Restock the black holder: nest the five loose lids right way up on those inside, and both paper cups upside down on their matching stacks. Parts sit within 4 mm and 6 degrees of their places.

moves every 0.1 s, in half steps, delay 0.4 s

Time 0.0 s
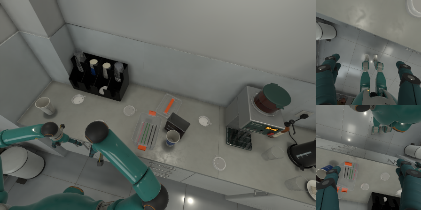C557 R467683302499600500400499494126t500425646i512574647m488574647e518657257 L389753332500600501600500506126t500575645i512426647m488426647e319709312

hold
R501492497e491484480 L500490500
R500474493503500501500e484462463 L500470500503500501500e504492495
R499454489e486448464 L501452497504500500500e507482489
R500450493503500501500e493446479 L501450497e509470483
R501460502e497450490 L500460500e509466479
R500478509497500499500e497460499 L501482502497500499500e507478480
R500498512e497482511 L499504503496500500500e506500490
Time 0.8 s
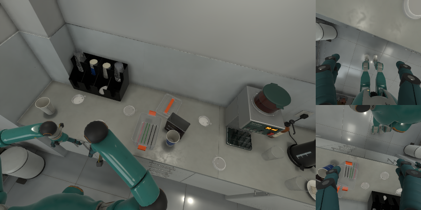C557 R467678300499600502400499494126t500425646i512574647m488574647e516651252 L389747332500600503600500506126t500575645i512426647m488426647e320706311

R499508510497500499500
hold
hold
hold
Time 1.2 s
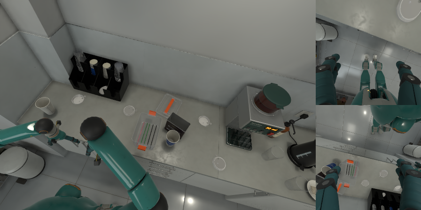C557 R467672301499600501400499494126t500425646i512574647m488574647e515642251 L389741332500600501600500506126t500575645i512426647m488426647e321701307

L500500500
R504498502
R514494508503502501500
R529490511508504502500
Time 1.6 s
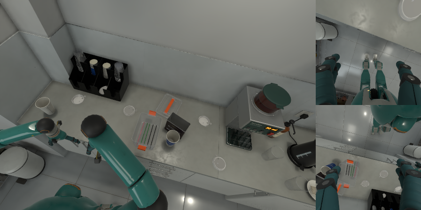C557 R467673302499600501400499494126t500425646i512574647m488574647e515643252 L389742332500600501600500506126t500575645i512426647m488426647e321702307

R545484514512504505500e523508480
R559480519515506505500e527512475
R574478525517508506500e533518477
R590480529519510505500e540526477
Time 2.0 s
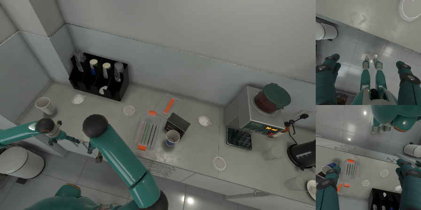C557 R470671304498600503400499496126t500425646i512574647m488574647e517644251 L389742332500600501600500506126t500575645i512426647m488426647e321703307

R605480527522510506500e545530474
R618486525520510507500e550536474
R628496526519510505500e551542480
R636508528518510503500e552550486
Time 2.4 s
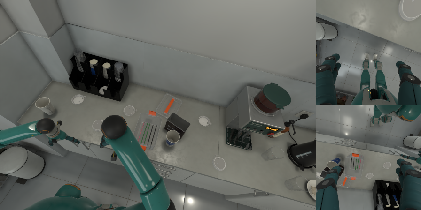C557 R485667309494599516400494501126t500425646i512574647m488574647e524648246 L389742332500600501600500506126t500575645i512426647m488426647e321703307

R637522530515510503500e552556494
R635538531511508503500e548560503
R629552532507504500500e544562512
R619566538503502498500e540564521
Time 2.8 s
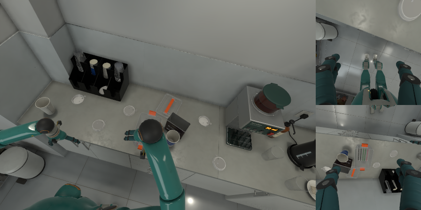C557 R513666315491595530401488507126t500425646i512574647m488574647e535657242 L389742332500600501600500506126t500575645i512426647m488426647e321702307

R603574543502500496500e534560531
R586582550499496494500e527558542 L500500500
R570586554494492490500e517554550
R553582557491490489500e510544554
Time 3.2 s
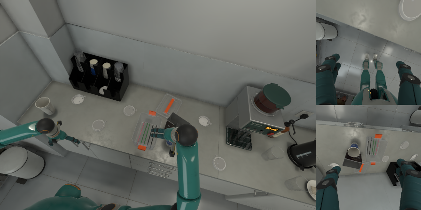C557 R537674322490593536402485509126t500425646i512574647m488574647e543667243 L389742332500600501600500506126t500575645i512426647m488426647e321703307

R537578557490488487500e504538555
R524566558490486483500e496528558
R514562557489484481500e492526558
R504544555492484482500e488518555
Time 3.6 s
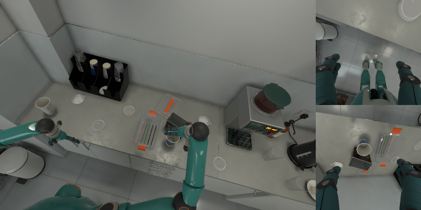C557 R556695334492594533401490505126t500425646i512574647m488574647e549683255 L389742332500600501600500506126t500575645i512426647m488426647e321702307

R500534548492484482500e485510550
R497526543492484482500e485506546
R496520537492486482500e485500538
R495512531496490484500
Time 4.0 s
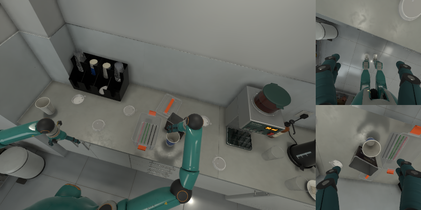C557 R560707346501597525400503493126t500425646i512574647m488574647e548688267 L389742332500600501600500506126t500575645i512426647m488426647e321702307

R495508524498492488500
R497502515498494492500
R498502508497496495500
hold
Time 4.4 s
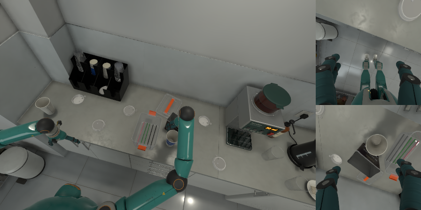C557 R559712354511597520403514483126t500425646i512574647m488574647e544689276 L389742332500600501600500506126t500575645i512426647m488426647e322703307

hold
hold
L481504520501482497500t500492500i500509500m500509500e482484489
L460508543501460495500t500488500i500512500m500512500e467480482
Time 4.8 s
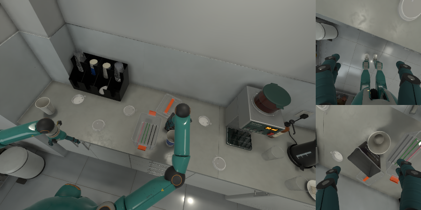C557 R559713356514597519404518479126t500425646i512574647m488574647e543689279 L389742332500600501600500506126t500575645i512426647m488426647e322702307

L436512566503438494500t500488500i500511500m500511500
L424518580502424492500t500491499i500511499m500511499
L418522591501416495500t500493500i500511500m500511500
L416528592496416498500t500494500i500511500m500511500
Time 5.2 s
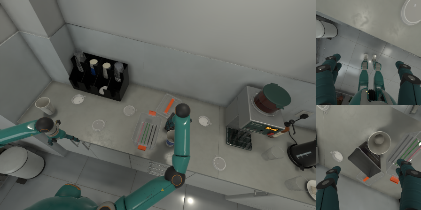C557 R559713356514597519404518479126t500425646i512574647m488574647e543689278 L385743337502600502598498520118t500569646i512434647m488434647e318700305

R501500502 L419532588495420503500t500494500i500505500m500505500
R501500502 L428534580494426506500t500493500i500504500m500504500
L445528561496442505500t500502500i500501500m500501500
L464518541498462504500t500500501i500505500m500505500
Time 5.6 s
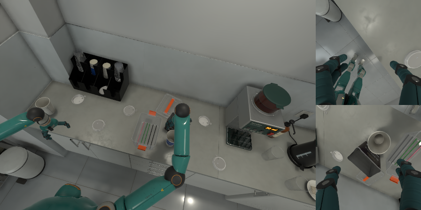C557 R559713356514597519404518479126t500425646i512574647m488574647e543689279 L370747353505600504575494566097t500559646i512445647m488445647e313702302

L484508521500480504500t500497500i500501500m500501500
L496504505t500497500i500501500m500501500
L500502500t500494500i500503500m500503500
Lt500499500i500501500m500501500
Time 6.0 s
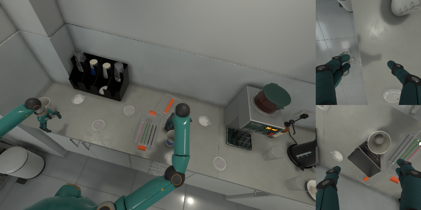C557 R559713357514597519404518479126t500425646i512574647m488574647e543689279 L355753368501600500533500595089t500556646i512450647m488450647e317704305

Lt500498500i500499500m500499500
Lt500500499 B500498500
B500495501
B501492502
B501488503
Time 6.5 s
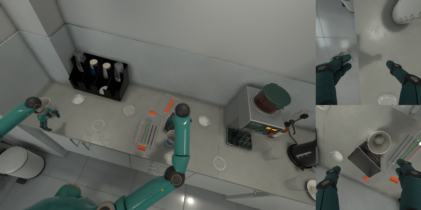C557 R559713356514597519404518479126t500425646i512574647m488574647e543689279 L354754369500600500530500595081t500551646i512453647m488453647e317704305

B501485504
B501481505
B501478506
B501476506
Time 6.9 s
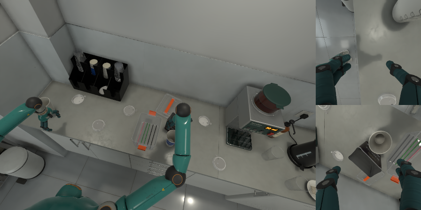C557 R561712357514597519404518479126t500425646i512574647m488574647e546689280 L356754369500600501530499596083t500551645i512451647m488451647e320704305

B501473507
B502471507
B502468508
B502466508
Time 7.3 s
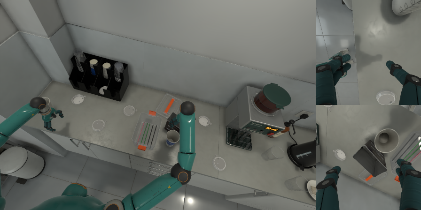C557 R567712360514597519404518477126t500425646i512574647m488574647e554689283 L362754369500600501528499596083t500551645i512451647m488451647e328704304

B502465509
B502464509
B502462510
B503461510
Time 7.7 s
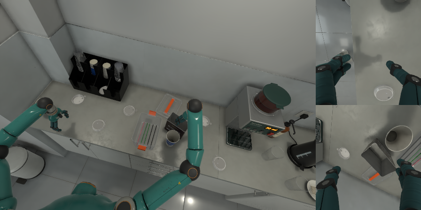C557 R577712365514597520405518475126t500425646i512574647m488574647e566689288 L372754370500600501526499597083t500551645i512451647m488451647e339704304

B503460510
B502460510
B502461510
B502462510
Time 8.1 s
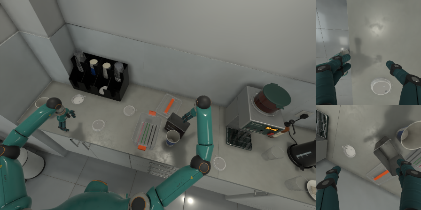C557 R589712372513597520406518473126t500425646i512574647m488574647e580689294 L384754370500600501523499597083t500551645i512451647m488451647e353704304

B503462510
B503463509
B502464509
B502466509
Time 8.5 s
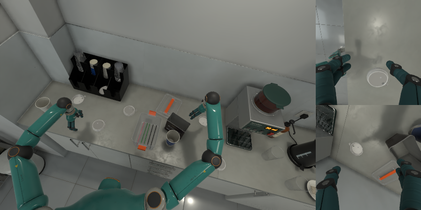C557 R600713378513597520406518470126t500425646i512574647m488574647e591689299 L395754371500600500521500598083t500551645i512451647m488451647e364704304

B502468508
B502470507
B501472507
B501475507
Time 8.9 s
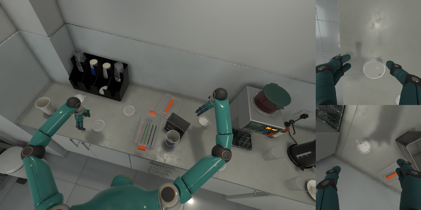C557 R613713386512597521407518467126t500425646i512574647m488574647e608689308 L408754373500600500517500598083t500551645i512451647m488451647e381704304

B501478506
B501481505
B501484504
B501488503
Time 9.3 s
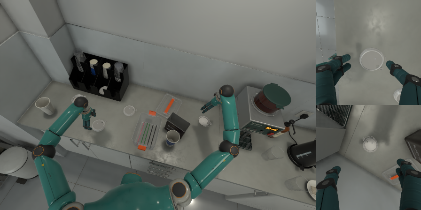C557 R621713392511597521408518465126t500425646i512574647m488574647e616689312 L416754374500600500515500599083t500551645i512451647m488451647e389704305

B501491502
B500494501
hold
hold
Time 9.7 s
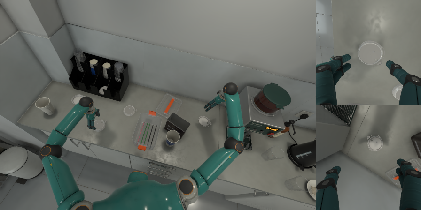C557 R627713396511597521409518464126t500425646i512574647m488574647e624689317 L423754375500600500514500599083t500551645i512451647m488451647e397704306

hold
hold
hold
hold
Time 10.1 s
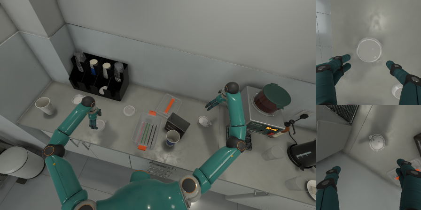C557 R629713397511597521409518464126t500425646i512574647m488574647e626689318 L425754375500600500514500599083t500551645i512451647m488451647e399704306

hold
hold
R499522498497500502500t500504500i500496500m500496500 L493528504
R498546497493500504500t500512500i500488500m500488500 L488554507
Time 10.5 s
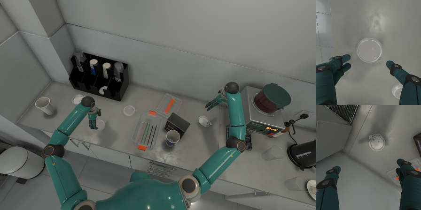C557 R628713397511597521409518464126t500425646i512574647m488574647e626689317 L425754375500600500514500599083t500551645i512451647m488451647e399704306

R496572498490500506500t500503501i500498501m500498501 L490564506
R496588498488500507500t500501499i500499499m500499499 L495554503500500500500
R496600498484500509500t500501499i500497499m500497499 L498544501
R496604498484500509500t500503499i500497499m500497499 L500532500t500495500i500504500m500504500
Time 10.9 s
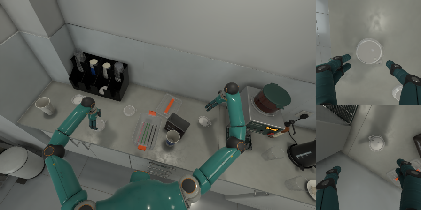C557 R628717396510598519408516463122t500429646i512569647m488569647e626690317 L423760376500600500514500599083t500551645i512451647m488451647e399707306

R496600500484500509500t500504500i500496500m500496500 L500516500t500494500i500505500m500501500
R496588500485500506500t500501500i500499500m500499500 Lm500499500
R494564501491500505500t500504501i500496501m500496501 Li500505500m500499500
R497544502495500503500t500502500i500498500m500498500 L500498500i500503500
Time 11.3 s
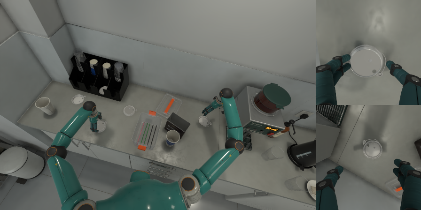C557 R627738396504600508408507462114t500433645i512564647m488564647e627697318 L423769376500600500514500599083t500550645i512451647m488450647e399712306

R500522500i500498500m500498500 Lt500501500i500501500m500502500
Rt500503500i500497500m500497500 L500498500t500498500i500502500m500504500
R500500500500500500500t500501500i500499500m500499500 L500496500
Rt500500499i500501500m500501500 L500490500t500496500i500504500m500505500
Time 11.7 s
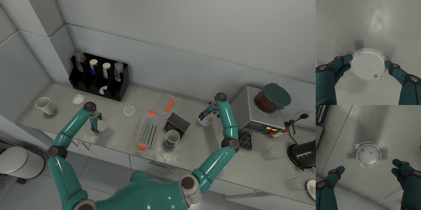C557 R626753396500600501408500462108t500436646i512562647m488562647e625703321 L423770376500600500514500599076t500546645i512456647m488450646e399712306

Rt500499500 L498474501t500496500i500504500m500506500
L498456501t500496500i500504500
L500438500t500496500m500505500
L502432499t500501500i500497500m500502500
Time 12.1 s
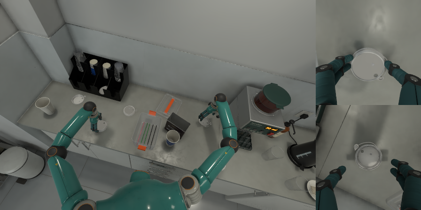C557 R626754396500600500408500462105t500438646i512561647m488561647e625703321 L423769376500600500514500599074t500546645i512458647m488451646e399711306

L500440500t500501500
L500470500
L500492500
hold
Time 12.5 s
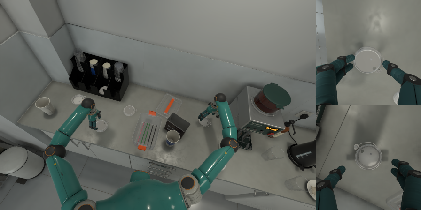C557 R626754396500600500408500462107t500437646i512562647m488562647e625703321 L423759376500600500514500599066t500542645i512461647m488457646e399707306

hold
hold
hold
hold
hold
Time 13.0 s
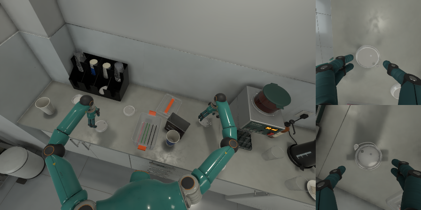C557 R626754396500600500408500462107t500437646i512562647m488562647e625703321 L423753376500600500513500599068t500543645i512458647m488457646e399704306

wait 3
R501528497500502500500 L512520498t500506500i500494500m500495500
R502554496500504500500 L522542494500498500500t500508500i500493500m500493500
R501564497498504501500 L522552494
R499554498 L514548497
R499542498 L506544499
R500530500t500505500i500497500m500497500 L502540499
R500518500t500513500i500489500m500489500 L500532500
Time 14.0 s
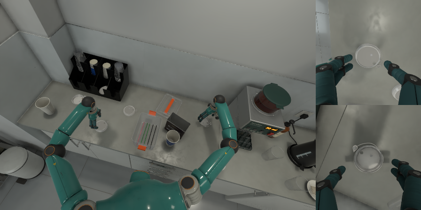C557 R627761395500600500407500463107t500437646i512562647m488562647e626707321 L426759375500600500513500599079t500548645i512453647m488453647e399707306

L500528500t500493500i500504500m500505500
Ri500489500m500489500 Li500505500
Rt500501500i500496500m500496500 Lm500505500
R500498500t500496500i500499500m500499500 L499500498t500501500i500505500m500505500
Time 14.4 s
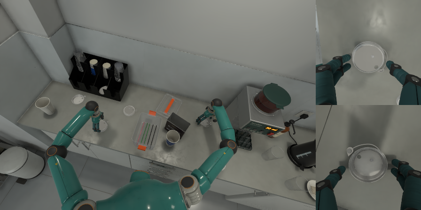C557 R626769395500600499407500464104t500439646i512561647m488561647e626709321 L427768375500600500513500599083t500551645i512451647m488451646e399711306

Rt500499501 Lt500499500i500502500m500502500
Rt500503500i500496500m500497500 L500500500t500496500i500503500m500503500
Rt500505500i500495500m500495500 L500498500t500494500i500502500
L500496500t500493500i500503500m500503500
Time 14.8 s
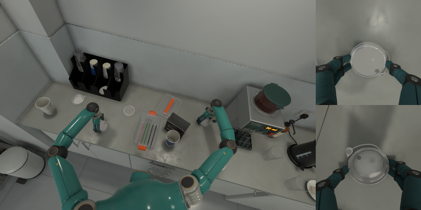C557 R626770395500600500407500464089t500446646i512552647m488552647e626709321 L427770375500600500513500599078t500548645i512453647m488453646e399712306

R500494500t500504500i500494500m500495500 L500490500
R499476498t500505500i500495500 L497470499i500504500m500504500
R499456494 L495444496500496500500
R491444475 L487422482505478501500
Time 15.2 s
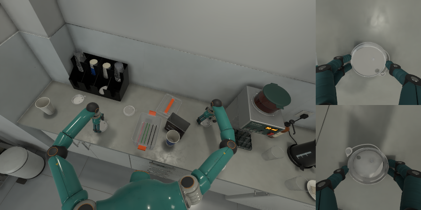C557 R626770395500600500407500464088t500445646i512551647m488551647e626709321 L427769375500600500513500599077t500548645i512454646m488454646e399712306

R482442457 L478408469510462506500
R474450439 L469398458515452505500
R472462431 L465396451515450505500
R475474440 L465400451515448503500
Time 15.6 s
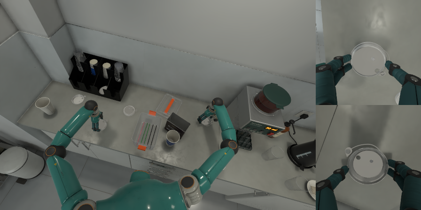C557 R626762393500600500407500464088t500445645i512550646m488550647e628705318 L426759374499600502506498600076t500547645i512454646m488454646e397707304

R482482457 L468410456517448502500
R490492478 L476430466513458502500
L484452477509472500500
L491476489
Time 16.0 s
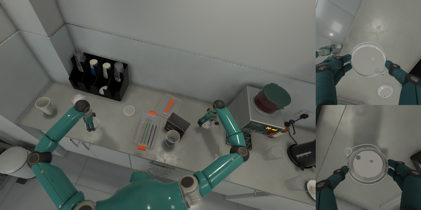C557 R620753380500600500407500464088t500445645i512550646m488550647e634696307 L419737364493599512470486594076t500547645i512454646m488454646e387696294

L496492498500496500500
hold
hold
hold
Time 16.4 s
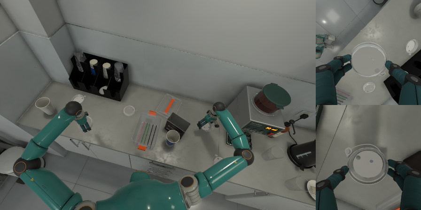C557 R619752377500600500407500464088t500445645i512550646m488550647e635694304 L415726358490598518450479584076t500547645i512454646m488454646e384691287

B501503494
B502507484
B504513472
B505518461
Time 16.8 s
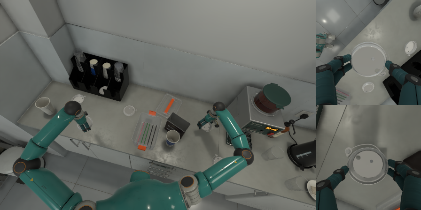C557 R619752377500600500407500464088t500445645i512550646m488550647e635694305 L415725358489598518450479584076t500547645i512454646m488454646e384691288

B507522451
B508526443
B510529435
B511532429
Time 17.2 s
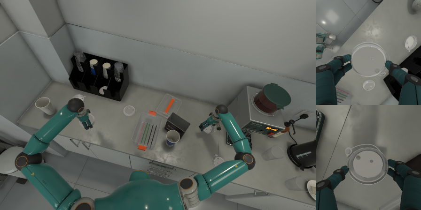C557 R623752371500600500405500469088t500445645i512550646m488550647e635694299 L418725364490598518455479587076t500547645i512454646m488454646e383691293

B511534424
B512535422
B512535421
B512535422
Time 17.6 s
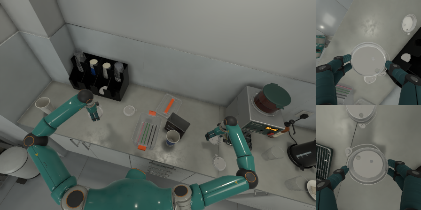C557 R633752346500600500401500490088t500445645i512550646m488550647e629694272 L431725382494598520474479594076t500547645i512454646m488454646e382691322

B512534425
B511532429
B510529435
B508525442
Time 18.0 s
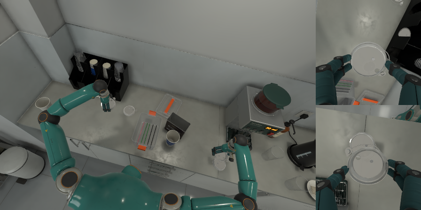C557 R637752317500600500401500513088t500445645i512550646m488550647e617694246 L449725399499598520496480598076t500547645i512454646m488454646e389691352

R502502499 B507522451
B505517461
B504513472
B502508484
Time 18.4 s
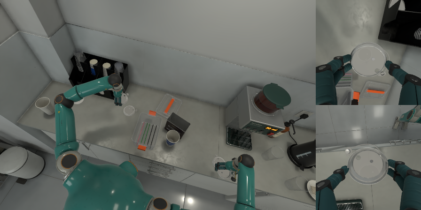C557 R636751295500600500405500531088t500445645i512550646m488550647e605694230 L466726409503598520514480597076t500547645i512454646m488454646e396691371

hold
hold
hold
hold
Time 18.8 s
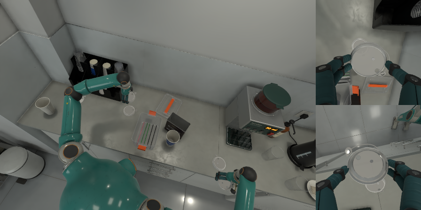C557 R634752282500600500409500541088t500445645i512550646m488550647e595694219 L477726413505598520524480595076t500547645i512454646m488454646e405691384

hold
R479496516 L480498514
R458494531 L460496527
R435492548 L437496543
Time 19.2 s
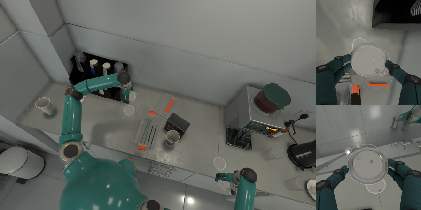C557 R634752281500600500409500541088t500445645i512550646m488550647e594694218 L477725413505598520524479595076t500547645i512454646m488454646e405691385

R418490563 L421498552
R407492571 L410500561
R405496572 L405502563
R406500574 L405504563
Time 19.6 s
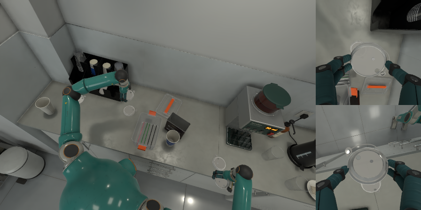C557 R626751287500600500409500541088t500445645i512550646m488550647e594695220 L469725418505598520525479595076t500547645i512454646m488454646e399691384

R406504574 L405508563
R411506569 L405510563
R419508560 L407512562
R439508546 L415514558
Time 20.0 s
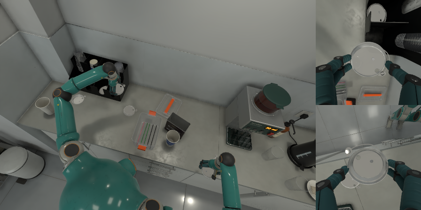C557 R606750303500600500409500541088t500445645i512550646m488550647e597700229 L449725431505598520524480595076t500547645i512454646m488454646e388691380

R460506530 L425514550502500499500
R478504515 L443512537
L463508524
L482504513
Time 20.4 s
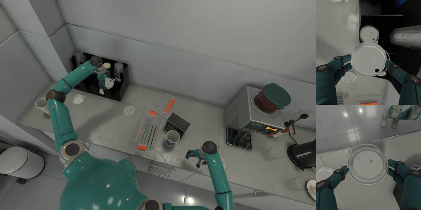C557 R589751315500600499409500541088t500445645i512550646m488550647e599705243 L429728445505598519525480595076t500547645i512454646m488454646e382692378

L493502504501500502500
R503500501502500499500 L500500500
hold
hold
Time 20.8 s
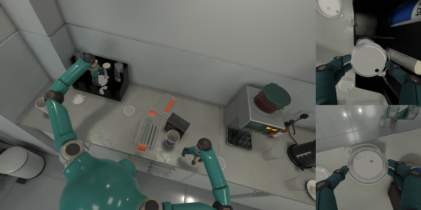C557 R586752317499600499409500541088t500445645i512550646m488550647e599706245 L420729450506598520525479595076t500547645i512454646m488454646e380693377

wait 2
L502520508
L504540516500502500500
L504558516
L503564510
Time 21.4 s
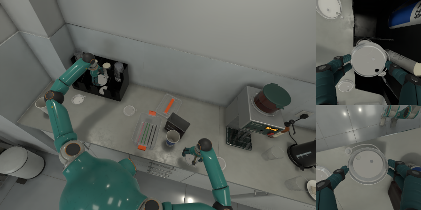C557 R586752317500600500409500541088t500445645i512550646m488550647e599706245 L420729450505598520525479595076t500547645i512454646m488454646e380693377

L500570504e492516498
L499570503
L500562500
L500554500
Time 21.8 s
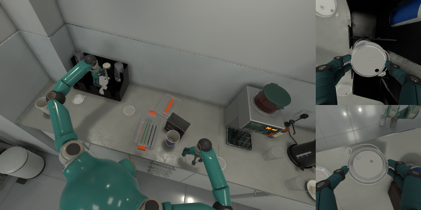C557 R586752317500600500409500541088t500445645i512550646m488550647e599706245 L421739453505598520526479594076t500547645i512454646m488454646e381697378

L501538502
L501528502t500496500i500503500m500503500
L500516500t500499500i500501500m500501500
L500508500t500501500i500499500m500499500
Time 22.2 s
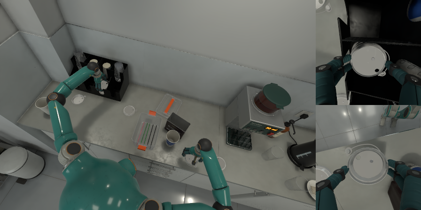C557 R586752317500600500409500541088t500445645i512550646m488550647e599706245 L421753453505598520526479594076t500547645i512454646m488454646e380700378

L501502502t500503500i500498500m500498500
Lt500503500i500497500m500497500
hold
Lt500503500
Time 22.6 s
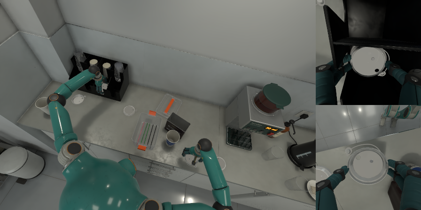C557 R586752317500600500409500541088t500445645i512550646m488550647e599706245 L421758454505598521526479594077t500548645i512453646m488454646e379702378

hold
Lt500504500
hold
Lt500504499
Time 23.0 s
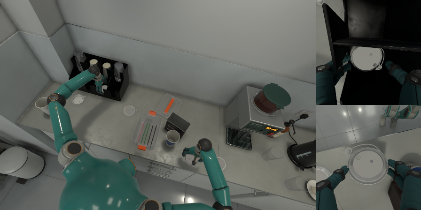C557 R586752317500600500409500541088t500445645i512550646m488550647e599706245 L421758453505598521526479594081t500549645i512451647m488451646e379702378

hold
hold
Lt500504499
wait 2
R483484507504494507500 L499476498
R462466515511486512500 L499450494
R441446522519478517500 L497424486
R427434530524472521500 L495410475496498498500
R419426539528468525500e500486512 L503402466493494492500t500498501m500499500
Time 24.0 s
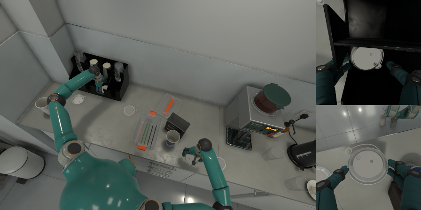C557 R585751318498600501408498539088t500445645i512550646m488550647e599706245 L421757453505598521526479594084t500551645i512450646m488451646e379701378

R416426543533466525500e499492519 L519406457487490485500
R417424548536468523500 L546422444471478466500t500497501
R417424552538468522500 L568438434455464450500
R420428557539468519500 L579452429444460447500
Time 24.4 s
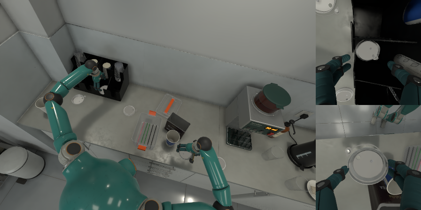C557 R570737325482597516404479519088t500445645i512550646m488550647e599703247 L421738448508598519523480595086t500554644i512450646m488451646e377695376

R420430562540470518500 L583456427437462451500
R422430565542474517500 L586460428436466456500e501506502
R424432569541476516500 L590462428436470461500
R427434574543476515500 L592466427436476465500
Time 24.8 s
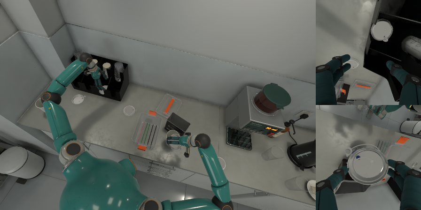C557 R551720336461585534408463487088t500445645i512550646m488550647e598705254 L434724434537593496498504600083t500551645i512450646m488450646e377693375

R431436576545478514500 L592470427434480469500
R436444573544482512500 L594474430428482470500
R445450568540486509500 L597476431421486471500
R459464553531490505500 L597480431411492473500
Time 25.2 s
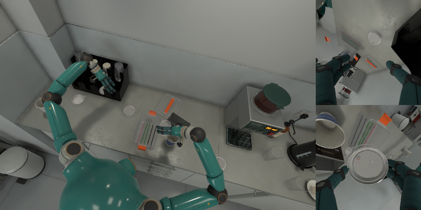C557 R534705351444567549418461458088t500445645i512550646m488550647e595708268 L454715418565570470485550585083t500551645i512450646m488450646e377695376

R474476535521494504500 L598482430404498472500
R489490518511498503500 L601484431403506475500
L601486431406512477500e551580521
R500500500 L597488436416518481500
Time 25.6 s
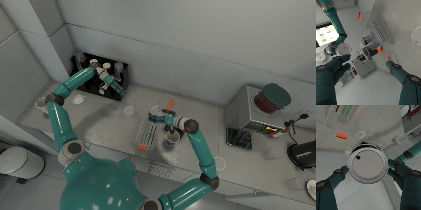C557 R522694366434548558426471440088t500445645i512550646m488550647e590711280 L475708402580530448494590542083t500551645i512450646m488450646e379703378

L585490442430520482500
L563494457449518488500
L541496472468512493500
L520498486484506496500
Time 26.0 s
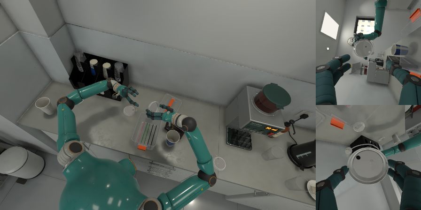C557 R521692368433544560427473438088t500445645i512550646m488550647e589712282 L496704387576477439510597476083t500551645i512450646m488450646e390719383

L506500494
hold
hold
hold
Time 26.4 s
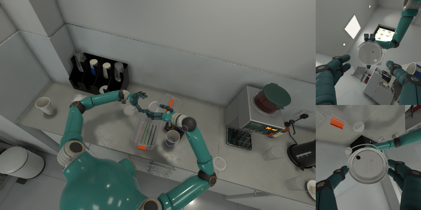C557 R520692368433544560427473438088t500445645i512550646m488550647e589712282 L506702381567455441513586450083t500551645i512450646m488450646e399729384

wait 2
L517490486504500500500
L533482469506500499500
L537478465504500500500
L532482470
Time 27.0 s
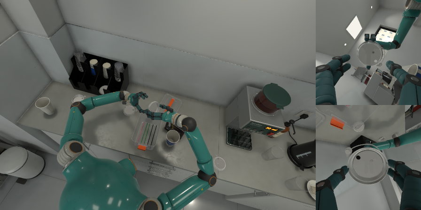C557 R520693368433544560427473438088t500445645i512550646m488550647e589712282 L506702381567455441513586450083t500551645i512450646m488450646e399729384

L524484477
R500500500 L520488482t500496500i500504500m500505500
L511492491i500505500m500506500
Lt500496500i500505500
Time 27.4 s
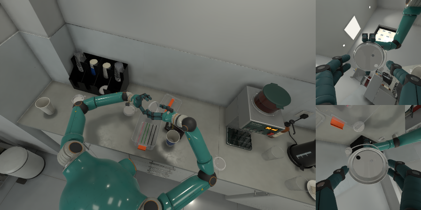C557 R521693368433544560427473438088t500445645i512550646m488550647e589712282 L512698375567457440513587452083t500551645i512450646m488450646e403729384

Lt500501500i500501500m500501500
Lt500498500i500502500m500502500
Lt500496500i500503500m500503500
Rt500504501i500497500m500497500 Lt500495500i500504500m500504500
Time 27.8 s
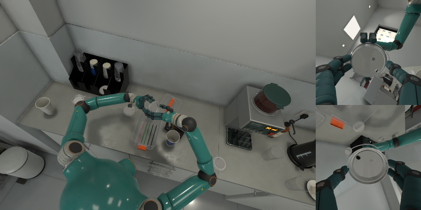C557 R521692368433544560427473438088t500445645i512550646m488550647e589712282 L516696372567457440513587453078t500549645i512454646m488454646e406728385

Rt500501500i500499500m500499500 Lt500495500i500504500m500505500
Rt500499500i500501500m500501500 Lt500495500
Rt500498500i500502500m500502500 Lt500494500
Rt500497500i500504500m500504500
Rt500496500i500504500m500504500
Rt500498500i500504500m500505500
Rm500503500
Rt500501500
hold
R502498496t500498500i500504500m500504500 L498502501
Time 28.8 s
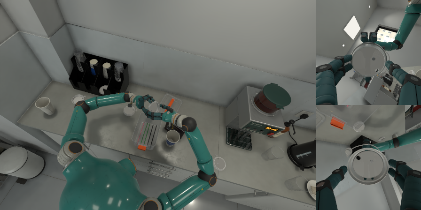C557 R521693368433544560427473438097t500441645i512556647m488556647e589712282 L516696372567457440513587453076t500548645i512455647m488456646e406728385

R516488484t500496500i500505500m500505500 L486508512
R536480470501498497500t500506500i500495500m500495500 L473516525503498501500
R556484461501498486500t500507500i500495500m500495500 L458516535515492503500
R570498458504496470500m500495500 L444514543532488507500
R583518455505490449500i500495500m500495500 L429510557548482512500
R593538456504486431500m500495500 L416512566562480515500
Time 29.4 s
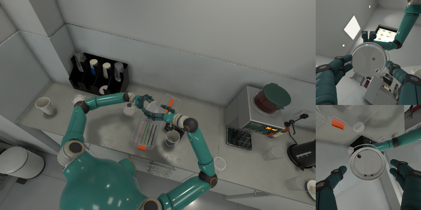C557 R524690365433545559427473437102t500440646i512559647m488559647e591711279 L513698375568457440513587453076t500548645i512455647m488456646e403728385

R597544456501480426500i500496500 L410512572569484516500
R600546457497476426500t500502500 L410514572570488518500
R602548458493474428500t500501500i500498500 L411516574568492519500
R600548457490472430500t500504500i500496500m500496500 L411516574565496518500
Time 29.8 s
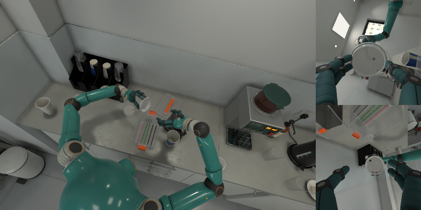C557 R542694355448563558427502432088t500447646i512552647m488552647e595705269 L498701386578484439510599486076t500548645i512455647m488456646e390716383

R597550456485472437500t500501500i500499500m500499500 L412520571561502518500
R595554457483474443500t500501500i500501500m500501500 L413524570558504517500
R596558459482474448500m500502500 L416528571559508519500
R595558460480472454500i500501500 L416528571561512523500
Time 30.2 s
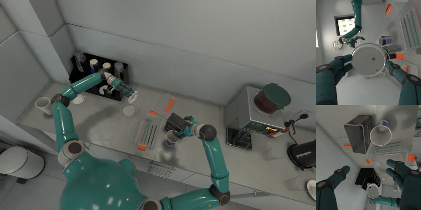C557 R562704347475583550447531421085t500448646i512550647m488550647e596701263 L481705400581520445498595530076t500548645i512455647m488456646e383706380

R596560459477462465500 L418528570570518529500
R597560461476450474500 L420530569575524535500
R599562460475442484500 L421532568574530541500
R598562458475440489500 L421536568570534545500
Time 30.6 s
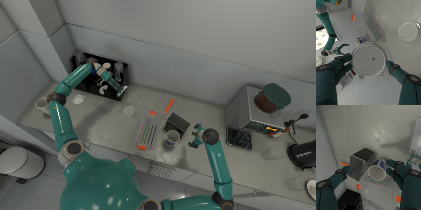C557 R586717336505594535483535408083t500449646i512549647m488549647e598699253 L459712418572556461487567573076t500548645i512455647m488456646e381698379

R596562459475440493500 L421538568563536547500
R596562462477440497500 L423538567557536548500
R596566462478440499500 L431534560547534547500e494488494
R596564462481442499500 L443532553537530541500
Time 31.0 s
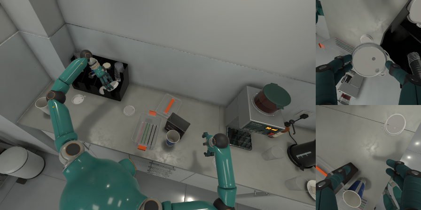C557 R607731327507598521525518405083t500449646i512549647m488549647e599702246 L440719433545588488493517598076t500548645i512455647m488456646e382693378

R586558465484450500500 L460524539527522531500
R573552470487458501500 L473518525516514521500
R553536479491468500500 L486508512508506509500
R534522487496480500500
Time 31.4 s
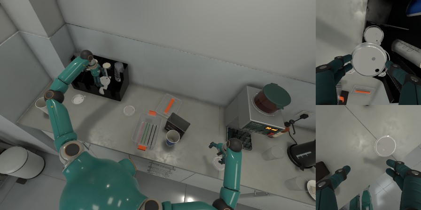C557 R628744318502600507563504423083t500449646i512549647m488549647e599706248 L423726447514598513517484597076t500548645i512455647m488456646e381691377

R518510495497490499500
hold
hold
hold
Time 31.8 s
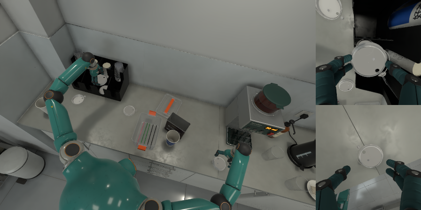C557 R640753313500600500580501440083t500449646i512549647m488550647e599708252 L419729450506598520525479595076t500548645i512455647m488456646e380691377

hold
hold
hold
R500528500 L502520508
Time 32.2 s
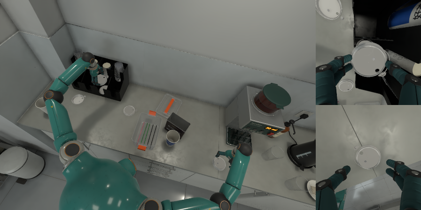C557 R641753313500600500581500441083t500449646i512549647m488550647e598708253 L420729450506598520525479595076t500548645i512455647m488456646e380691377

R502556499 L504542516
R502566499 L506558515
R500556500 L505564509
R500544500 L502570503
R500532500t500505500i500496500m500496500 L498572501
R500518500t500506500i500495500m500495500 L498564501
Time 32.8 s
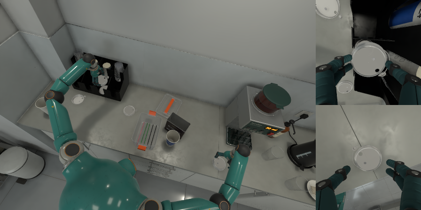C557 R641759313500600500581500441083t500449646i512549647m488550647e598711252 L420733452506598520525480595076t500548645i512455647m488456646e381693378

R498504501i500495500 L500552500
Ri500495500m500495500 L501540502
R500498500t500501500i500498500m500498500 L501532502t500496500i500503500m500503500
Rt500503500i500497500m500497500 L500518500t500499500i500501500m500501500
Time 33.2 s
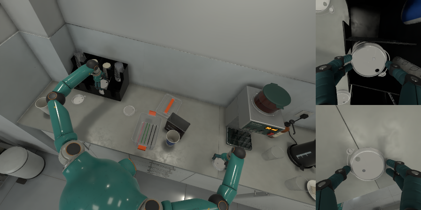C557 R641769313500600500581500441082t500450646i512549647m488549647e598715252 L421748453505598520525480595076t500548645i512455647m488456646e380698378

R500498500 L500506500t500501500i500499500m500499500
R500494500t500505500i500496500m500496500 Lt500502500i500498500m500498500
R500494500 Lt500503500i500496500m500496500
R500496500 Lt500503500
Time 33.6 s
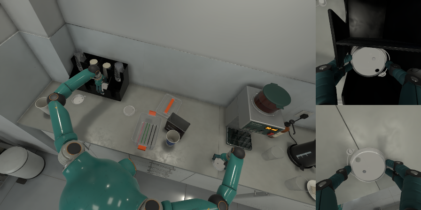C557 R641769313500600500581500441078t500451646i512547646m488547647e598715252 L421758454505598520525480595076t500548645i512455647m488456646e380701378

Ri500496500 Lt500503500
Rt500505500 Lt500503500
Lt500504500
hold
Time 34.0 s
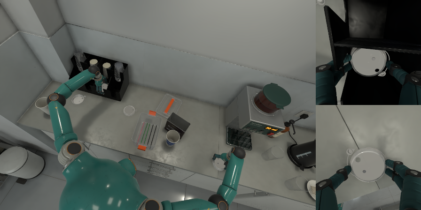C557 R641769313500600500581500441077t500452645i512546646m488546647e598715251 L421758454506598520525479595079t500550645i512453647m488454646e380701378

Lt500504499
R501496502 L500496500t500505499
R500472504 L500478496
R500452512 L498454492
R500462528 L496428484501498502500
R496486541 L496414477t500501500
R497498532 L509410463498502501500t500497501i500499500m500499500
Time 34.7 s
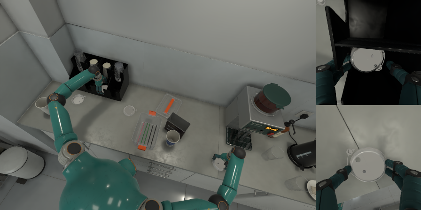C557 R641768313500600500581500441077t500452645i512546646m488546647e598714252 L420757453505598520525480595083t500552645i512451647m488452646e379700378

L526418448497508502500t500496501
L551446432495514503500
L576478420491518505500
L591500418490518506500t500499500e523494512
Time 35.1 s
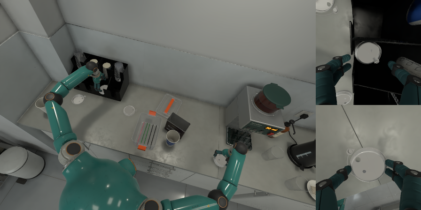C557 R640761318500600500581500441077t500452645i512546646m488546647e598712258 L420744450505598521524479595087t500555645i512451647m488451646e377696376

L597508424490520506500
L602516433490520506500
L606522440491520505500
L606532448490520503500
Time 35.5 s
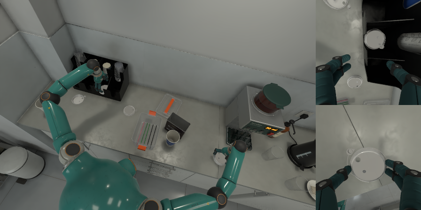C557 R640761319500600500581500441077t500452645i512546646m488546647e597712259 L433732434504599516535484592084t500552646i512451647m488451646e379691376

L604542457489522504500
L590558465490520503500
L573568470492518502500
L545564479493514500500
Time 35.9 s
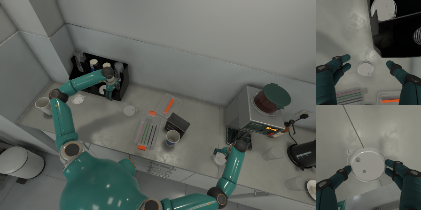C557 R640761319500600500581500441077t500452645i512546646m488546647e597712259 L455736420502600509549491587083t500551646i512451647m488451646e392694382

L523548487496510500500
L509526495
L503510498
hold
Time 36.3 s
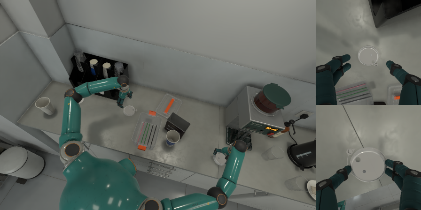C557 R640761320500600500581500441077t500452645i512546646m488546647e597712259 L473749412500600502561499579083t500551646i512451647m488451646e404701387

hold
hold
hold
hold
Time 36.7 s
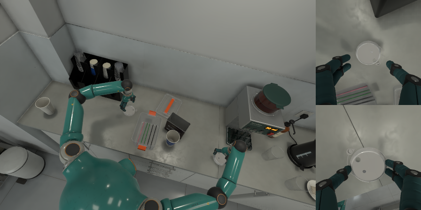C557 R640761320500600500581500441077t500452645i512546646m488546647e597712259 L475754411500600501563500578083t500551646i512451647m488451646e405703387

L500528500
L500556500497500499500
L500564500
L500554500e498516501
L500544500
R500500500 L500532500t500496500i500504500m500505500
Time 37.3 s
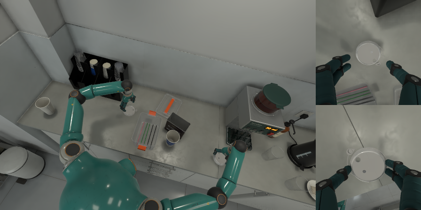C557 R640761319500600500581500441077t500452645i512546646m488546647e597712259 L475758411500600500563500578083t500551646i512451647m488451646e405705387

L500516500t500495500i500505500
L500504500i500505500m500505500
L500500500t500501500i500505500m500501500
Lt500498500i500502500m500503500
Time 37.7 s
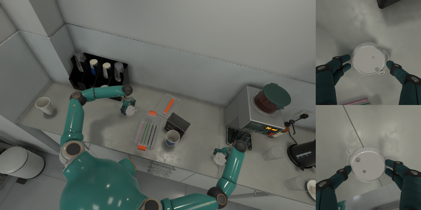C557 R640761319500600500581500441077t500452645i512546646m488546647e598712259 L475769411500600499563501578083t500551646i512451647m488451646e405709387

L500498500t500496500i500503500m500504500
Li500503500
L500496500t500495500i500504500m500504500
L498490501t500495500i500504500m500505500
L499468503
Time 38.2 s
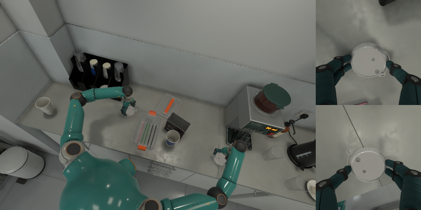C557 R640761320500600500581500441077t500452645i512546646m488546647e598712259 L475770411500600500563500578078t500549645i512454646m488454646e405709387

L498446504502498499500i500504500
L491424508503494501500
L480410509504492500500
L456408511506488499500
L429416508505486497500
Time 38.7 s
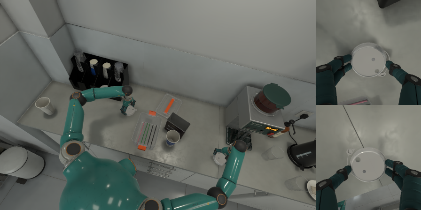C557 R640761320500600500581500441077t500452645i512546646m488546647e598712259 L475765412500600500563500578077t500549645i512454646m488455646e405706387

L405430503505484497500
L394446500508484498500
L389462508508484498500
L392468525505484497500
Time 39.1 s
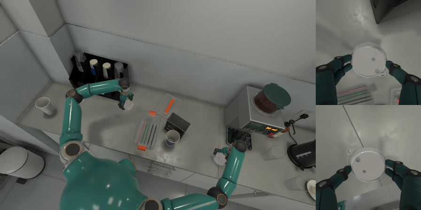C557 R641761320500600500581500441077t500452645i512546646m488546647e598712259 L468746414501600504557496582077t500549645i512455646m488455646e396697385

L402474551505484497500
L414478575507484496500
L429484594507482496500
L440486601509482495500e507498505
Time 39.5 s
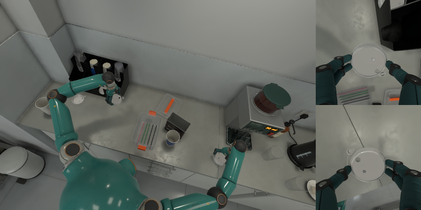C557 R640761320500600500581500441077t500452645i512546646m488546647e598712259 L448736414502600509548491587077t500549645i512455646m488455646e381692377

L453492598510484497500
L465492589508486498500
L478498570504490500500
L488498548503494498500
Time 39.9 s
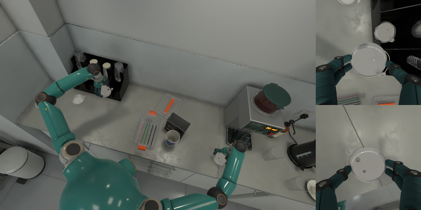C557 R640761320500600500581500441077t500452645i512546646m488546647e598712259 L429731429504599514536485592077t500549645i512455646m488455646e373690372

L495498524
hold
L500500500503500501500
hold
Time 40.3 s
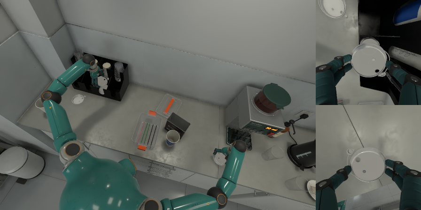C557 R640761320500600500581500441077t500452645i512546646m488546647e598712259 L420729447505598518526481595077t500549645i512455646m488455646e379691376

hold
hold
hold
L502518508
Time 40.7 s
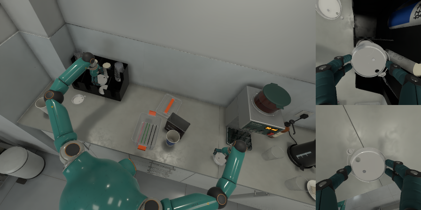C557 R640761320500600500581500441077t500452645i512546646m488546647e598712259 L420729450506598520525479595077t500549645i512455646m488455646e380692377

L504540516500498500500
L504558516
L503564510
L502568503
L501570502
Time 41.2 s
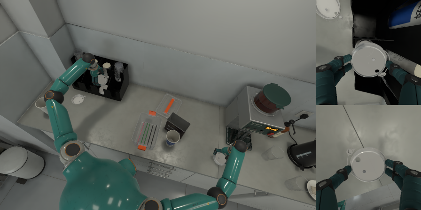C557 R640761319500600500581500441077t500452645i512546646m488546647e598712259 L420733452505598520525479595077t500549645i512455646m488455646e381693378

L498562501
L498550501
L500538500
L501530502t500496500i500503500m500503500
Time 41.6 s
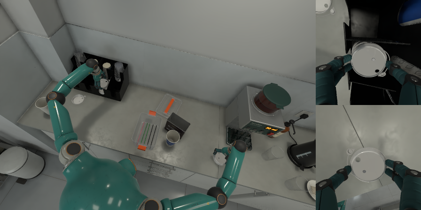C557 R640761320500600500581500441077t500452645i512546646m488546647e598712259 L420748454505598520524479595077t500549645i512455646m488455646e380698378

L500518500t500499500i500501500m500501500
Lt500501500i500499500m500499500
Lt500502500i500498500m500498500
Lt500503500i500497500m500497500
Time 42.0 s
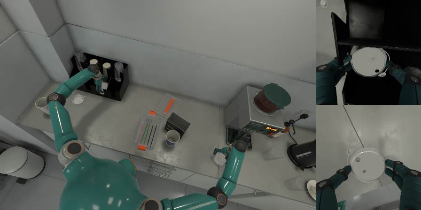C557 R640761320500600500581500441077t500452645i512546646m488546647e598712259 L420757454505598520524479595077t500549645i512455646m488455646e380701378

hold
hold
Lt500503500
Lt500504500
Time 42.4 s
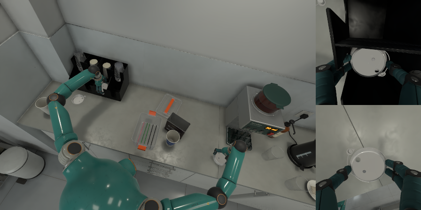C557 R640761320500600500581500441077t500452645i512546646m488546647e598712259 L420757454505598520524479595079t500550645i512453646m488453646e379701378

hold
hold
Lt500505499
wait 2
R493480504497514499500 L499478498t500505499
R483456507494530497500 L499450494t500506500
R472428511492546493500 L497424486t500505500
R463412512488558491500 L495412475498500501500t500507500i500495500m500495500
R458400515486568487500e489436529 L503406457498502501500t500510500i500487500m500487500
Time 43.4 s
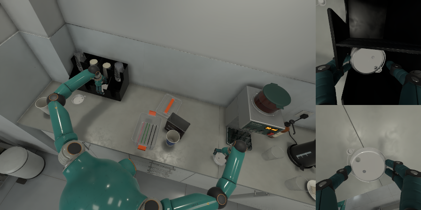C557 R640761319500600499580500440077t500452645i512546646m488546647e597711260 L420757453505598520525479595082t500551645i512452646m488452646e379701378

R454396517487572485500e484416532 L518416439496506500500t500507500i500487500m500487500
R454392517490574483500e477410532 L537442416494512501500
R454392517494574481500e470410533 L554464400494518501500
R455392514509574483500e475412505 L560478392494520501500
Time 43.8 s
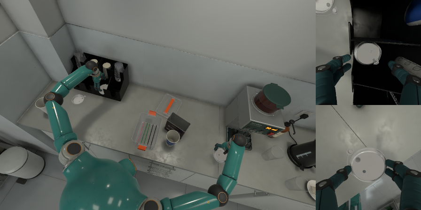C557 R635747321503600493558493419077t500452645i512546646m488546647e597706262 L420743450505598520524479595088t500556645i512451647m488451646e378696376

R454394512525574483500e480414472 L562482391491520500500
R455394510536574486500e481418455 L565484392491518500500
R455394510538574490500e482432457 L567482391493518500500
R458406510536568495500e485456469 L570488393493518500500
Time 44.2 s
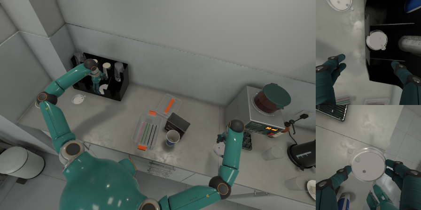C557 R625724325509598482507482402077t500452645i512546646m488546647e592687269 L427730433506598517532482593107t500563645i512439647m488439647e373690372

R461416513533560497500e487466477 L571490395492516498500e528492516
R471438510523546501500 L575494397492516498500e538494522
R481456506517530502500 L575492397493516500500e551496529
R490478503510516501500 L578496398495520503500e569500536
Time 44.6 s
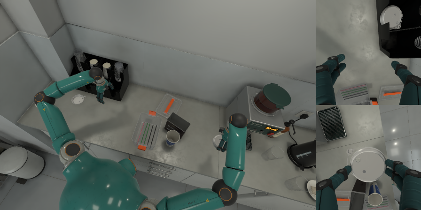C557 R614699328514599501448508415077t500452645i512546646m488546647e587668260 L443725407508599511546486588108t500563645i512438647m488438647e374688372

L579500400495522507500e589496539
R503500501500500500500 L580498402495524507500
L580500402497524506500
L580502402497522506500
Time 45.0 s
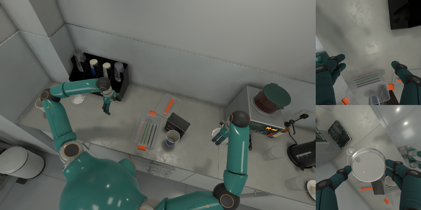C557 R609687330516598513426520436077t500452645i512546646m488546647e585664258 L457724388509599507555489583108t500563645i512438647m488438647e381687376

L582502405497520506500
L577502412496518505500
R500500500 L567504423498516504500
L548504443497512502500
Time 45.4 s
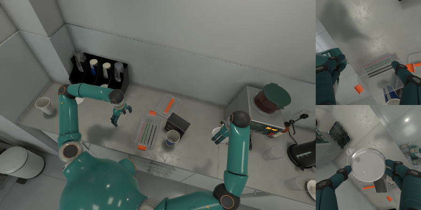C557 R609686330516598514425521438077t500452645i512546646m488546647e586664258 L476724364504600503570495571108t500563645i512438647m488438647e409685385

L532502463498508501500
L515500482
L504500495499502498500
hold
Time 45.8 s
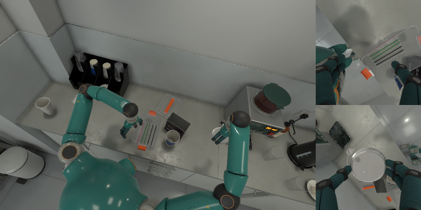C557 R609686330516598514425521438077t500452645i512546646m488546647e585664258 L492725346500600501579500561108t500563645i512438647m488438647e432684384

hold
hold
B500502503
B501506509
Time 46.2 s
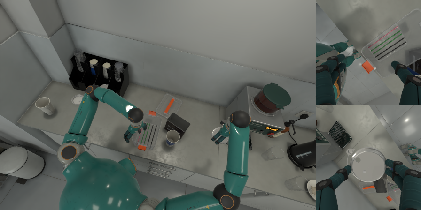C557 R609686330516598514425521438077t500452645i512546646m488546647e585664258 L495725342500600500580500559108t500563645i512438647m488438647e435683383

B501511516
B501516523
B501521528
B502525533
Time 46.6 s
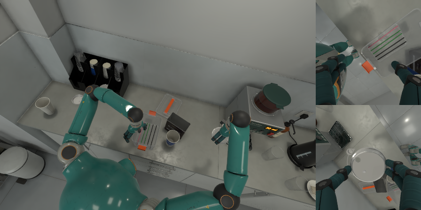C557 R608686331515598514425521437077t500452645i512546646m488546647e585664260 L494725343500600500580500560108t500563645i512438647m488438647e433683383

B502528538
B502530543
B502533546
B502535549
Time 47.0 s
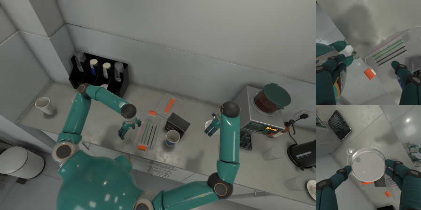C557 R599686344515598515429521433077t500452645i512546646m488546647e580664270 L484725348500600500576500564108t500563645i512438647m488438647e422683385

B502537551
B502538553
B502538553
R499500498 B502537552
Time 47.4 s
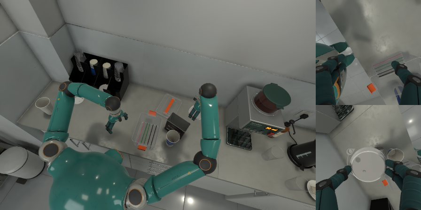C557 R577686368513598516438521424077t500452645i512546646m488546647e568664292 L463725358500600500568500573108t500563645i512438647m488438647e396683386

B502536551
B502535549
B502533546
B502531542
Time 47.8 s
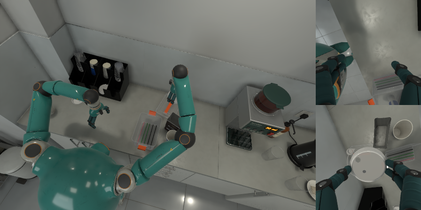C557 R542686396510598518452521415077t500452645i512546646m488546647e544664323 L431725367500600500554500584108t500563645i512438647m488438647e357683382

B502528538
B502524533
B502519527
B502515521
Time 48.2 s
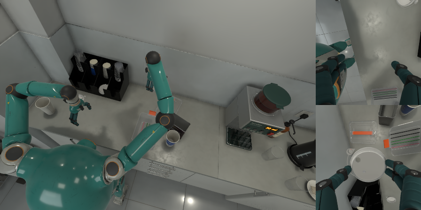C557 R513686413507598519463521409077t500452645i512546646m488546647e528664338 L408725370500600500543500590108t500563645i512438647m488438647e336683377

B501511515
B500506509
hold
hold
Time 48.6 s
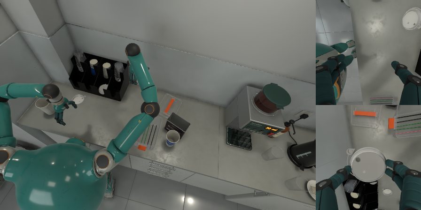C557 R487686424505598520474521406077t500452645i512546646m488546647e509664353 L387725370501600500533500595108t500563645i512438647m488438647e313683368

hold
hold
hold
hold
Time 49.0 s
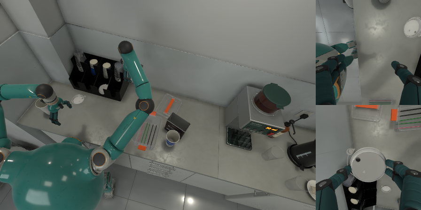C557 R482686426505598520476521405077t500452645i512546646m488546647e506664354 L383725369500600500530500595108t500563645i512438647m488438647e311683367

hold
L495520512
L486540529500498500500
L482552557500496500500
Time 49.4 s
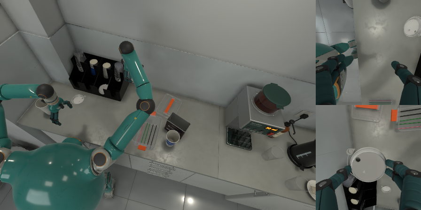C557 R482686426505598520476521405077t500452645i512546646m488546647e506664354 L383725370500600500530500595108t500563645i512438647m488438647e311683367

L484554581
L487552597500494500500
L486550605500492500500
L486544609502492499500
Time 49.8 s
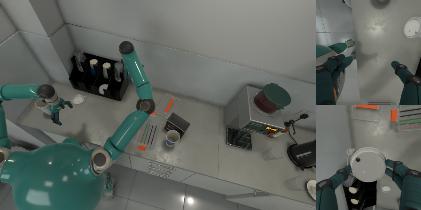C557 R483686426505598520476521405077t500452645i512546646m488546647e506664354 L381730374500600500530500596108t500563645i512438647m488438647e309688367

L487542611502492499500
L487540611503490501500
L489538610503492501500
L490532600503494501500
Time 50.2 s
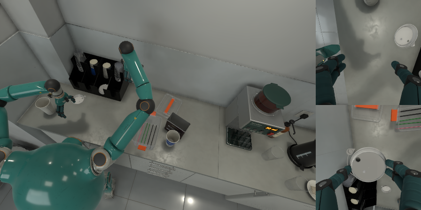C557 R483686426505598520476521405077t500452645i512546646m488546647e506664354 L378741395500600499525501597108t500563645i512438647m488438647e310696370

L492526587502494499500
L495518563
L498510540503498501500
L500504521
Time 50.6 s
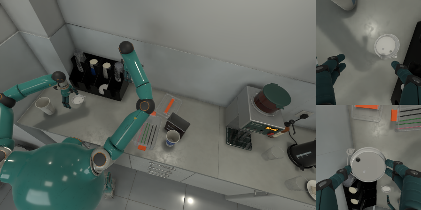C557 R482686426505598520476521405077t500452645i512546646m488546647e506664354 L375750418500600499519501598108t500563645i512438647m488438647e318701373

L502500508
hold
hold
hold
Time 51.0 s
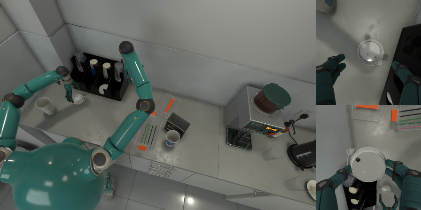C557 R482686426505598520476521405077t500452645i512546646m488546647e506664354 L373753430500600499517501599108t500563645i512438647m488438647e325702375

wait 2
R480510505 L497528499
R459524512 L495556499
R436538521 L495566499
R422544524 L498556501
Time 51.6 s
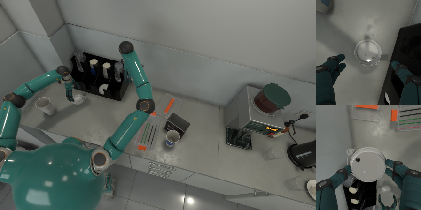C557 R482686426505598520476521405077t500452645i512546646m488546647e506664354 L373753431500600500517500599108t500563645i512438647m488438647e325702375

R412552527 L500544500
R409558531 L500532500t500493500i500504500m500504500
R409560534 L500518500t500486500i500512500m500512500
R409560534 Li500512500m500512500
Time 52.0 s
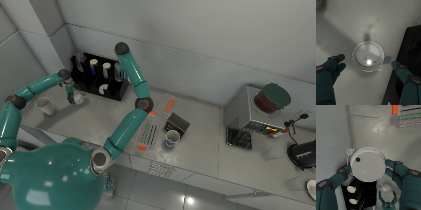C557 R475691429505598520475521405077t500452645i512546646m488546647e504665357 L372763430500600500517500599108t500563645i512438647m488438647e324707375

R410562535 Li500512500m500512500
R412562536 Lt500503500i500501500m500501500
R413564538 L500498500t500502501i500502501m500502501
R416564539
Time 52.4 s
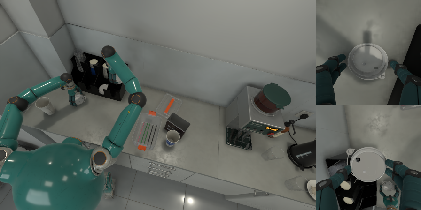C557 R453705436505598520475520405077t500452645i512546646m488546647e491669368 L373770431500600500517500599093t500555645i512445647m488445647e324711375

R424560536 Lt500496500i500506500m500506500
R435552530 Lt500496500
R451538523 Lt500496500
R468526516 L500496500t500494500
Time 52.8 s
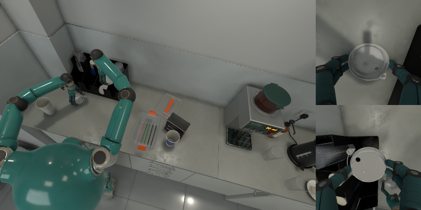C557 R436716443505598520475520405077t500452645i512546646m488546647e479674375 L373770431500600500517500599091t500556645i512448647m488448647e324711375

R486512508 L500480500
R497504502 L500464500
L500460500t500495500
L500466500
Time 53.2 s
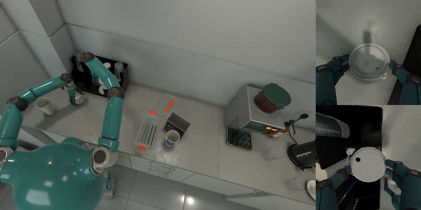C557 R421728450505598520475520405077t500452645i512546646m488546647e463681380 L373770431500600500517500599088t500556645i512450647m488451647e324710375

L500480500
hold
hold
R500500500
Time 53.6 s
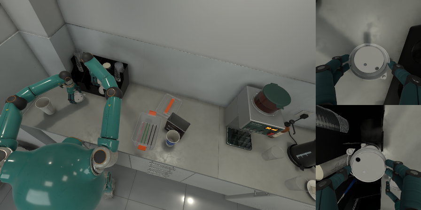C557 R420729450505598520475521405077t500452645i512546646m488546647e462682380 L373764431500600500517500599088t500555645i512450646m488450646e323707375

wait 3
R503522510
R507548517500498500500
R506570515
R505576509
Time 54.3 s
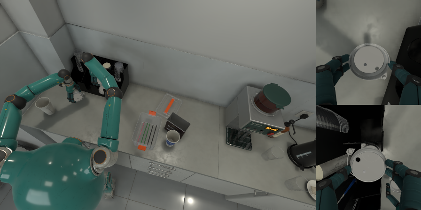C557 R420729450505598520475521405077t500452645i512546646m488546647e462682380 L373761431500600500517500599088t500555645i512450646m488450646e324706375

R502576503502498499500e507526508
R501566502e506524506
R500552500
R501540502t500504500i500497500m500497500
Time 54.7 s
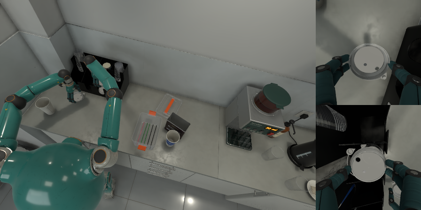C557 R421740453505598520476520405077t500452645i512546646m488546647e463688382 L373761431500600500517500599088t500555645i512450646m488450646e324706375

R501522502t500501500i500499500m500499500
R500506500t500499500i500501500m500501500
Rt500498500i500502500m500502500
Rt500498500i500503500m500503500
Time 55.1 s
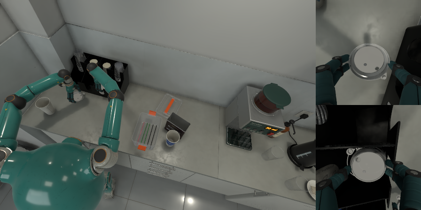C557 R421753454505598521477521405077t500452645i512546646m488546647e464693383 L373761431500600500517500599088t500555645i512450646m488450646e324706375

Rt500498500
Rt500499500
hold
Rt500499500
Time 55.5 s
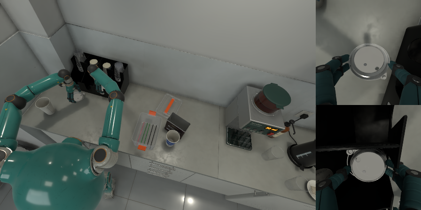C557 R421755454505598521477521405079t500451645i512547646m488547647e464694383 L373761430500600500517500599088t500555645i512450646m488450646e324706375

hold
hold
Rt500498500
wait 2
R500480496 L507476500499482487500
R498456492 L517450497499462470500
R496432484 L529430495497446458500
R494420478498500501500t500501500 L539426492489436449500
R502410471497498511500 L549422493479428443500
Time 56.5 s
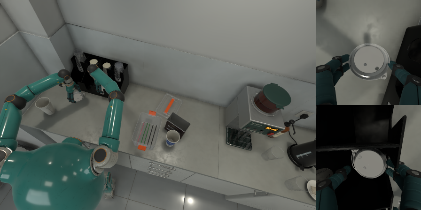C557 R421755454505598521477521405082t500450646i512549646m488549647e465693383 L373761430501600500515500599088t500555645i512450646m488450646e323706375

R513412467496496525500 L555422492471428438500
R532426463494492554500 L566422490463430436500
R544436461492488583500 L574420488454436436500
R558440456488486596500 L577422490448444437500
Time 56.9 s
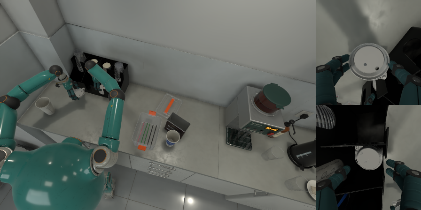C557 R420739450504598520477521405083t500449646i512549646m488549647e468684381 L381746429533594503474507596088t500555645i512450646m488450646e314705372

R561440454488486599500 L576428491446450438500
R558448456488484599500 L570434490438456436500
R552456459488484599500 L565438488435464434500
R550462462487484595500 L566444490433472435500
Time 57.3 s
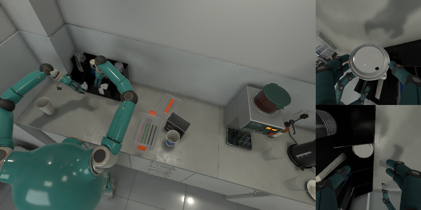C557 R426723442459590515477506403082t500449646i512549646m488549647e497687372 L396728427571570505445551566088t500555645i512450646m488450646e309710370

R545464465488486588500e538582469 L565448493434480441500
R537472472491488569500 L553458493448490454500
R529482481494492550500 L536470495465496467500
R513492490497494527500 L519484496482498480500
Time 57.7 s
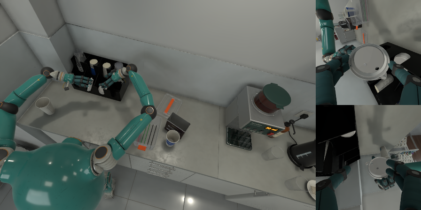C557 R437711432409542501492486401082t500449646i512549646m488549647e516705362 L412713425594532507467593517088t500555645i512450646m488450646e310720369

R503500498499498510500
hold
hold
hold
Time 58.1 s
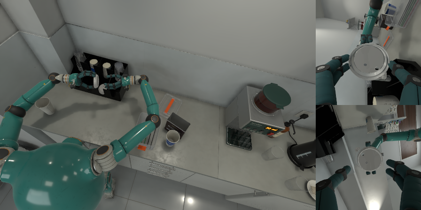C557 R444705426400499493507480402082t500449646i512549646m488549647e519716358 L422704424600505508497598483088t500555645i512450646m488450646e315728370

hold
hold
R475498496496500500500
R449496492493500500500
R445496492495500499500
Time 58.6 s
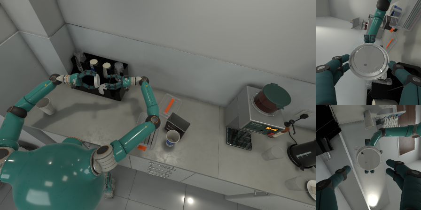C557 R444705426400497493508480402082t500449646i512549646m488549647e519716358 L422704424600503508499598482088t500555645i512450646m488450646e315728370

R453496495
R464498498
R471500498t500504500i500495500m500496500
R484500500t500505500m500495500
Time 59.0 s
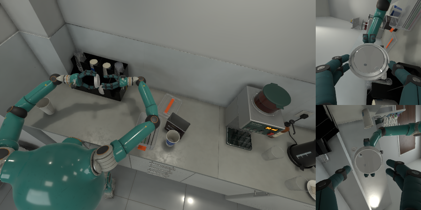C557 R436704425400497492508477403082t500449646i512549646m488549647e518716359 L422704424600503508499598482088t500555645i512450646m488450646e315728370

Ri500495500m500495500
Rt500499500i500499500m500499500
Rt500502500i500497500m500498500
Rt500504500i500496500m500497500
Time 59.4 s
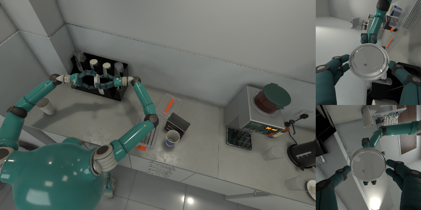C557 R430704425400497493508476403079t500451646i512547646m488547647e517717361 L422704424600503508499598482088t500555645i512450646m488450646e315728370

Rt500505500 Lt500496501i500503500m500503500
Rt500506500i500496500m500496500 Lt500499500i500501500m500501500
Lt500501500i500499500m500499500
Lt500502500i500498500m500498500
Lt500503500i500496500m500496500
Lt500504500i500495500m500495500
Lt500502500i500495500m500495500
Lt500500501i500497500
Lt500498500
hold
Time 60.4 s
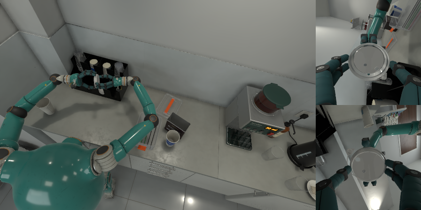C557 R430704424400497493508476403076t500452645i512546646m488546647e517716361 L422704424600503508499598482095t500559645i512446646m488447646e315728370

R503500501 L496500500t500502500i500497500m500497500
R518504503501500497500 L474498499t500504500i500495500m500495500
R533508509501502490500 L449498499i500496500m500496500
R515518522506508462500 L433496511
R488530535509512431500 L424494528
R466544554511516411500 L415492553
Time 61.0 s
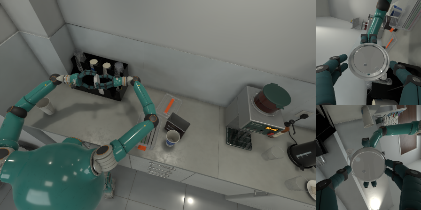C557 R431704425400497493508476403076t500452645i512546646m488546647e517716360 L422704424600503508498598482099t500559645i512443647m488443647e313728369

R456558564513516403500 L412494571
R459552561514516395500 L417500577
R465542552513516394500 L425506570
R467538547513516394500 L443506553
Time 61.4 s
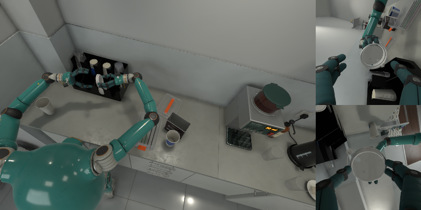C557 R433708429403524498497480402076t500452645i512546646m488546647e516707362 L409703426600503508498598482105t500562645i512440647m488440647e308728367

R466540545511514399500 L461504536
R472532539508512422500 L480504521
R479526528505508444500
R489516513504504470500
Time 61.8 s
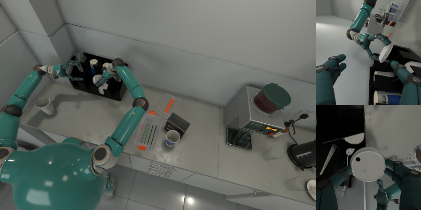C557 R425721442445583511478499403076t500452645i512545646m488545647e496688373 L391703442600503508498598482105t500562645i512440647m488440647e310724369

hold
hold
L500500500
hold
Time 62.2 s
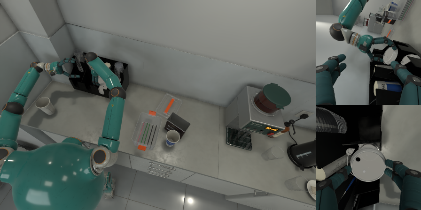C557 R420729450504598519475520405076t500452645i512545646m488545647e463680380 L385704447600503508499598482105t500562645i512440647m488440647e313721371

hold
hold
hold
R503522510
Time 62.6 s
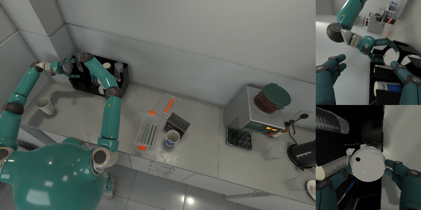C557 R420729450505598520475521405076t500452645i512545646m488545647e463680380 L385704446600503508498598482105t500562645i512440647m488440647e313721371

R503546517499498498500
R502566515
R501572511
R500570504e506526506
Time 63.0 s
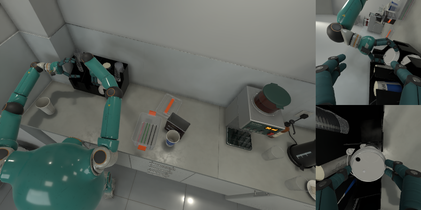C557 R421730451505598520475521405076t500452645i512545646m488545647e463681380 L385703446600503508498598482105t500562645i512440647m488440647e313721371

R501562502e506522503
R501548502
R501538502t500504500m500497500
R500520500t500501500i500499500m500499500
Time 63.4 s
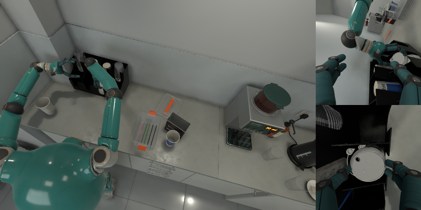C557 R421745453506598520476520405076t500452645i512545646m488545647e462688382 L385704447600503508498598482105t500562645i512440647m488440647e313721371

Rt500499500i500501500m500501500
R500498500t500498500i500502500m500502500
Rt500497500i500503500m500503500
hold
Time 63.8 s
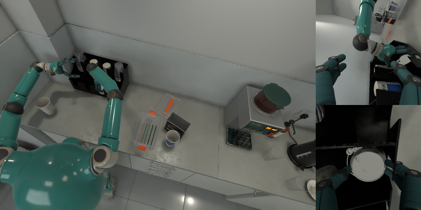C557 R421753454506598520476521405076t500452645i512546646m488545647e463692383 L385704447600503508498598482105t500562645i512440647m488440647e313721371

Rt500499500i500503500m500503500
Rm500502500
hold
hold
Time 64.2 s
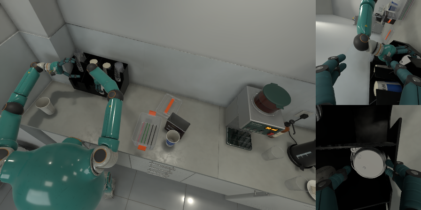C557 R421753454506598520476521405081t500450646i512548646m488548647e463691383 L385704446600503508498598482105t500562645i512440647m488440647e313721371

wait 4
R500478496 L501478497
R497452490 L500454493
R494426481501500502500 L500426488
R489418469 L499410487
R480420449 L501398481
R463434427t500496500i500504500m500504500 L501396474
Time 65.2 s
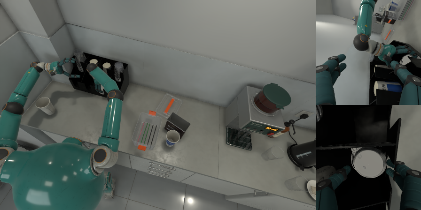C557 R421750453506598520476521405083t500450646i512550646m488549647e463689382 L386701446600503508498598482105t500562645i512440647m488440647e313718371

R446456413t500489500i500510500m500511500 L500398468
R432472412500498504500t500490500i500510500m500510500 L502402462
R418484420499496522500 L501412458
R409486430499494539500 L503424457
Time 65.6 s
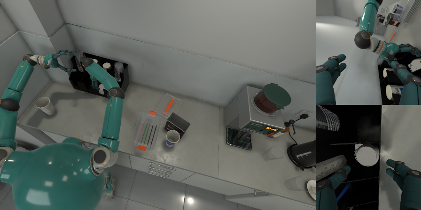C557 R418735447505598520476521405083t500450646i512550646m488549647e466681380 L386684443600503508498598482105t500562645i512440647m488440647e312710371

R404492437498492545500e522504499 L504444463
R400500442498492545500e511510503 L503460473
R398510446499492542500 L498480485
R396520447499492542500
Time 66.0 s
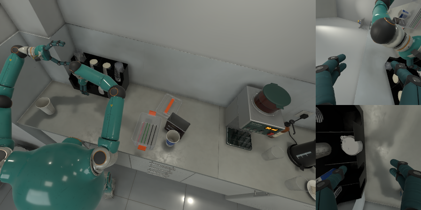C557 R401727426494598521476519405102t500440646i512559647m488559647e470674377 L386661434600503508498598482105t500562645i512440647m488440647e308698369

R399528447500492548500
R401534448500492553500
R408536451499492551500
R416536454498492545500
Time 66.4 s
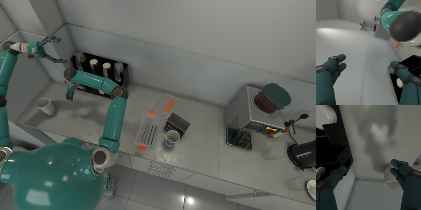C557 R379728414464591519476511403103t500439646i512560647m488560647e471678378 L386653429600503509498598482105t500562645i512440647m488440647e306696368

R436528465499492535500
R457520476499494523500
R478510490500498512500
hold
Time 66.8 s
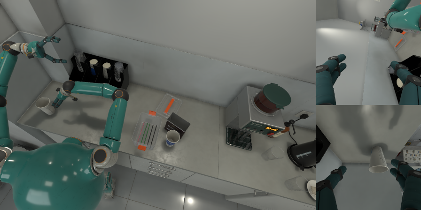C557 R358734403434573516479503402103t500439646i512560647m488560647e470689382 L386654429600503508499598482105t500562645i512440647m488440647e306696368

R500502500
R500502500
hold
hold
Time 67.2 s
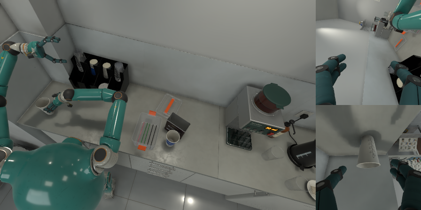C557 R350737398423563514482500402103t500439646i512560647m488560647e469694383 L386654429600503508499598482105t500562645i512440647m488440647e306696368

hold
R482514505e482502501
R464528509
R453536511
R451540512
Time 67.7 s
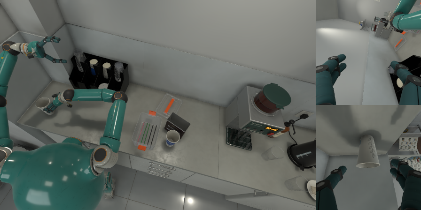C557 R350738398423563514482500402103t500439646i512560647m488560647e469694383 L386654429600503508499598482105t500562645i512440647m488440647e306696368

R453538511
R458534508t500506500i500496500m500496500
R465530506t500507500i500495500m500495500
R471524505t500510500i500491500m500491500
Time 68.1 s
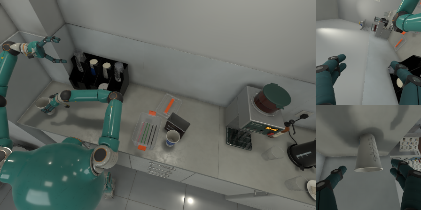C557 R341745400424563514482500402103t500439646i512560647m488560647e459698384 L386654429600503508499598482105t500562645i512440647m488440647e306696368

R484514504t500509500i500488500m500488500
Rt500507500i500488500m500488500
Rt500505500i500489500m500489500
Rt500504500i500495500m500495500
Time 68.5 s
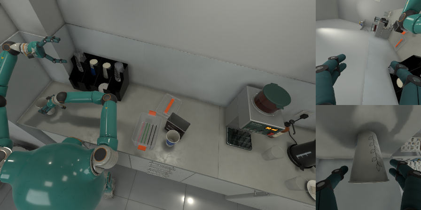C557 R333751402424563514482500402092t500446646i512555647m488555647e451704384 L386654429600503508499598482105t500562645i512440647m488440647e306696368

Rt500502500i500496500m500499500
Rt500498500i500499500m500498500
Rt500500501i500497500m500496500
R500496500t500501500
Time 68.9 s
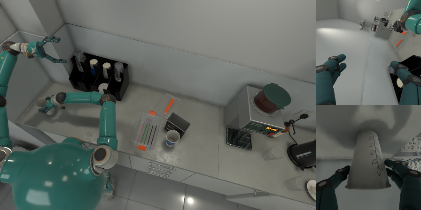C557 R332752402423563514482500402074t500452646i512543647m488544647e450704384 L386654429600503508499598482105t500562645i512440647m488440647e306696368

R504476500t500506500i500493500m500493500
R510452501503498501500m500495500
R519436505518488499500t500506500m500494500e522458499
R530434508536476498500e533454497
R544430516555462496500
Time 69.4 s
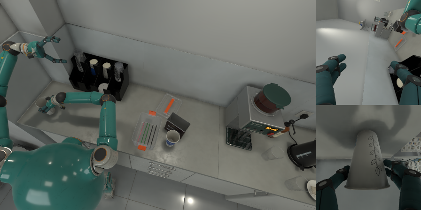C557 R332751402424563514482500402074t500451646i512541647m488542647e451703384 L386654429600503508499598482105t500562645i512440647m488440647e306696368

R553428520572450493500t500506500 L501500502504500502500t500493500i500504500m500504500
R558430525583446492500 L499504503520500511500t500485500i500512500m500512500
R558428525586446493500 L495506503541500520500i500512500m500512500e509484504
R560430524585448491500 L490508503561502530500t500492500i500511500m500511500
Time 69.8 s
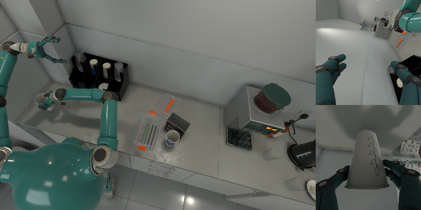C557 R337738403422561516494518402071t500452646i512539647m488541647e458694383 L386653429600503508499598482105t500562645i512440647m488440647e306695368

R561432525585450488500t500506500i500495500m500495500 L489512504575506538500t500497500i500505500m500505500
R563434526587452487500 L489512504580512544500t500507500i500502500m500502500
R565442525589454486500 L490518506581516546500t500501500i500504500m500505500
R569450528589456486500 L491520505580522547500t500499500i500501500m500501500
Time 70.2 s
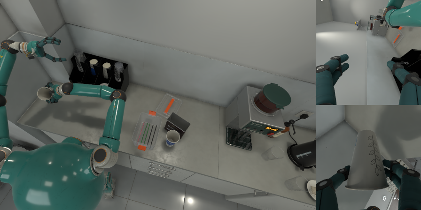C557 R348724408419555520526564428070t500453646i512539647m488540647e469690382 L386654430599509509491600497085t500550645i512448647m488448647e308694368

R571456531591458485500 L489520504577526546500t500497500i500502500m500502500
R575464531591460482500 L490524506573532548500t500497500i500499500m500499500
R578472532591460482500 L490530506572536549500
R581480532590462481500t500506499i500495499m500495499 L491534505567540549500
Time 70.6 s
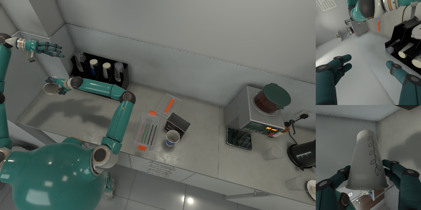C557 R364708414415547525549587502068t500454646i512538647m488540647e486689378 L383659431592536515462572558080t500551646i512454647m488455646e312684368

R582488534589466482500 L490538506563544549500m500499500
R582492534586470481500e551536473 L488540507558550550500
R579496533583472480500t500504500 L488546507557554551500
R563494526569478484500t500502501i500497500m500497500 L491548505552556551500
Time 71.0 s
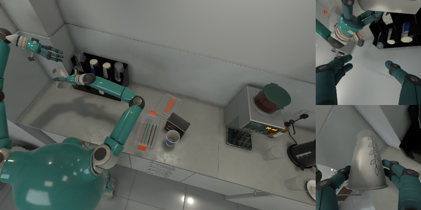C557 R380701421413540529548556568067t500454646i512538647m488539647e499696373 L380665432579558520465516592076t500548646i512454647m488455647e316679367

R545498518549486488500i500498500 L491548505546554548500
R524498509527492494500t500501500m500498500 L493536504533546538500
R506500503t500503500 L492528502523534528500
Rt500506500i500497500m500497500 L496514500512518516500
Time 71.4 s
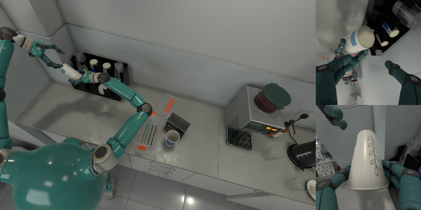C557 R398699428411533533534498594066t500455645i512537647m488538646e508704368 L377675434561576522505468595076t500548646i512454647m488454647e319677368

Rt500506500 L498506501
Ri500496500m500496500
Rt500503500m500496500
Ri500497500m500497500
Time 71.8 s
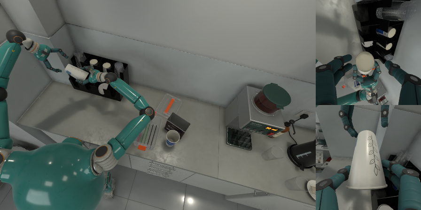C557 R402699430411530534529481594066t500454646i512537647m488538647e510706367 L375682434546585524542455579076t500548646i512454647m488454647e320677368

Rt500501500
Rm500498500
Rt500501500i500498500
Rt500501500
hold
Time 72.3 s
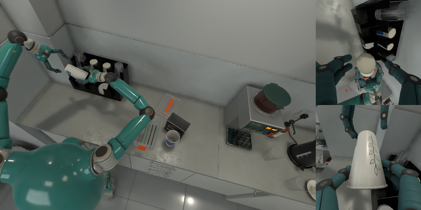C557 R402699430411530534529481594065t500455646i512537647m488538647e510706367 L375682434545586524543455578076t500548646i512454647m488454647e320677368

Rt500502500i500498499
Rt500503500 B500500495
B499501487
B498502476
B498503466
B498503457
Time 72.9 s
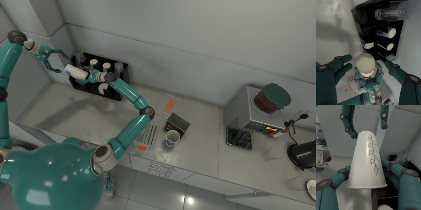C557 R402699430411530534529481594066t500454646i512536647m488538647e510706367 L376682434546586524543455578076t500548646i512454647m488454647e320677368

B497504449
B497505441
B496506433
B496506428
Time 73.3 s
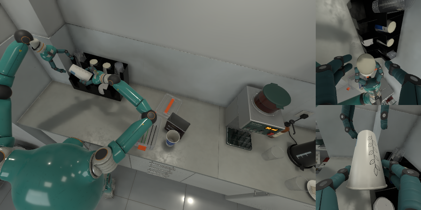C557 R413698429414530541537481591066t500454646i512537646m488538647e516706355 L387682435547586520549455574076t500548646i512454647m488454647e327677375

B496506424
B496506421
B495506420
B495506419
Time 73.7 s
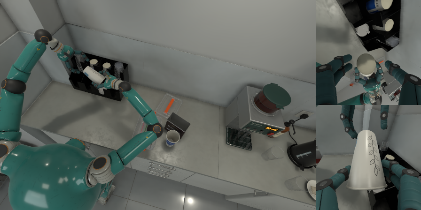C557 R436699423423530556553481583066t500454646i512537646m488538647e525706330 L412682434550586511562455564076t500548646i512454647m488454647e344677386

B496507420
B496507423
B496506427
B496505431
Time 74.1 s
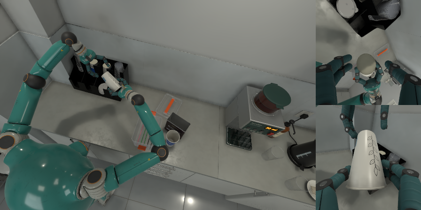C557 R465699409438530573571481568066t500454646i512537646m488538647e529706298 L444682426551586499576455548076t500548646i512454647m488454647e366677395

B497505437
B497504445
B497504454
B498503463
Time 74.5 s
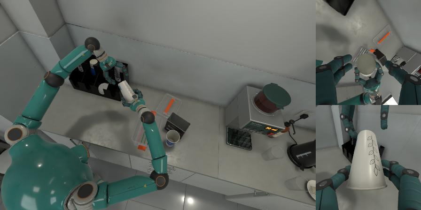C557 R485699392454530584583481552066t500454646i512537646m488538647e527706274 L468682413550586489584455532076t500548646i512454647m488454647e383677398

B498502472
B499501482
B500501492
hold
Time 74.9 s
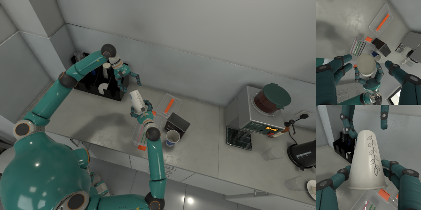C557 R500699375469530590591481537066t500454646i512537646m488538647e521706252 L487682398548586480588455517076t500548646i512454647m488454647e400677398

hold
hold
hold
L502512487
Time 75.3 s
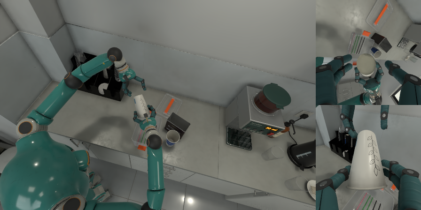C557 R505699368475530592593481532066t500454646i512537646m488538647e518706245 L493682392546586478589455512076t500548646i512454647m488454647e406677398

L506522478498502501500t500496500i500504500m500504500
L508524477t500495500
L508520474t500501500i500501500m500501500
L509518476499500498500t500497500i500503500m500503500
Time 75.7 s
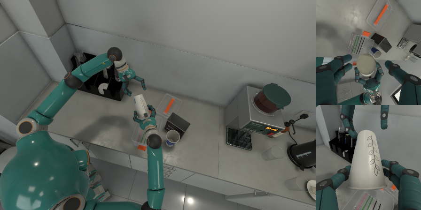C557 R505699369475530592593481532066t500454646i512537646m488538647e518706245 L492682392547586478588455512076t500548646i512454647m488454647e406677398

L509514479t500498500i500502500m500501500
Lt500496500i500503500m500503500
Lt500494500i500505500m500505500
L500500500t500500499i500499500m500501500
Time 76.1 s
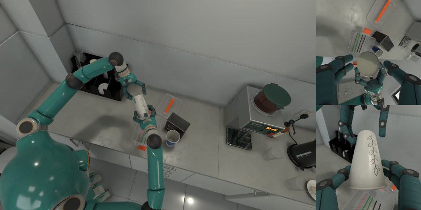C557 R505699369475530592593481532066t500454646i512537646m488538647e518706245 L494687387546586477589455511071t500545646i512457647m488457647e406681399

Lt500495500i500505500m500505500
Lt500495500i500505500m500505500
Lt500495500i500505500
Lt500499500i500501500m500501500
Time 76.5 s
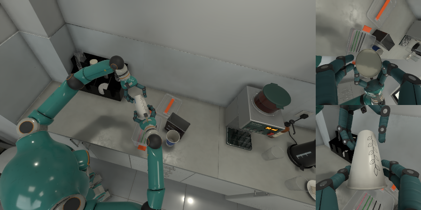C557 R505699369475530592593481532066t500454646i512537646m488538647e518706245 L495689385547585476588455512063t500540646i512460647m488460647e407681399

Lt500496500i500503500m500503500
Lt500494499i500504499m500504499
Rt500502500i500499500m500499500 Lm500505499
Rt500501500i500501500m500499500 Lt500494499i500504499m500505499
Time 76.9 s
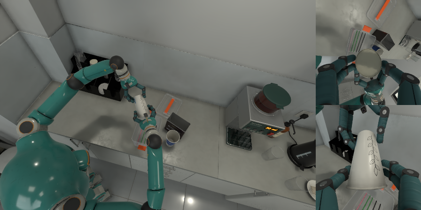C557 R505699369474530592593481532066t500454646i512537646m488538647e518706245 L495689385547585476588455512054t500536645i512465647m488465647e407681399

Rt500498500i500502500m500502500 Li500504500
Rt500497500i500503500m500503500 Lm500505500
Rt500495500i500504500m500505500
Rt500492500i500512500m500512500 Li500503500m500504500
Rt500485500i500520500m500519500 Lt500496500i500502500m500503500
Rt500489500 Lt500497500i500501500
Rt500495500 Lt500498500m500502500
Lt500499500
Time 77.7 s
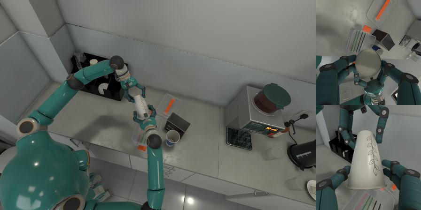C557 R505699369475530592593481532073t500450646i512540647m488541647e518706245 L495689385547585476588455512051t500534645i512467647m488466647e407681399

Li500500499
Lm500502500
hold
Li500500501
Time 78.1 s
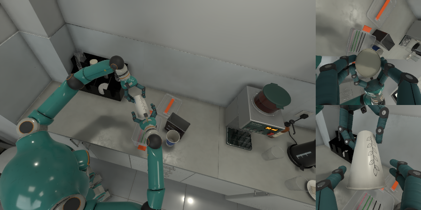C557 R505699369475530592593481532102t500439646i512558647m488558647e518706245 L495689385547585476588455512051t500534646i512466647m488466647e407681399

R503496489 Lt500498499i500501500m500503499
R509490467 Lt500497499i500502500
R514484448 L494496510
R515480438 L484486525t500496500i500503500m500504500
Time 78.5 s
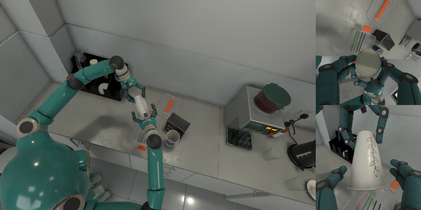C557 R505699369475530592593481532101t500440646i512559647m488559647e518706245 L495689385547585476588455512052t500535646i512466646m488465647e407681399

R515482441 L466480545507500500500t500495500
R513484451 L446482559519502501500m500505500
R509488467 L432488566530504499500m500504499
R503494485 L423492571534506499500t500497499i500502500m500503499
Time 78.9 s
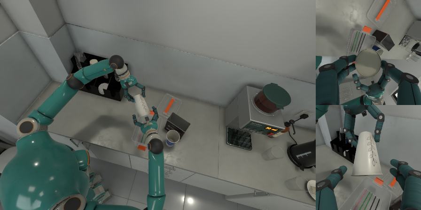C557 R507695359475530592593481532101t500440646i512559647m488559647e517705236 L494688387547585476588455512052t500535645i512466646m488466647e406681400

L417494573535506501500t500498499i500501500
L415494574534504503500m500502500
L417494573534504503500t500498500
L417494573535504505500
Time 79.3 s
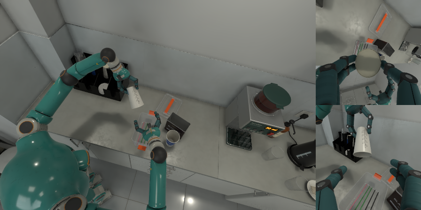C557 R509693351475530592593481532101t500440646i512559647m488559647e516704229 L480685401547588492588453501051t500534646i512466647m488466647e394679406

L417494573533504506500t500497500m500504500
L419494572534506508500
L420496573534506508500m500503500
L421496575534504508500t500498500
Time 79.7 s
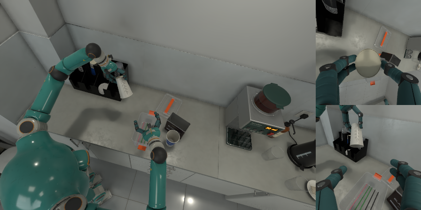C557 R509693351474530592593481532101t500440646i512559647m488559647e516704230 L462683417544589514589457486052t500535646i512466647m488465647e378678411

L424496580534504511500m500502500
L431498585535502512500
L442500593535502512500i500501500m500502499
L453502598535504512500t500499499i500500499
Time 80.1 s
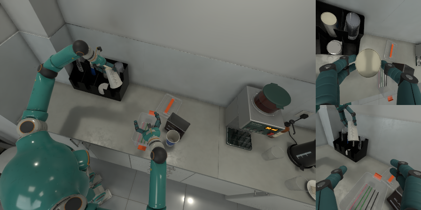C557 R509693352474530592593481532101t500440646i512559647m488559647e516704230 L446682432541585532590466474052t500535646i512466647m488466647e366678413

L463504600533502513500i500500499
L473504598533500513500i500500501
L484504585528500512500t500496499i500502500m500503499
L491502565521500509500t500493499i500504500m500505499
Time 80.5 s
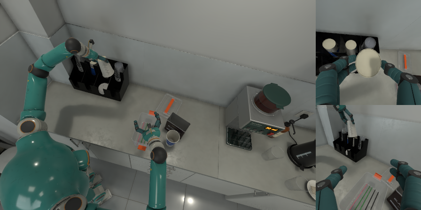C557 R509693351474530592593481532101t500440646i512559647m488559647e516704230 L430682454534577554592485464052t500535646i512466647m488466647e351680413

L495502540513500506500
Lm500505500
L499500503
Lt500495500
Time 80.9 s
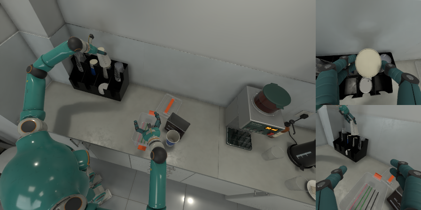C557 R509693352475530592593481532101t500440646i512559647m488559647e516704230 L426682472527568568593501462052t500535645i512466647m488466646e350682413

Lt500496500i500503500m500504500
Lt500497500i500502500m500503500
Lt500498500i500501500
Lm500502500
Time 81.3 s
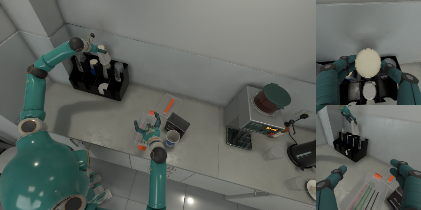C557 R509693351475530592593481532101t500440646i512559647m488559647e516704230 L425683474526566570593503463051t500534645i512467647m488466647e350683414

Lt500499500
Li500501500
Li500500499
R510498497494504510500t500499500i500501500m500501500 L501508502
R523494492488512528500 L505524504499502503500m500501500
R535492485478524547500 L504536507496502505500
R545494479471532563500i500501500 L505540509491500505500i500501500m500502499
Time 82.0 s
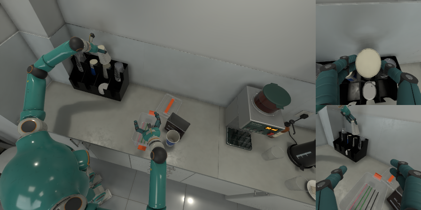C557 R509693352475530592593481532101t500440646i512559647m488559647e516704230 L425683474526566570593503463052t500535646i512467647m488466647e350683414

R553498476469538571500 L504540511490500503500t500498499
R553506476468542573500e492464491 L506540515489500504500t500497499m500503499
R552514477470544572500 L504542516487500505500t500496499i500502500
R550520478472546571500 L503548514487500505500t500494499i500503500m500505499
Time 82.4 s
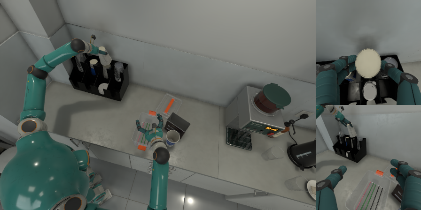C557 R515692349477535591597508521103t500439646i512559647m488560647e515700228 L426688475525568568592504462052t500535646i512466646m488465647e350684414

R545530481472550571500 L503558514488500502500t500493499i500504500
R538526485473552570500 L503560517489500501500m500507499
R533528488475554569500 L501562513492500502500
R531532489477554568500 L500566509495500503500m500508500
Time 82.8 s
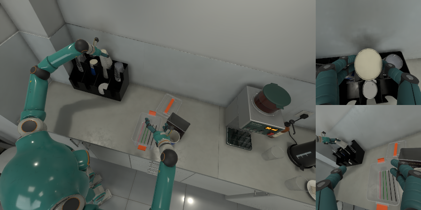C557 R526694344483544588579559485103t500439646i512560647m488560647e514694226 L427696478523575562592503461053t500536645i512466646m488465646e353686415

R531536489479556567500 L501558506
R530540488479560567500 L500542507i500503500
R528542489479562565500 L499530503i500504499
R526546490483562563500e497488499 Li500503500m500510499
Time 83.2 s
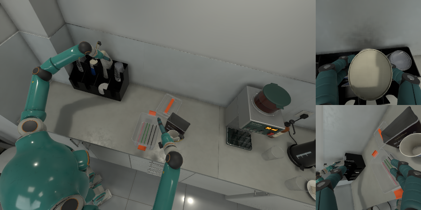C557 R534700340490554584527582450103t500439646i512560647m488560647e513691226 L427708479522579557592502461055t500537645i512466646m488464646e352690416

R526550490485564562500e498488501 Lm500508499e496494498
R525556488486566561500
R525554491487568558500
R525560491487570558500
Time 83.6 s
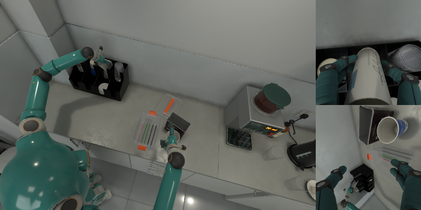C557 R541710338497563578463571441103t500439646i512560647m488560647e513689226 L428715480522579557592502461054t500536645i512468646m488463647e351692416

R525556491490570554500
R524552489494566550500
R520542491495556540500
R513530495495540528500
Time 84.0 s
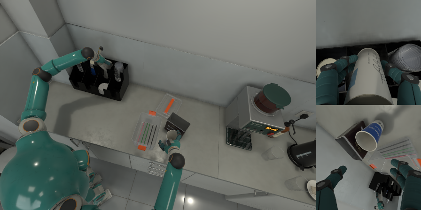C557 R547722335503570571413537467103t500439646i512560647m488560647e513688227 L428715480522579557592502461053t500536645i512468646m488463647e351691416

R506516499497522515500
R502508499
R500502500500502500500
hold
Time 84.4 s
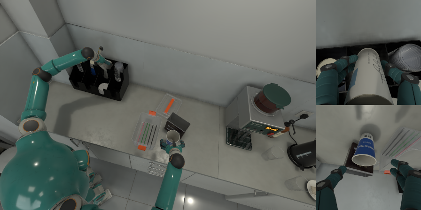C557 R551731333508575565400507505103t500439646i512560647m488560647e513688228 L428715480522580557592503461053t500536645i512468646m488463647e351691416

hold
hold
hold
hold
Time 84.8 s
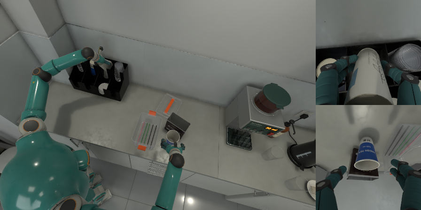C557 R552734332509577564401500515103t500439646i512560647m488560647e513689229 L428715480522580557592503461053t500536645i512468646m488463647e351691416

hold
hold
R499500503
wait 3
L499484498
L497466495
R500498500 L497452490m500509499
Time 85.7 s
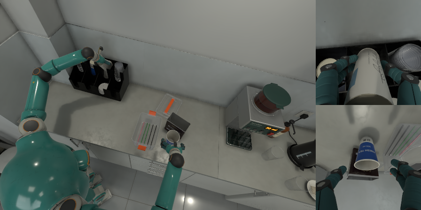C557 R552734333510577564401500515103t500439646i512560647m488560647e513689229 L428715480522580557592503461053t500536645i512468646m488463647e351691416

L495448487
L497440486
L499438487
L498444488
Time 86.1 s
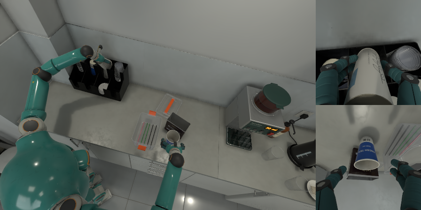C557 R552734333510577564401500515103t500439646i512560647m488560647e513689229 L427710479522580557592502461053t500536645i512468647m488463647e352689416

L499456489
L499474494
hold
hold
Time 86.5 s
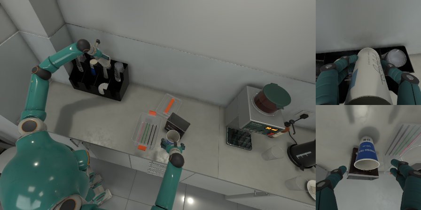C557 R552733333510577564401500515103t500439646i512560647m488560647e513688229 L426698476522579556592502461053t500536645i512468647m488463647e353686415

hold
hold
hold
hold
L496500477499504503500
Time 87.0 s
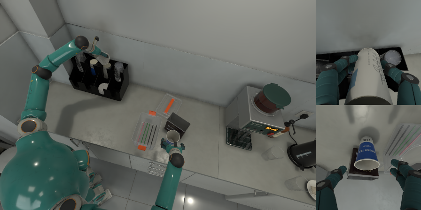C557 R552734333510577564401500515103t500439646i512560647m488560647e513689229 L426694475522580557592502461053t500536645i512468647m488463647e355684415

L491500448496506505500
L486498418494510506500
L485498401492514507500
L485502389492514509500
L488506387492516509500
L497514386491518508500
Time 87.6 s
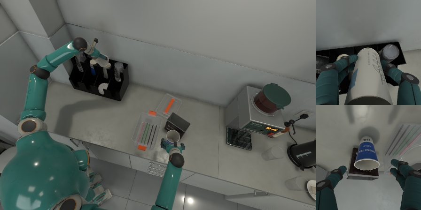C557 R552734333510577564401500515103t500439646i512560647m488560647e513689229 L425694465522581554590504457053t500536645i512468647m488463647e350683414

L505526389490518510500
L521544396487524517500
L539558406482530522500e544502509
Re499492503 L554570421481532523500
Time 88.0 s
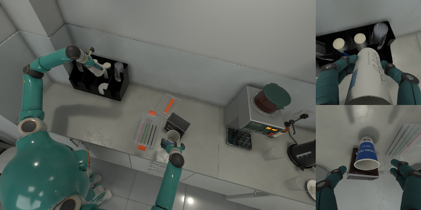C557 R552734333510577564401500515103t500439646i512560647m488560647e513689229 L423695441524585547584506446053t500536645i512468647m488463647e344682412

L562578435482532522500
L564584447481532520500
L565592456481534520500
L562594463482534517500
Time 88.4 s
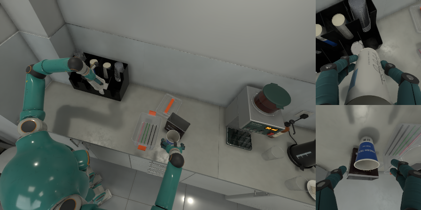C557 R552734333509577563401500515103t500439646i512560647m488560647e513688229 L430707421519592533571511430053t500536645i512468647m488463647e352683414

L551596469483532514500
L532600479484530512500
L517602490483528510500
L507594496486524508500
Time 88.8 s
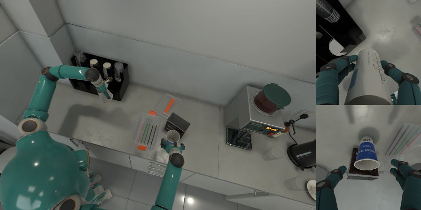C557 R552734333510577564401500515103t500439646i512560647m488560647e513687229 L442724411512597519552510415053t500536645i512468647m488463647e364688416

L503584501490518506500
L500570500494510501500
L500556500
L500540500500500500500
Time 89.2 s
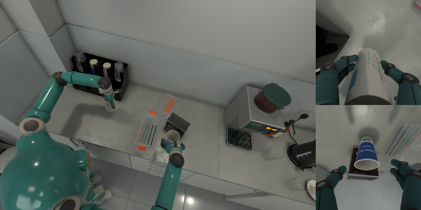C557 R552734333510577564401500515103t500439646i512560647m488560647e513687229 L448748407505600504530502405053t500536645i512468647m488463647e374701417

L500528500t500495499m500507499
L500514500t500498500i500501500m500502500
Lt500501500i500499500m500499500
L500500500t500502500i500497500m500498500
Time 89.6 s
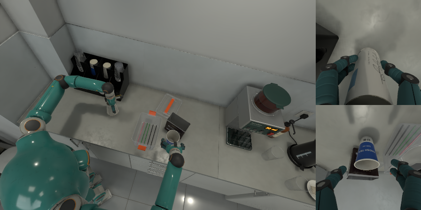C557 R552733333510577564401500515103t500439646i512560647m488560647e513687229 L449760407504600500526499403053t500536645i512468647m488463647e373707418

Lt500503500i500496500m500497500
Lt500504500i500495500m500496500
Lt500512500i500486500m500488500
Lt500515500i500482500m500485500
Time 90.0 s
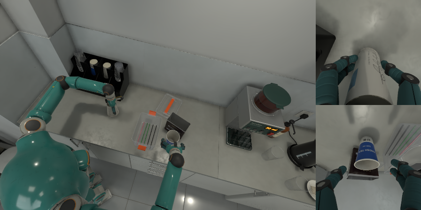C557 R552733333510577564401500515103t500439646i512560647m488560647e513687229 L449762407504600501526500403056t500538646i512467647m488461647e373708418

Lm500489500
hold
hold
L500496500
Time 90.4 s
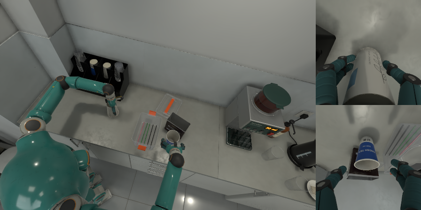C557 R552734333510577564401500515103t500439646i512560647m488560647e513687229 L449762407504600501526500403077t500548646i512456647m488452647e373708418

L500488500
L500470500
L500450500
L496436500502500492500
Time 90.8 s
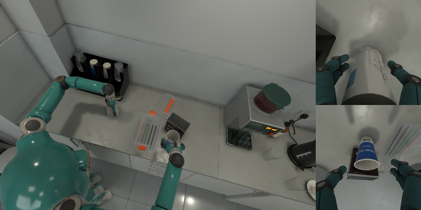C557 R552734333510577564401500515103t500439646i512560647m488560647e513688229 L449762407504600501526500403090t500554646i512447647m488447647e373708418

L490432499505500481500t500494500i500504500m500503500e460462502
L482430497510500465500i500505500
L475430493513500451500t500495500m500504500
L473442493512500452500m500504500
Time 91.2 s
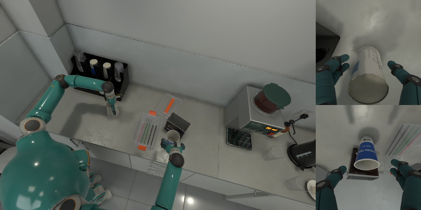C557 R552734333510577564401500515103t500439646i512560647m488560647e513687229 L448752407506600501526500403090t500554646i512447647m488447647e372704418

L475456493509500460500t500501500m500501500
L486476496505500476500t500497500i500504500m500503500
Lt500502500i500501500m500500499
Lt500497500i500504500m500503500
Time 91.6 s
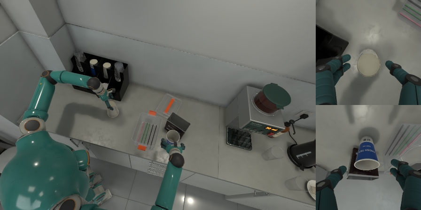C557 R552733333510576564401500515103t500439646i512560647m488560647e513687229 L444738406536593510526500403081t500549646i512452647m488450647e352697417

Lt500501500i500499500m500501500
hold
Lt500501500i500498500
hold
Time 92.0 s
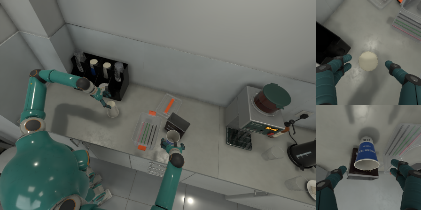C557 R552734333510577564401500515103t500439646i512560647m488560647e513687229 L443735405545588512526500403079t500549646i512454647m488452647e345695416

L500500500
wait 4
L503516501
L505532501t500496500i500504500m500504500
L507538500t500495500i500505500m500505500
L504534500i500505500
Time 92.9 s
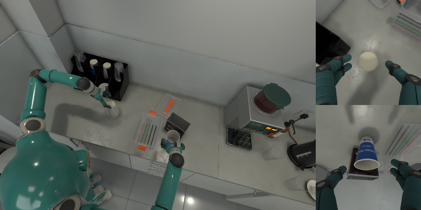C557 R552734333510577564401500515103t500439646i512560647m488560647e513687229 L443735405545588512526500403079t500549646i512453647m488453647e345695416

L502532499t500497500m500503500
L500526500t500494500i500505500m500506500
L500516500t500490500i500505500m500505500
Lt500496500i500505500m500505500
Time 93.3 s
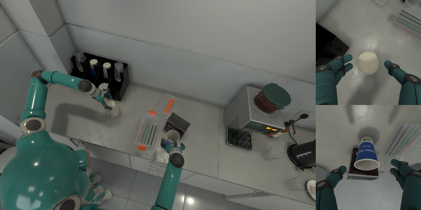C557 R552734333510577564401500515103t500439646i512560647m488560647e513687229 L444742406545588512526500403071t500545646i512457647m488457647e346698416

Lt500495500i500505500m500505500
Lt500497500i500505500m500505500
Li500501500m500501500
Lt500494499i500503499m500503499
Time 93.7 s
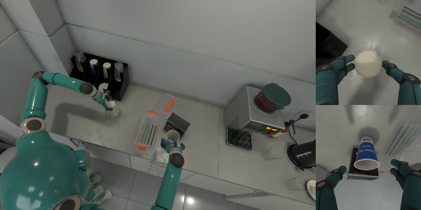C557 R552734333510577564401500515103t500439646i512560647m488560647e513687229 L444746406545588512526500403059t500537646i512462647m488461647e346700416

hold
L500496500t500493499i500505500m500505499
L500474500
L499448503m500505500
L498426504
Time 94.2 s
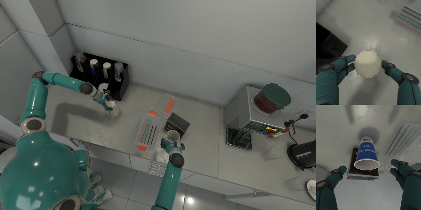C557 R552734333510577564401500515103t500439646i512560647m488560647e513687229 L444745406545588512526500403056t500536646i512464646m488463647e346699416

L493412508500498500500
L484406516500492500500
L475406528503486501500e490460490
L464408541503476501500
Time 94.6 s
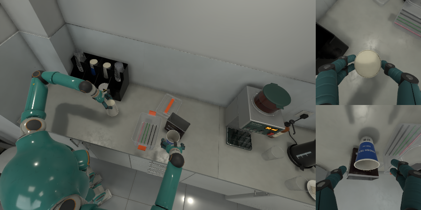C557 R552734333510577564401500515103t500439646i512560647m488560647e513687229 L444740406545588512526500403054t500535646i512464647m488463646e346698416

L454410552503470501500
L449414557504468500500t500494499i500505499m500506499
L447416560504468500500
L448418562506466499500
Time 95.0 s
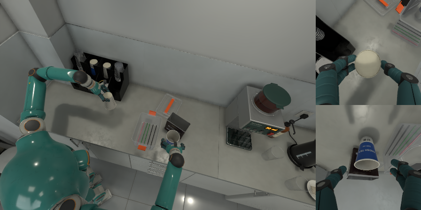C557 R552733333510577564401500515103t500439646i512560647m488560647e513687229 L440718410544588517533501406053t500535646i512465647m488464647e344688414

L450422565506466499500
L459428574508464498500
L470438584507464496500
L484456590509466495500
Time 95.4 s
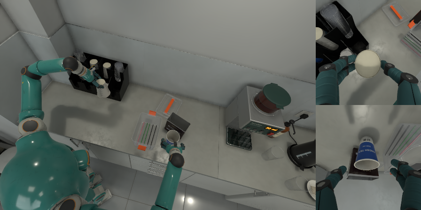C557 R552734333510577564401500515103t500439646i512560647m488560647e513687229 L428699423539587529555503416052t500534645i512466647m488465647e340683412

L497472592509468495500
L510486591509470495500
L520496592508472493500i500503500m500503500
L527504591509474492500t500496500i500502500
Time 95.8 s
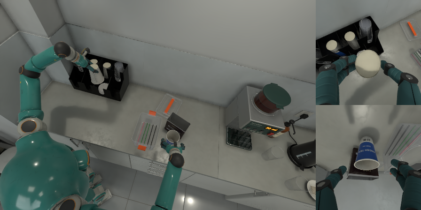C557 R552734333510577564401500515103t500439646i512560647m488560647e513687229 L420684440533585542575504434051t500534645i512466646m488465646e343681412

L525506585510478494500
L523506568509482495500t500497500
L518504547507488496500i500501500m500502500
L509502525505494497500t500498500
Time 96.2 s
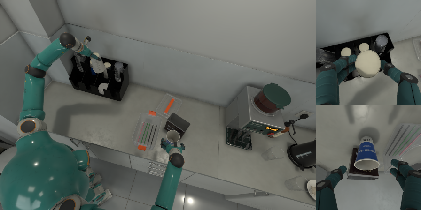C557 R552734333510577564401500515103t500439646i512560647m488560647e513687229 L421681460526582552587503452051t500534645i512466646m488465647e352681413

L502502508t500499500m500501500
hold
Li500501500
Lm500501500
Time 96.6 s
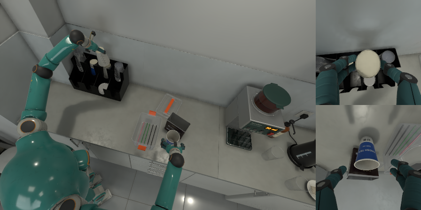C557 R552734333510577564401500515103t500439646i512560647m488560647e513687229 L425682472522578558592502462051t500534646i512466647m488465647e358681414

hold
Li500500499
hold
hold
L503516501t500498499i500502500m500502499
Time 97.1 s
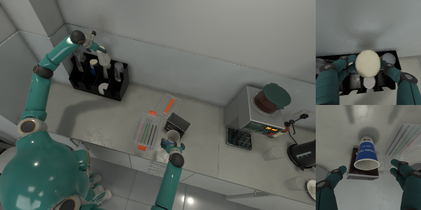C557 R552734333510577564401500515103t500439646i512560647m488560647e513687229 L425683473522578559593502463052t500534646i512466647m488465647e358681414

L504532502t500497499i500503500m500503499
L503538505497498502500t500496499m500504499
L502538508494498501500t500495499i500503500m500504500
L506540510490500503500i500503500
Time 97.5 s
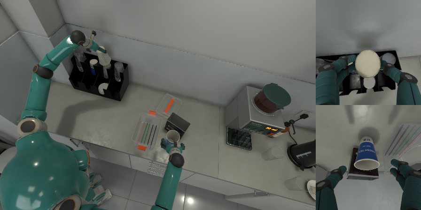C557 R552734333510577564401500515103t500439646i512560647m488560647e513687229 L425683473522578559593502463052t500534646i512465646m488465647e358682414

L504542516489500504500t500495499m500504500
L505544518484502504500
L506550519481500504500t500496500
L506552519486500503500t500497500m500503500
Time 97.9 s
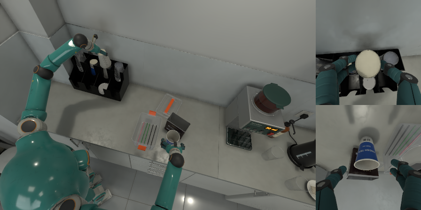C557 R552734333510577564401500515103t500439646i512560647m488560647e513687229 L426691475521579557593502463051t500534645i512466646m488465646e357685415

L504554516490500503500i500502500m500502500
L501554511494500501500t500498500i500501500
L500554504
L500544500m500501500
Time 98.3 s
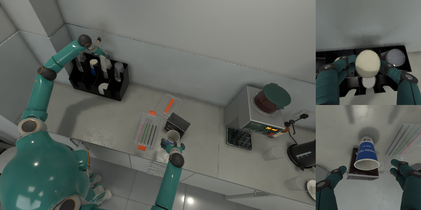C557 R552734333510577564401500515103t500439646i512560647m488560647e513687229 L427701478518586547593501463051t500534645i512466646m488465647e362688416

L500532500t500498500
L500516500
Lt500499499i500501500
L500500500t500498499
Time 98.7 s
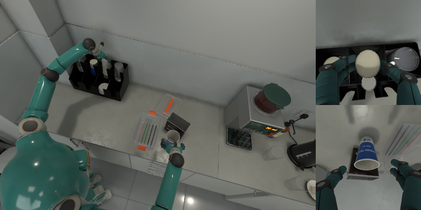C557 R552734333510577564401500515103t500439646i512560647m488560647e513687229 L428713480517588544593500463051t500534646i512466646m488465647e361692417

hold
Lt500495499i500502500m500504499
Lt500494499i500504500m500505499
Lt500493499
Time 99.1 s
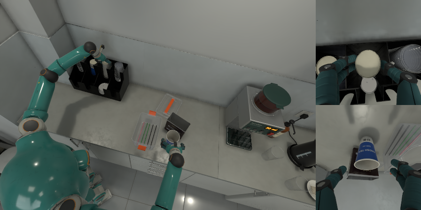C557 R552733333510577564401500515103t500439646i512560647m488560647e513687229 L428716480518588544593500463052t500535646i512466647m488465647e360693417

Lt500494499
Lt500495499m500504499
Lt500496499i500502499m500503499
R501502502 Lt500497500i500502500m500502500
R505516513 Lt500499500i500501500m500501500
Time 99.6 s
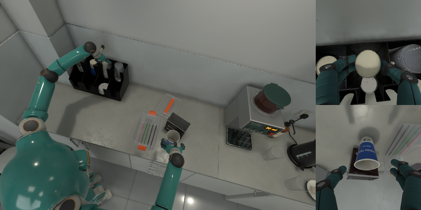C557 R552734333510577564401500515103t500439646i512560647m488560647e513687229 L428716480518588544593500463051t500534645i512466647m488465647e360693417

R510532526 Lt500501500i500499500m500499500
R513544534 L500498500t500502500i500498500m500498500
R514546536 L500494500t500503500i500496500m500497500
R511542535500500500500 L500488500t500504500i500495500m500495500
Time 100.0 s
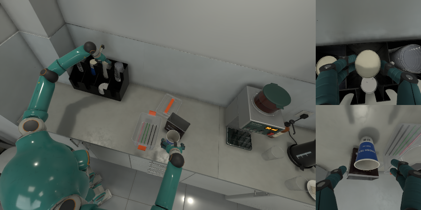C557 R552734333510576564401500515103t500439646i512560647m488560647e514688230 L428716480518588544593500463052t500534645i512466647m488465647e360693417

R507540533t500504500i500496500m500497500 L499480498t500506500i500495500m500495500
R504534528t500505500i500495500m500496500 L498464488i500496500m500497500
R503528521t500509500i500491500m500492500 L492450474t500504500i500497500m500498500
R502514512t500510500i500488500m500489500 L486446451t500507500i500494500m500494500
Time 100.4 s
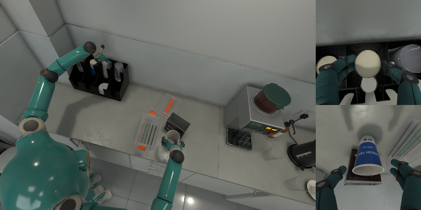C557 R555743341509577563401500514103t500439646i512560647m488560647e516693238 L427715480518588544593500463056t500537646i512464647m488463647e360692417

Ri500488500m500489500 L482452432
R500500500t500506500i500489500m500489500 L481464435
Rt500504500i500495500m500496500 L485478449m500498500
Rt500505500i500496500m500496500 L493490472e486488496
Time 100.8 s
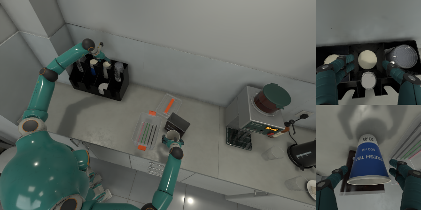C557 R556750346509577563401500514091t500446646i512553647m488555647e517696243 L426707476518588544593500463066t500542646i512459647m488459647e359689416

Rt500496500i500499500m500499500
Rt500499500i500496500m500496500
Rt500500499i500495500
Rt500505500i500494500m500494500
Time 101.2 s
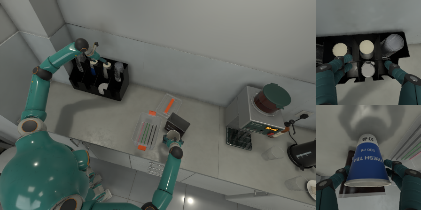C557 R556750346509577564401500515074t500452646i512543647m488545647e517696243 L423700464518588544593500463076t500547646i512455647m488454647e353686415

Rt500506500i500494500m500494500
Rt500506500m500494499
Rt500506500i500494499
hold
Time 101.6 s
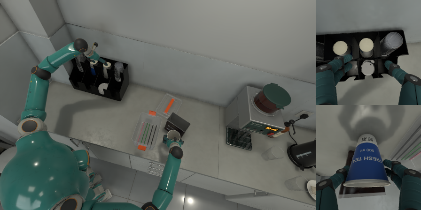C557 R556750346509577563401500515074t500450646i512541647m488543647e517696243 L423700463518588544593500463076t500547646i512455647m488454647e353686415

Rt500506500
Ri500496500
hold
R499496498
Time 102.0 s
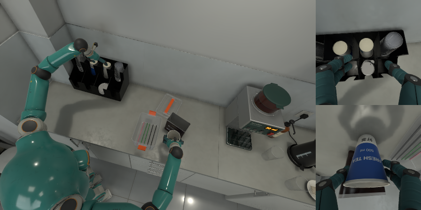C557 R556750346509577564401500515071t500452646i512539647m488541647e517696243 L423700463518588544593500463076t500547646i512455647m488454647e353686415

R500474496
R500450491t500506500i500494500m500495500
R496430489
R489422488499496498500
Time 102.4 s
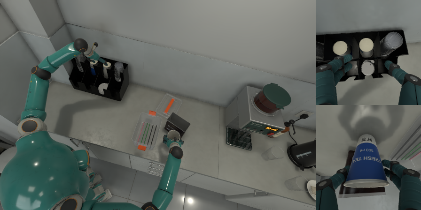C557 R556750346509577564401500515069t500453646i512538647m488540646e517696243 L423700463518588544593500463076t500547646i512455647m488454647e353686415

R476416495501478486500
R461416504504456470500
R444418511505438456500
R432420518507428448500
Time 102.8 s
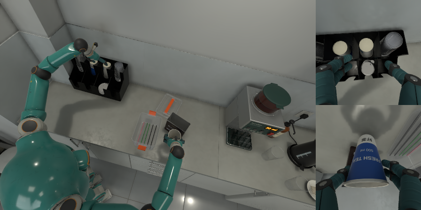C557 R555738344509577564401500514068t500453646i512537647m488539646e516690240 L423700463518588544593500463076t500547646i512455647m488454647e353686415

R427422521509426444500
R425422522510426441500
R427420521512428440500
R428420523515428438500t500504500i500497499m500497500e496482505 L501498497
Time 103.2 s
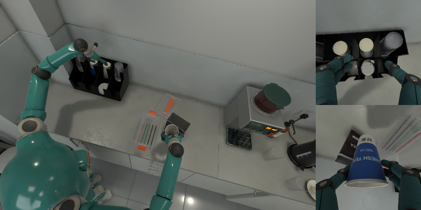C557 R545720345505573568405525480066t500454646i512537647m488538647e514686237 L423700463518588544593500463076t500547646i512455647m488454647e353686415

R425424522517430437500t500503500m500498500 L505488481492506493500
R423426523518432435500 L511476464483514487500
R419430523520434434500t500502500i500498500 L518460443474522478500
R416444523521436433500 L524456429467528470500
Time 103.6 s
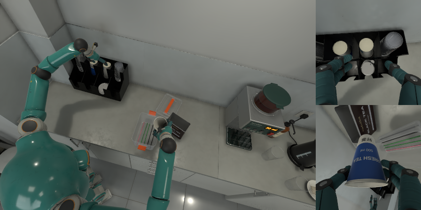C557 R529703350497566575448563442066t500454646i512536647m488538647e513683237 L423700463518588544593500463076t500547646i512455647m488454647e353686415

R413454522525438431500 L528452420461532465500
R407462523526440432500t500504500i500496500m500497500 L531452413460534463500
R401474524528442431500 L533454412459534461500
R398484524528444429500e502502520 L533456412459534461500
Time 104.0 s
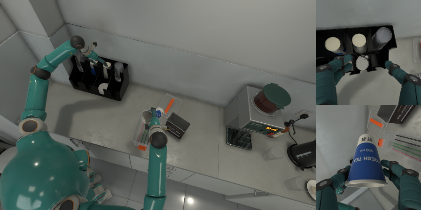C557 R514689355490560579507580440066t500454646i512536646m488538647e513681239 L426695456530590531588487455076t500547646i512454647m488454647e352685415

R396490523532446427500t500503500i500497499m500498500e500498521 L534460409459532461500
R393492522533448428500t500502500i500498499 L534462407462530462500
R399498521531454434500 L535466408462530462500
R410496519530460439500t500501500 L537468407464530461500e497536506
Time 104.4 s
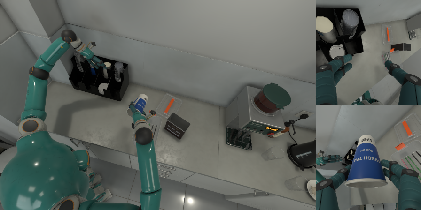C557 R491680360482550585573564478065t500454646i512536647m488538647e513681244 L434684434560580492564447444076t500547646i512454647m488454647e350687415

R432496514523470452500t500502500i500498500 L536472413465528463500e500540507
R454496508516482468500 L530476423469524465500
R478502506508492486500t500503500 L525488442476518474500
L516488459483512482500
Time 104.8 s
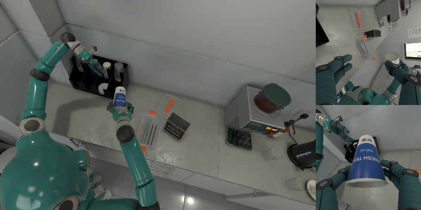C557 R469679365475541588596518519065t500454646i512536646m488538647e513681251 L442675413573554458532418452076t500547646i512454647m488454647e348694416

L509496479490508490500
hold
L500500500
hold
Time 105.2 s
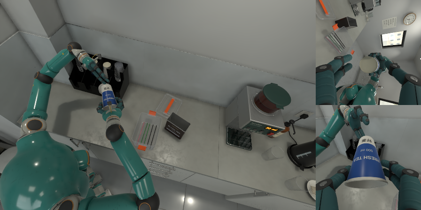C557 R460678367473537589595496531066t500454646i512536646m488538647e513680254 L448669398574527438506406466076t500547646i512454647m488454647e350701417

hold
hold
hold
L502512487496500500500
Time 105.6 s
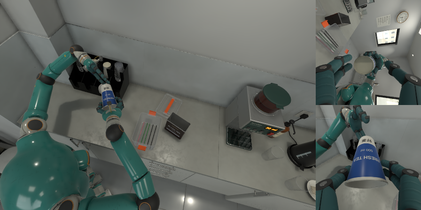C557 R460678367472537589595497531066t500454646i512536646m488538647e513680254 L449669396573523436502405469076t500547646i512454647m488454647e350702418

L502524476492502498500t500496500i500504500m500504500
L502528471492502498500t500497500i500502500m500502500
L505522472492502498500t500494500i500504500m500504500
L507514473t500499500i500501500m500501500
L507510475t500496500i500504500m500504500
L504504484
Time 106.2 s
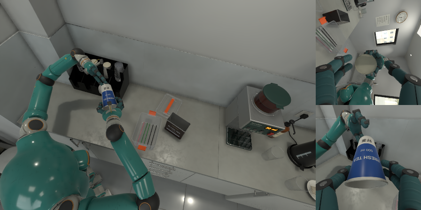C557 R460678367472537589595497531066t500454646i512536646m488538647e513680254 L449673393573520434501404472074t500546646i512456647m488455647e349705418

L501502495t500495500i500505500m500510500
Lt500495500i500505500m500505500
Lt500495500i500505500m500505500
Lt500495500i500505500m500504500
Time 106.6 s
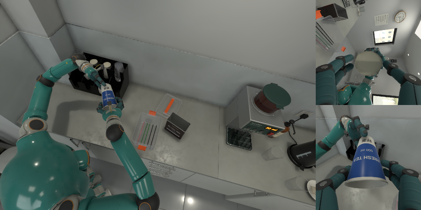C557 R460678367472537589595497531066t500454646i512536646m488538647e513680254 L451675387572518433500403475066t500542646i512459647m488459647e348707417

Lt500498500i500501500m500502500
Lt500495499i500503499m500505499
hold
Rt500501500i500499500m500499500 Lt500494499i500505499m500506499
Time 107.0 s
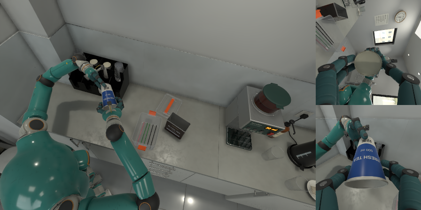C557 R460678367472537589595497531066t500454646i512536646m488538647e513680254 L451675387572518433500403475055t500537646i512464647m488465647e348707417

Rt500499500i500501500m500501500 Lt500494499
Rt500498500i500502500m500502500
Rt500497500i500504500m500503500
Rt500496500i500505500m500504500 Li500504500
Rt500488500i500518500m500515500
Rt500485500i500520500m500517500
Rt500490500i500516500
Rt500498499
Rt500502500
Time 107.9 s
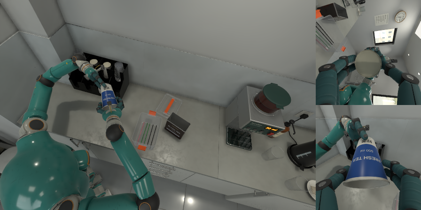C557 R460678367472537589595497531075t500449646i512541647m488543647e513680254 L451675387572518433500403475053t500536645i512466646m488466646e348707417

Lt500494499m500506499
hold
hold
R500498496
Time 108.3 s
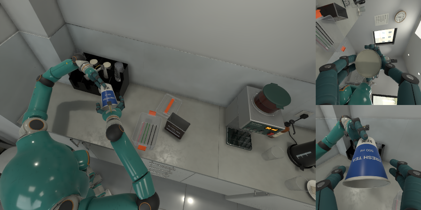C557 R460678367472537589595497531102t500439645i512558647m488559647e513680254 L451675387572518433500403475052t500535645i512466647m488466646e348707417

R506492478
R513482458 L499498503
R519476445 L491496521
R519476441 L479492544504498502500i500504500
R517478449e496498445 L462494563513488511500
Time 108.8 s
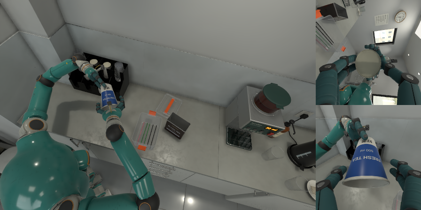C557 R460678366472537588595497531102t500440646i512559647m488559647e513680252 L451675387572518433500403475051t500535645i512466647m488467646e348707417

R511482459e494496457 L445498573524478521500
R505490476e497498474 L433502580530472529500
R502498492 L430506584532470532500
L430504586534468531500
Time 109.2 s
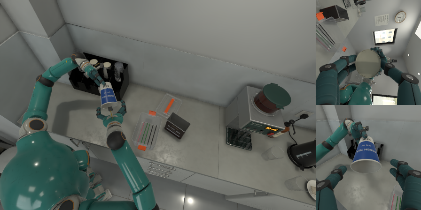C557 R464674356472537589595497531102t500440646i512559647m488559647e513680243 L449675392573519434501403474050t500534645i512467647m488467646e347707417

L430506586534468531500
L430506586534468531500
L431506585534468531500i500502499m500504500
L431508585533468530500t500496500
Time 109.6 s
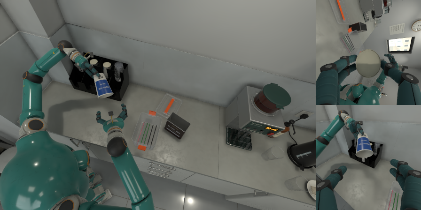C557 R465671350472537589595497531102t500440646i512559647m488559647e512680237 L433676412577548459529415456050t500534645i512468647m488467646e333692412

L434508586533466530500m500503500
L440508589536466530500t500497500
L448508594537466532500
L460508599537466532500i500501500
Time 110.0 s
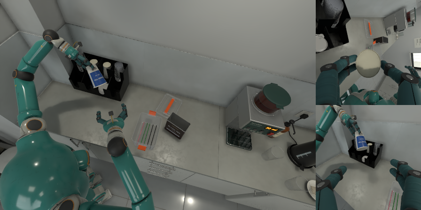C557 R466671350472537589595497531102t500440646i512559647m488559647e512680237 L418677431570571491558437448050t500534645i512468647m488468646e329686408

L472508604537466532500t500498500m500502500
L486508605537466529500
L497508600536468528500
L506506579529476523500i500501500
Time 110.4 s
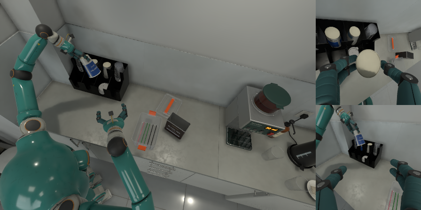C557 R465671350472537589595497531102t500440646i512559647m488559647e512680237 L404679452550582526582465454050t500534645i512467646m488467647e332684409

L509504557520484514500
L508502530511492507500
hold
hold
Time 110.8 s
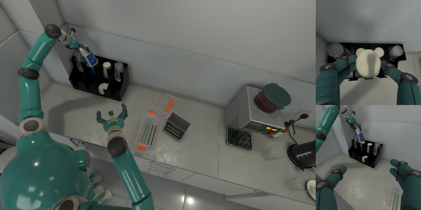C557 R466671350472537589595497531102t500440646i512559647m488559647e512680237 L399680472526581553594491468050t500534646i512467646m488467647e339685412

hold
hold
hold
hold
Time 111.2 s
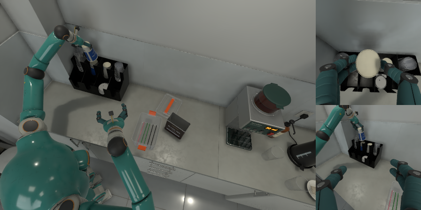C557 R466671350472537589595497531102t500440646i512559647m488559647e512680237 L400681480516577561597500475050t500535646i512467646m488467647e344685413

L501518502501498502500
L501534502499498503500
L500542504496500505500
L501540506493500504500
L504540511490500503500
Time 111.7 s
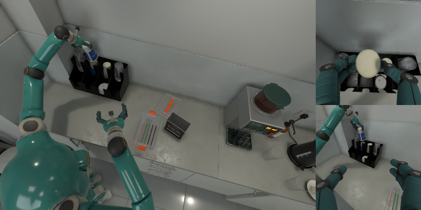C557 R466671350472537589595497531102t500440646i512559647m488559647e512680237 L400682480515577562597500476051t500535646i512467646m488467647e344685413

L506542515488500502500
L506546519486500503500
L506550522484500504500
L505554520484500504500
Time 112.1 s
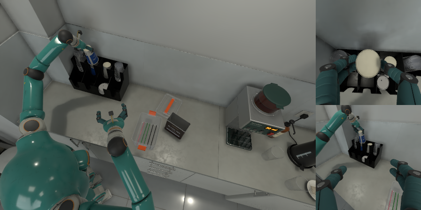C557 R466671350472537589595497531102t500440646i512559647m488559647e512680237 L401691481513580558597502476051t500535646i512467646m488467647e343688414

L504556516486500503500
L503558510
L502558503498500501500
L498548501
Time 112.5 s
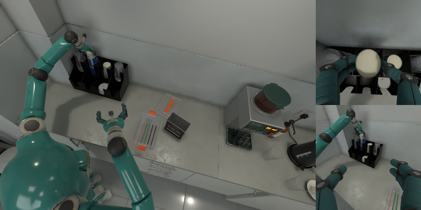C557 R466671350472537589595497531102t500440646i512559647m488559647e512680237 L402702485511587549597502476051t500535646i512467646m488467647e348691415

L499534498
L499518498t500497499m500503499
Lt500495499i500503500m500504499
Lt500493499m500506499
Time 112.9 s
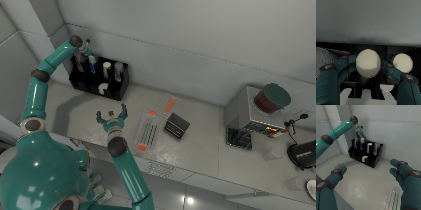C557 R466671350472537589595497531102t500440646i512559647m488559647e512680237 L402714487509589546597502475051t500535646i512467647m488467647e346695416

hold
Li500504499
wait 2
Lt500497500i500502500m500503500
Lt500499500i500500501m500500501
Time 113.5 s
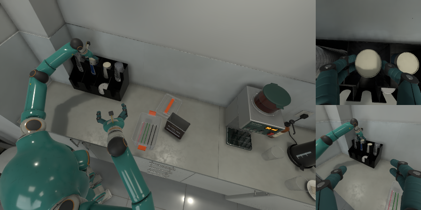C557 R466671350472537589595497531102t500440646i512559647m488559647e512680237 L402716486510588546597502475052t500535646i512466647m488466647e345695416

Lt500501500i500498500m500498500
Lt500503500i500497500m500497500
Lt500504500i500496500m500496500
Lt500506500i500494500m500494500
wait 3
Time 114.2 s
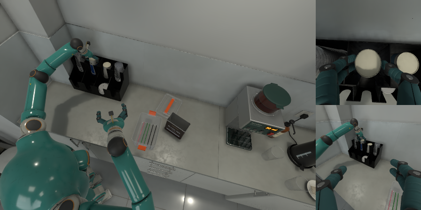C557 R466671350472537589595497531102t500440646i512559647m488559647e512680237 L402716486510588546597502475056t500537646i512464647m488464647e345695416

Lm500496499
L498498501m500495499
L500496500
L500492500m500494500
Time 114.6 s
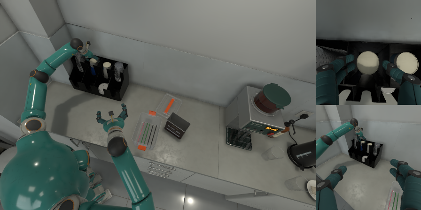C557 R466671350472537589595497531102t500440646i512559647m488559647e512680237 L402716486510588546597502475064t500541646i512459647m488462647e345695416

L501486502
L499474498
L497462490m500501500
L491454473t500509500i500491500m500494500
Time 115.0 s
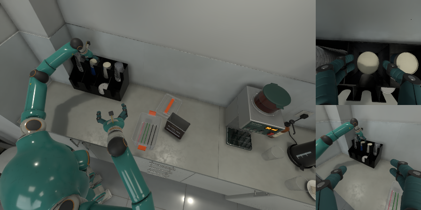C557 R466671350472537589595497531102t500440646i512559647m488559647e512680237 L402715486509589546597502475066t500542646i512459647m488459646e345695416

L486454451t500517500i500483500m500486500
L480464433t500518499i500482499m500483500
L477476419t500513499i500487499m500488500
L474484411
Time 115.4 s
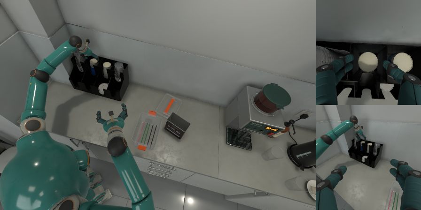C557 R466671350472537589595497531102t500440646i512559647m488559647e512680237 L402710485510589546597502475068t500542646i512459647m488456646e347693416

L475486408
L474486411i500499500
L477486416
L481488430
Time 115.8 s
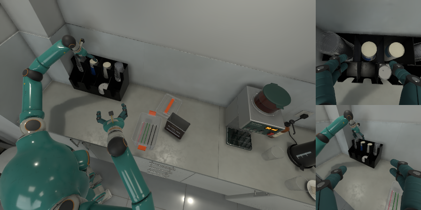C557 R466671350472537589595497531102t500440646i512559647m488559647e512680237 L398702470510588546597502475103t500561645i512441647m488440647e334689411

L485492449
L492496470
L498498488
hold
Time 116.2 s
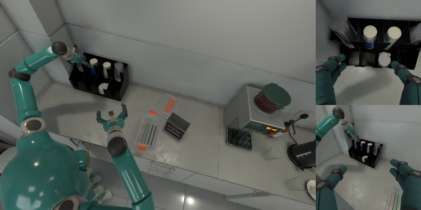C557 R466671350472537589595497531102t500440646i512559647m488559647e512680237 L393699453510588546597502476105t500562645i512439646m488440647e326685406

hold
hold
hold
hold
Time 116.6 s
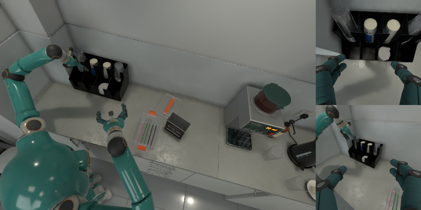C557 R466671350472537589595497531102t500440646i512559647m488559647e512680237 L391698445510588546597502475106t500562645i512439646m488440647e322683404

hold
hold
hold
hold
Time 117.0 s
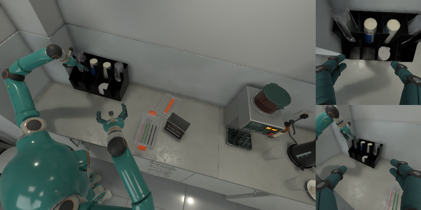C557 R466671350472537589595497531102t500440646i512559647m488559647e512680237 L391698445510588546597502475106t500562645i512439646m488440647e322683404

hold
hold
hold
hold
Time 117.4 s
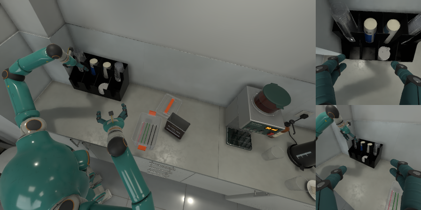C557 R466671350472537589595497531102t500440646i512559647m488559647e512680237 L391698445510589546597502475106t500562645i512439646m488440647e322683404

done
